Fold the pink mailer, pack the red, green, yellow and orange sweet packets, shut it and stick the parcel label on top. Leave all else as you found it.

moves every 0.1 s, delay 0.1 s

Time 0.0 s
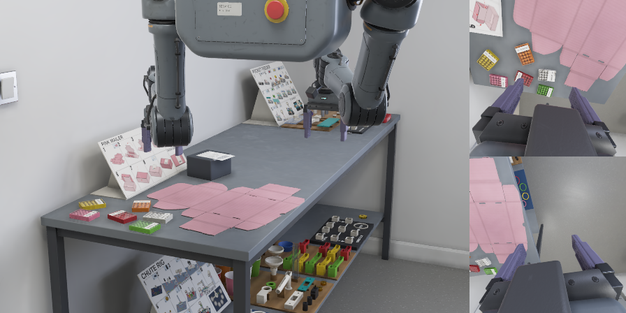C516 R562616710500600500591500460094e571575621 L446629721500600500592500460094e462590633

hold
R500497500 L500497500
R500490500e500491500 L500490500e500491500
R500482500e500482500 L500482500e500482500
R500478501e500478500 L500478501e500478500
R500479500e500479500 L500479500e500479500
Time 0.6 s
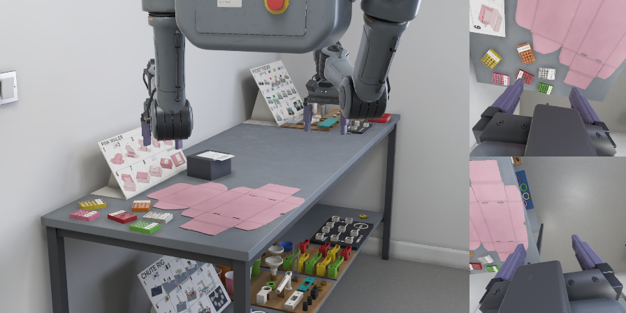C516 R562610710500600500591500460094e571571621 L446623721500600500591500460094e462586633

R500484500e500480500 L500484499e500480499
R500492500e500489500 L500492500e500488499
hold
hold
hold
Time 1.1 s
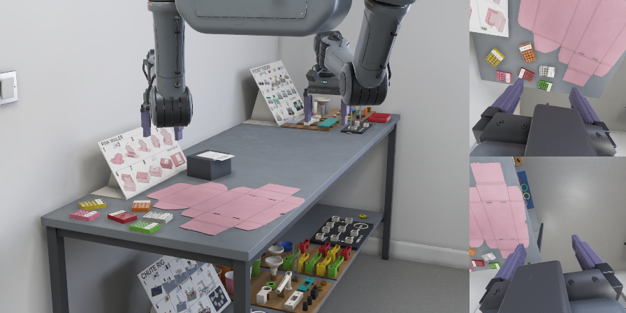C516 R562604710500600500591500460094e571563621 L446617721500600500592500460094e462578633

hold
hold
B501499503
B504498509
B509496516
B513493523
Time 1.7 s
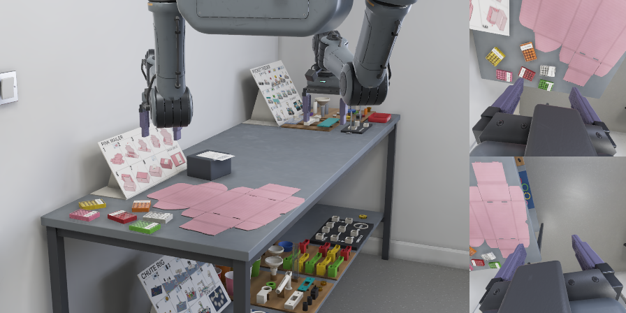C516 R561604712500600500592500461094e571563622 L445617720500600500592500461094e462578633

B516491530
B519490536
B523489542
B527487549
B530485555
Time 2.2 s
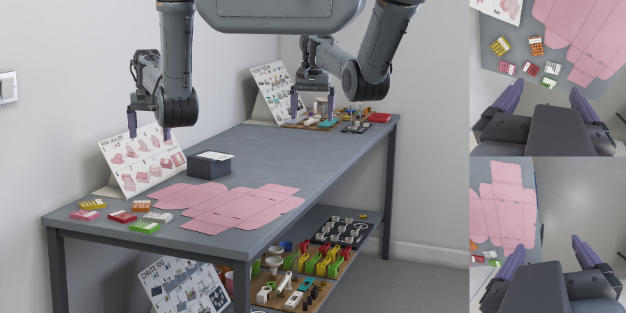C516 R553604725500600500597500474094e575563636 L437617718500600500597500474094e465578633

B532484560
B534484564
B537483568
B539482572
B541481575
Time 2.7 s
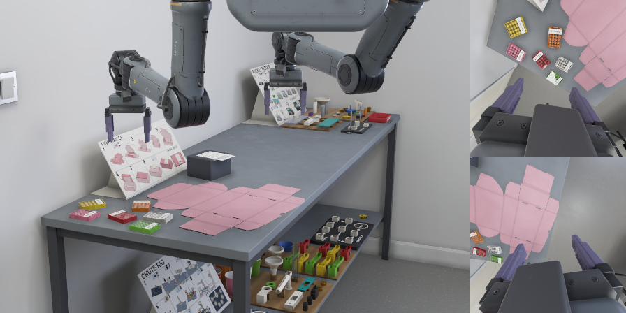C516 R533604745500600500600500499094e577563663 L422617709500600500600500499094e471578634

B542480578
B543480580
B544480581
B545480582
B545480582
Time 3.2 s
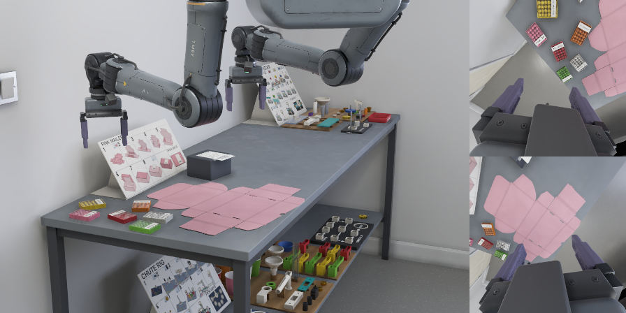C516 R507604760500600500597500526094e569563697 L410617696500600500597500526094e477578638

B544480581
B543480580
B543480578
B541481576
B539482573
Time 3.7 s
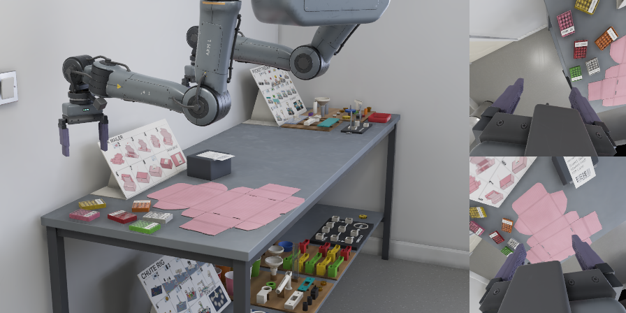C516 R469604769500600500582500557094e552563728 L400617676500600500582500557094e482578643

B538482570
B536483565
B533484561
B529486556
B527487550
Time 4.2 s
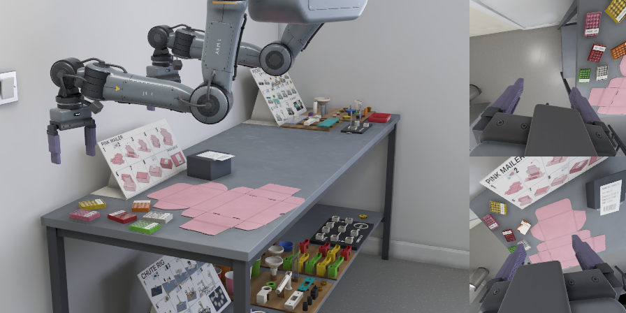C516 R440604767500600500565500576094e530563748 L397617659500600500565500576094e485578648

B524488544
B520489538
B516491531
B513493525
B510495518
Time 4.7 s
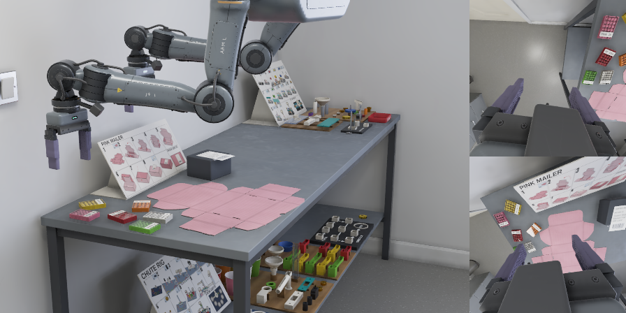C516 R424604762500600500553500585094e514563758 L397617649500600500553500585094e486578652

B506497511
hold
hold
hold
hold
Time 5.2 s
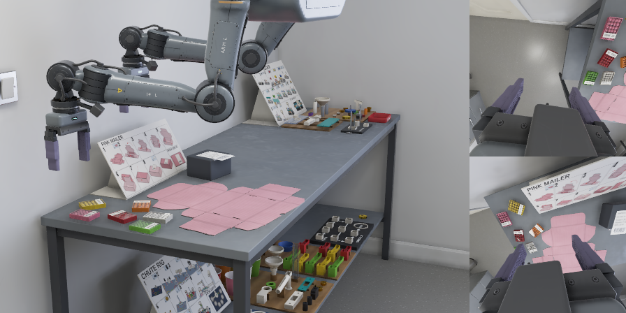C516 R421604761500600500550500586094e510563760 L397617647500600500550500586094e486578653

hold
R500500501
R500502505502501501500
R500504511504502503500
R501506518507502504500
R501508523509503506500
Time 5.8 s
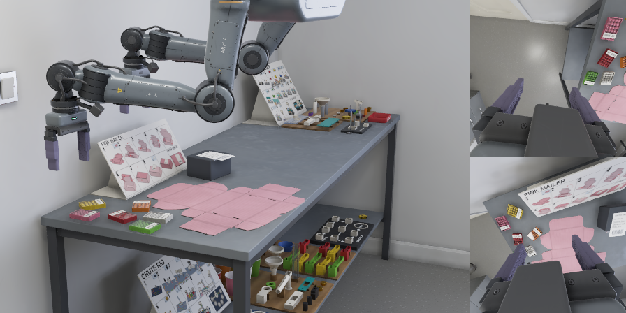C516 R421605764497600504552498585094e512564762 L397617647500600500550500586094e486578653

R502509528510503508500
R504511529510503509500
R507513529510502510500
R511515526510501511500e527506533
R517517522508500511500e529503537
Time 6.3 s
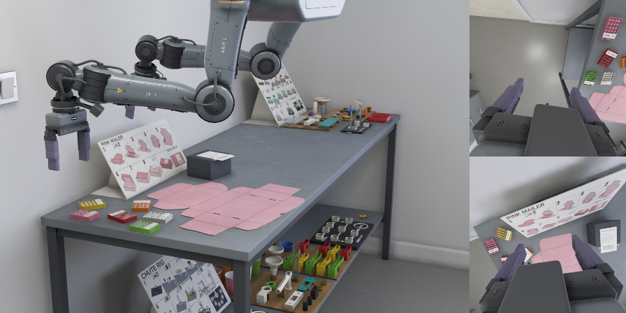C516 R423611779482595524557491582094e521568774 L397617647500600500550500586094e486578653

R526522519505498510500e535502540
R535526513501496507500e537499537
R541528506498496504500e537496536
R551530503496496500500e537492534
R561532501494496496500e537489532
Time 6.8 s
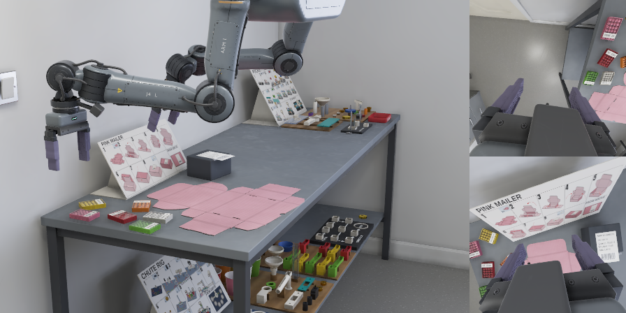C516 R441624787468591527554494584094e539568796 L397617647500600500550500586094e486578653

R569531499492497493500e536487530
R575528499492499490500e534485527
R579524500492500487500e531484524
R577519502493502486500e527483521
R572514503494503486500e523484518
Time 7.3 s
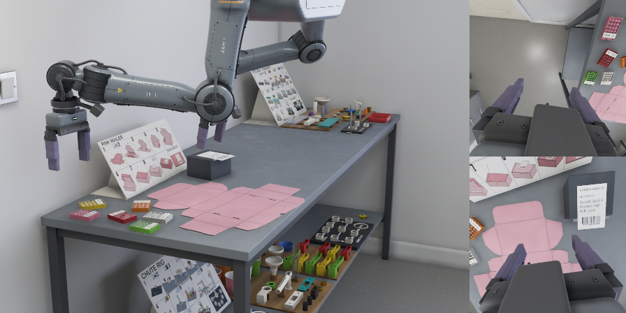C516 R481639787483598514551497586094e559560812 L397617647500600500550500586094e486578653

R564509503495503487500e519486514
R553505504497502489500e515488511
R540502503498502491500e510491508
R525500502499502494500e505495504
R511500501499501497500
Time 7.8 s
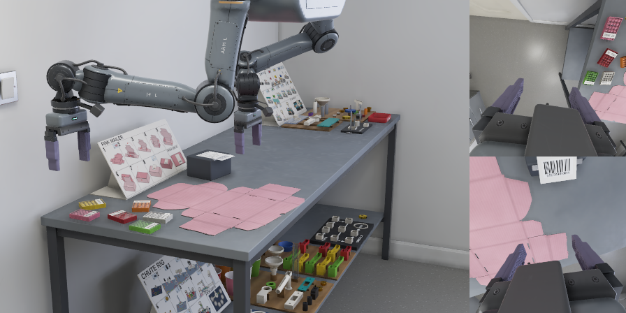C516 R510643789503600508554492584094e570552820 L397617647500600500550500586094e486578653

hold
hold
hold
hold
R500507500501500500477 L514507516500500500491
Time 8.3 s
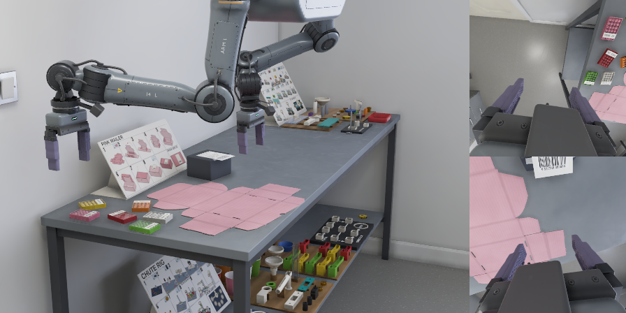C516 R512643789505600507555492583094e570552820 L397617647500600500550500586094e486578653

R500514500501500500460 L529514531499501500483
R502516501500500499460 L535517537
R500515501500500500460 L533516536499500501474
R498515500500500501460 L531515536
R500515500500499500460 L533515535500501501492
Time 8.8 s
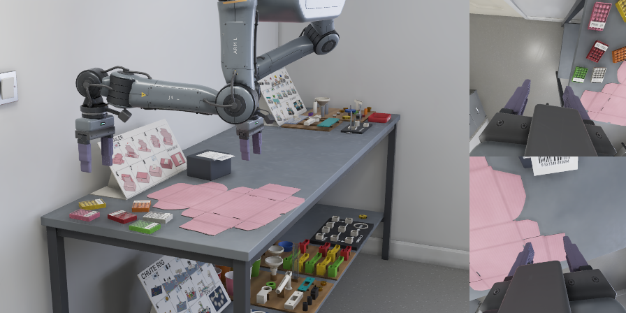C516 R512650789505600508555491583054e570553819 L413625664499600498551502586068e500579651

R500515500500499500460 L533516536
R499514500500500500468 L533516536500501500491
R500508500 L533515536499501500500
L532515536499500500492
R500500499 L532516536500500500500
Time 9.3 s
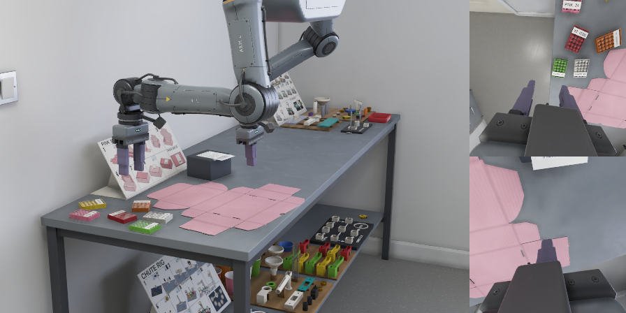C516 R512657789505600508554491584000e570555817 L429632682498600497552504585051e510577642

L532516536500501501491
L533515536
R500500500 L532515536500501500492
L532515536499501500500
L532516536499501500491
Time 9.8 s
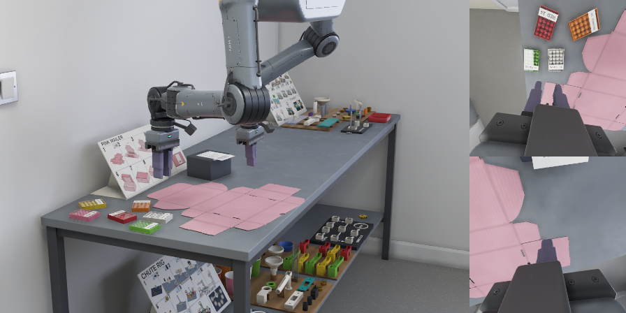C516 R512657789505600508554491584000e570555817 L449642704497600495553506585026e505577635

L532516536
L533515537500500500492
L533514537500500501500
L532515536500501501492
L531515534
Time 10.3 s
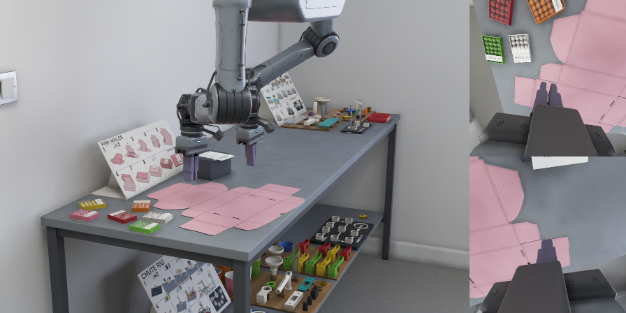C516 R512657789505600508554491584000e570555817 L467651725495600493554508584001e496578642

L528512531500501500500
L518507520
L507504509500500500500
L502502501
hold
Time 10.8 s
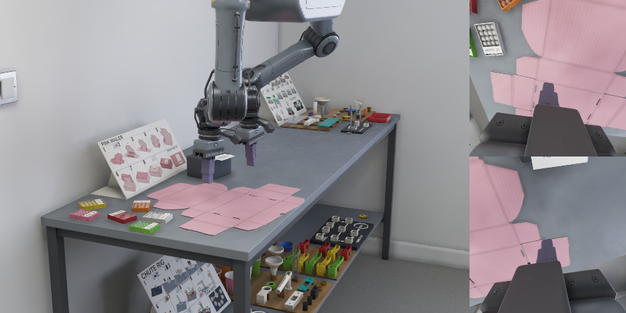C516 R512657789505600508554491584000e570555817 L477656736495600493554509583000e494579654

hold
hold
R499511500 L499511501
R498523500 L499523501
R498527499 L500526501
R498526499 L499526501
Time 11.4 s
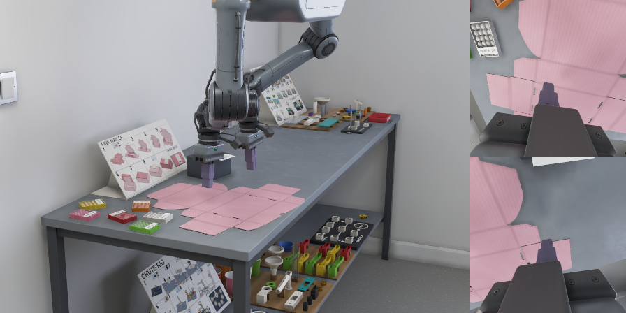C516 R511662789505600507554491584000e569557815 L477661736495600493554509583000e495579656

R498527499 L499527501
R499526500e491506494 L500526500
R500519500 L500519500
R500511501 L500511500
L500505500
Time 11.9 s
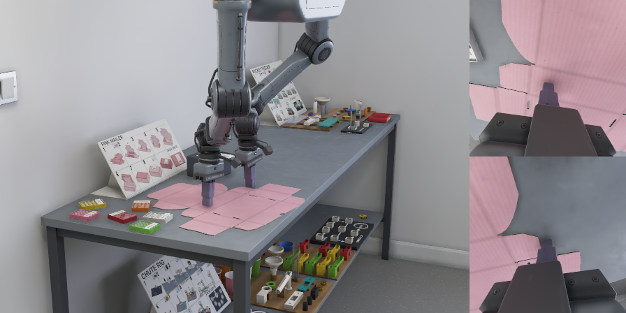C516 R511675789505600508554491584000e564561811 L477675737495600493554509583000e496578662

hold
hold
R496502494
R493501489 L500504500
R492501488 L500505499
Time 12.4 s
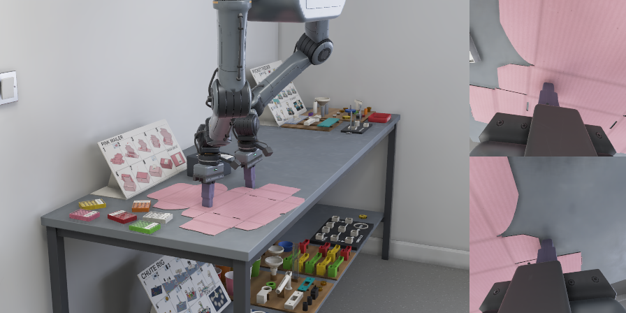C516 R510676788506600508554490583000e564561811 L477675737495600493554509583000e496578662

hold
R495499493495500504500
R495496492490500507500
R495492493486499509500
R495490492483499511500
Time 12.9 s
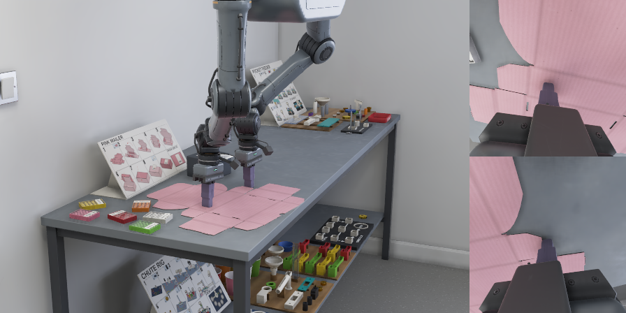C516 R510675787500600501555499584000e566560812 L477675737495600493554509583000e496578662

R494489489482500512500
R492487487482500512500
R489488481483500511500
R485489476484500510500
R480489467488500507500e497502498
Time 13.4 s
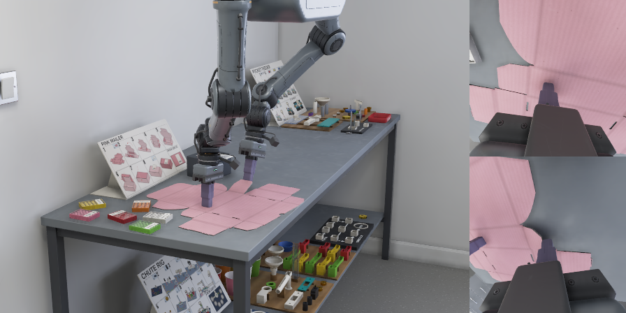C516 R508669785482594472552533579000e575554817 L477675737495600492554509584000e496578662

R479492465495500503500
R482499472
R482508472
R485511476
R488508481 L501503498
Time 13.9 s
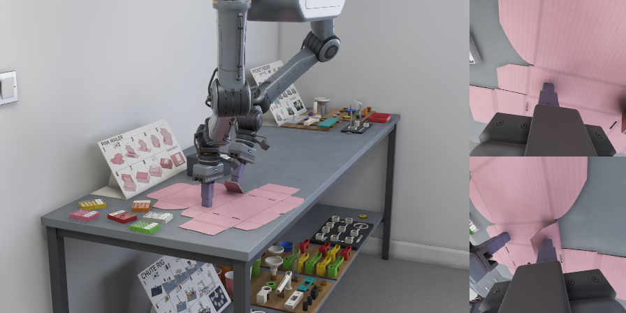C516 R497669767477591465550542576000e571559812 L477675737495600493554509584000e496578663

R493504490 L498497495
L495491489
L490491483
L486496479
L484499477
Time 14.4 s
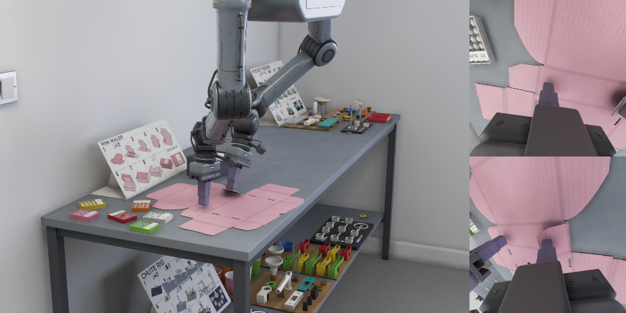C516 R494670764477591465550542576000e567562809 L473672731495600493554509583000e496579657

L484499476
L479500468
R500502499 L475502461
R499508498 L480505470
R499513497 L490507485
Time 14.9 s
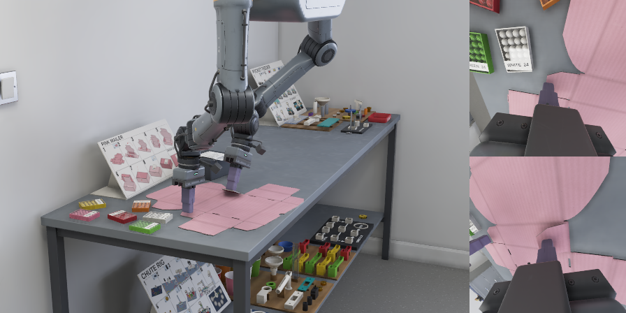C516 R494671763477591465550542576000e567562809 L462672714495600493554509583000e497578644

R499510499 L497508496
L500508501
R500504500 L503505506
L506501509
L506501508
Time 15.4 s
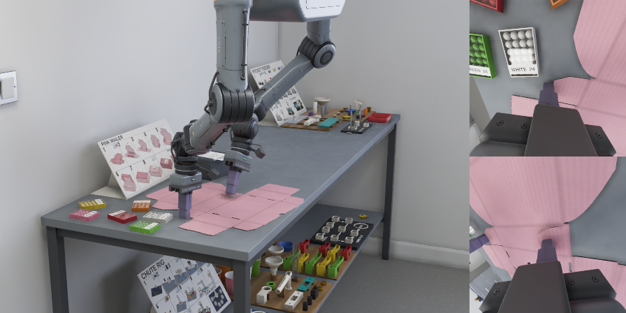C516 R494673763477591465550542576000e566563807 L461676713495600492554509583000e497578644

L506501508501500499500
L506499508505500496500
L506496508510500494500
L506492508514500491500
L505490507517501489500
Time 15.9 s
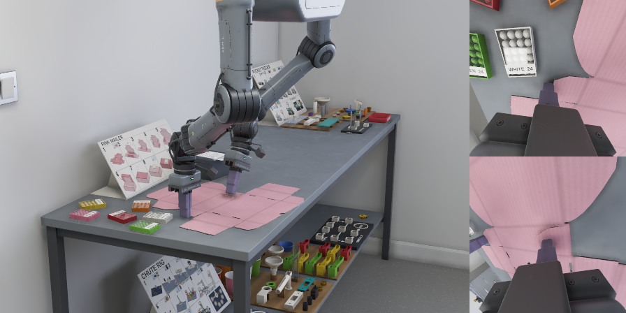C516 R494673764478591465550541576000e566563808 L462675714499600497554503584000e500578644

L506489509518501489500
L507489510517500490500
L511490515517500490500
L515490521516500490500e512497531
R500503496499499501500 L520491529511501493500e504499517
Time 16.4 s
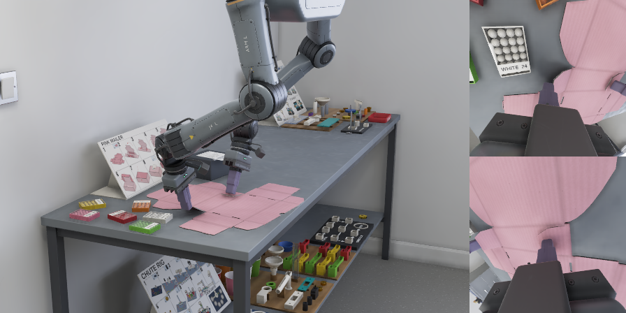C516 R494673764478591466550541576000e566563808 L464668717519594530551465579000e516577653

R500504496 L520493529e501500504
L518500525
L519508526
L516511523
R501502498 L513511518
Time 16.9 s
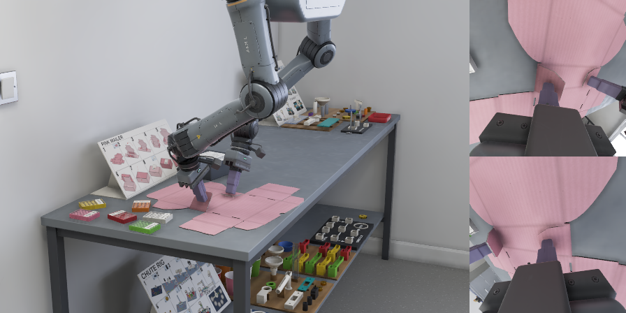C516 R494673764477591465549542576000e566563808 L475669733523591535550458576000e517576658

R506493505501500499500 L508511511
R511483514503500497500 L504511505
R515480522506500496500 L502507502
R516483526507500496500e509484518
R518487527508500495500
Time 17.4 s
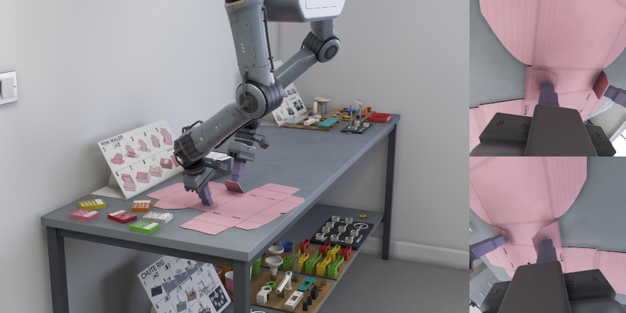C516 R499666771481594471551534579000e570559812 L478673738523591536550458576000e514577660

R517490527508499494500
R511495516505499496500 L500502500
hold
hold
hold
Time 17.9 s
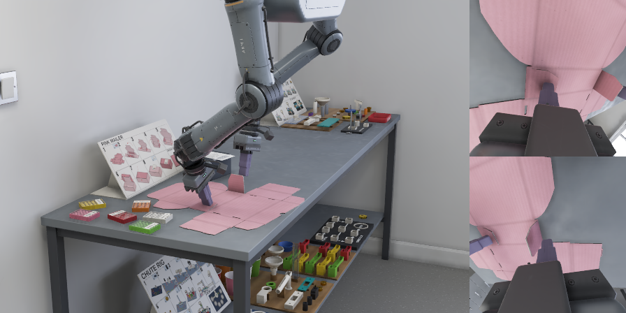C516 R505663780487597480552524582000e573554818 L478673738523591536550458576000e514577660

hold
R518503494503500498500 L493488489498500501500
R535505487506500496500 L487473479495500503500
R543506482507500495500 L491466479491500506500
R541505484507501495500 L499467487489500507500
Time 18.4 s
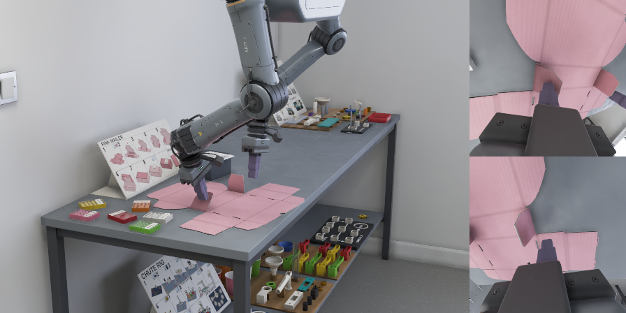C516 R515664776491599486553517583000e577554817 L474665732520593530551464578000e517577657

R541505486507500495500 L515479491489500507500
R540505485507500496500e513498496 L532494489490500506500
R541505483507500496500e511499496 L541502486491500506500
R540505485508500495500e511501494 L542505487492500506500
R540505485508500495500e510502492 L540508486492500505500
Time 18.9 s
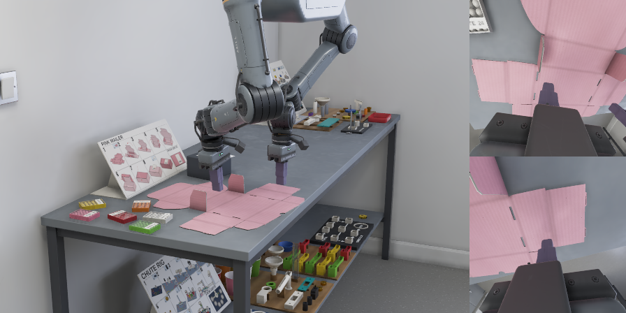C516 R537667768500600500554500584000e585553815 L488659726507599512554486583000e514576639

R537505486507500496500e508502493 L540510483492500505500
R523503492 L538513480492500505500
R507501498501500499500 L536515479493500504500
L533515481494500504500
L530513482495501503500
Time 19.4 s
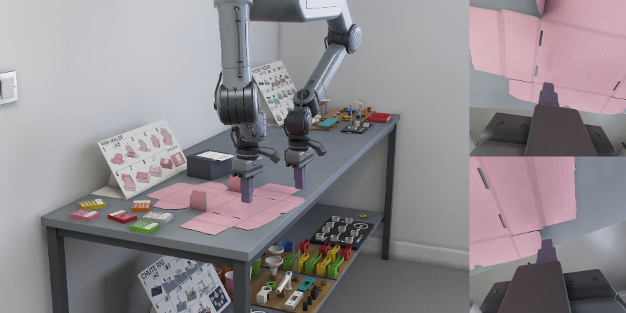C516 R550669763505600508554491584000e589553812 L509665715498600497554503584000e501577634

R500500499 L520509488496501502500
L509504495498500501500
L503501499
hold
hold
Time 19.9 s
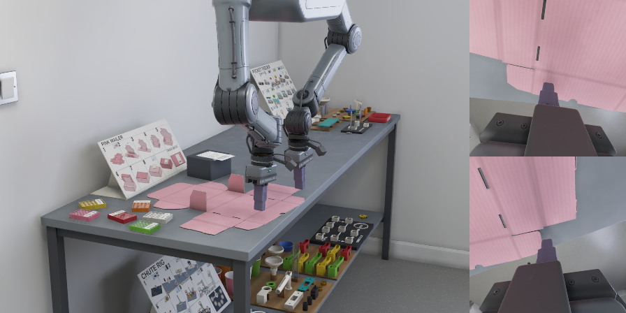C516 R550669763505600508554491584000e588554812 L516669711495600493554509583000e500577636

hold
R500511502 L501509502
R501520503 L501517502
R501517502 L501517501
R499510500 L500513501
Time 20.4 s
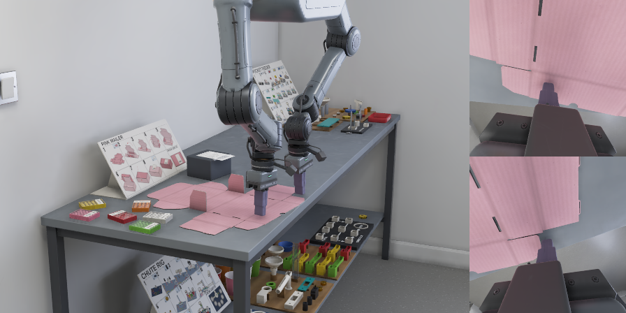C516 R550674764505600508554491584000e587555810 L517674711495600493554509583000e502577638

R496504495 L500507501
R494501491
R495501492
hold
R496498494495500504500
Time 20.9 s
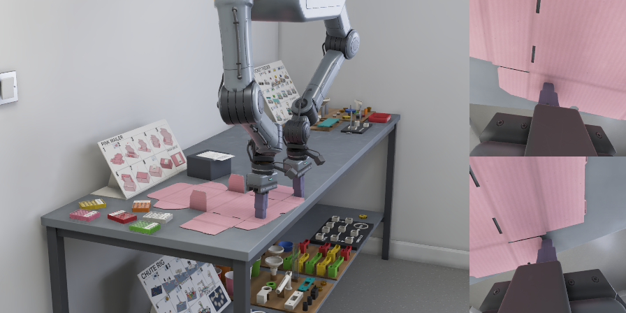C516 R549676762506599509554489583000e586558808 L517675711495600492554509583000e503577639

R496496494490499507500
R496492493486499509500
R495490492483500510500
R494489490482500511500
R492488487483500512500
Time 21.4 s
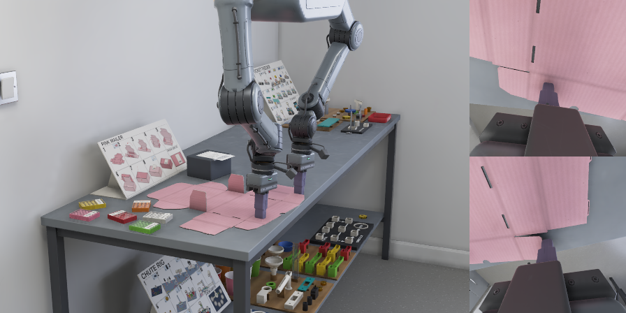C516 R549673762493599488554514583000e590551814 L517675711495600492554509583000e503578639

R488487482483500512500e503489508
R484488476483500511500
R479489468488500507500
R479493466
R482499472
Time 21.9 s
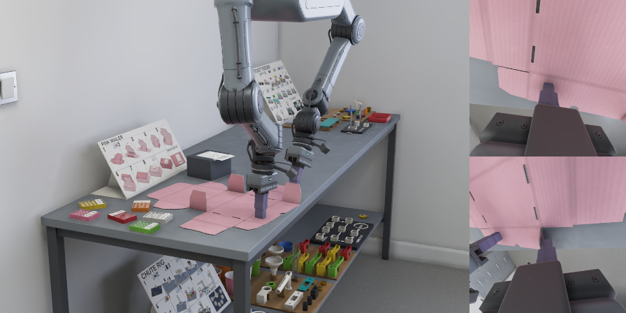C516 R542667752478591465549541576000e592547817 L517675712495600492554509583000e503577639

R482507472
R484510476
R488508482 L499503499
R493505491 L497497496
R498502497 L493491490
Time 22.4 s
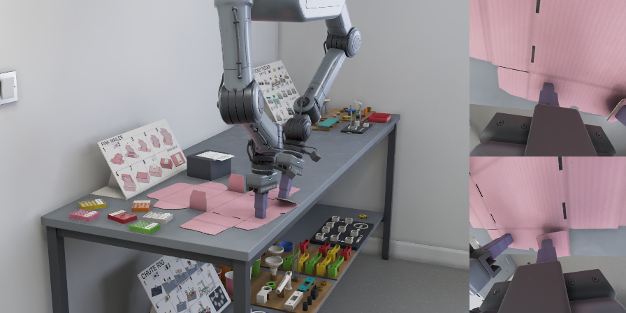C516 R534670739478591465549542576000e587556809 L517675711495600493554509584000e503577639

L489492484
L486496479
L485499477
L484499475e493494476
R500500500 L478500468e493490469
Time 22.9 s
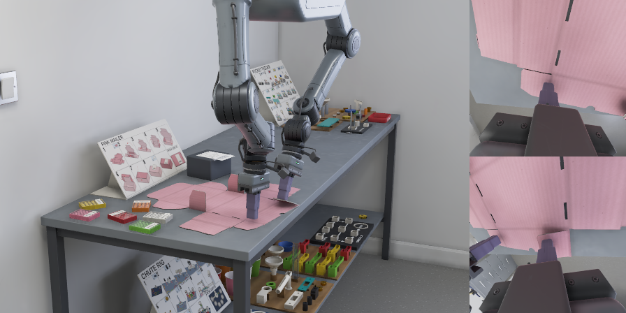C516 R534670739478591465549542576000e587557809 L510672701495600493554509583000e500575629

R500501500 L474502462e496487466
R499508498 L480505470
R498514497 L490507484
R499510499 L498508496
R500504500 L500508501
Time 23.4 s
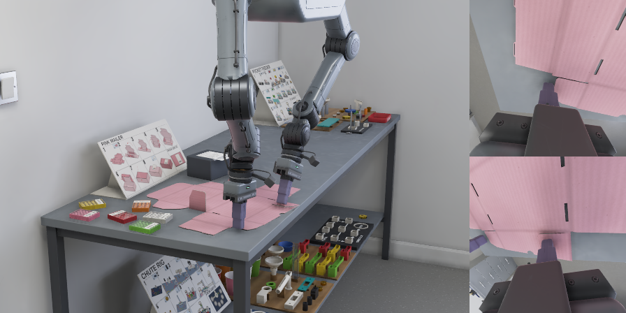C516 R534673738478591465549542576000e586559807 L501674687495600493554509583000e499570615

L504505506
L506501509
L506501509
L505501508502500499500
L505499508506500496500
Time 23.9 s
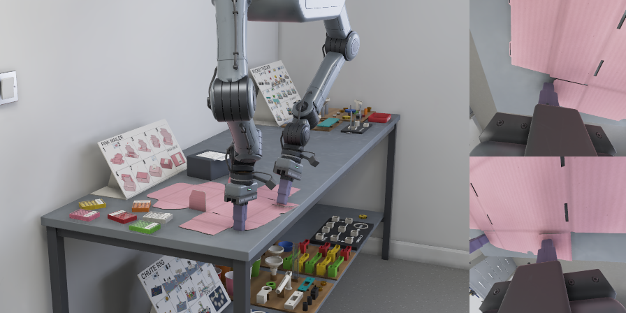C516 R534673738478591465549542576000e586559807 L501676688494599491554510583000e499572618

L505496508510500494500
L505493508514500491500
L505490508517500489500
L506488509517500489500e514488483
L508487511517500489500e507491487
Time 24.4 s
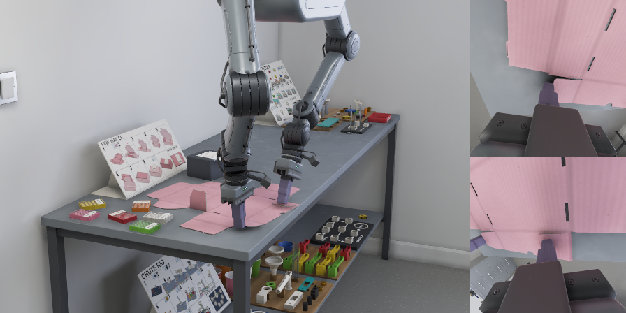C516 R534673739478591465550541576000e586559807 L502673689508599512554486583000e506567610

L511488516518500489500e504495493
L515488522517500489500
L520489530512500493500
L525492537
L525502537
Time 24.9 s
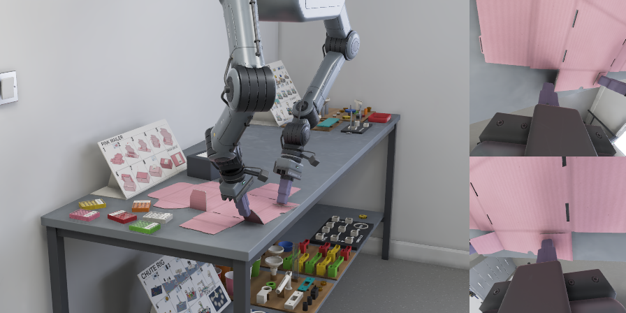C516 R534673738478591465550541576000e586558807 L508666698523591535550458576000e508564606

L518508528
L516511524
R501502501 L513510520
R506493508502500499500e502492509 L507511512
R511484517504500498500 L504511505
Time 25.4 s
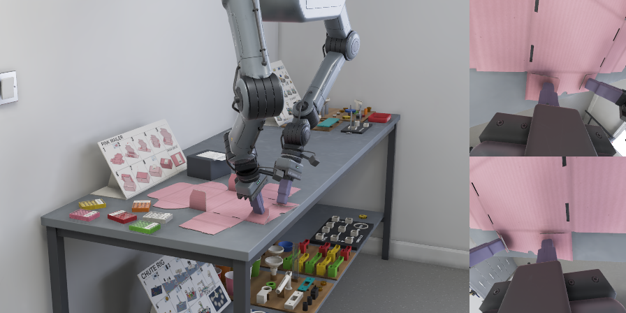C516 R534673738477591465549542576000e586559807 L516671711523591536549458576000e513570618

R515480523505500497500 L502507502
R517483524507500495500
R518487526508500494500
R517490526508500495500
R511495517505500497500
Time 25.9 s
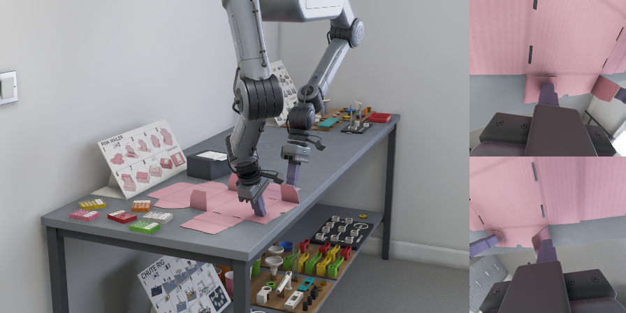C516 R543664752485596477552527581000e591549815 L517673713523591536549458576000e513571621

R504499505
hold
hold
hold
R482491502500500500515 L491489486497500501500
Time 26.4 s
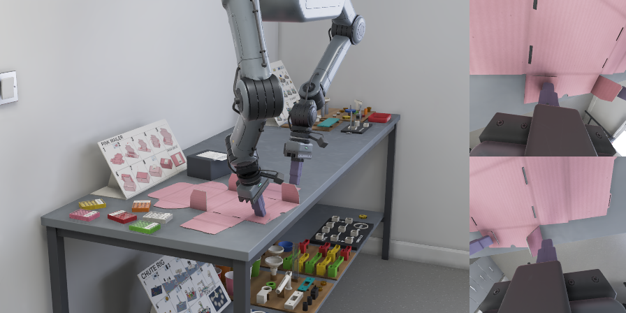C516 R545663755487597480553524581000e592547817 L517673713523591536549458576000e513571621

R465483503500500500530 L483476472494500503500
R457481503e480505506 L476475465490500506500
R460484505500499498500 L480481467488500508522
R464491511499499492500 L495480483492500506500
R466498515497498486500 L508478498497500503530
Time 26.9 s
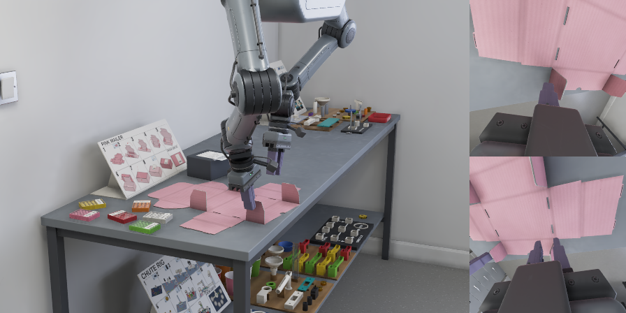C516 R526655757489597479553523582029e585549819 L509662699514597522552474581000e512566609

R467502519496498484500 L511483505500499505500
R469503521496498483500 L509490505502499510500
R471504520497498482500 L508496503504499514500
R470503519497498482500e434505490 L507499501505498516500
R470503519496498482500e427496490 L507502499505497517500
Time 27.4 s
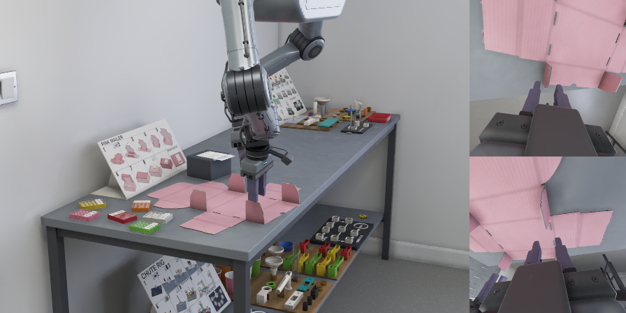C516 R510656766516595474555513582030e558558815 L514656701500597524555479581030e506565606

R470502520496498483500e424490486 L507504498505498517500
R475501517497498486500e434489482 L505504497504498515500
R480501513498499489500e446490478 L503503497503498512500
R485502510498499490500e450491471 L503503499503499510500
R485501510499499492500e454492466 L502503499503499510500
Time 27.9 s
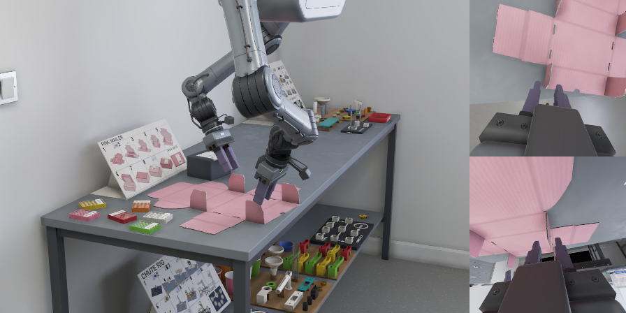C516 R495657776545584469555502584030e522554807 L517657699471590532556489582030e512567611

R489500507 L502504498503498513500
L504504498504497516500
L506503499505498516500e520504520
L504502498505498515500
R499500499500500500500 L500501498503499510500
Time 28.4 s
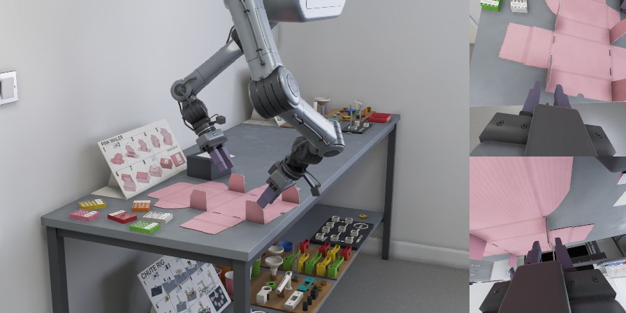C516 R492657779549581469554499584030e510551797 L519659699449578536555497583030e521568619

L501501499501500504500e510498505
Le506498501
hold
hold
hold
R508513497500500500497 L491511507500500500497
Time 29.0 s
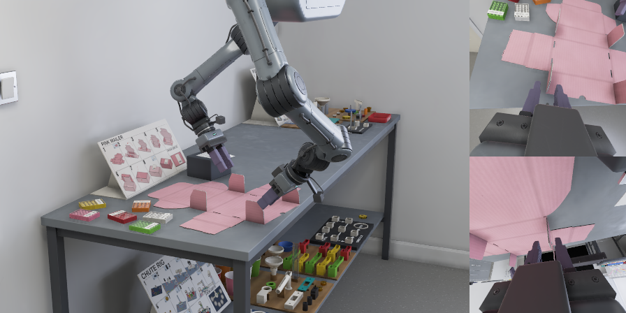C516 R492657778549581469554499584030e510551797 L519660698442572538555500584030e526568622

R515525493500500500496e499507489 L483521514500500500496
R516526492e499507488 L482522514
R511520494e500506489 L485518511
R509514495e500506492 L489513508
R505509497e500503494 L494509505
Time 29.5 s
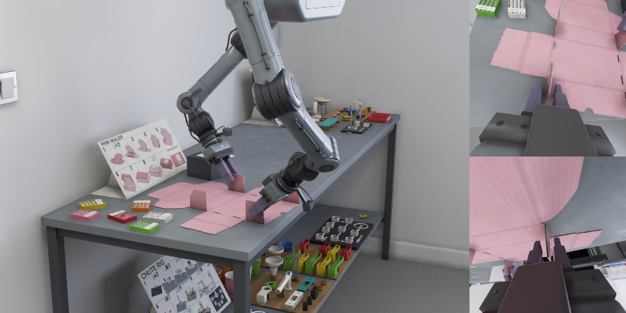C516 R498667775550581469554499584026e509554792 L512668704441572538554500584026e523571629

R503504499e499502498
L499501501
hold
R500500500500500500474 L500500500500500500474
hold
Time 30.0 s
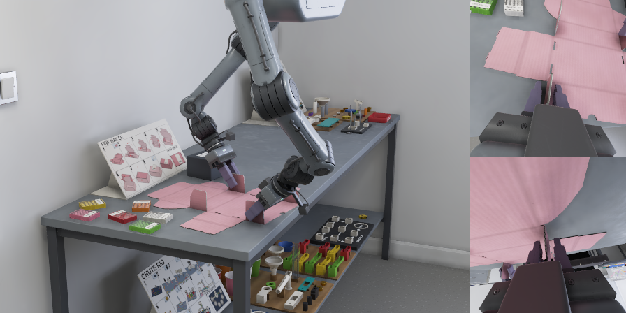C516 R500669775550581469554499584026e510555791 L510671705442572538555500584026e523572631

hold
hold
hold
hold
hold
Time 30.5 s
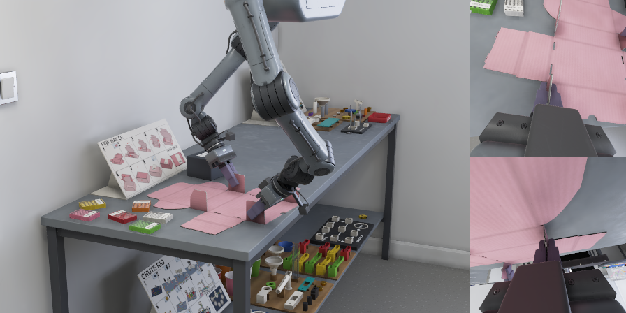C516 R500669774550581469554500584006e510555790 L510671705442572538555500584007e523572631

hold
R501501500 L500500500499500499500
R502500499503500503500 L499499500497500496500
R503499499505500508500e533500541 L498498500495500492500
R503498499506500511500 L498498501494500490500
R503498499508500513500 L498498501492500489500
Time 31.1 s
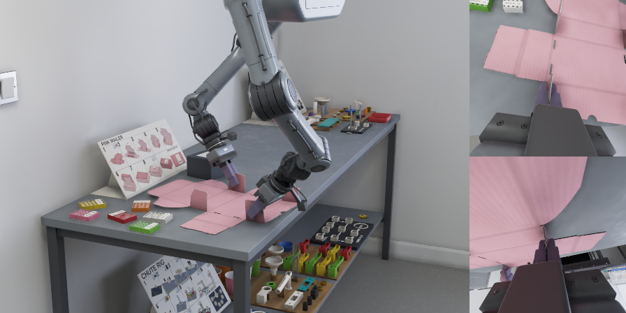C516 R500669774545585472554499584006e516555799 L510670705447577535555500584007e521572629

R503497498510500515500 L498498502491500486500
R504497497510500516500 L497498502490500485500
R505497496510500516500 L496497502490500485500
R505498496510499516500 L497498502490499484500e489502499
R505498496510499516500 L496499503490499484500
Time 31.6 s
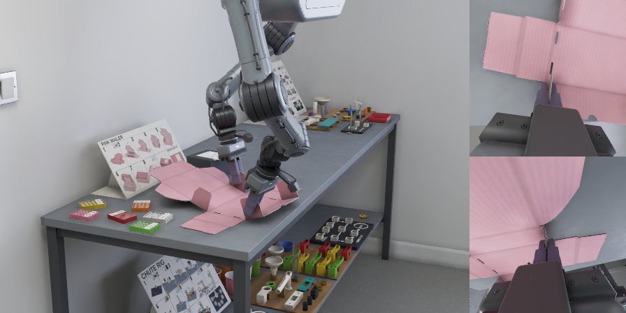C516 R502667773520597488555499584006e535553815 L508669706469593520555501583007e515572624

R505499496509499516500 L495499503490499484500
R506499495509499516500 L496499503490499484500
R507500495510499516500 L496499504490499485500
R507501495510499515500 L496500504490499485500
R507502494509499514500e500499501 L496501504490499485500
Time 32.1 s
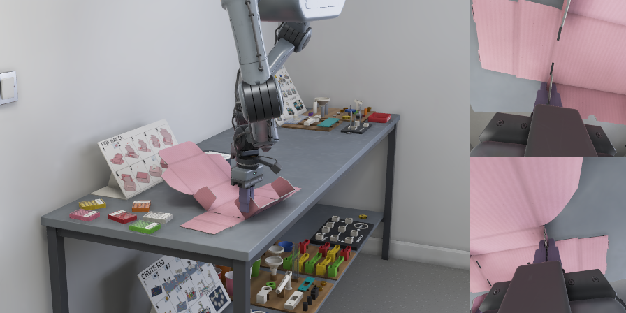C516 R504665771489599508555499584006e549552820 L506668707499600500555500583007e515573628

R507503494509499514500e487501497 L496501504490499485500
R508504494510499515500e477506490 L495501504490499485500
R508505495509499514500e469511482 L496501504490499485518
R506505496506498508500 L499500503494498490500
L500500502498498496500
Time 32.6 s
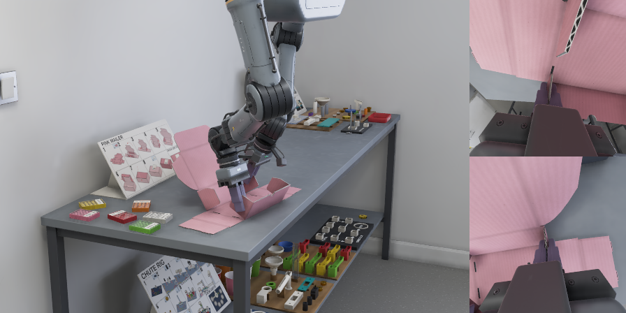C516 R507665769460588526556500583006e540553817 L504668709528594481556500583007e519576645

R503505498500499499500
hold
hold
hold
L502501499503500505500
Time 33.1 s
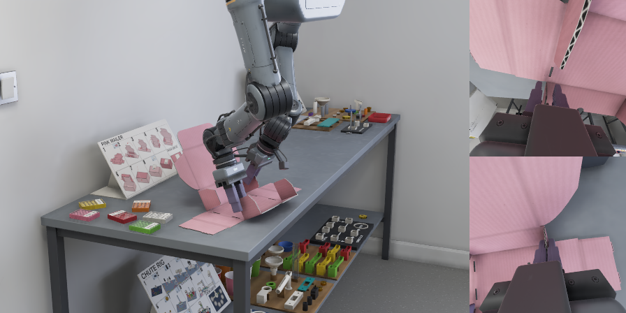C516 R507665769457586528555500583006e538554815 L503668709531593480554500584025e520576648

L502502498507500511500
L503502497509500514500
L502502498510500515500
L502501498510500514500
L502501498510500514500
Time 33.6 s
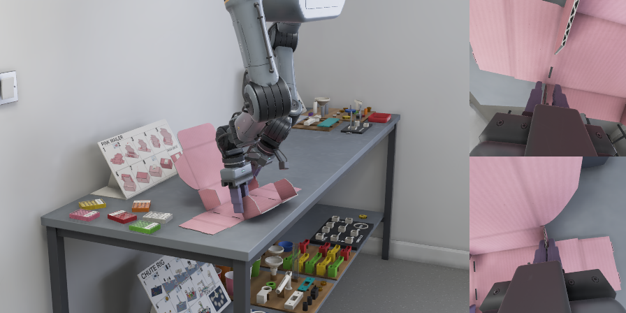C516 R507665769457586528555500583006e538554815 L504669709512599492554500584025e518575636

L502501499510500515500
L502500499509500515500
L502500498509500514500
L502500498510500514500
L502500497510500514500
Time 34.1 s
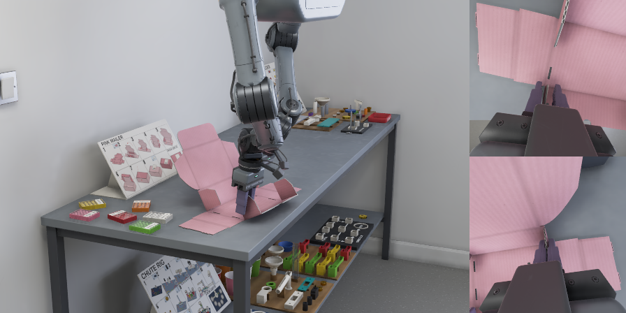C516 R507665769457586528555500583006e538554815 L505669709485598510554500584025e511574627

L502500498509500514500
L503499498509500515500
L503498499510500515500
L503498498509500514500
L502498498509500514500
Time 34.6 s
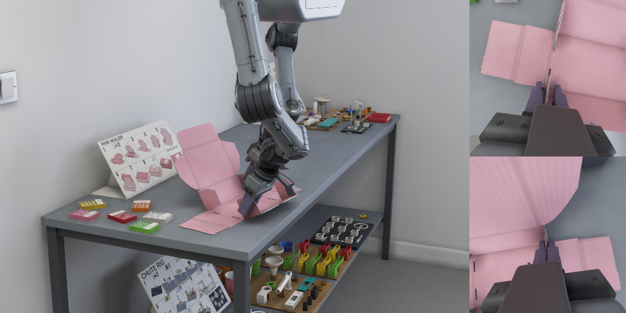C516 R507665769457586528555500583006e537554815 L505669708458587527554500584025e514573626

L503498498509500514500
L503499497508500513500
L503499498506500509500
L502499499503500505500
hold
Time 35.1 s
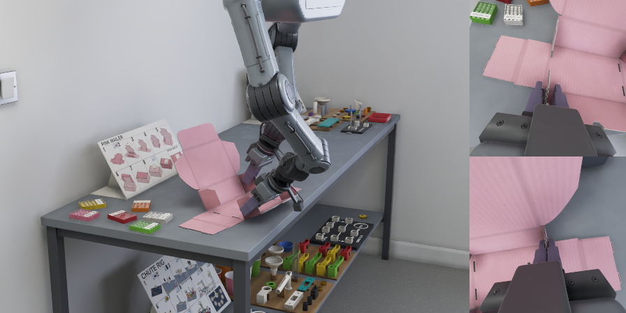C516 R507665769457586528555500583006e537554815 L507668708440569539555500584025e520573631

hold
L500500499
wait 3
L501500498
hold
hold
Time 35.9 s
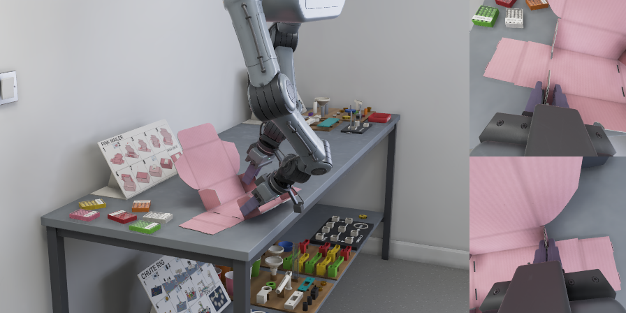C516 R507665769458586528555500583006e538554815 L506668707439568540555500584025e521573632

hold
L500501497502500502500
L500501496503501504476
hold
hold
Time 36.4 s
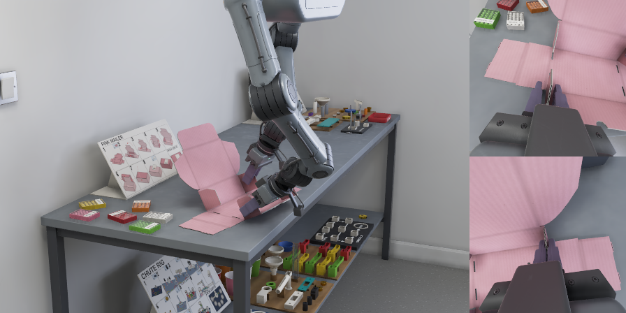C516 R507665769458586528555500583006e538554815 L506668707437565542555500583025e521573632

hold
hold
hold
L500500499
R502505499 L498500500496500494500e489501492
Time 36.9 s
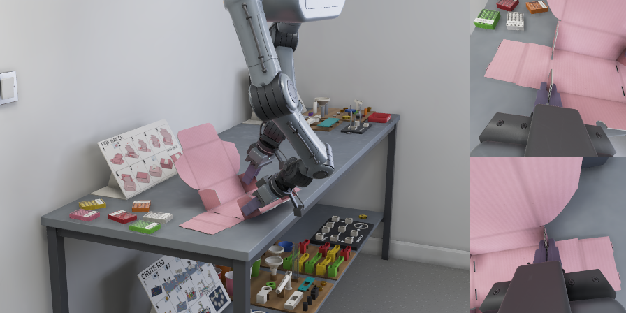C516 R507665769458586528555500583006e538554815 L506668707437565542555500583007e522573632

L497500501491500488500
L496500501490500485500
L496500501490500485500
L496501502490500486500
L497501502490500485500
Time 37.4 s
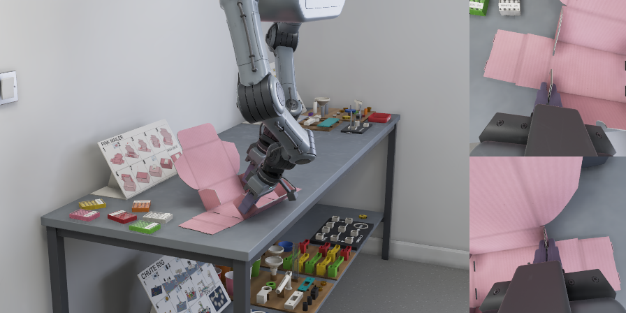C516 R508665769458586528555500583006e538554815 L504668708455584530556500583007e514573626

L497501502490500485500
L496502502490500485500e489502502
L496502502490499485500e491503504
R502505499500499500500 L496502502490499485500
R504506498503499504500e495510486 L497502502490500485500
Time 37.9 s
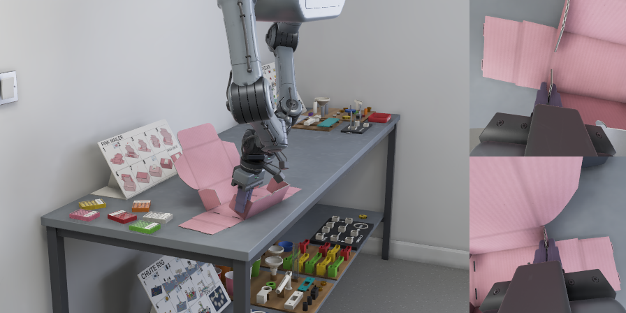C516 R508665769458586528555500583006e538554815 L502669709481597513555500583007e509573625

R505507496507499509500e500522473 L497503502490500485500
R505507496508499510500e514530466 L498503502490500485500
R505508497508499510500e524530465 L498503501490499485500
R505508497508499511500e525528463 L498504501490499485500
R503508496508499511500e528525463 L498504501490500486500
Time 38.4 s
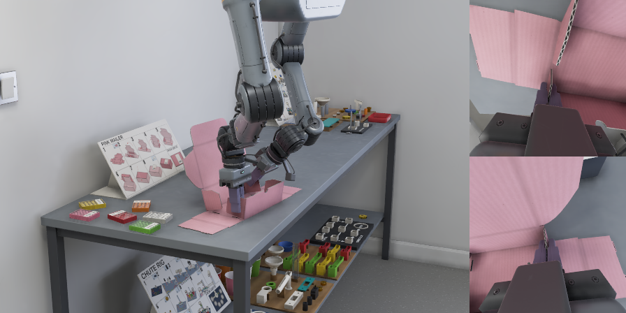C516 R510666768442572538555500584006e541565801 L500670710510599494555500583007e514575634

R501507496507500510500e544520469 L499502500494500491500
R501506498506500509500e552514473
R503506500505499506500e538508480
R502505501503499502500e518503489
R502504501e508502492
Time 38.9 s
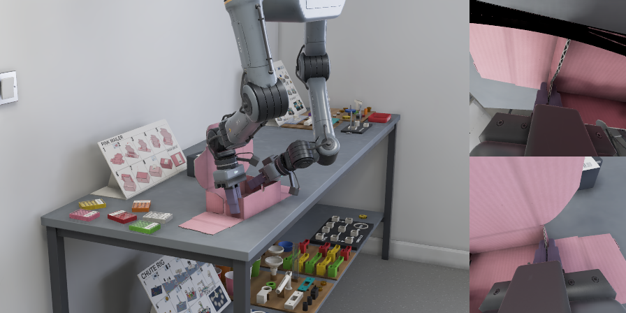C516 R511667767432558545555500584006e561575785 L500671711520597487555500583007e517576642

hold
hold
L500500499500500500514
hold
hold
hold
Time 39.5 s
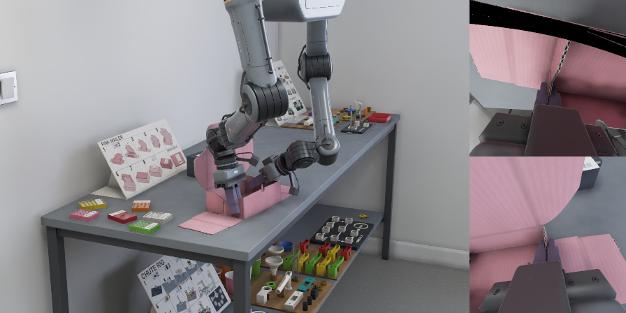C516 R511667767432557545555500584006e563575785 L500671711520597487555500584008e517576642

hold
hold
hold
L501488501501500499500
L501470501504500498497
L498465498508499497500
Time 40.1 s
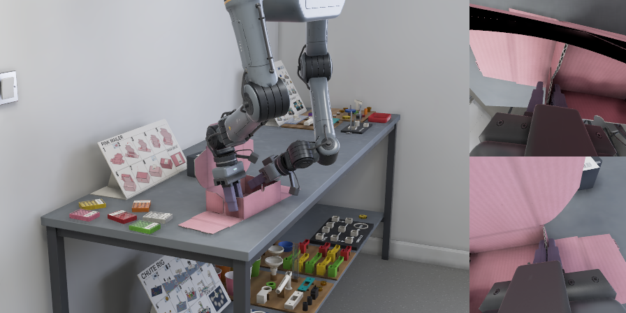C516 R511667767432557545555500584006e563575785 L500666711521597489555498583021e518576642

L493471493510499497500
L492482493508499498500
L496493496
Le498501497
hold
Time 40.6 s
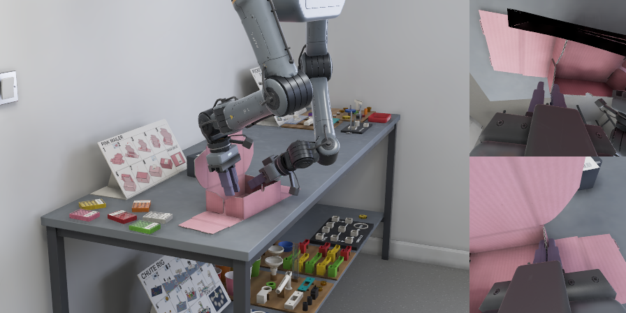C516 R511667767432557545555500584006e563574785 L497656709524597501554486583018e530571637

L496500497502500499494e501500500
L487499491508499497500e523492515
L480499483512498496500e537487530
L490500487508499497500e521493522
Le497502502
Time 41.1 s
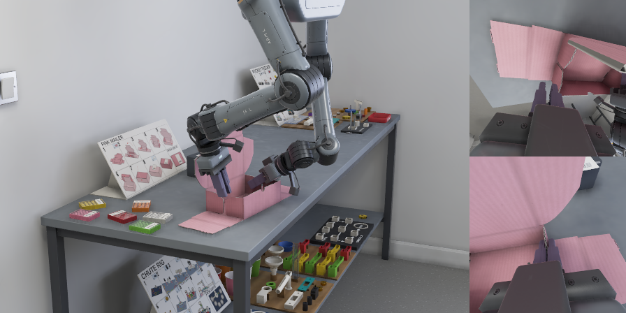C516 R511667767432557545555500584006e563575785 L491655704528595513551474582012e537568643

Le487506492
Le484507490
Le482507490
Le480507490
Le477507489
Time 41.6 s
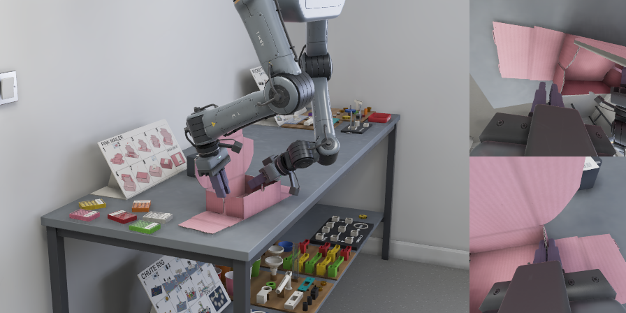C516 R511667767432557545555500584006e563575785 L491655704527595513552474581012e531571640

Le474507487
Le471506485
Le467505484
L498501497502499499497e464503480
L487502488508499497500e469498475
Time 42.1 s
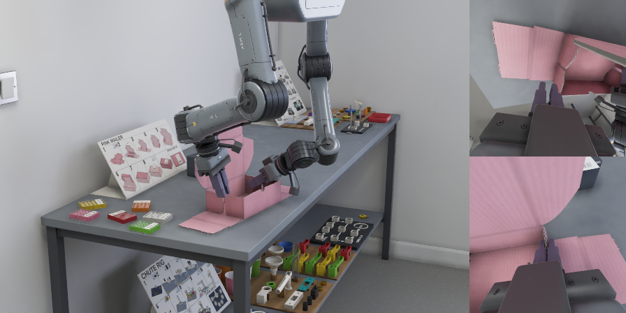C516 R511667767432557545555500584006e563575785 L491655704527595513552474581012e516574631

L477503480514498495500e480494474
L474506476516498494500
L474510476517498495493
L473514476517498495500
L474517476516498495500
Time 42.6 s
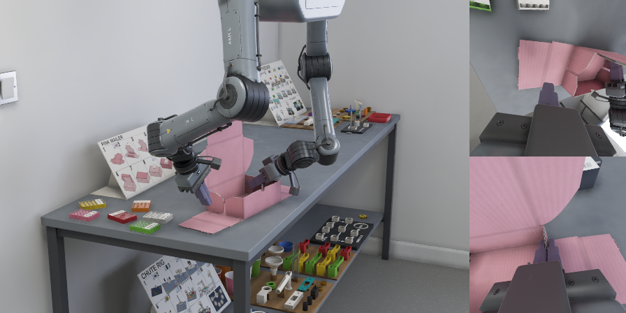C516 R511667767432558545555500584006e563575785 L479658694534587536547452574000e504571618

L475517477515498496500
L478515479513498496500
L486509486508498497500
L494503494504499499500
hold
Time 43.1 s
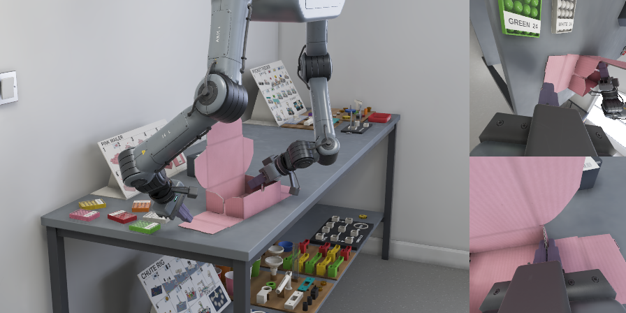C516 R511667767432558545555500584006e563575785 L467666682538572558539431560000e492571617

L501501500
hold
hold
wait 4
R502504502497500505500e508500497 L502509501503501498500
R503504503493500507500e513498502 L503517503506501496500
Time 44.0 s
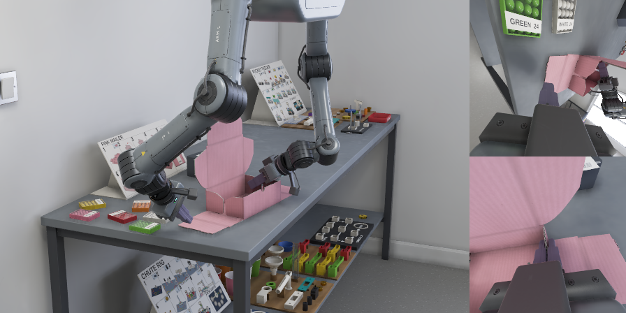C516 R511667767432557545555500584006e563575785 L467666682538572558540430560000e491571617

R503504503494499506500e512499500 L503513507506500496500
R502505501497499504500e509501497 L506505509504500497510
L511499513502500499509
L515494518500500499528
L515489519
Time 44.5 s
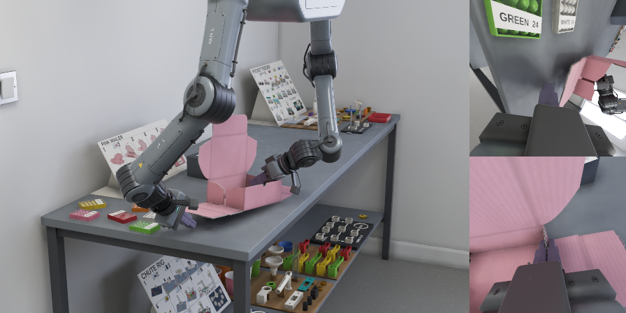C516 R512667768428557539555512583006e568573788 L469671687542564564536423553000e486573624

L512487518500500500540
L514488519500500500540
R501504500501500502500 L517491523500500500540
L520496526501500500534
R498504497500499503500e503503490 L521500527
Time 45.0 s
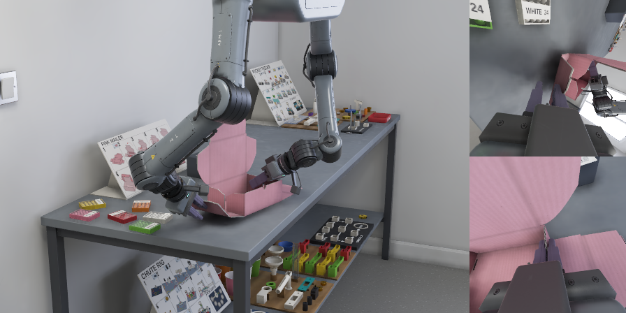C516 R512667768429557540555510583007e568573788 L476665697543565563536424554031e495574624

R497504496503499500500e505504487 L515501521500500500500
R496504495506499498500e503505485 L511501516
R496504495507499498500e501506483 L510499514
R496504495506499498500e501506483 L509496512
R496504494505499500500 L508492511499500501500
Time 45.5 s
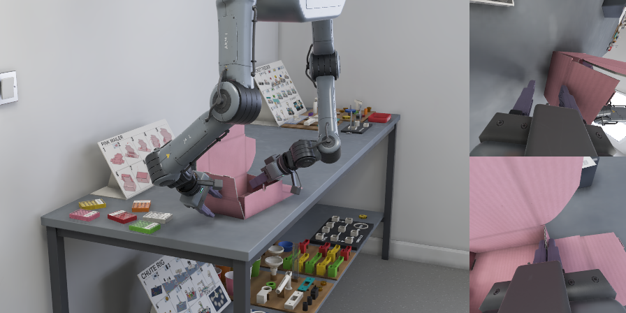C516 R512667768431558544555503583006e570574786 L484664709543564564536423553050e500575628

R497504494503499501500 L507488510498500502500
L507487512496500503500
L509488515494500504500e520499504
L512492517491500506500e522499506
L514496520489500508500
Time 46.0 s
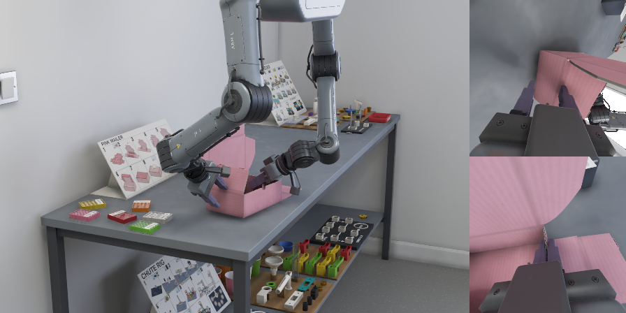C516 R512667768432558545556501583006e570574785 L488660714540569560539428557049e508575629

R498504497 L512501516488499511500
L507504507488499513500
L504505502488499514500
L502506501489499515500
L501506500489499516500
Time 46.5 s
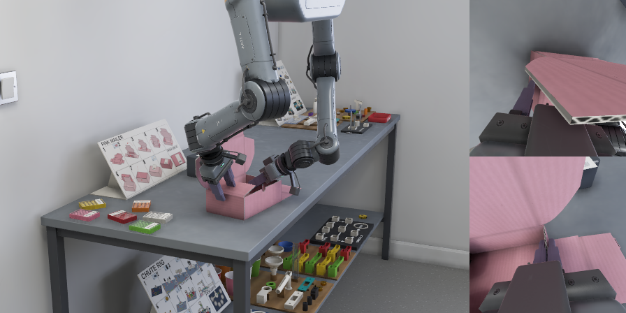C516 R512667767432558545556500583006e570574784 L492659721522588542551453572050e517573629

L500506499489498516500
L498507498489497516500
L497508497489497516503
L497509497489497515500
L496509497491497515500
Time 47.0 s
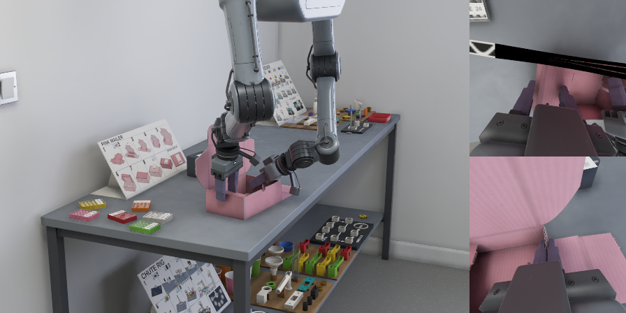C516 R512667767432558545556500583006e570574784 L492662722494597523557484581050e507574626

L495510498498498516497e475506518
L493513498505499516485e485503509
L491513497509499515500e495501505
L490512497510500515473
L490511497510500516500
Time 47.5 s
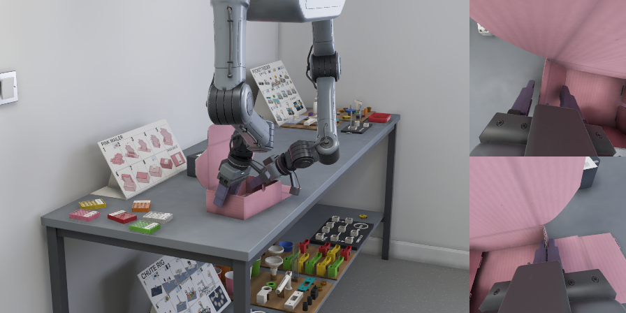C516 R512667767432558545556500583006e570574784 L489667722466591523556500583049e497577633

L491509497509500515500
L493508494505500509500
L493508493501499504473
hold
hold
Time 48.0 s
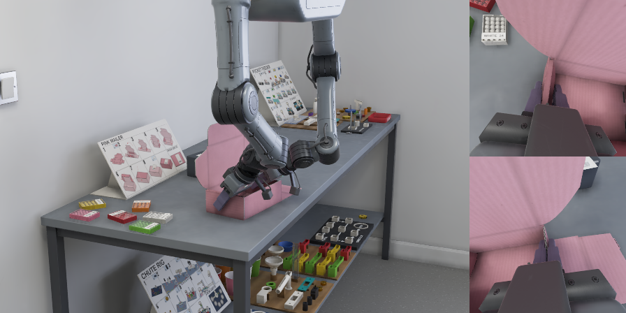C516 R512667767432558545555500583006e570574784 L487669722450578537556497583020e499577635

hold
hold
L498508497499500499497
L498510497
L498512497
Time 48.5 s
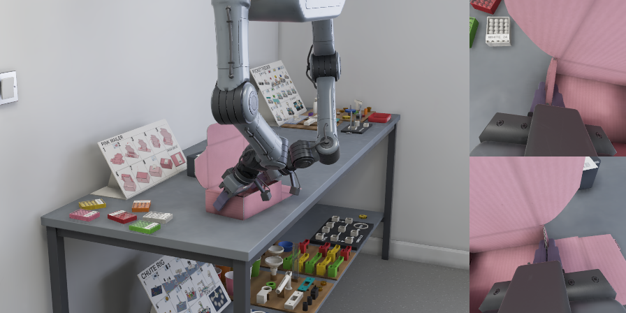C516 R512667767432558545555500584006e570574784 L486670721449578535556499583013e499577635

L498514497
L498515497
L497512497499500500504
L497510497
hold
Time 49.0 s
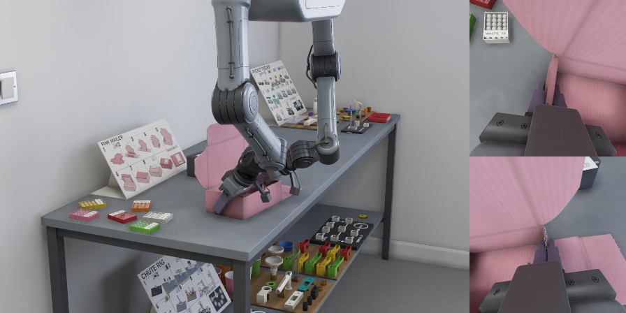C516 R512667767432558545555500584006e570574784 L486672721450580534556500583019e499577636

L495508497499498504500
L494508496497496505500
L495508496498497504500
hold
hold
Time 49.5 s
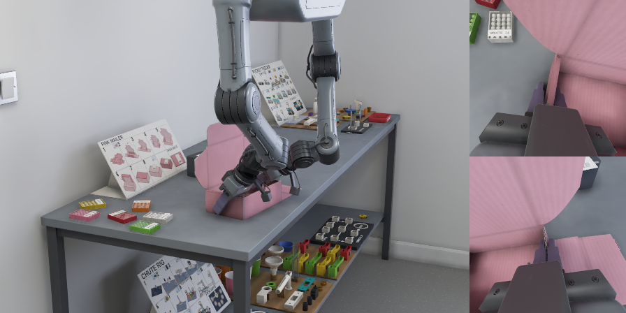C516 R512667767432558545555500584006e570574784 L486672720448580529553504584019e501577638

R499504498502499501516
hold
hold
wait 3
R506496495e508501492 L496505499502500503500
R516483487e523498493 L497502500504502501500
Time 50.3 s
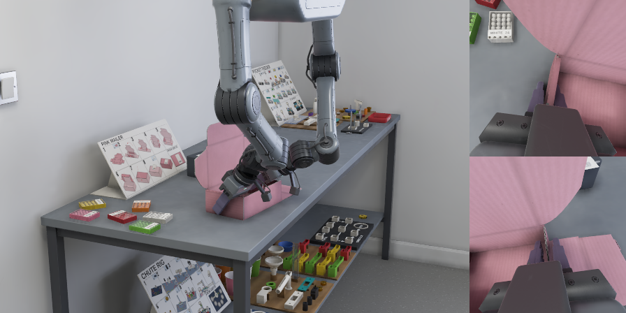C516 R511667767432558545555499584022e570574785 L486672720448581529553504584019e501577638

R522476487499499501500e533493501 L498499501505503501481
R520479494494498499500e532486517 L498498501
R517485503490496498495e528479530 L499499502
R516490509486495497500e525472539
R515493511484494495492e519468545
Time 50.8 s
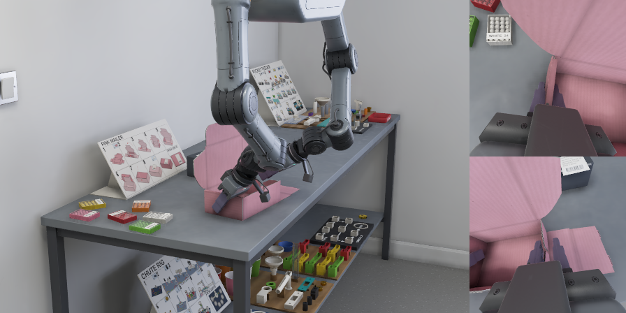C516 R522658764432563537552505585022e585568792 L486671720449579534556500583014e499577635

R515495511484494495500e511466546
R515496512483494495500
R515498513483494495500
R514500515483494494495
R513503515483494494500 L500500500
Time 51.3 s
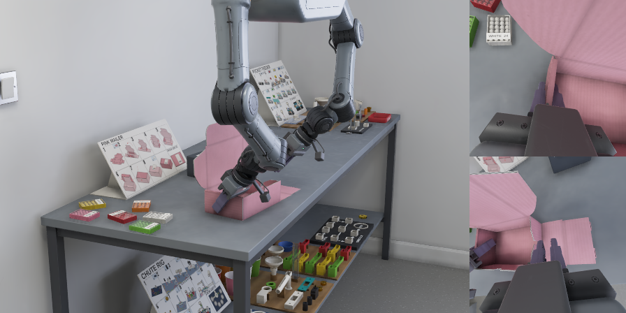C516 R529655769436576512545525586014e591549815 L486671720449579535556500583013e499577635

R512505517483494494500
R510508517483494494500
R509510520483494494500
R509513523483495494500
R509514525483495494503
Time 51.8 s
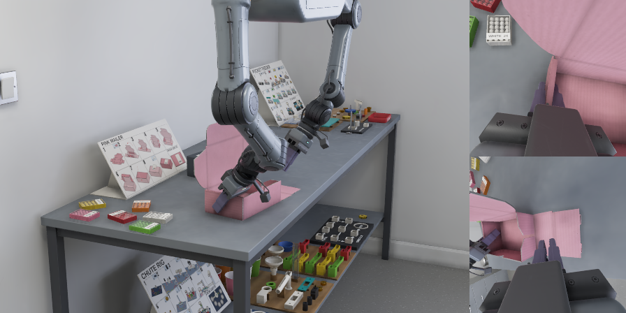C516 R536657779446581477540548578008e591534827 L486671720449579535556500583013e499577635

R509514525483494494503
R509513525483494494491
R508513523484495494500
R506510518488496495500
R503505509494498497500
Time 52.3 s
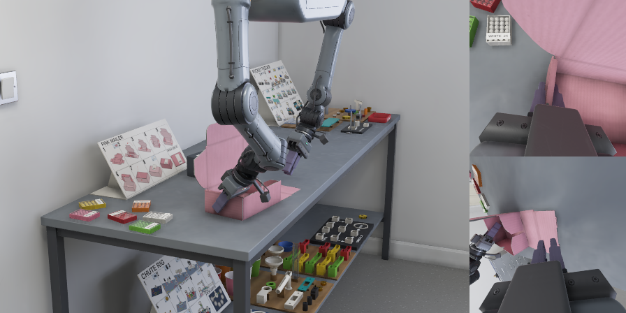C516 R541665793459575448540566563011e584536829 L486671720449579535556500583013e499577635

R501502504498499499500
hold
R500500500
hold
hold
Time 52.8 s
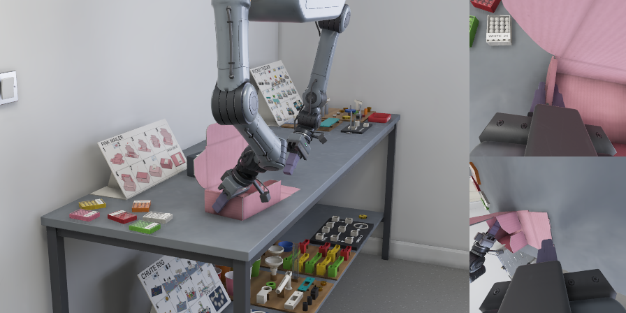C516 R542666796462572442540569560000e582537829 L486671720449579535556500583013e499577635

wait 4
L499500500
hold
hold
hold
R499510499497500502500 L499500499505500497500
R497517498494500504500 L499500499509500494500
R494514492494500504500 L498500497507500494500
R494506490496500503510 L499500499504500497500
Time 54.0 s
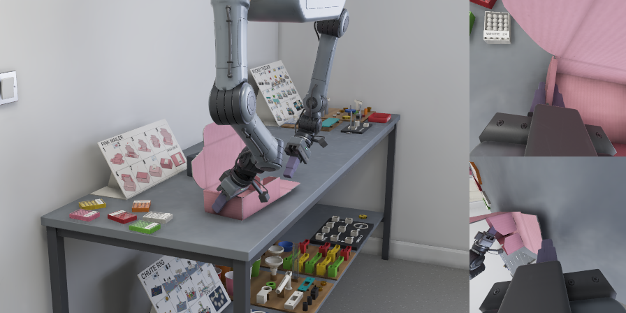C516 R541670795460568439538573557000e580543826 L485671720452578540556492583013e497576632

R491498487498500502509
R487493481499500500528e497496504 L501500500501500499500
R486489480e498492507
R487487482500500500540e500490507
R488488481500500500539
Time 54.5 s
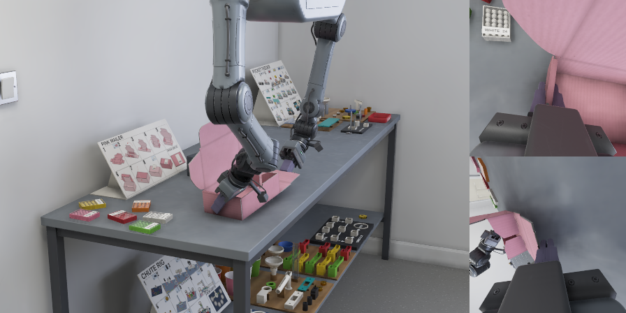C516 R536668787458565436536576554009e578544825 L485671719455578542555487582013e496576629

R485491477500500500540
R482496473499500501527 L504500504502501499500
R480500469 L506500506503501499500
R485501477 L502500502498500501500
R488501483 L502500503495500503500e503503512
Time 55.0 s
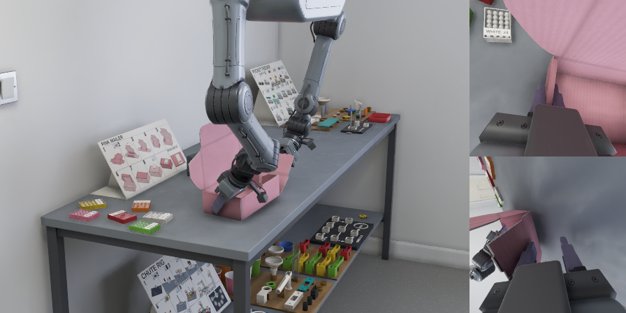C516 R528665775457564436536577554049e577543826 L485671719454578542556488582013e496576630

R491499486 L503500504494500504500
R491496486 L502500503494500504500
R492491487501500499500 L501500501496500503500
R491487488502500499500
R491487488504499497500
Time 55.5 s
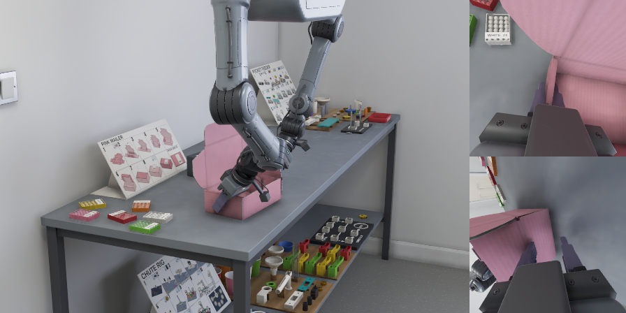C516 R523663767458565437536576554049e576545825 L486671720450579535556498583013e498577635

R490489485507499495500
R487492480509500494500
R486495477511500493500e487503501
R490500483514500493500
R494504491516500494500
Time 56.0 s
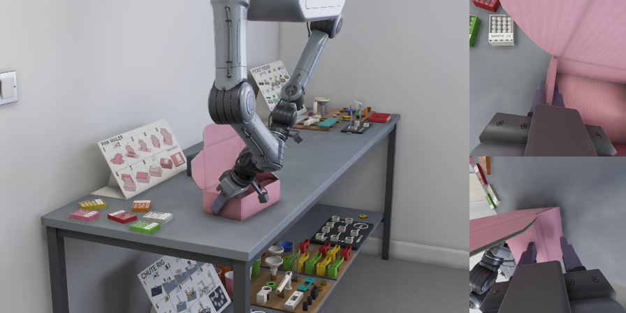C516 R518658760465578449544562565049e574542828 L485671719449579535556500583013e498577634

R498506496517500494500
R499506498518500495500
R499506500518501496500 L500500501
R500506501518502496500
R500506502518502496500
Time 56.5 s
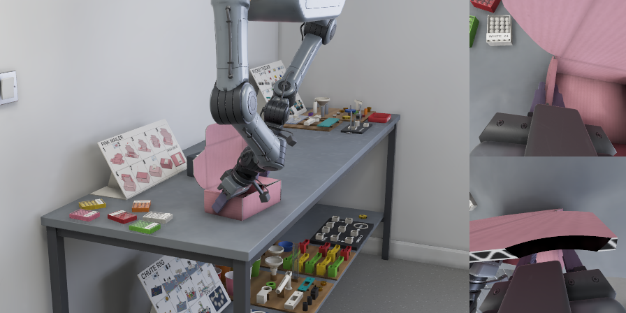C516 R516660757473593477549534580050e569547825 L485671720449579535556500583013e499577635

R499507503518503496503e485517487
R499508504519503496500
R498509503518503497500
R498511503514503504500
R498512505512501511488
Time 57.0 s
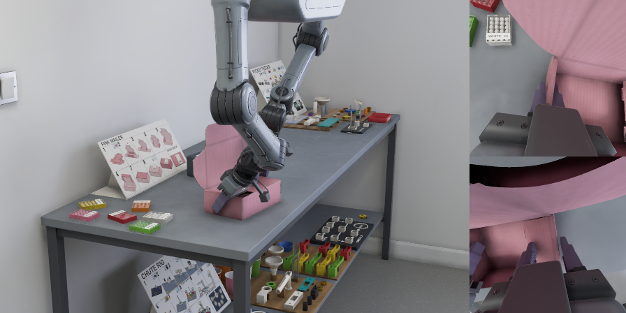C516 R515663758479597511555503584050e562556817 L485671720449579535556500583013e499577635

R499512509511500515500
R498512511511500516473e473515477
R498510511511500515500e485520470
R499508509510500514500e495520468
R500508507507500509500e502514477
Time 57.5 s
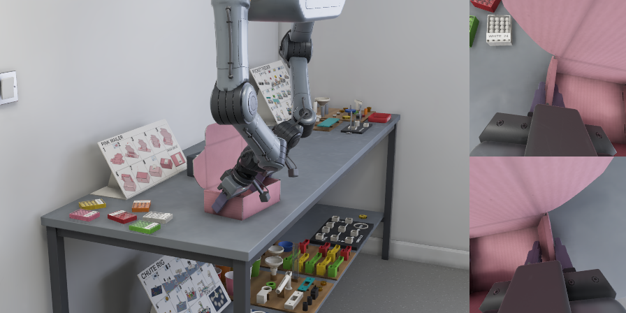C516 R514669762456585530556500583028e548564806 L485671720449579534555500583013e499577636

R501508507504500503500e507507489
Re506503497
hold
hold
R502503505502501499490
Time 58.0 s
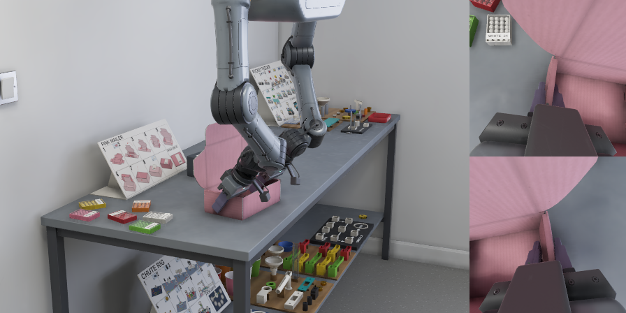C516 R514670763448579533555502584027e550567801 L485671721449579534555500583013e499577636

R502503505502501499490
R502503505502500499490
hold
R501503503502500498490
R500503503501500498490
R500503503501500499490
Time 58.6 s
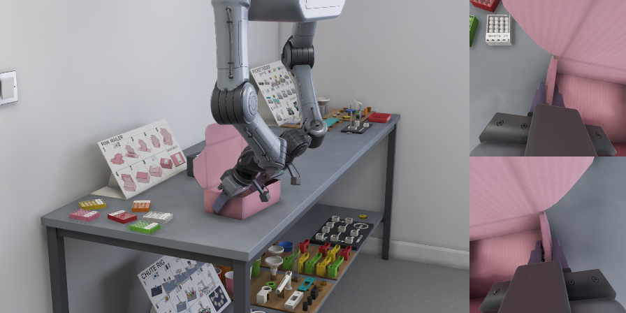C516 R514670763448579533555501583020e550567801 L485671721449579534555500583013e499577636

R501503503501500499490
hold
R500503501502500499492
R500503501502500499493
R499503500501500499493
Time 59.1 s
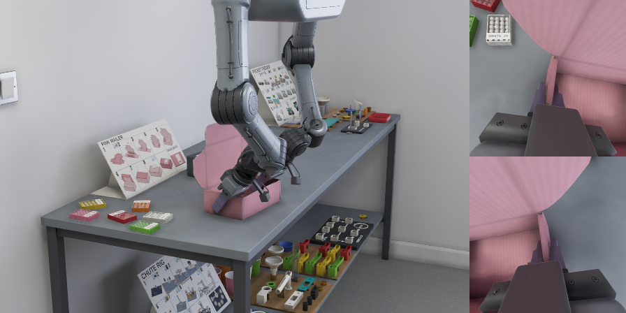C516 R515670764449579533555501583013e550567801 L485671720449579534555500583013e499577636

R499503500501500500494
R499503500500500500494
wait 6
R499505500500500500508 L500502500500501500508
R499507500e506503496 L500504500
R499509500e510504495 L500506500
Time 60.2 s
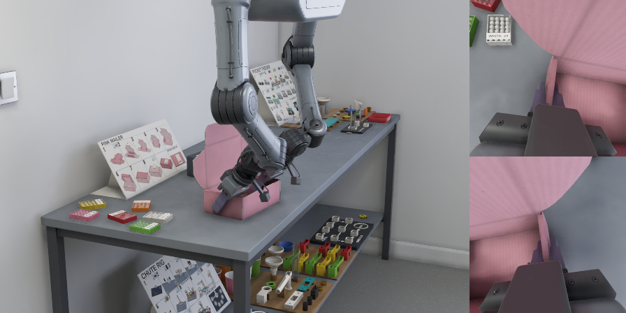C516 R515670764449579534555500583013e550567801 L485671720449579534555500583013e499577636

R499510501e510505495 L500508500
R499512501e509505494 L500509500
R499509501501500501510e507505493 L499509500501501501510
R499508501501500502504 L499508500501501501504
L498507499501500502500
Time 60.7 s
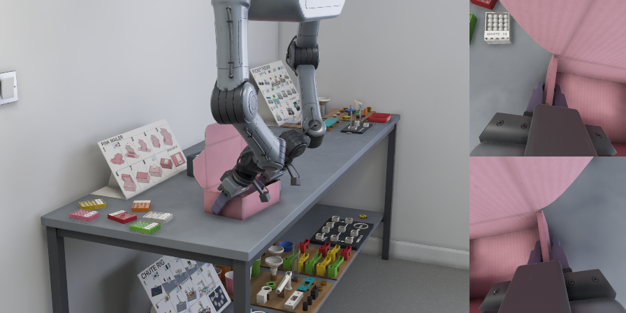C516 R515672764451580533555499583024e555567801 L486672720450580534556500583025e499577636

hold
hold
hold
R499506502503501503500 L497507499501499504500
R499507503505502501500 L496507498499498505500
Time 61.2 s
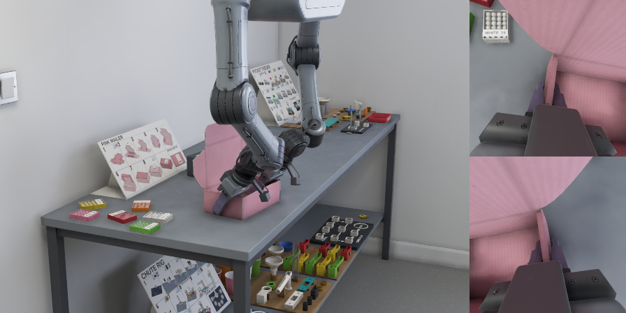C516 R515672764451581532555500583018e555567801 L486672720451581534556499583019e498577636

R500507504506503500500e503509483 L496507497498496506500
R499507504506503501500 L496507498499496506500
hold
L498507500501499504500
hold
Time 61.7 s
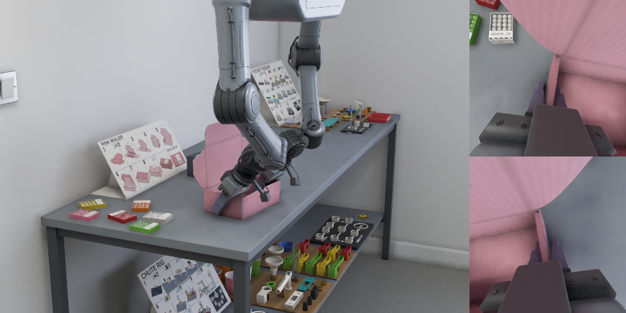C516 R515672765454581537557495582019e556568800 L485672720448581529553504584019e500577638

R498506501503501503511 L498506500501499504512
R497503500501499505500 L499503502503501502500
R496498499499498506500e505502497 L500499503505503501500
R498493499e510501498 L500492501505502502500
R501486499501499502500e513500499 L501485500502500502500
R507475494499500499500e517495506 L507475496499499499500
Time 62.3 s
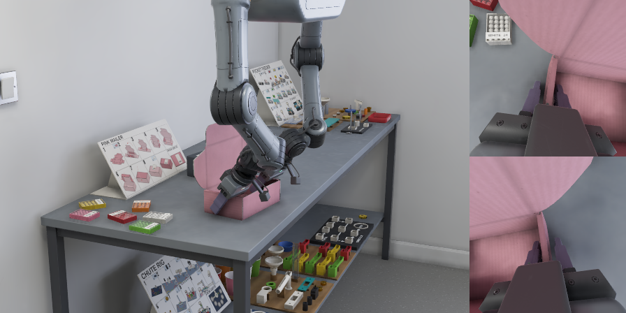C516 R515670764450580534556499583030e558568801 L485670720450580534556500583031e498577635

R512467494497500496500e521491512 L512467491497500495500
R516465496496500495500e524488516 L510465485496500494500
R518467503496500495509e526484518 L504467480496500494509
R522472517496500495500e526475526 L493473475496500495500
R523478529497500495516e523466534 L482479468496500495516
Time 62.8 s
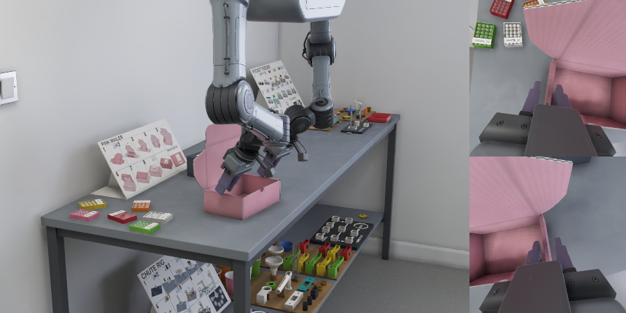C516 R522653762457585529555500583030e570562808 L490653714457585529556500583031e496574624

R522481535497500495500e522460536 L477482465497500495500
R523482534496500495510e524454535 L475482463497500495507
R525482535496500495500e525449531 L477482463496500495500
R525482535496500495507e525446526 L477482465496500495507
R524483534497500495500e524447520 L477483467497500495500
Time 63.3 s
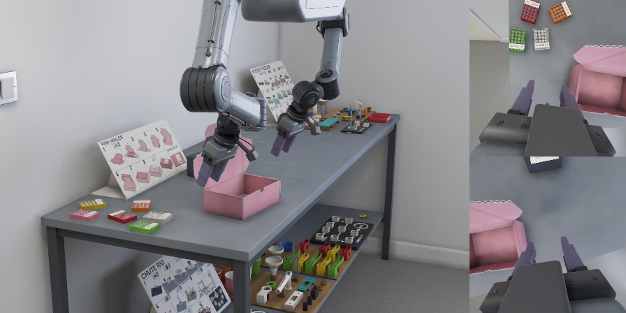C516 R535642780466591524555499583052e583539827 L478642694465591523556500583054e483562605

R521485529497500496500 L479485470497500496500
R514490519498500497500 L487491479498500497500
R507496509499500498500 L495497491
L498499497
hold
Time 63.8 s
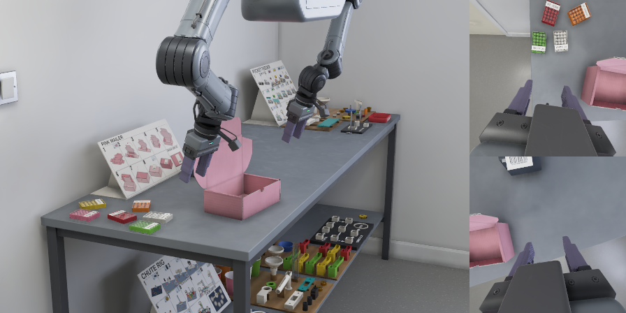C516 R544635793472594520556499583059e593519833 L470636682471594519556500583061e473547591

hold
hold
B508496500
R500500500 B521489500
B534482500
B543478500
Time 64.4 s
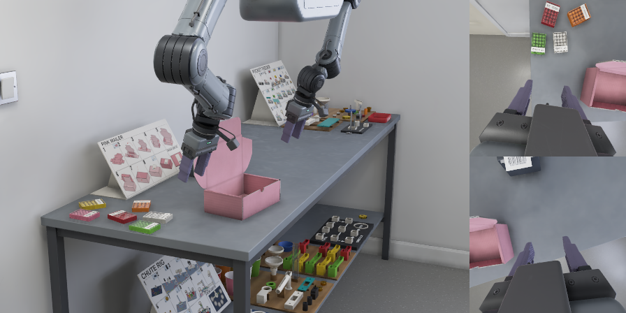C516 R542636796472594519555499583059e590519837 L468635684472594519556500583061e471547595

B547476500
B546476500
B540479500
B529485500
B515493500
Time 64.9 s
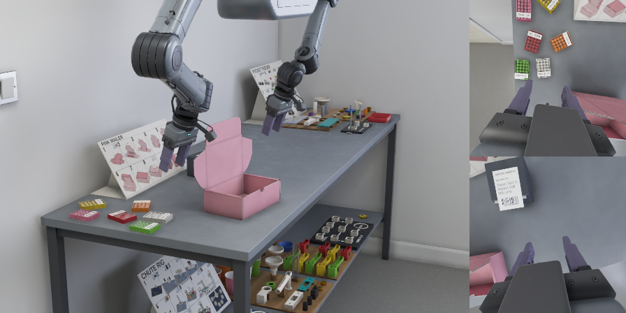C516 R527635821472594520555499583059e576519860 L452635709471594520556500583061e456547618

hold
hold
hold
hold
hold
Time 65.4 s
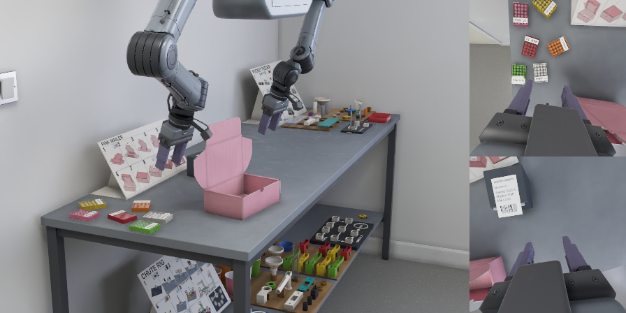C516 R525635823472594520555499583059e573519863 L450635711471594520556500583061e454547621

hold
L494507508498507499500
L488514515495514497500
L484516517494516497500
L485516516494517496503
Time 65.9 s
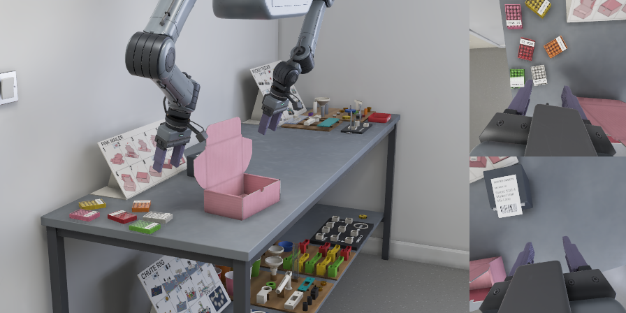C516 R525635824472594520555499583059e573519863 L448638715475595519564502577061e452548623

L485516515494517496500
L485516515494517496504
L485516515494517496500
L486516515494516496500
L485516515494516496500
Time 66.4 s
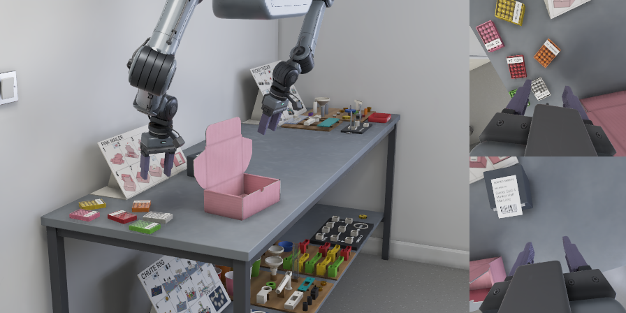C516 R525635824472594520555499583059e573519863 L439647723487598514586504552065e452559634

L485516515493517497500
L485516516493517497500
L486516516494516496503
L486515515494516496500
L486514513494515497500
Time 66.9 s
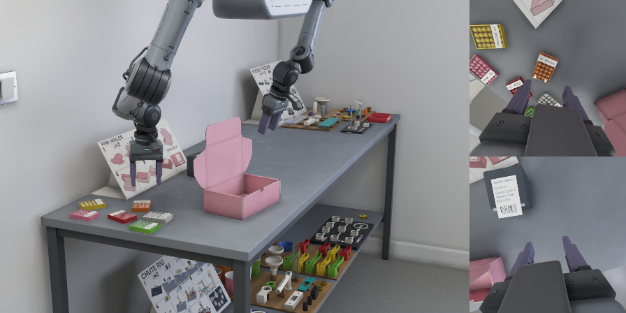C516 R525635824472594520555499583059e573519863 L431657732497600505598502522065e446567654

L491508509497509498500
hold
hold
L500500499500500501500
hold
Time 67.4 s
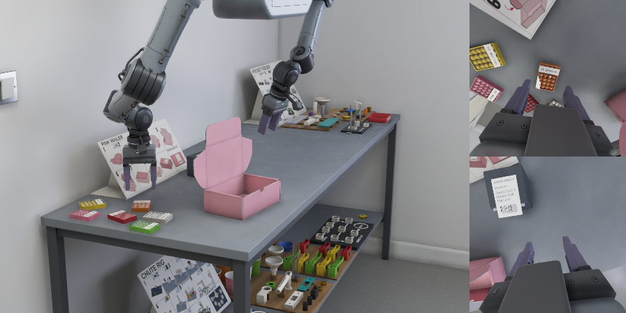C516 R525635823472594520555499583059e573519863 L427660735501600500600499507068e442568663

hold
L500517500500502500500
L499534499500503500500
L499534499500502500500
L499526500
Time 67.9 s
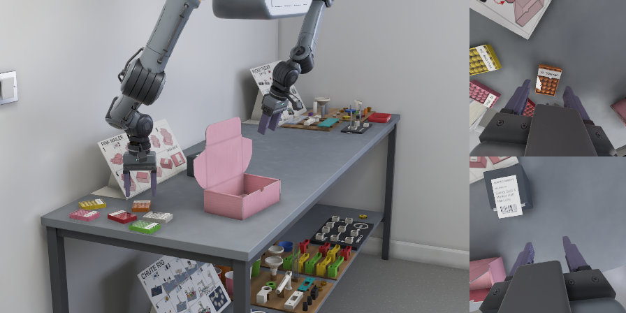C516 R525635824472594520555499583059e573519863 L427668735500600500600500505068e442569665

L499515500
hold
hold
L500500500500500500477
hold
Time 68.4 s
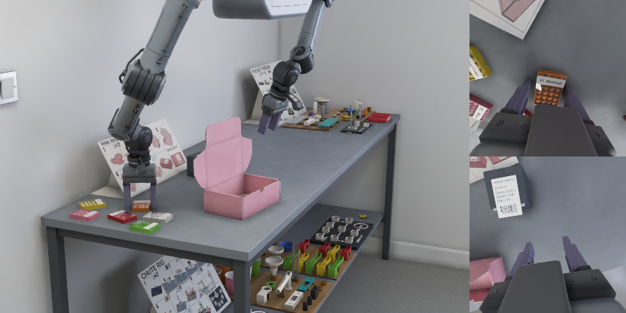C516 R525635824472594520555499583059e573519863 L426675735500600500600500504068e442569667

hold
hold
hold
hold
L500497500
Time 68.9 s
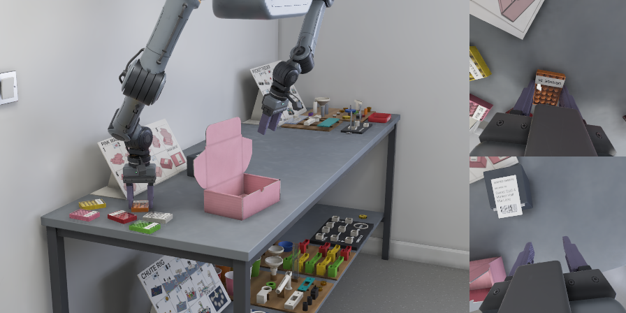C516 R525635824472594520555499583059e573519863 L426675735500600500600500504049e442569667

L500483500500500500493
L500469500500500500504e496496489
L500464499
L500466500
L501479500
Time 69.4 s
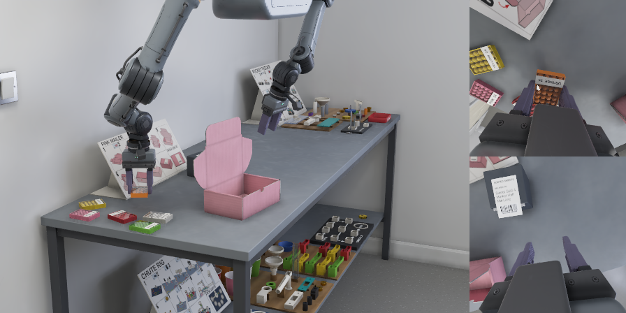C516 R525635824472594520555499583059e574519863 L426662735500600500600500504049e441568663

hold
hold
hold
hold
hold
L510496479500495500500
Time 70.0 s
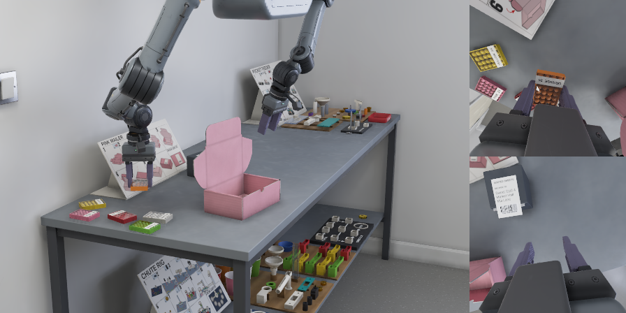C516 R525635824472594520555499583059e573519863 L427658735500600500600500504049e441568662

L520492458500491500500
L525491449500490500500
L525491453500489500500
L529493459500489500500
L535495463500490500500
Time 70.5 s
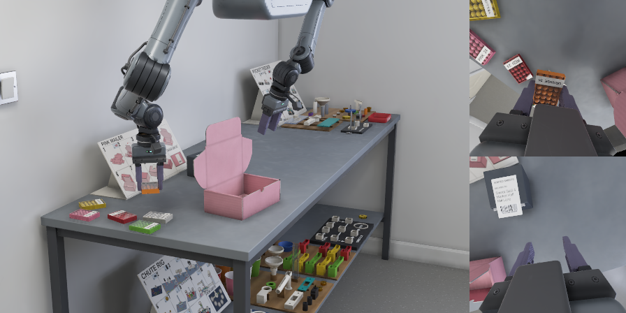C516 R525635824472594520555499583059e573519863 L438654713500600500598500522049e448562642

L541496468500490499500
L545497473500489499500
L548497475500489500500
L548497477500490501500
L545498486500490500500
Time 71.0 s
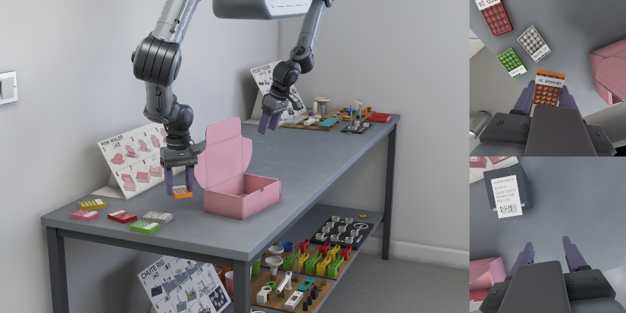C516 R525635824472594520555499583059e574519863 L463652697500600500591500541049e456551624

L542499498501489500500
L538499516501489500500
L534500530500489500500
L531501540500490501500
L530500544500490501500e506532536
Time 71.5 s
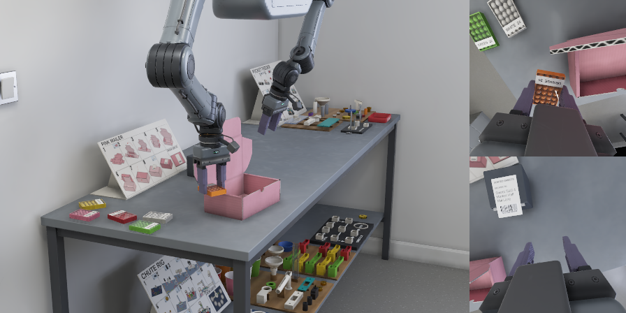C516 R525635823472594520555499583059e573519863 L482652702501600500582500557049e464554624

L529500545500489500500e505531541
L529501546500489500500e506529544
L530501546500490500500e509526546
L530500546500490500500e513523546
L530501545500489500500e516519546
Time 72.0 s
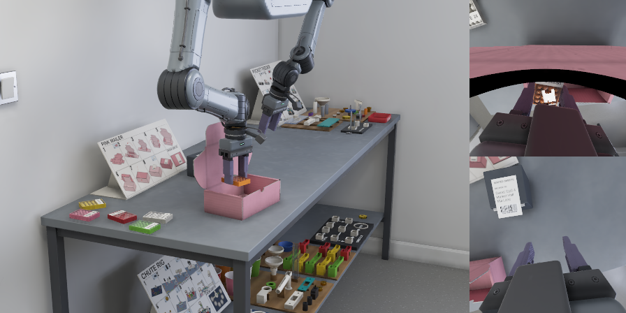C516 R525635824472594520555499583059e573519863 L501652729500600500567500574049e467570647

L528503542500489500500
L521515531500493500500
L513528519501496499500
L506538507
L502541501
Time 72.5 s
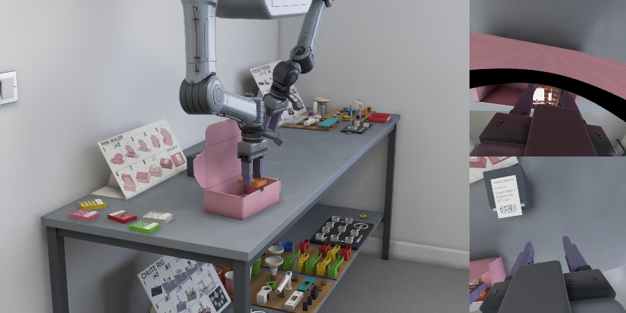C516 R525635824472594520555499583059e573519863 L512661747500600500556500583049e478577668

L500533500500500500500
L499522499500500500510
L499511499500500500508
L500503499
hold
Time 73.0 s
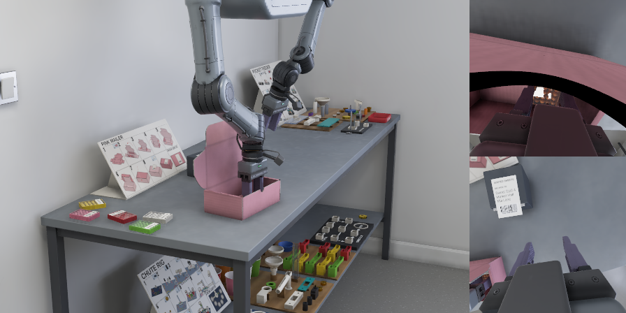C516 R525635824472594520555499583059e573519863 L512674747500600500556500583049e485578672

hold
hold
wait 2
L502477498
L504455496
L502453491
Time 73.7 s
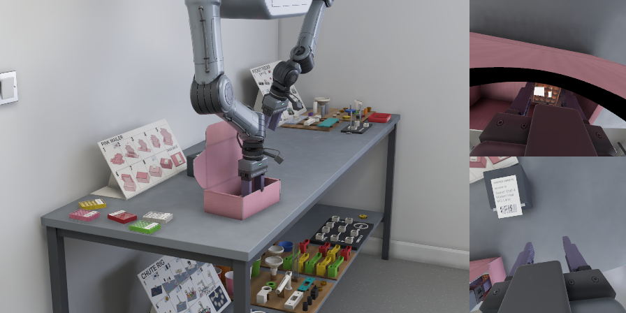C516 R525635824472594520555499583059e573519863 L512670747500600500556500583057e484578670

L497461486500500500503
L486475475500499500500
L475489464499499500504
L470497458499499500500
L469499457500498501500e485481455
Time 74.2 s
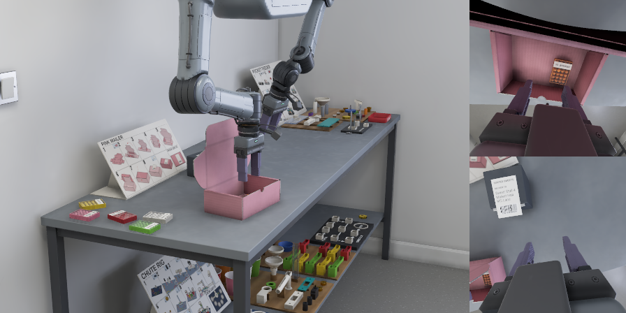C516 R525635824472594520555499583059e573519863 L507652735501600500555500583061e472574657

L469499457500498501500e489477454
L468499457500498500503e498474454
L469500457
L469500457500499500500
L468499458
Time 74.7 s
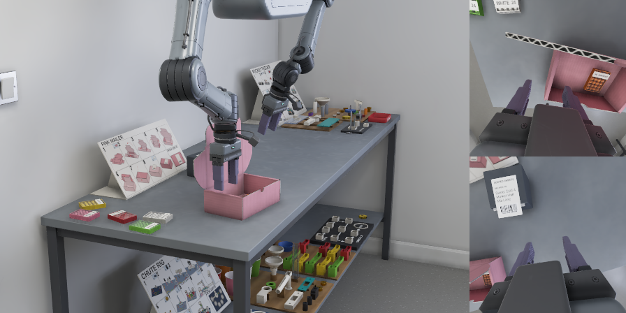C516 R525635824472594520555499583059e574519863 L490652711500600500553500585064e470561631

L467499460500498501503
L463502468e498477480
L459505477500498500500e496486489
L454508487e496498499
L452510494e496508507
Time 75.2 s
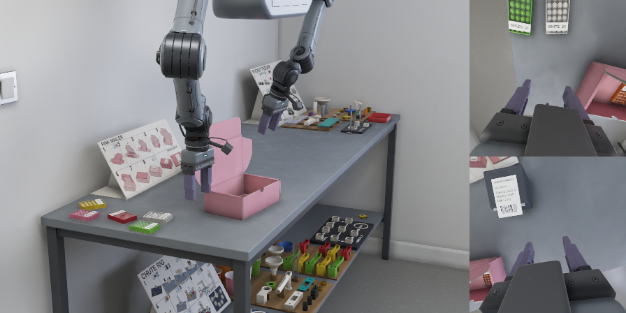C516 R525635824472594520555499583059e573519863 L471653692500600500550500587067e471547617

L450511499500498500500e493513512
L449511500
L448511500499499500500
L452511500499499500500
L471507501500499500500
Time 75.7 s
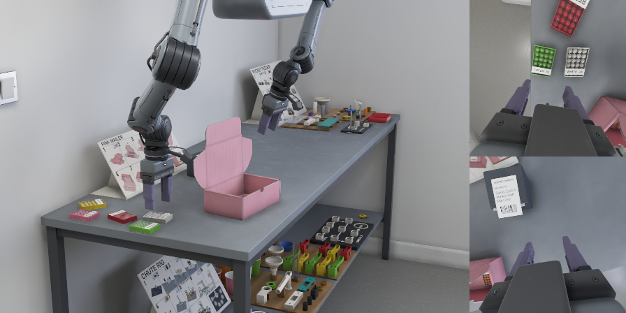C516 R525635824472594520555499583059e574519863 L446658690500600500548500588067e466553623

hold
L501500499
hold
L500503500
L501517500500501500500
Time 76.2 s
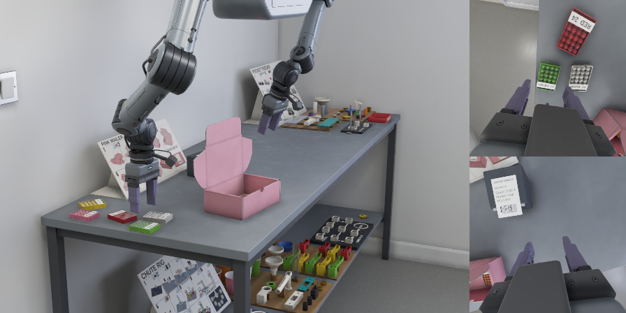C516 R525635824472594520555499583059e574519863 L435660690500600500547500588067e464556626

L502531500
L501533501500501500500
L500527500
L500514500
L500504499
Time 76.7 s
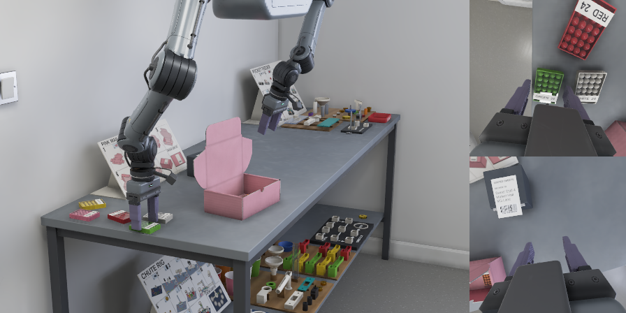C516 R525635824472594520555499583059e573519863 L436674690500600500548500588067e464560631

hold
L500500500500500500477
hold
hold
hold
hold
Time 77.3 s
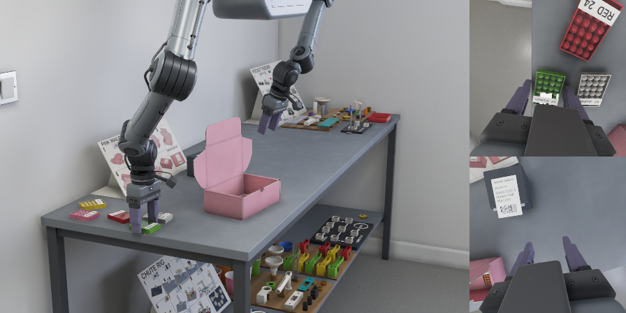C516 R525635824472594520555499583059e573519863 L436675690500600500548500588059e464561632

hold
L500497500
L500484500500500500493
L500469500500500500504
L500463499e497486485
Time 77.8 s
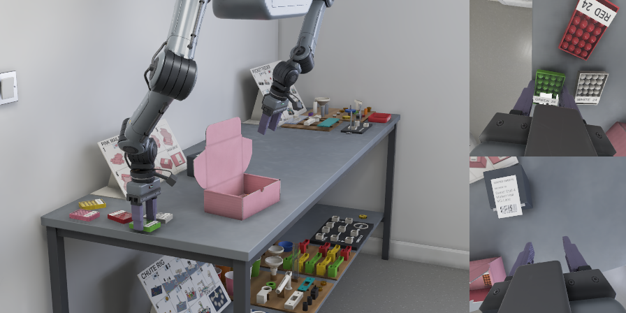C516 R525635824472594520555499583059e574519863 L436672690500600500548500588049e464559630

L500465500
L499479500
hold
L500500500
hold
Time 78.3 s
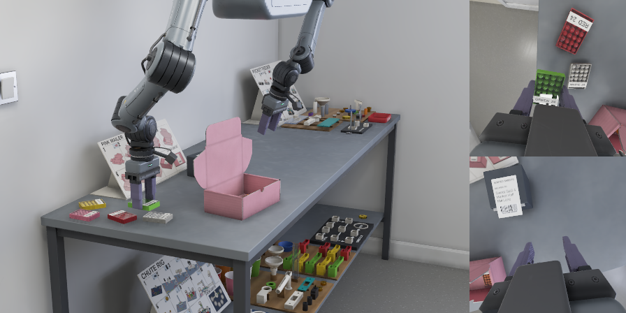C516 R525635824472594520555499583059e573519863 L436658690500600500548500588049e463555625

hold
hold
L523496500500501500500
L545492500
L555491500500501500500
L553491500500502500500
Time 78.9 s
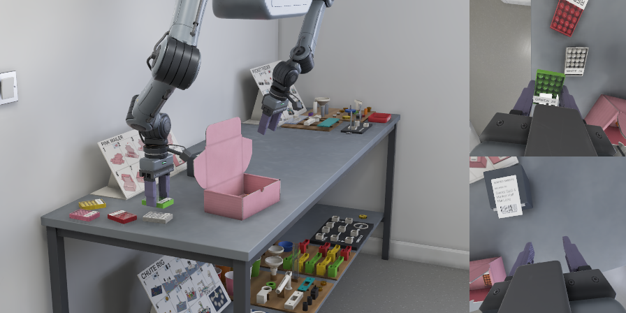C516 R525635824472594520555499583059e573519863 L448656690500600500549500587049e467552622

L551491501
L551491504501501500500
L546493512501502500500
L540496522500502500500
L535499534500501500500
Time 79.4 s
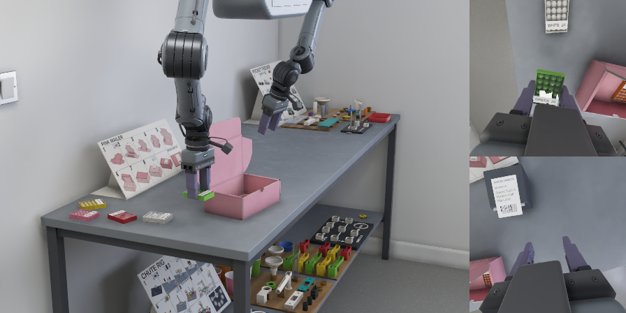C516 R525635823472594520555499583059e573519863 L476652694500600500552500585049e472548617

L532500541500501500500
L529501544500502500500
L528501544
L528501544500501500500
L527504541500501500500
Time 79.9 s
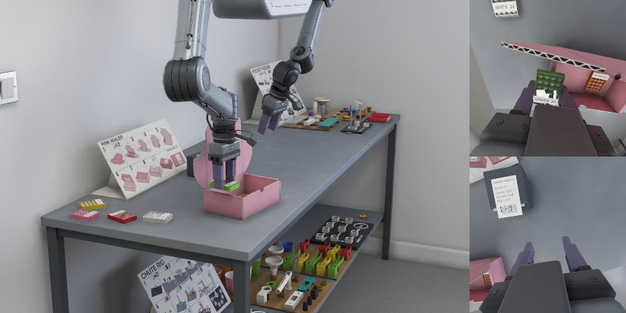C516 R525635824472594520555499583059e573519863 L493652717500600500554500584049e472563634

L520516530500501500500
L511530517e514511521
L505538506e517507513
L501540502
L501532500
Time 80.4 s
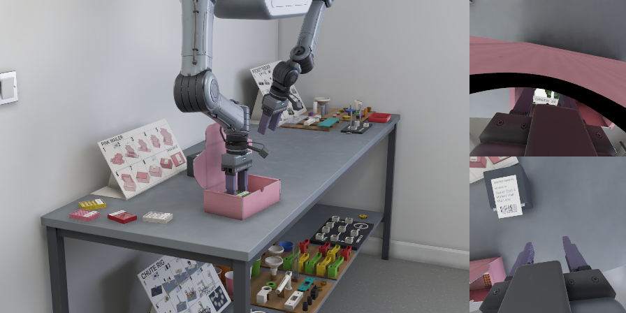C516 R525635824472594520555499583059e573519863 L500664729500600499555501583049e476573651

L500521499501500500510
L499510499501500500508
hold
hold
hold
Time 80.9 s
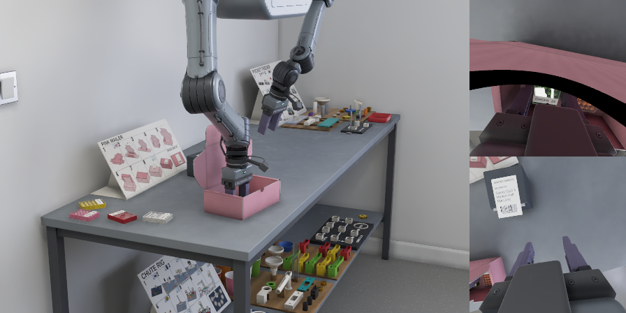C516 R525635824472594520555499583059e573519863 L500674729500600500555500583057e480574653

hold
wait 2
L502477498
L504455496
L502453491
L497461486499501500503
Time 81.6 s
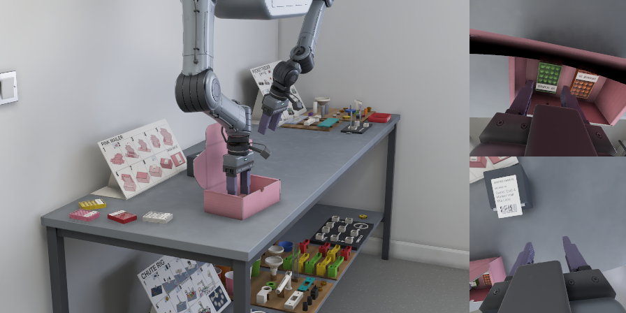C516 R525635824472594520555499583059e574519863 L501662727500600501555499583057e477572649

L486475475
L474489464500501500506
L469496457500502500500e496471457
L468498456e498469459
L467499458500502501500e501468463
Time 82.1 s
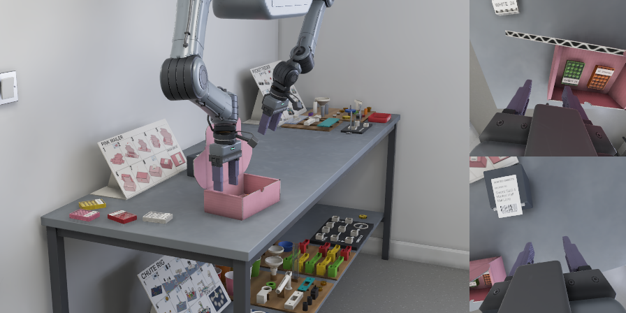C516 R525635823472594520555499583059e573519863 L490652710500600500557500582063e470562632

L468499460500502500504e501469469
L465500469500501500500
L460502481500501500500
L457504496500502500500
L454506508
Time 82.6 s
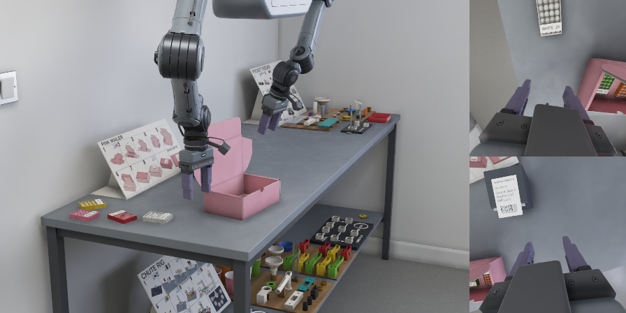C516 R525635823472594520555499583059e573519863 L472652694500600500559500580067e470548618

L451507515499502500500
L451508518
L451508518500502500500e489524528
L451507518e483522529
L450507518500501500500
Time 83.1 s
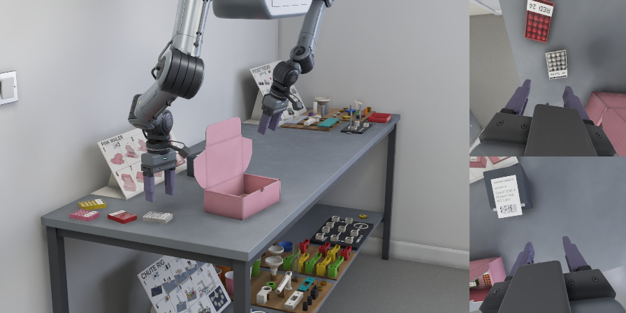C516 R525635824472594520555499583059e573519863 L443656702500600500563500578067e468559629

L451507519500502500500
L451507518
L453507516500501500500
L472504510
L492501504
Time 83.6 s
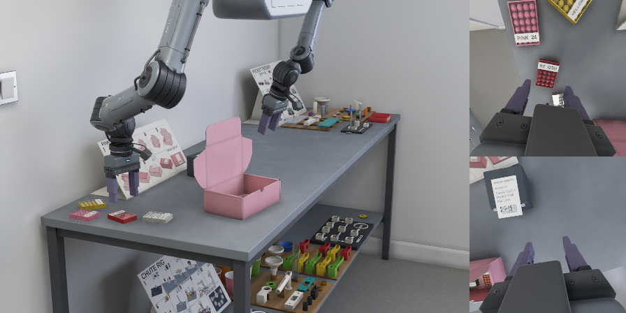C516 R525635824472594520555499583059e574519863 L416660711500600500564500577067e456568646

hold
hold
L500517499
L501533498500501500500
L502534498
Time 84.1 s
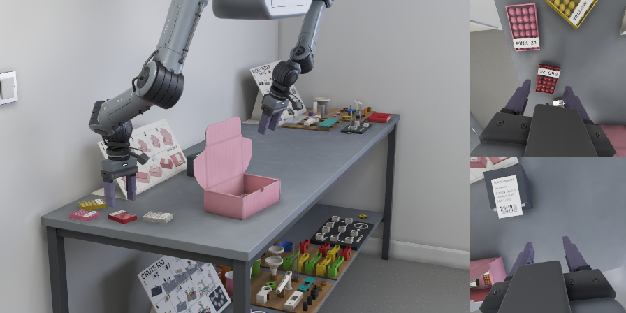C516 R525635824472594520555499583059e574519863 L416666711500600500565500576067e455568648

L500527499
L500515500
L500504500
hold
L500500499499500501477
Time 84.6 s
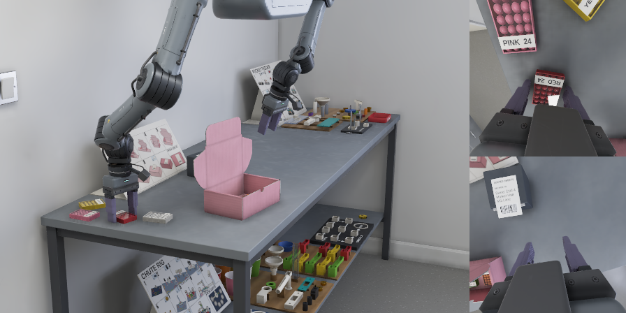C516 R525635824472594520555499583059e574519863 L416675711500600500565500576067e453569652

L500500500
L500500500500500500500
hold
hold
hold
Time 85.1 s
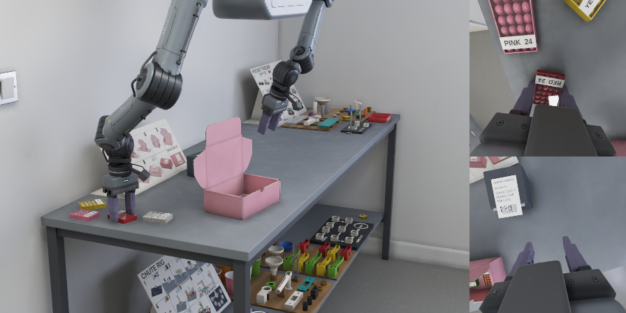C516 R525635824472594520555499583059e574519863 L416675711500600500565500576049e453569652

L500497500
L500484500500500500493
L500469500500500500504
L501463500
L500466501e501497494
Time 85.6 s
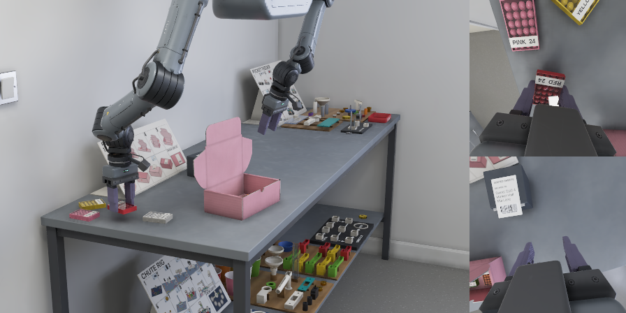C516 R525635824472594520555499583059e574519863 L416666711499600500565500576049e455568649

L500479500
hold
hold
L500500501
hold
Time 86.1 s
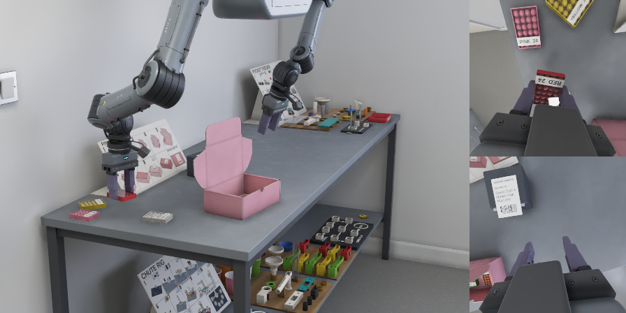C516 R525635824472594520555499583059e573519863 L417658711500600500565500576049e455567647

hold
hold
L522497492500499500500
L544495484
L554495480500499500500
L551494482
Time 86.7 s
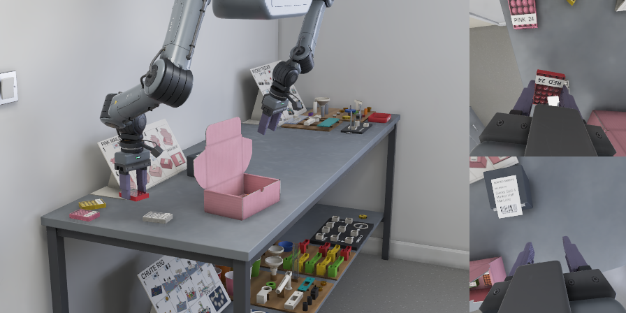C516 R525635824472594520555499583059e573519863 L429657706500600499564501577049e460566641

L549494483500498500500
L550494482
L552494481500499499500
L551494482501499499500
L549495487501499500500
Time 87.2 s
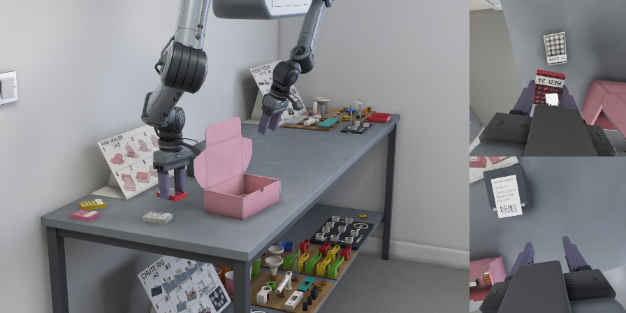C516 R525635824472594520555499583059e573519863 L457653697500600499562500578049e471555624

L547495493500499500500
L543496506500498500500
L538498520
L533500533500499501500
L530501542500498501500
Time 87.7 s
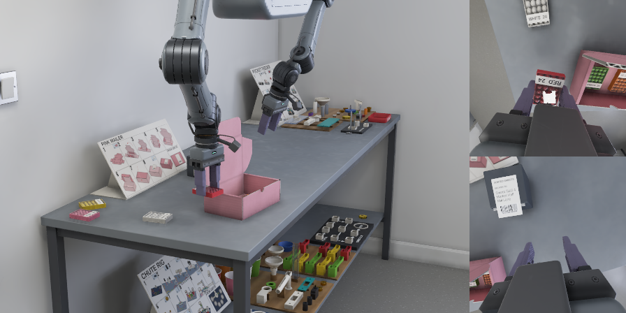C516 R525635824472594520555499583059e573519863 L482651700500600500560500580049e472551620

L530500546500498500500e494533539
L530500546e493531543
L529501545500499500500
L531501545500498500500
L531501545
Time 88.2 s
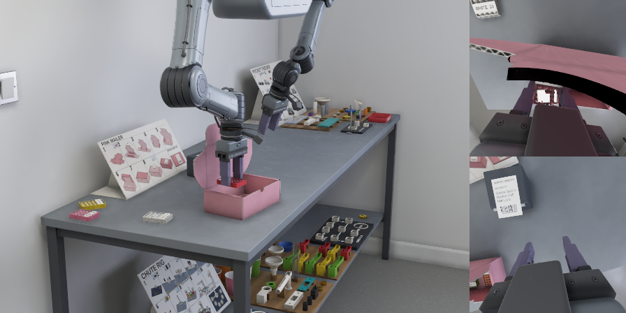C516 R525635824472594520555499583059e573519863 L498652725500600500558501582049e469568642

L529501544500499499500
L526506539500499499500
L522514532501499500500
L512527519501499500500
L504537506
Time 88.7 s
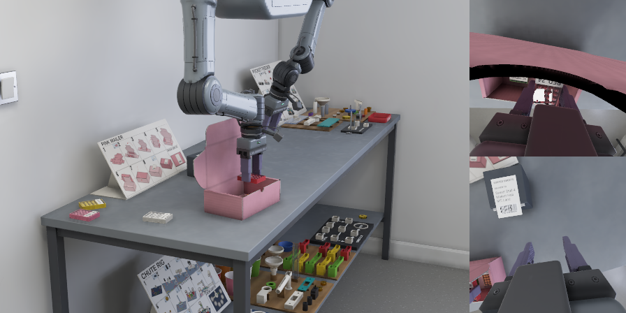C516 R525635824472594520555499583059e573519863 L512657746500600500556500583049e477577666

L501533499
L500522499500500500510
L499510500500500500508
hold
L500500498
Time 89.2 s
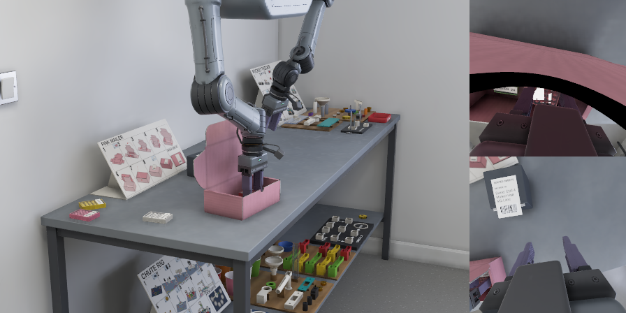C516 R525635824472594520555499583059e573519863 L512670747500600500556500583049e485578670

hold
L500500500
hold
hold
hold
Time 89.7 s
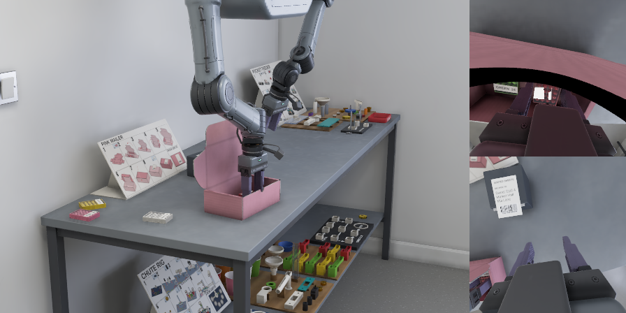C516 R525635824472594520555499583059e573519863 L512670747500600500556500583057e485578670

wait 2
L503478498
L505458495
L499460486500498500500
L490472478500496500503
L481485468500493500500
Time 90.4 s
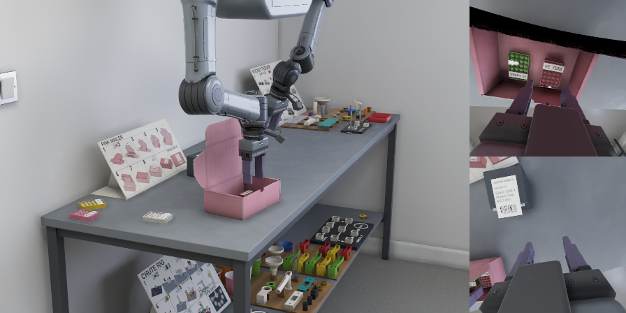C516 R525635824472594520555499583059e573519863 L512655742500600500554500584057e478577666

L473495461500491500504
L470499457499491500500
L469499457499491500506e496479454
L469499459500491500500
L469499459500490501500
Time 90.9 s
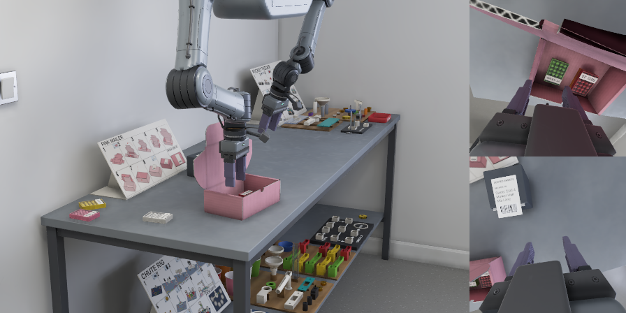C516 R525635824472594520555499583059e573519863 L497652721500600500539500592063e472569643

L471499458500490501500
L469500459500491500503
L468500461500491500500e518470468
L467499466500491500500e513475477
L463500480500491501500e516487490
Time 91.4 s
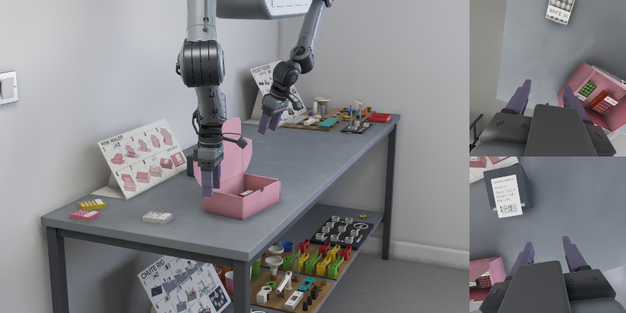C516 R525635824472594520555499583059e573519863 L480652698500600500522500597066e481552621

L461501494500491501500e521502504
L459502508500490500500e523517519
L455502518500490500500e522528532
L454503523500491500500e518533542
L455503524500491500500e512533548
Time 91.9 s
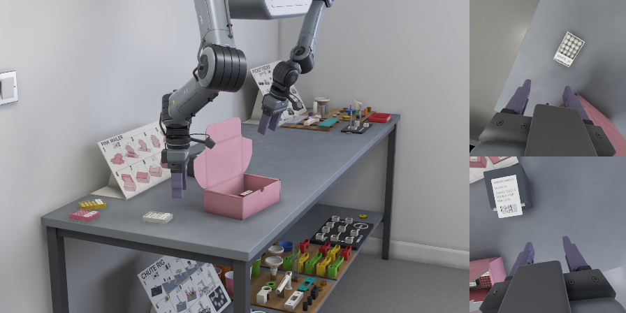C516 R525635824472594520555499583059e573519863 L457652700500600500504500600066e492556626

L455503524500491500500e503531550
L455503525499491500500e493528549
L455504526499491500500e485524546
L455504526500491500500e478520541
L456505525500491500500
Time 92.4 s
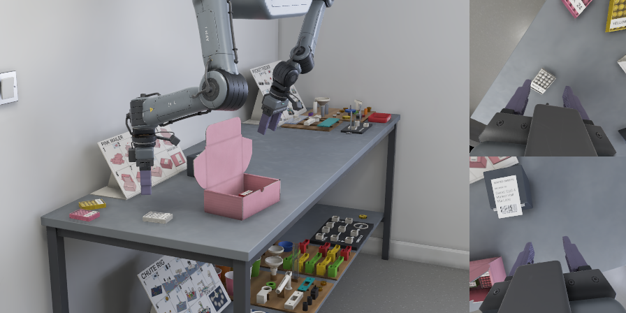C516 R525635824472594520555499583059e573519863 L432655713500600500486500599066e492572653

L456506526500491501500
L456506527500490501500
L456505526500490500500
L456505526500491500500
L456505526500491501500
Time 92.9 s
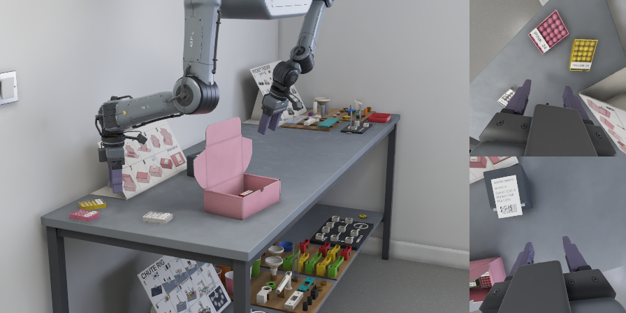C516 R525635824472594520555499583059e573519863 L407658728501600500468500595066e474578672

L456505527500491501500
L460505525500492500500
L475503515500495500500
L492501504500498501500
hold
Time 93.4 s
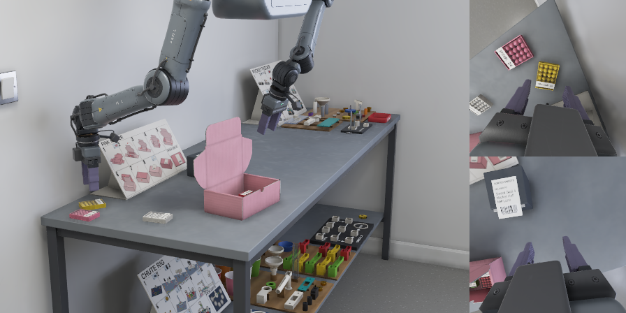C516 R525635824472594520555499583059e573519863 L388660739501600500456501590066e454575687

hold
L499517500
L500533499
L501534499
L500526500e485494508
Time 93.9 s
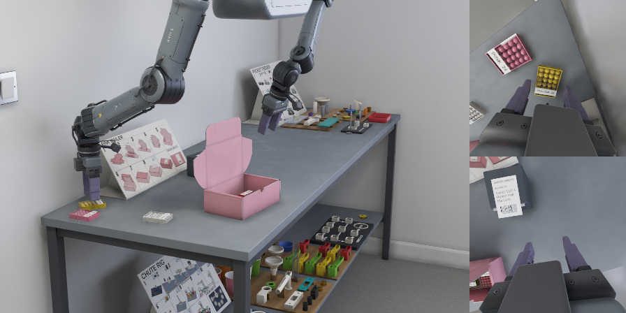C516 R525635824472594520555499583059e573519863 L389670738500600499456501590066e451574688

L500514500
L499504499
hold
L500500501500500500478
hold
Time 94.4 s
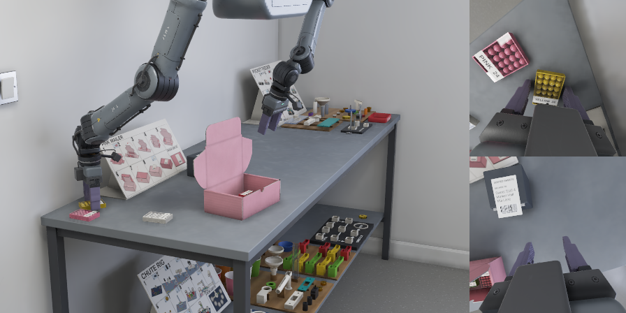C516 R525635824472594520555499583059e573519863 L389675738500600500456500590066e447573690

hold
hold
hold
hold
L500497500
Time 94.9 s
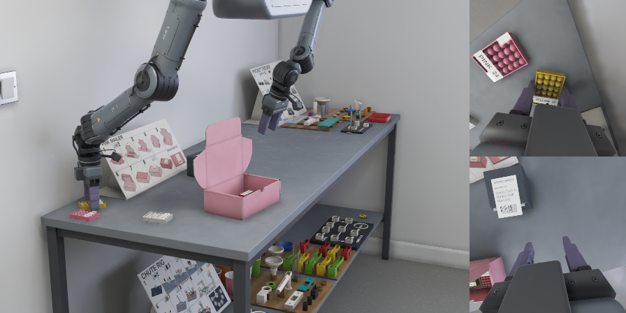C516 R525635824472594520555499583059e573519863 L389675739500600500456500590049e447573690

L501484500501500500493
L500470500500500500504
L500464499
L500465500
L500478500
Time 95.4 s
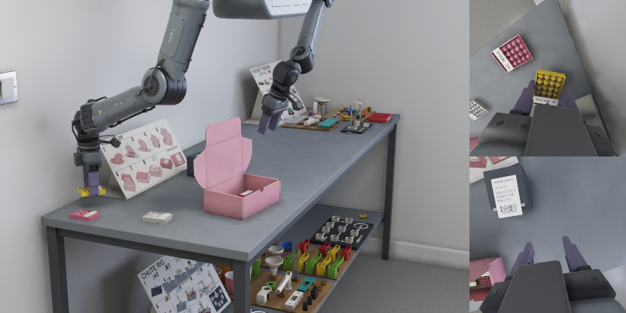C516 R525635824472594520555499583059e573519863 L389662739499600500456500590049e452575687

hold
hold
hold
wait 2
L519498488500505500500
L538496477500509500500
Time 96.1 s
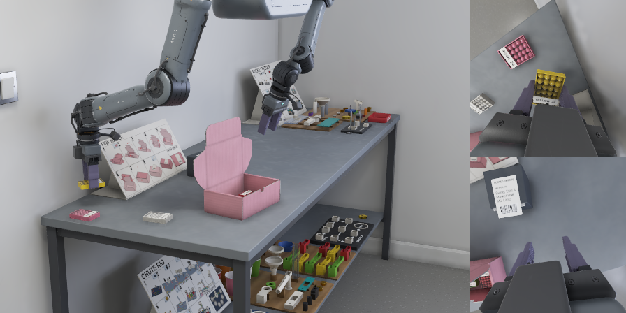C516 R525635824472594520555499583059e573519863 L389658739500600500456500590049e455575686

L547497471500510500500
L545496473500511500500e539503470
L544495474500511499500e536499470
L544496473500511499500e536496470
L544497472500511499500e535493469
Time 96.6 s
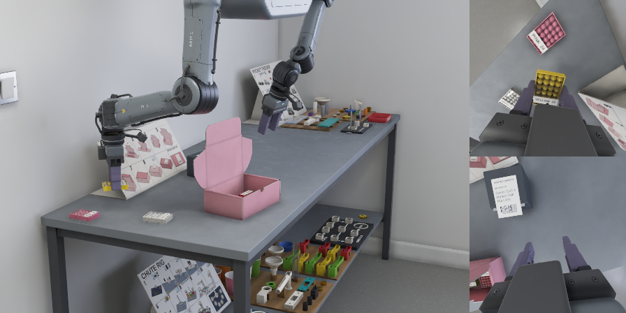C516 R525635824472594520555499583059e573519863 L412656725500600500474500597049e476578670

L545496473500511500500
L544496474500511500500
L544496474500510499500
L545497475500510499500
L545497476500511500500e503474451
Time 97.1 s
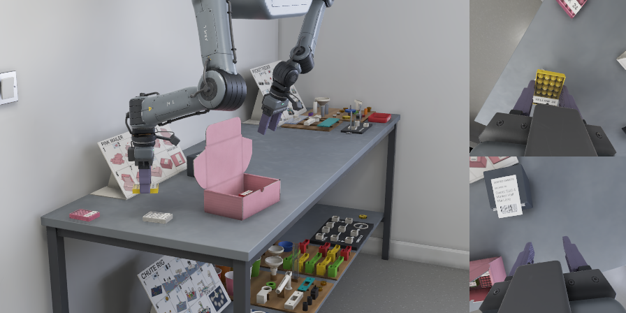C516 R525635824472594520555499583059e573519863 L437653710500600500495500600049e493571650

L545497476500511500500
L545498476500511500500
L546498478500510500500
L545498480500510500500
L542498490500511500500
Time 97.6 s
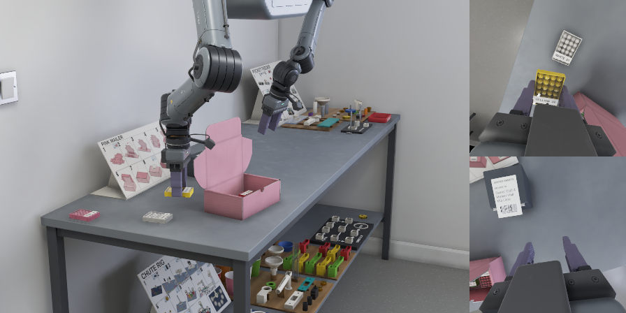C516 R525635824472594520555499583059e574519863 L462652697500600500515500599049e489554624

L539499502500511500500
L534500519500511500500
L531501531500511499500
L529501540500510499500
L529501543500510500500
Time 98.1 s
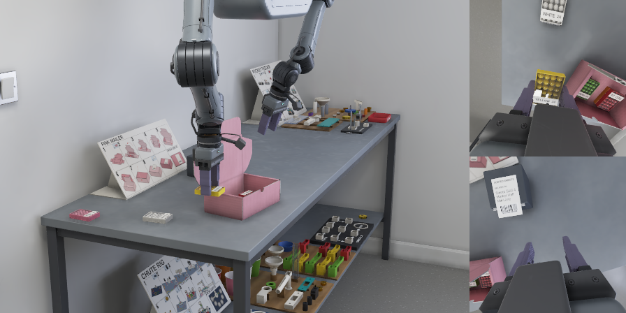C516 R525635824472594520555499583059e573519863 L483652702500600500536500593049e478554623

L528501544500511500500
L528502542500511500500
L525508535500509500500
L518517527500507499500
L510528515
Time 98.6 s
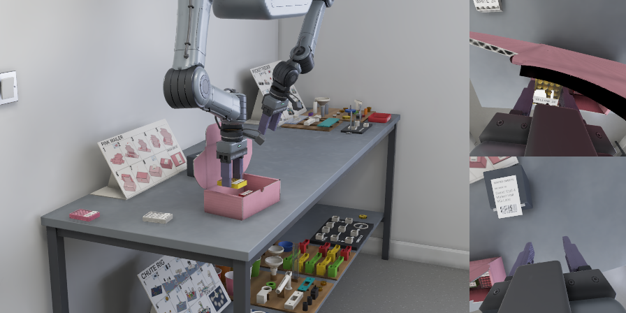C516 R525635824472594520555499583059e573519863 L497654725499600499553501585049e471570645

L505536504
L501530499501500500500e509503507
L499520499501500500510
L498510500500500500508
L501502500500500500500
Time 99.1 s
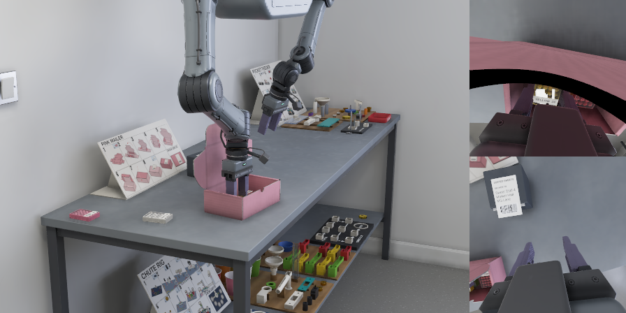C516 R525635824472594520555499583059e573519863 L500669729500600500556500583049e479573652

hold
hold
hold
hold
hold
L503480498
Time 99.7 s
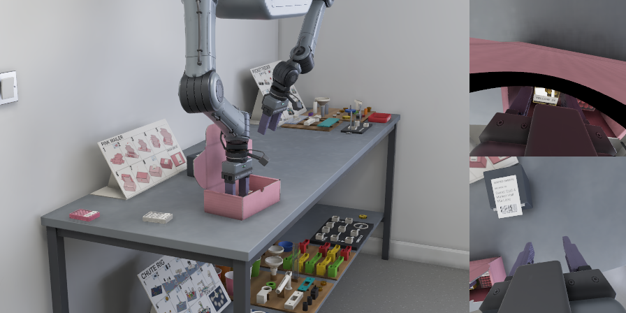C516 R525635824472594520555499583059e573519863 L500670729500600500556500583057e479573652

L506460495
L507456490
L507460485
L507465478
L507472473
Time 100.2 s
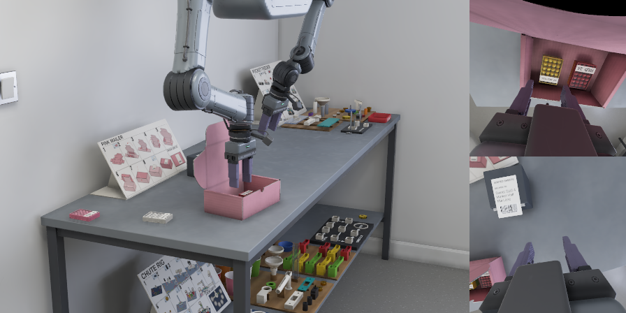C516 R525635824472594520555499583059e573519863 L503654726500600500556500583057e469570647

L505483479
L502493490
L501498497
hold
hold
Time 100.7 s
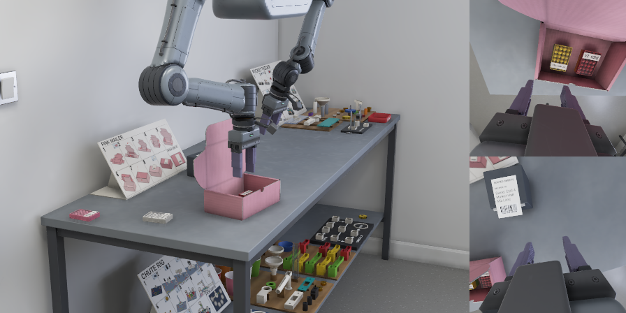C516 R525635824472594520555499583059e573519863 L505643716500600500556500583057e457568646

L500500500
B499500500
B490501497
B476502492
B461503487
B453504484
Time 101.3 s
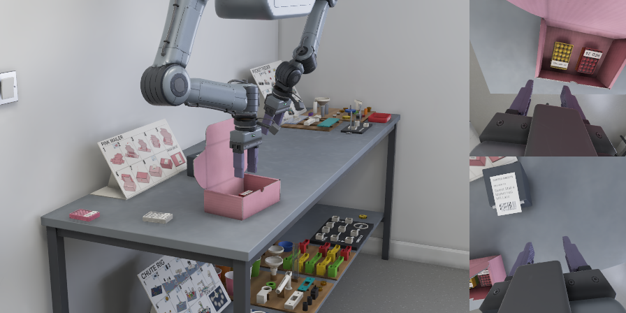C516 R529635821472594520556499583059e579519860 L508643714500600500557500582057e460568644

B453504484
B460503487
B474502492
B490501497
hold
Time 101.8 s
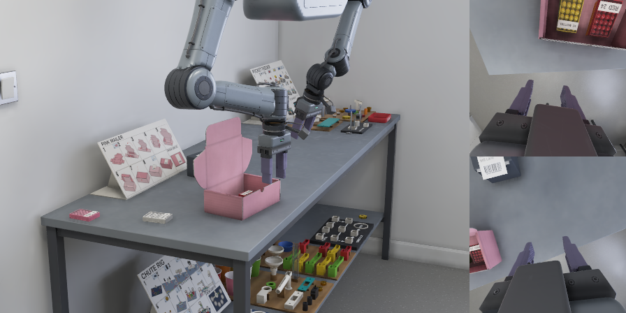C516 R554635807473594521560499580059e604519844 L527643700500600500561500579057e474568635

hold
hold
hold
hold
hold
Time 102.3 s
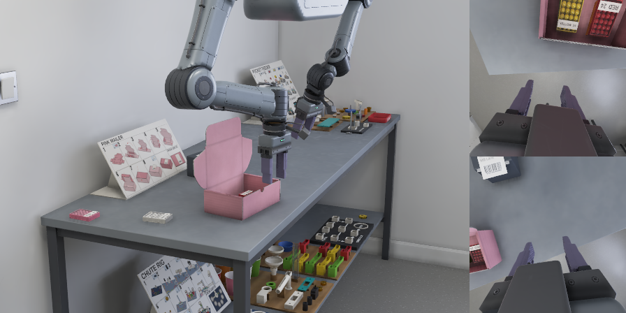C516 R553635807473594521560499580059e603519844 L526643701500600500561500579057e474568635

hold
R495500494499493504497 L488498498505506501500
R490500487498486507494 L475497496510511501500
R488501483498483508500 L470496493511513501500
R490500484498483509490 L473496493512513501500
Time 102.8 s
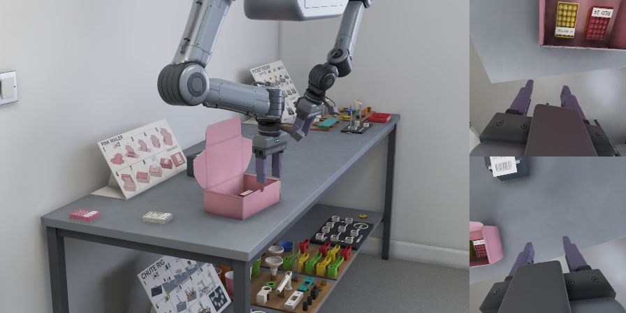C516 R551635804466593517552503585059e604519843 L521643700499600507567495574057e469564630

R490499486498484509500 L473496496512513502500
R489500485498484509497 L471495495512513502500
R490500484499483509500 L472495495512513501500
R490500483498483509497 L472496494512513501500
R489500484498483508500 L473496495512513501500
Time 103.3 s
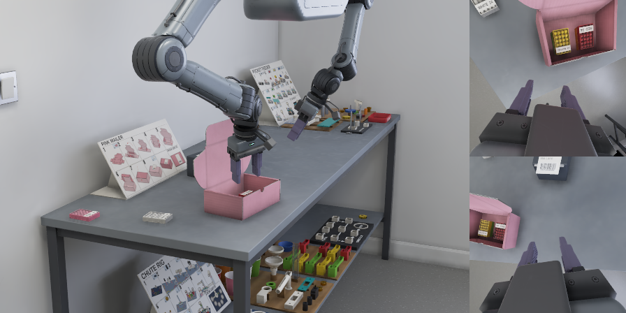C516 R545635797450586502524512596046e604521843 L507640697500596527583484554057e457547617

R488499485498484508497 L473495495512513502500
R487499486498484509500 L473495494512513502500
R487499488498483509496 L473495494511513501500
R486499489498483508500 L472496496511513501500
R485499491498484508500e489503504 L473497499512513501500
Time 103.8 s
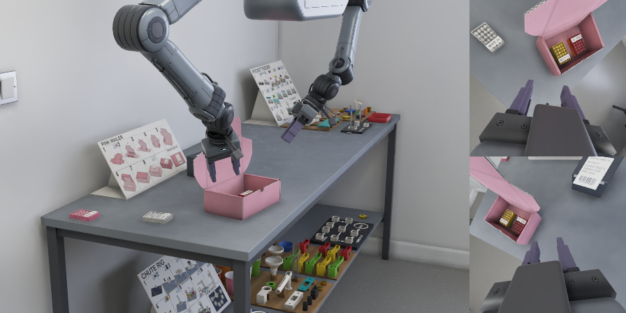C516 R538635787438576478486517598036e602522843 L490638694508587549594478524057e449531609

R485499493498484509500 L475497502512513501500
R485499495498483509500 L475498506512513502500
R485499496498483508500 L476500510512513502500
R484498497498483508500 L478501513511513501500
R482498500498483508500 L479502517511513501500e490506512
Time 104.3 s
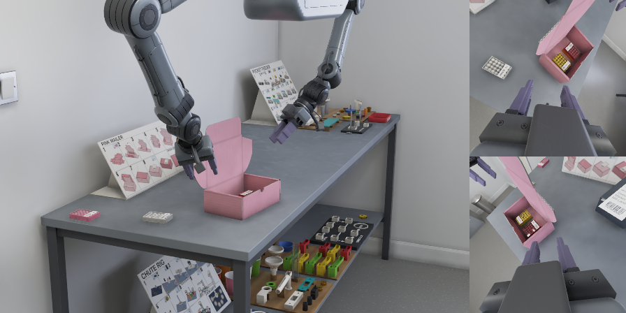C516 R530634783437564455453515587036e596524845 L476636696520574564598479495057e446524609

R481498502498484508500 L479503520512513502500e489510516
R479498502498484509500 L479503522512513502500
R479499502498483509500 L479504522511513501500
R478499503498483508500 L479504523511513501500
R480498503498485507500 L479504522511513502500
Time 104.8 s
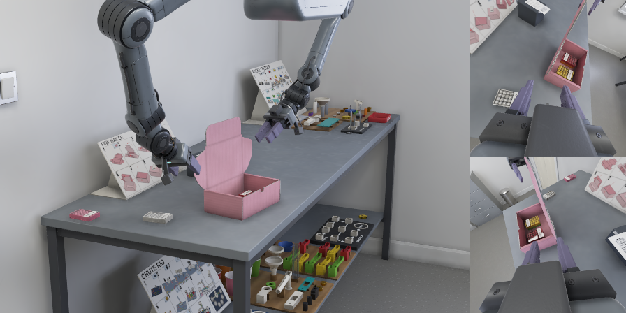C516 R519634784446552434426508567036e586527847 L464638706535560572593486466057e440530617

R488499502499491505500 L481504520511513502500
L483503518510511501500
R501500500 L490502512506507501500
L496501505502503501500
L498501501501501500500
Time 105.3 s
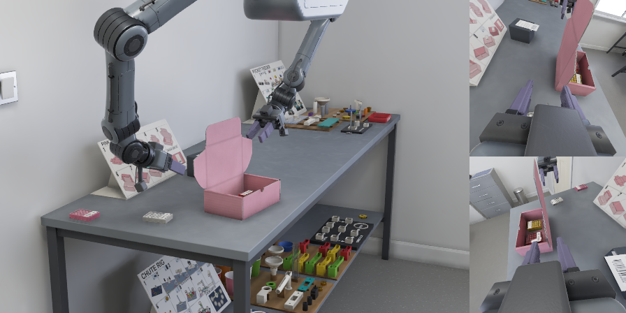C516 R514633785452547426417503556036e579529848 L455640717549547573584496445057e435537629

hold
R500500500
hold
R498500497 L502500502
R489500484500499500500 L512500514
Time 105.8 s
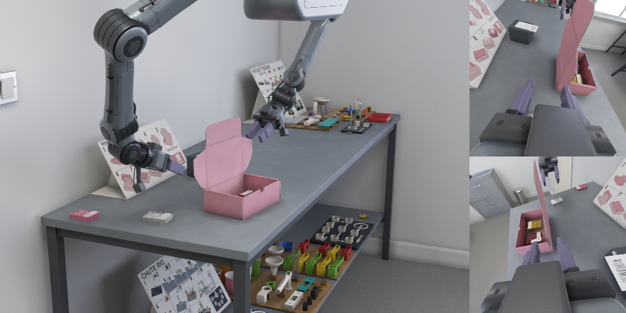C516 R514633784452547426417503556036e579529848 L454640717550547573583497445057e435537630

R480500471e481511498 L521500524500499500500
R476500465 L516500518
R476500464 L505499506
R477500464
R479500468
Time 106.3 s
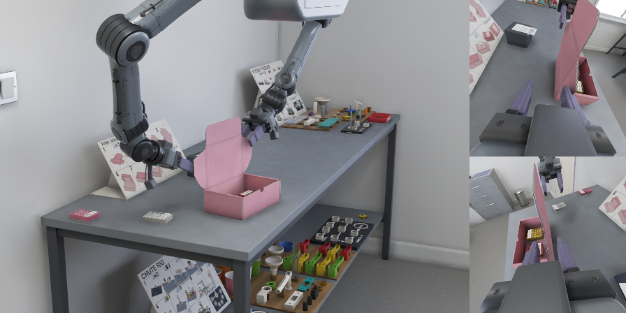C516 R504633770453547425416503555036e571535846 L460640724549547573584497445057e436540632

R484500477
R489500484
R494499492
hold
hold
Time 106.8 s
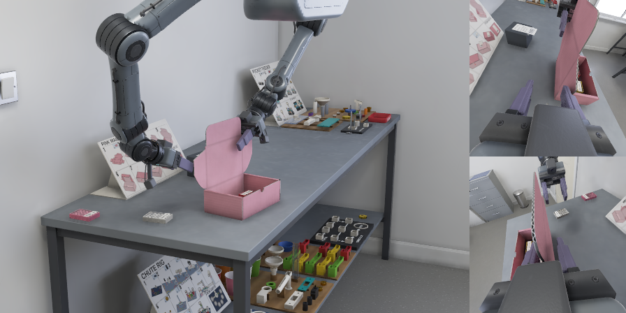C516 R496633758453547425417503555036e565541843 L460640724549547573584497445057e436540632

R500500500500500500463
hold
hold
hold
hold
hold
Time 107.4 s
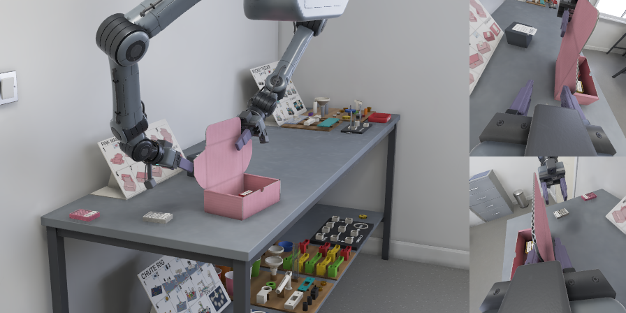C516 R496633758453547426417503555021e564541843 L460640724549547573584497445057e436540632

hold
hold
L501500499
L506500496
L511500493
L517500492
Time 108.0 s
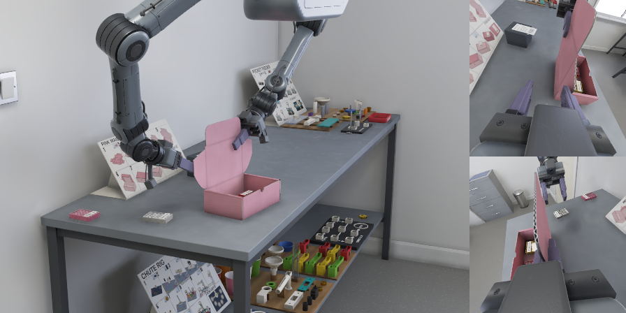C516 R496633758453547426417503555006e564541843 L461640723549547573584497445057e436540631

L522500494
L525499499
R499500501500501500500 L525499505
R499500500 L525499509e502505504
L524500513
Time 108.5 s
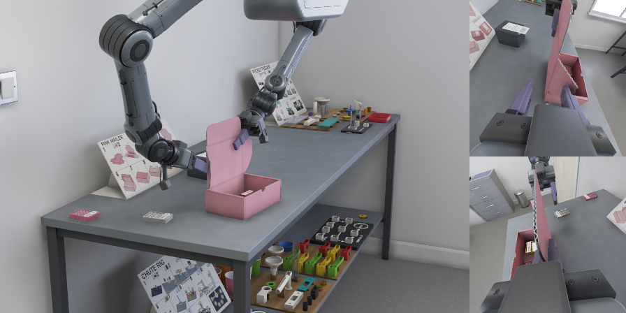C516 R496633758454547425416503554006e564540843 L472639722549547573584497445057e439540628

L518500517500502500500
L510500520500504500500
L505499523500504500500
L506500522500504500500
L504500513
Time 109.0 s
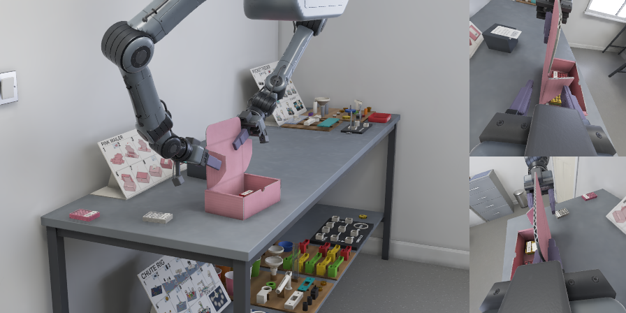C516 R496633758453547425416503555006e564540843 L480639731553547571581497442057e438545635

L501500505
hold
L500500500500500500460
L500500500500500500460
L500500500500500500460
hold
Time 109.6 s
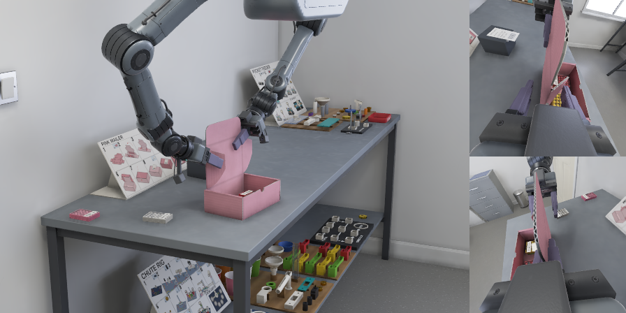C516 R496633758453547425416503555006e564540843 L482639734554547569580497440057e438546638

L499500501500500500460
L499500501500500500463
hold
hold
L500500499
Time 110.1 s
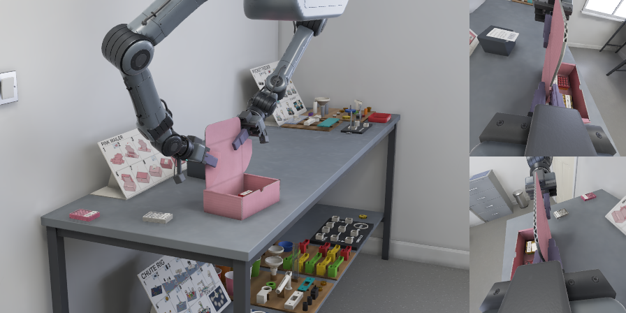C516 R496633758453547426417503555006e564540843 L482639735555547569579497439009e438546638

hold
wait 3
R500500501500500500517
hold
hold
hold
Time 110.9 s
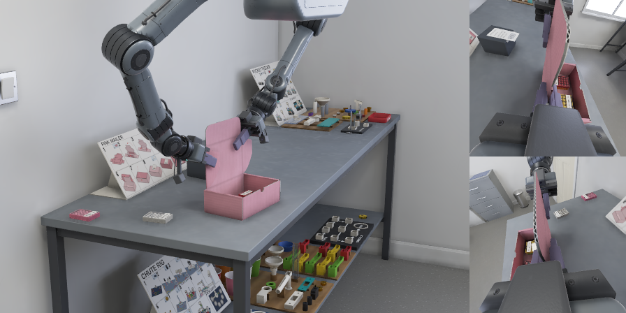C516 R496633758453547425416503555019e564540843 L482639734555547569580497440008e438546638

R502500503500500500506
R513500519
R525501536500500500510e518482511
R530504545
R528507545500500500514
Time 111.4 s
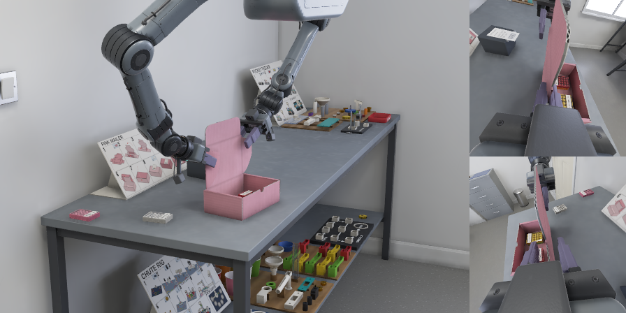C516 R503634769453547426417503555040e569536845 L482639734555547569580497440008e438546638

R526510543
R521511542500499500503
R502511537
R482510529500500500500
R473506511
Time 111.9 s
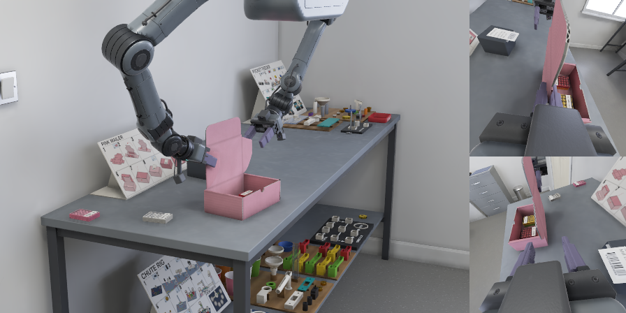C516 R511639792453547425416503554056e576532847 L482639734555547569580497440008e438546638

R474502495e482506498
R480500484e485505498
R488500480
R501500482
R512500487
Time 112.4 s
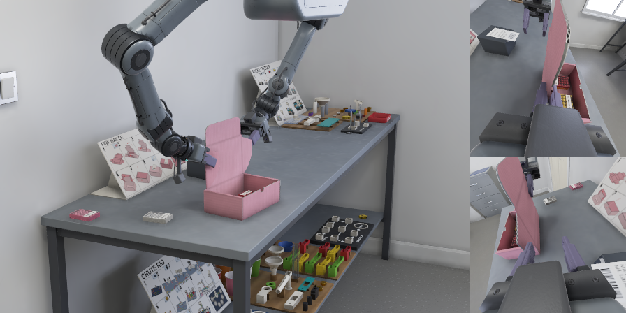C516 R500640786453547425416503554056e568535846 L482639734555547569580497440008e438546638

R516499487
R515499483
R510499478 L499500501500499500500
R505499475
R501499473
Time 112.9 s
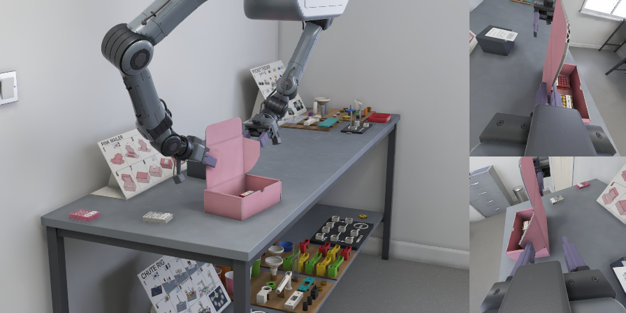C516 R508640778453548426416503555056e572536845 L482639734555547569579497439008e437546638

R497499472
R490500477499498500500
R485500484499496500500e481506497
R481499486500496501500e479506497
R482499486500496500500
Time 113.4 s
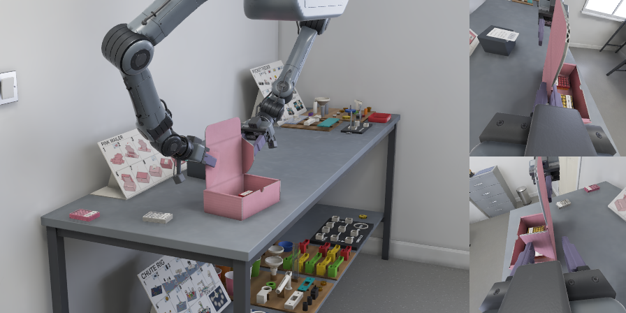C516 R503640766456547423414503551056e567539843 L481639734555547569580497439008e438546638

R490500491
hold
R500501500
R500500500500500501460
R499500500500500501460
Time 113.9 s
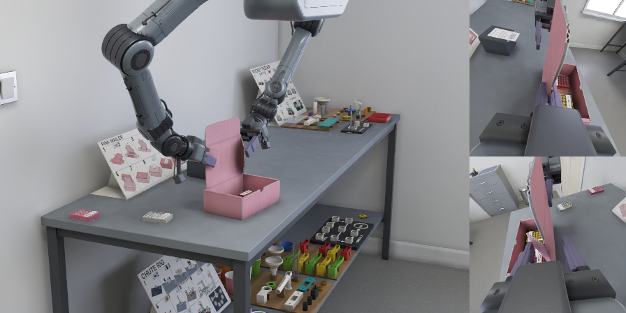C516 R500640762458547422413503548056e562541842 L481639734554547570580497440008e438546638

R500500500500500500460
hold
R499500500500501500460
R499500501500501500466
hold
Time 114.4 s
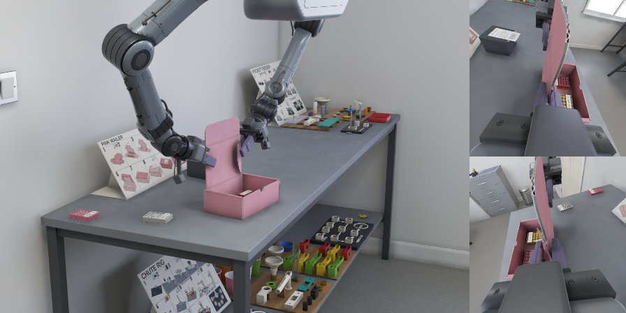C516 R500639762458547422413503549012e562541842 L482639735554547570580497440008e438546638

hold
hold
hold
L499500499500500500523
hold
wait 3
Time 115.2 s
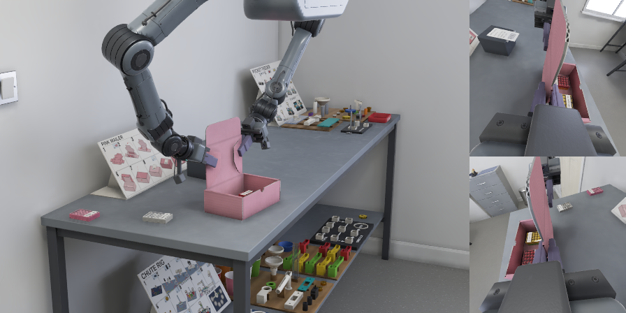C516 R500639762458546422413503549007e562541842 L482640734555547569580497440021e438546638

hold
L496500492500498500513
L489500475500494500500
L483500462500493500500
L480499459
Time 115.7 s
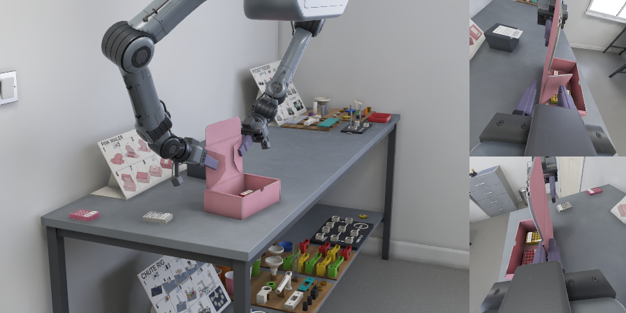C516 R500639763458547422413503549007e563541842 L478640727551547572583497444044e439544633

R502500499502500503500 L486490469498499502500
R505501497506500508500 L500473483494500504500e494470479
R508501495508500511500 L511462493491501506504
R509502494508500512500 L513458496490501507500
R509502495509500512500 L513460497490500507506
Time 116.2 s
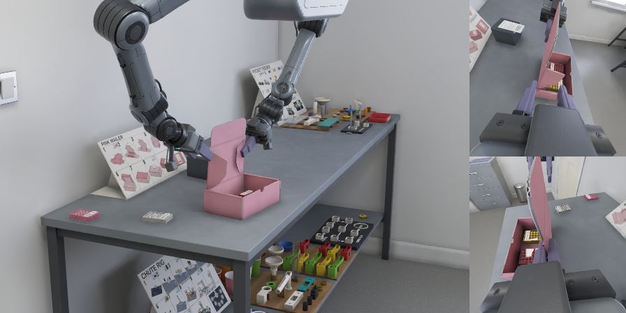C516 R502640761452547426414487549007e565542842 L477627715546558568584497445044e438530620

R508503495509500513500 L514463500491500506500
R508504495509500513500 L516470508492501506500
R508504495509500512500 L517479517492501505500
R508505495508500512500 L520487527493500504500
R507506495508499513500e503510492 L522494534493500504500e485527538
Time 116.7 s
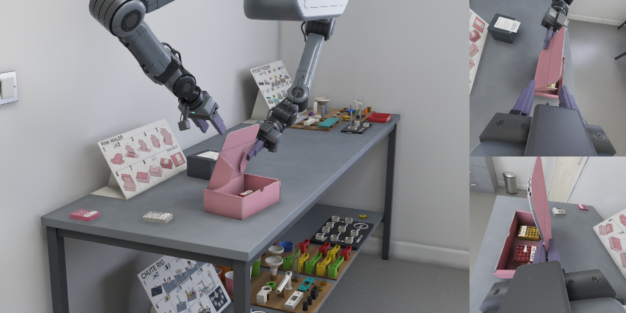C516 R507641758440546434420459544007e571545839 L485610720538573556584498446050e437522617

R506505496507499510500e501508494 L523498538494500505503e484532550
Re500504497 L522500539494500505500
R500501500501500501500 L523500538493501504504
R500501500 L521501538493501504500
L519511532495500504500
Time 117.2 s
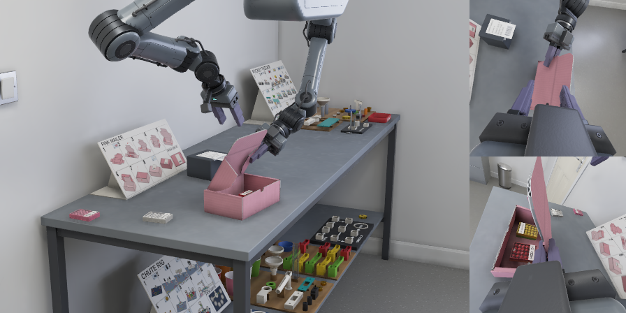C516 R509642757435543437425447540007e573548837 L498610741532582546584498445054e429538644

L516527523
L515529510
L514518498
L513512491
L512514490
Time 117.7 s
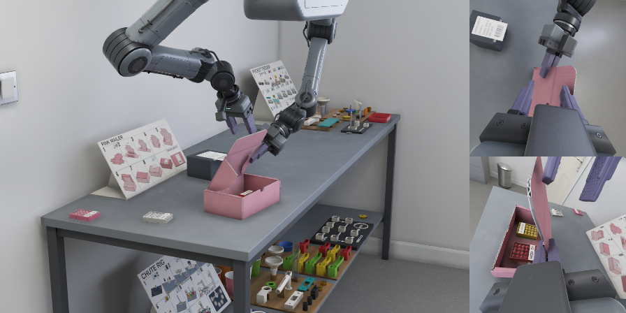C516 R509643757435543437425447540007e573548837 L507620748530585544584498445054e434550660

L511518491
L510521491e507507497
L507523493
L504523495
L500522498
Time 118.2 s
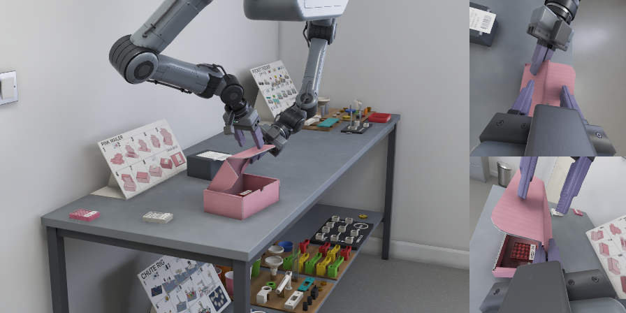C516 R509643756435543437426446540007e573548837 L512630745530584544584498446053e438554658

L496520500
L493516503499500501495
L491513504
R503501498502500503500 L495511504503500504500
R506504496505499509500 L501511500507500509500
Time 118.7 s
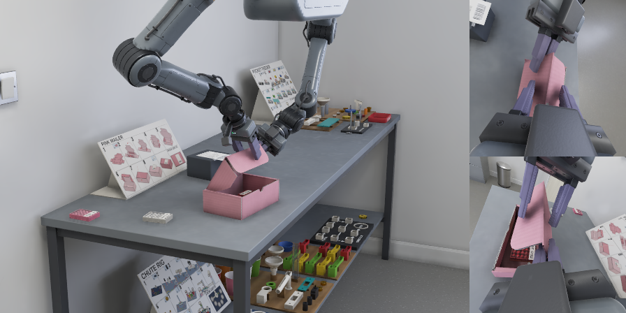C516 R508643757435543438426446540007e573548837 L509638746530585544584499446049e440556659

R509506493508499512500 L507512495509500513500
R509507493509499513500 L507512494509500515500e515511497
R508508493509499514500 L507513495509500515497
R507509495509500514500 L505514496510500515496
R507509494509500514500 L505514496510499515500
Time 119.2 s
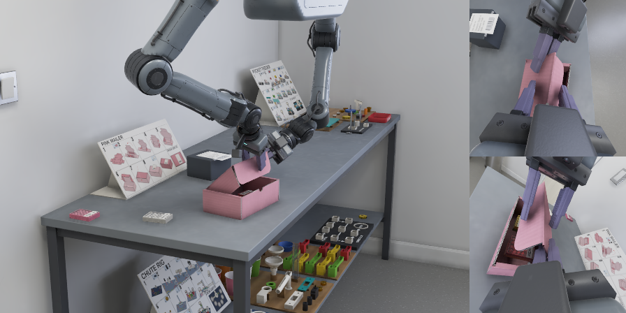C516 R512647755425535444442424530007e575555830 L513644743510581557580528447048e447561657

R507510494509500514500 L504515496510499515500
R506510495509500513500 L505513496509500514496e533518499
R506510495509499513500 L507509495509500513500e537517492
R505508496507499510500 L506506495507500510500e530513492
L502502498503500505500
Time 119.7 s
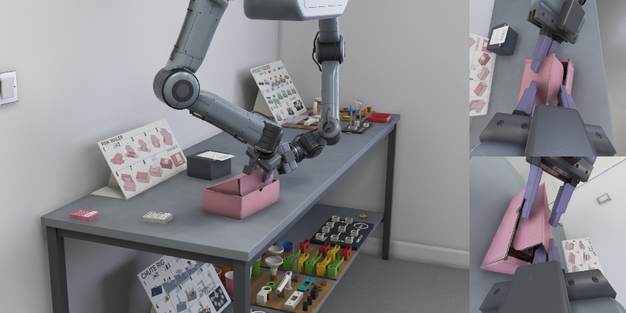C516 R514652753418523449464408515007e578564818 L517650741490570571569556455044e463571657

L498500501501499502500
L497499502
hold
hold
R500500500500500500500 L500500500500500500500
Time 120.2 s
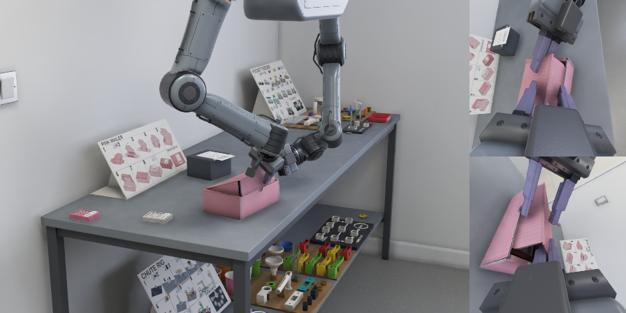C516 R514652753417523450466407514007e579566815 L518651740487569571568558456044e467572656

hold
hold
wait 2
R501500499500499500500 L498500502
R502501498 L496500503501500501500
hold
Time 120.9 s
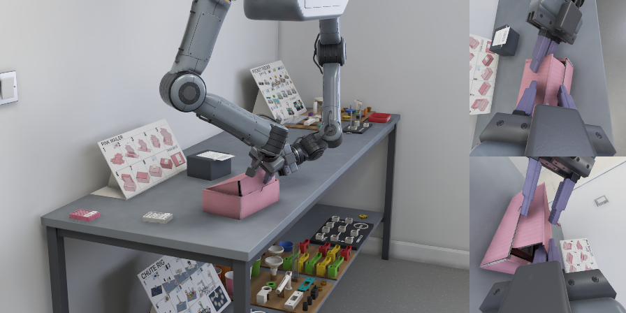C516 R514652753417523450466407514007e579566815 L518651740487569571568558456044e467572656

hold
hold
L502500492500500499503e504500490
R502501498500499500510 L506500484e507499481
R502501498500499500509 L505501485499500499500e506499486
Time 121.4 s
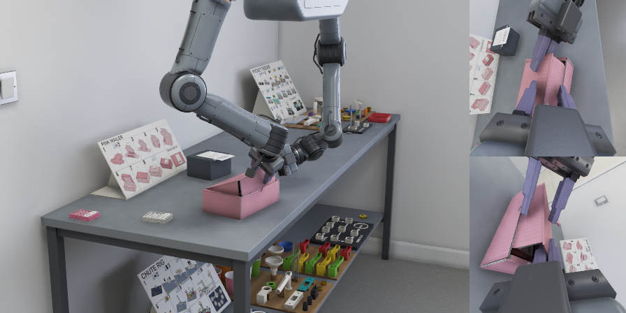C516 R514652753417522450466407514007e579566815 L518651740488569572568558456044e468572654

hold
R499500503
hold
hold
R503499502
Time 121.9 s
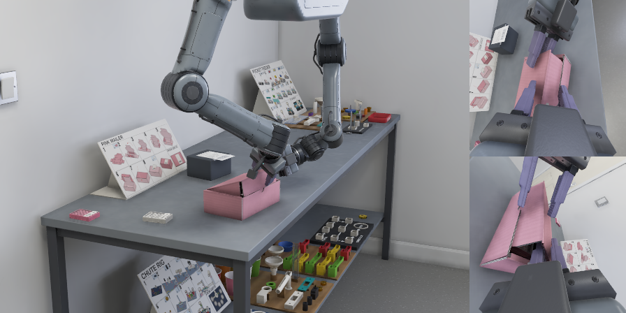C516 R515652753417523449466407514016e579566815 L519651736488569571569558456047e469572651

R518496511
R535492521
R544489526 L502501499498500498500
R542489524 L503502499496500495503
R524493514 L503504499494500490500
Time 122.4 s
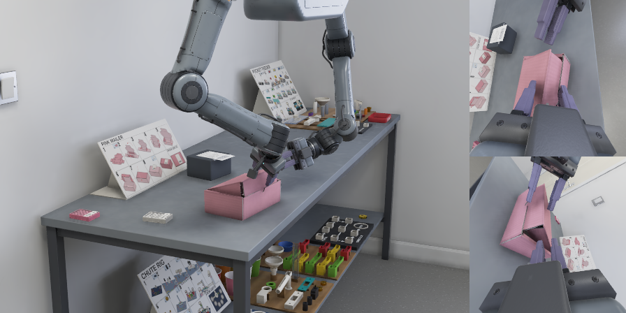C516 R530649762417523449466407514016e586561820 L519651736490571570570555454047e468572651

R507498504 L503506498491500486500
L502508498490500485500
L502509498490500484500
R501500500 L502508499490500484500
L500508499490500485500
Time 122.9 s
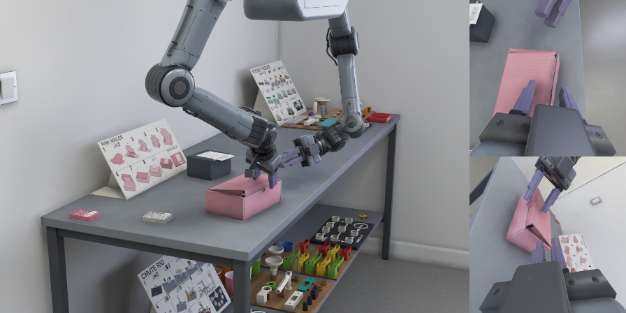C516 R534647764417522449466407514016e590558821 L521655735510581557581527448050e460568649

L500507500490501486500
L500506500492501488500e488495508
L499504501495500492500
L499502501497500496500
L500502500
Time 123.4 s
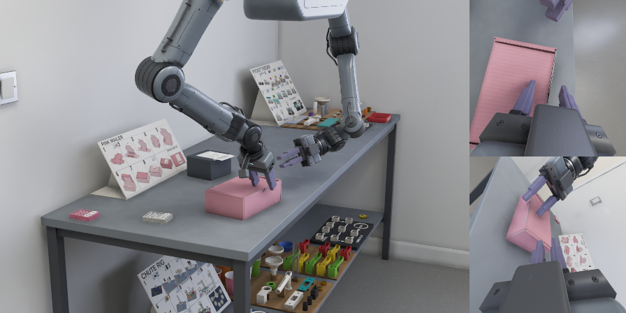C516 R534647764417522449466407514016e590558821 L521657735527585546584503446050e454565651

hold
hold
R495496512501506497504 L491489497498500501493
R490493524503512495508e504488513 L480477493495500503479
R488492529503515494500e505486514 L468477491492501505500
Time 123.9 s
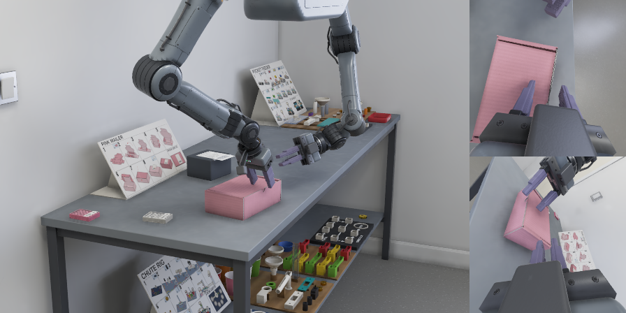C516 R533647766416524452465407515016e591557823 L520655734527586544584502446050e452564650

R489492528503515494512e506487512 L460484488490501506466
R488492528503515494500 L456486487489500506500
R485493529503515494500 L455487486488500507480
R482496529503515494500 L455487486488501507500
R480499527503515494500 L459488487489501506500
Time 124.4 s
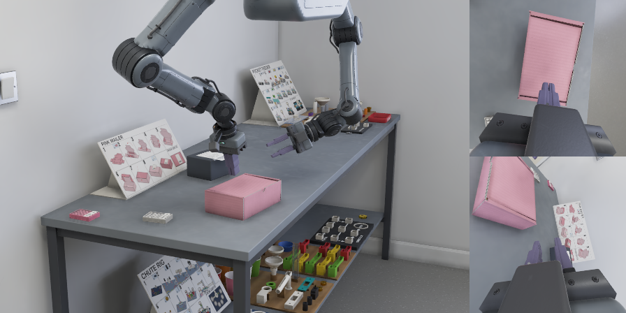C516 R525642784409538482459411521028e593550829 L496645726516595525583501445000e442555647

R477502525503515494500 L474493491493500504500
R474504525503514494503 L492498497
R472506526503514493500e488505501 L500500500
R470507527503515493500e485507500
R470506525503514494500
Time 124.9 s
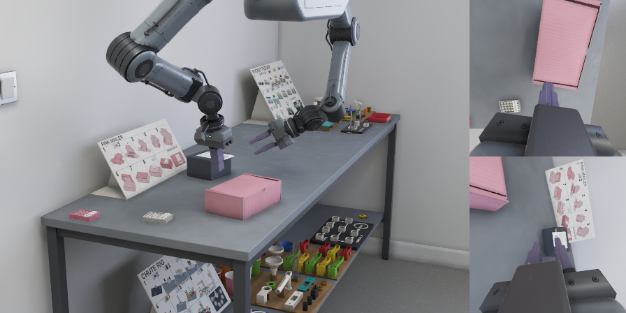C516 R511644798413549510455415528028e591550830 L487642723511598517583500444000e438551649

R474506522502513495503
R484504516502509497500
R492501507501504498500
hold
R500500500
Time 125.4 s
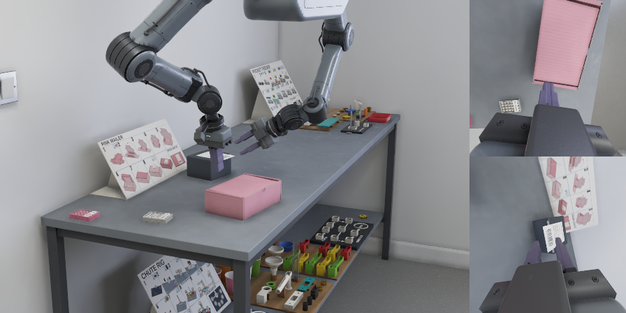C516 R501646807420554525454417533031e586553829 L487642723511598517583500444000e438551649

hold
hold
R493511506504500506500
R486520511508500512500
R482519511508500512500
R482515512507500509500
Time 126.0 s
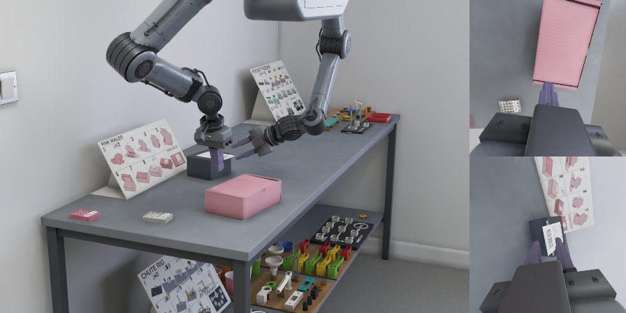C516 R497652810414543529464410526031e582559823 L487642723511598517583500444000e438552649

R482510515
R483506513
R489503509
hold
R500500500500500500500
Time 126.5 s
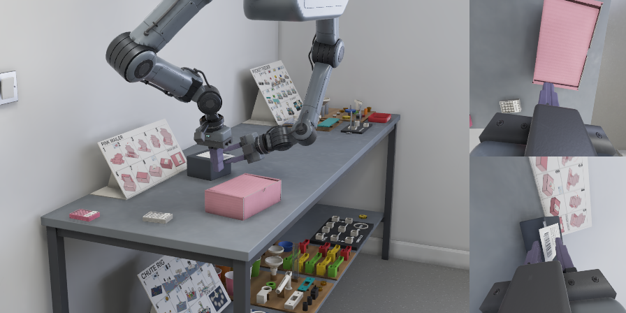C516 R489656816412536530469407522031e576566816 L487642723511598517583500444000e438551649

R501499500500500500469
hold
R500500500
hold
hold
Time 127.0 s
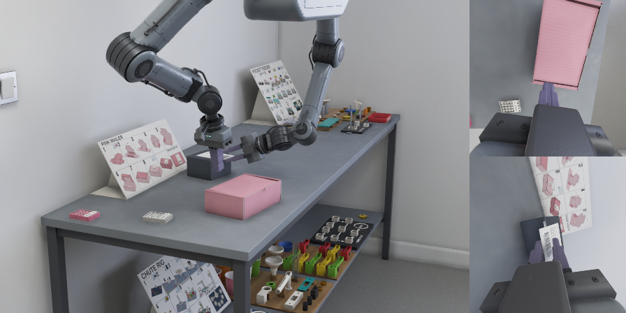C516 R489656815412536530469407522014e576565817 L487642723511598517583500444000e438551649

hold
hold
hold
hold
R507487494e506490513
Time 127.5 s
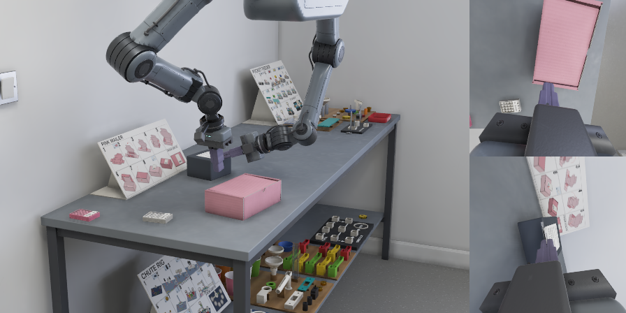C516 R489655816411535531471407521000e576566816 L487642723511598517583500444000e438551649

R515470489e515481524
R525465482e521480521
R526469479e520486512
R522477473
R519484466e516502491
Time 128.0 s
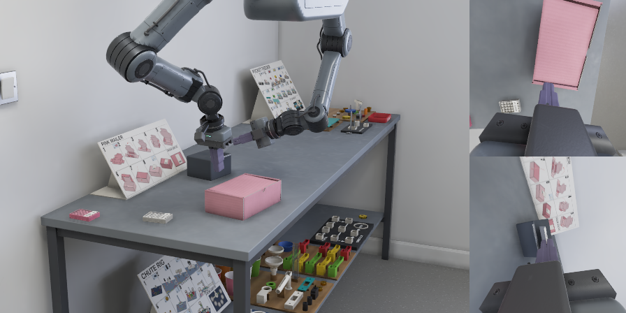C516 R498640807412537531469407522000e583558824 L487642723511598517583500444000e438551649

R514491459500499501500e519509479
R511497455e519514471
R509500454e518515466
R508501454500499500500e519514463
R509501453e518512461
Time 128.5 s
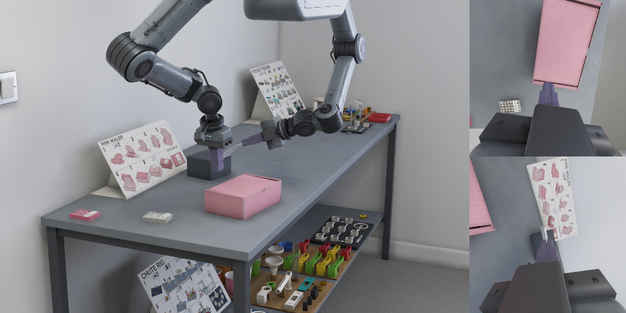C516 R505637784412536530469407522000e593563813 L487642723511598517583500444000e438551649

R509501453e513511462
R508501453500499500500e511509461
R508501454e515506458
R509501454e513504457
R509501454500499500500e510503458
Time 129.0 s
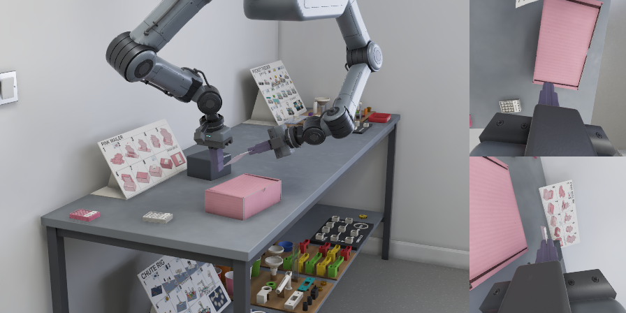C516 R510638758411537528469407521000e602568791 L487642723511598517583500444000e438551649

R508501456e508501460
R507501461
R505500474
R502500489
hold
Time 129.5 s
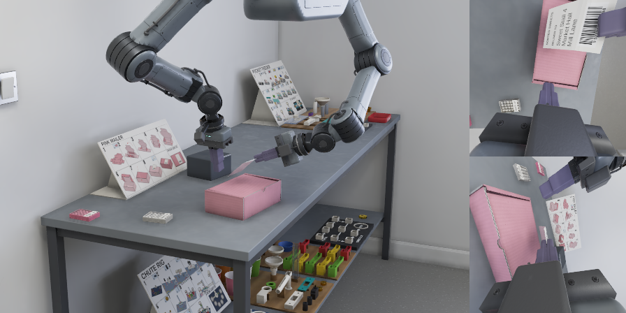C516 R514638739411536528469407521000e605569772 L487642723511598517583500444000e438551649

R500500500
hold
hold
R500515499
R501530497501500501500 L502501502
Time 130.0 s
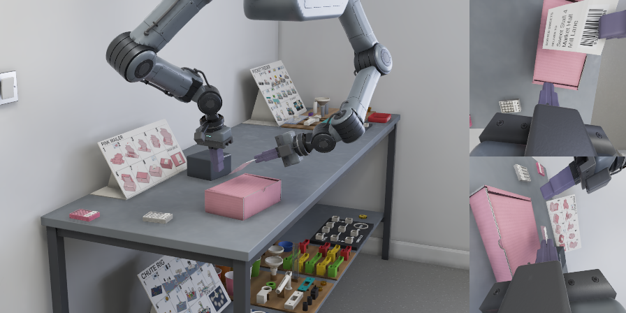C516 R514638739411536528469407521000e605569771 L487642723511598517583500444000e438551649

R502529496501500502500 L509503515497500502500e504512528
R505523496502500503500 L517506530494500504500e512522554
R506519500503500503500 L521507540493500505500
R505516497502500503500 L520508538492500506500
R503509497 L519510535492499506500
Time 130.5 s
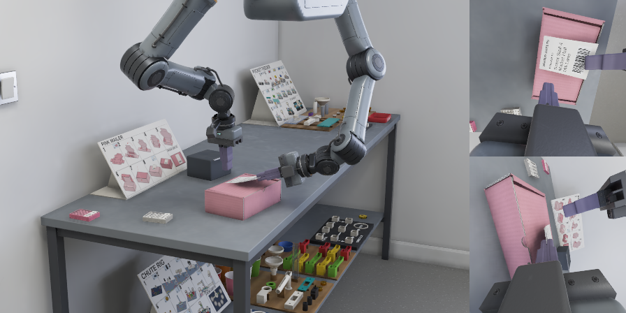C516 R516653737409531529474405517000e597572759 L494645736506599509583500444000e443559667

L517512531493499505500
L512521521496500503500
R500500499 L505529509
L500525500
L499516500500500500500
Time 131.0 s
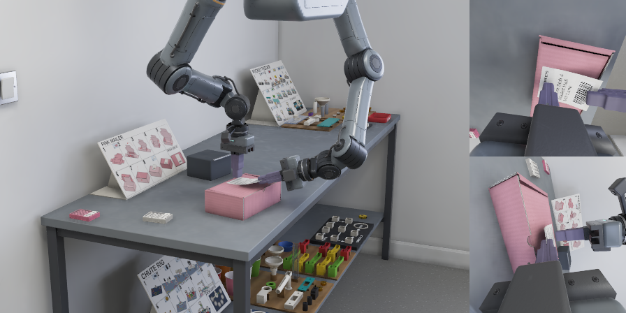C516 R517654736409530529474405517000e595572755 L500656748500600500583500445000e456565689

L500508500
L500500501500500500510
L500502499500500500505
L500500500
hold
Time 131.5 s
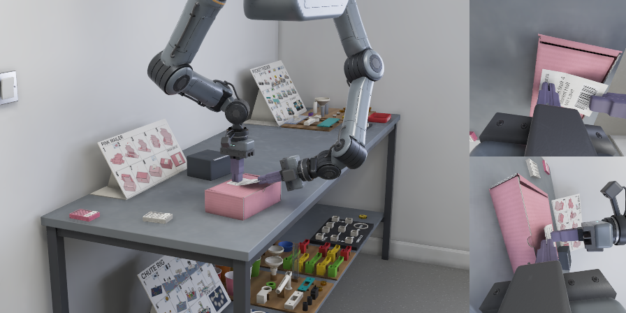C516 R517654736409530529474405517000e595572755 L500658748500600500583500445009e456566689

hold
hold
hold
hold
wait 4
R500500500500500500514 L501501500
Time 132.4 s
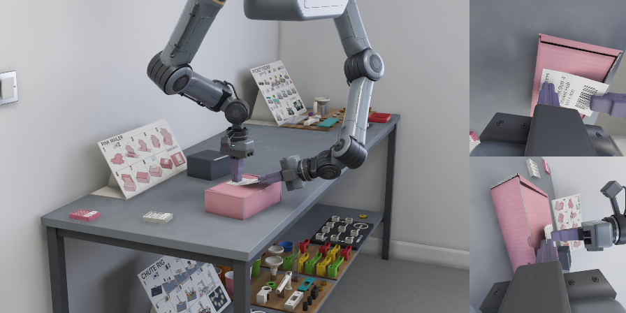C516 R517654736409530529474405517000e595572755 L500658748500600500583501445000e456566689

R502499498 L501503500499501500500
R513492491498500498500e517493501
R525485485497500495518e531488506 L501502500
R531482491496501493500 L504497497
R528481503496501493507 L507493494
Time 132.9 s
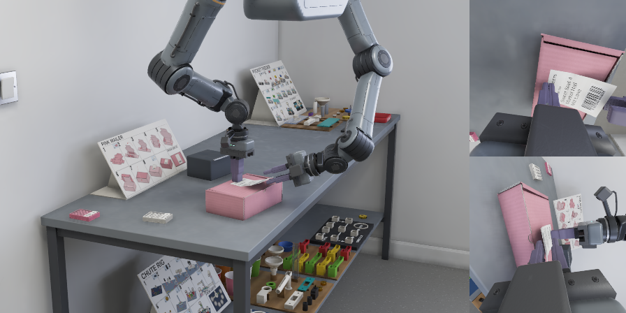C516 R524650732411535528469407520018e602569756 L500658748500600499583500444000e457566690

R525481515496500494500 L516495490
R526482521495500494508 L522501486
R527483522495500493500 L517507489
R526483523495500493507 L505509496
R524482524495500494500 L499506500
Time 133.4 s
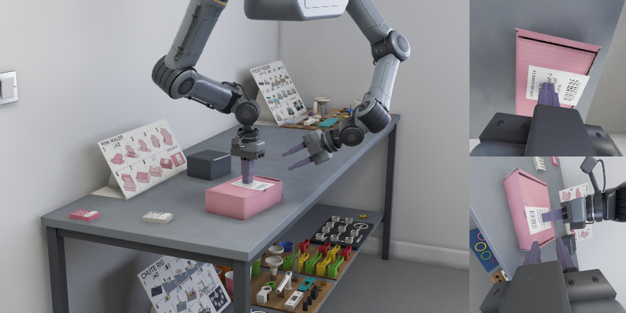C516 R538640742417550525457414529039e619560774 L508658742499600499583500444000e459568687

R523483522496500494500 L499502500
R515490513498500496500 L502498498
R505497504 L507493495
L516495488
L522501485
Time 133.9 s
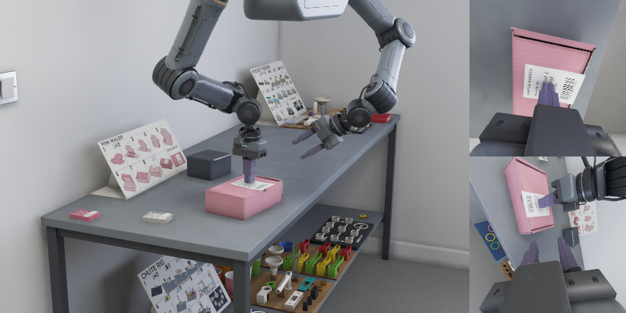C516 R546634749421557522451419533040e626551788 L510657741500600500583500444000e460568686

L516506489
L505508497
L499506500
hold
hold
hold
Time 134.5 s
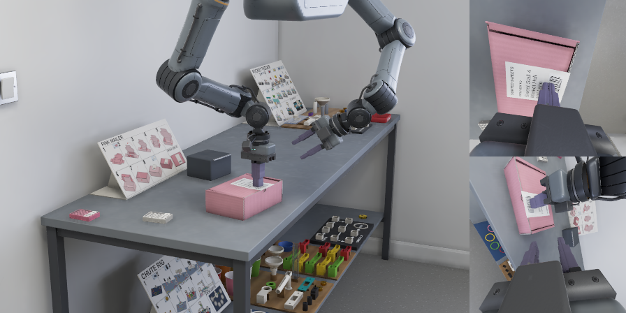C516 R546634749421557522451419533040e626551788 L516659737500600499583500444000e463570684

L497486497501500500506e495499496
L493470493501500499511e492499488
L483468483502500499500e484495476
L476476474503499499518e474490465
L472479469503499498500e469484460
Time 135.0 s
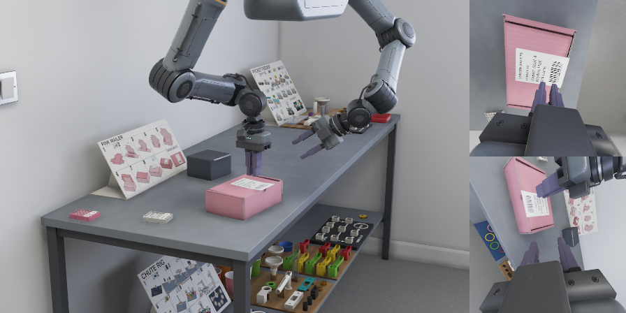C516 R546634749421557522451419533040e626551788 L511648732501600502583500444018e459569679

L472479469503500497510
L473479469503501497500
L474480469504500498509
L475481471504500498500
L477483474503500498500
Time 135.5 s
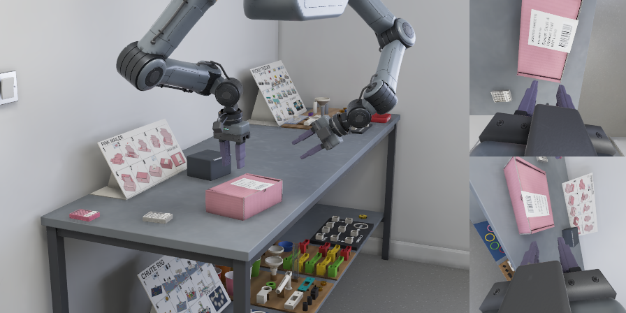C516 R546634749421557522451419533040e626551788 L496636714506599509583500444040e443557654

L485489483
L493495492501500499500
hold
hold
hold
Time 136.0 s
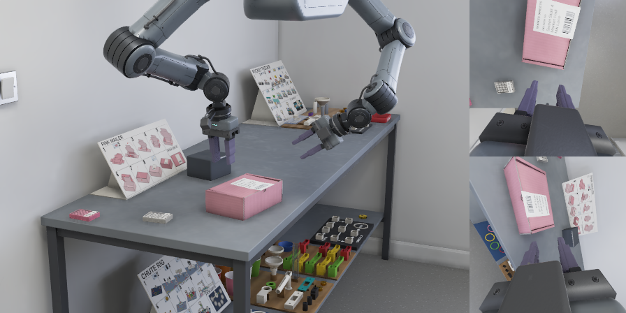C516 R546634749421557522451419533040e626551788 L491632708508599512583500444040e438548640

L508508517498500501491
L515516533497500502481
R501500503500500500500 L519518542497501503500e515531560
R500500500 L518518539496501503471e518526560
L518517538496500503500
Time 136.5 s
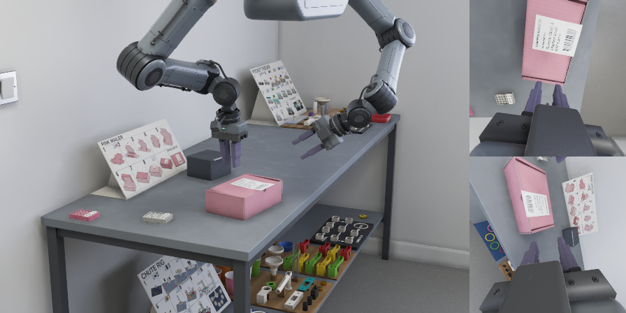C516 R546634749421557522451419533040e626551788 L497639722505600507583500444019e442558657

L518517538496500502489
L518518538496501502500
L515520536497501503500
L507526527498500502500
L498529517
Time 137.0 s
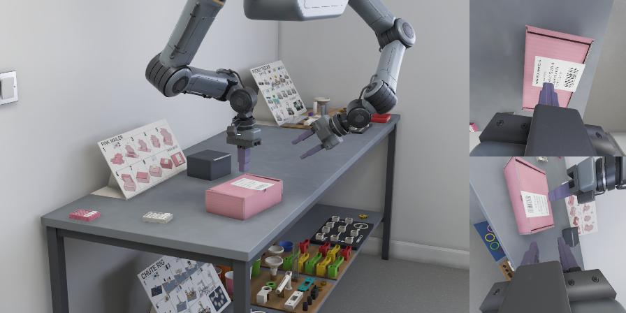C516 R546634749421557522451419533040e626551788 L505648741501600501582500443000e456566685

L495522508
L497513502
L500507500
L499505499
hold
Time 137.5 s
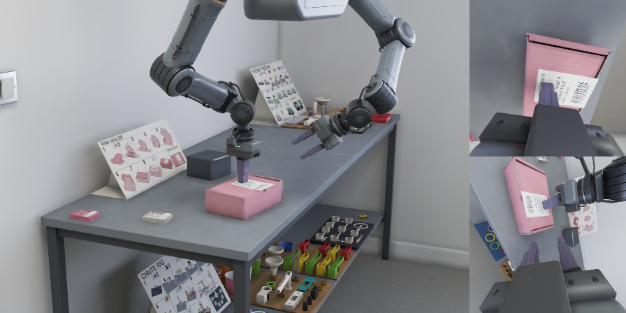C516 R546634749421557522451419533040e626551788 L505658746500600500582500443000e458567689

hold
L497502501
L495502503
L493502505
L493502505
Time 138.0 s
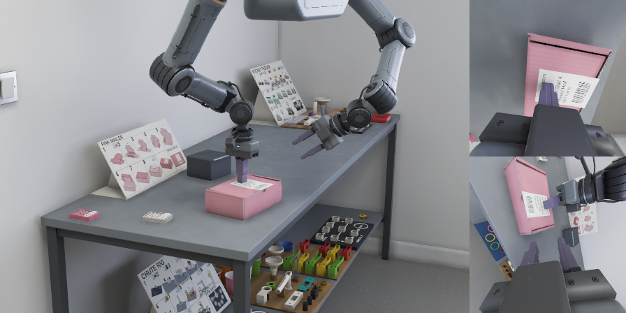C516 R546634749421557522451419533040e626551788 L504658746500600500582500443000e458567689

hold
hold
hold
L502498499
L506494496
L516496490e504503498
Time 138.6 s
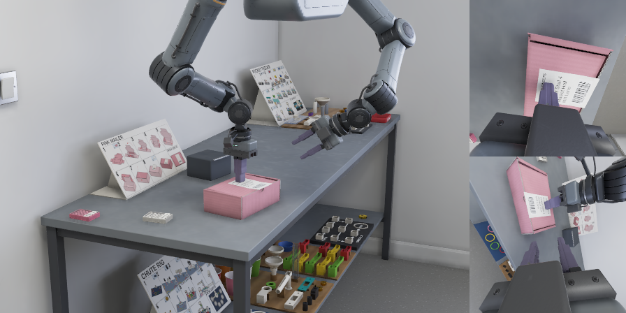C516 R546634749421557522451419533040e626552788 L503658747500600500582500443000e458566690

L523502485e507504497
L517506489
L505507496
hold
L499502500
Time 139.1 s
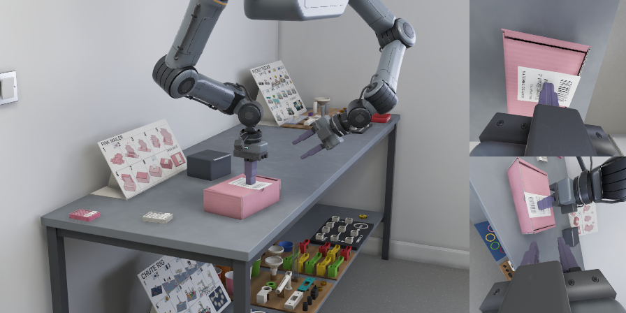C516 R546634749421557522451419533040e626551788 L510659742500600500582500443000e460568688

L501498499
L504494497
L513496491
L520501486
L515505490
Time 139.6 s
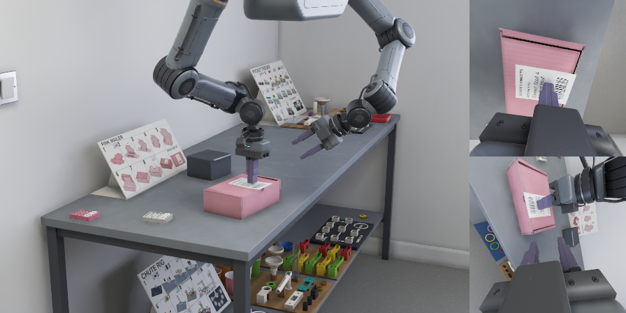C516 R546634749421557522451419533040e626551788 L513657741500600500582500443000e461569687

L504506497
L499504500
hold
hold
L496486497500500500510
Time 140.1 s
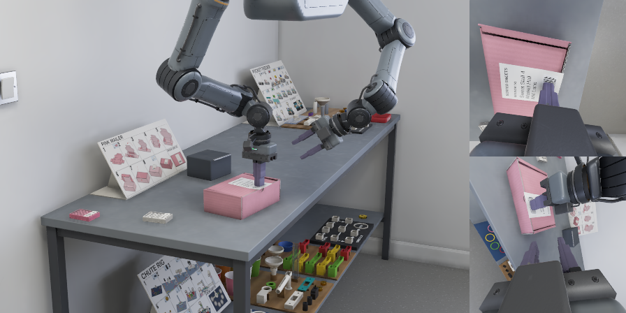C516 R546634749421557522451419533040e626551788 L517659738500600500582500443000e462570686

L491470492501500500512
L482469483502500499500
L474476474503500498521e471489468
L470479470503500498500e466483463
L470479470503500498526
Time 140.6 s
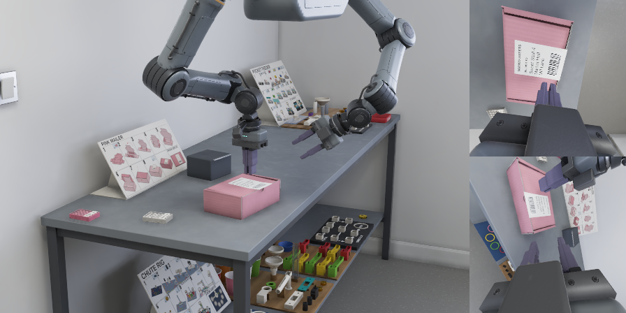C516 R546634749421557522451419533040e626552788 L508645729502600504582500443012e455568675

L471479471503500497500
L471480471503500497509
L472481472503500498500
L476483474503500498500
L484489484
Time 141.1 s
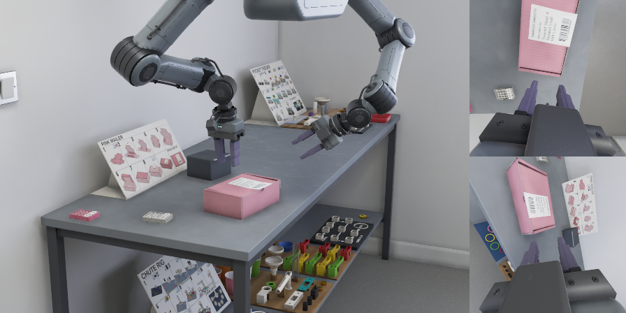C516 R546634749421557522451419533040e626551788 L493634713507599509582500443040e440554651

L493495493501500499500
L498499499
L500500499
hold
hold
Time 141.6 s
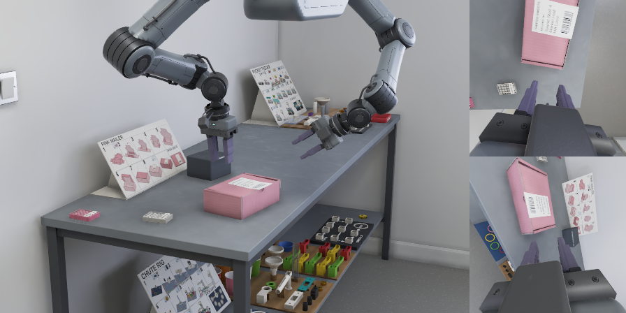C516 R546634749421557522451419533040e626551788 L490632710508599511582500443040e438548642

hold
hold
hold
hold
hold
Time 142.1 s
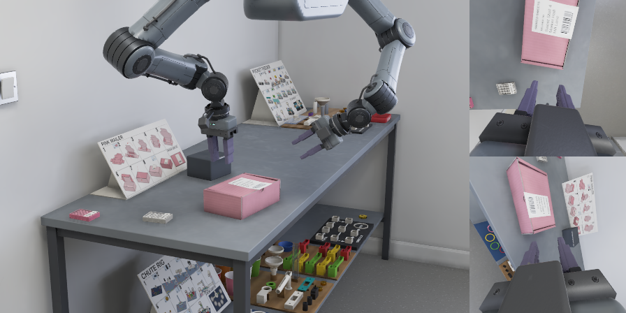C516 R546634749421557522451419533040e626551788 L490632710508599511582500443040e438548642

hold
hold
hold
hold
hold
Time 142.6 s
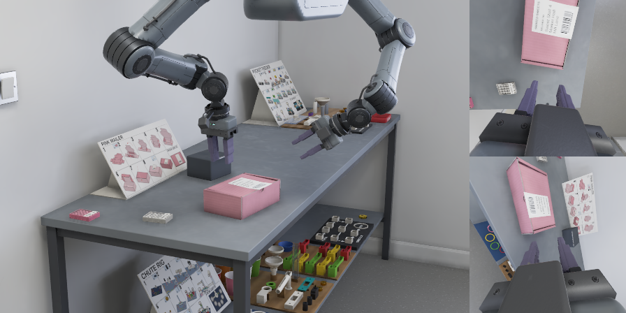C516 R546634749421557522451419533040e626551788 L490632710508599511582500443040e438548642

done
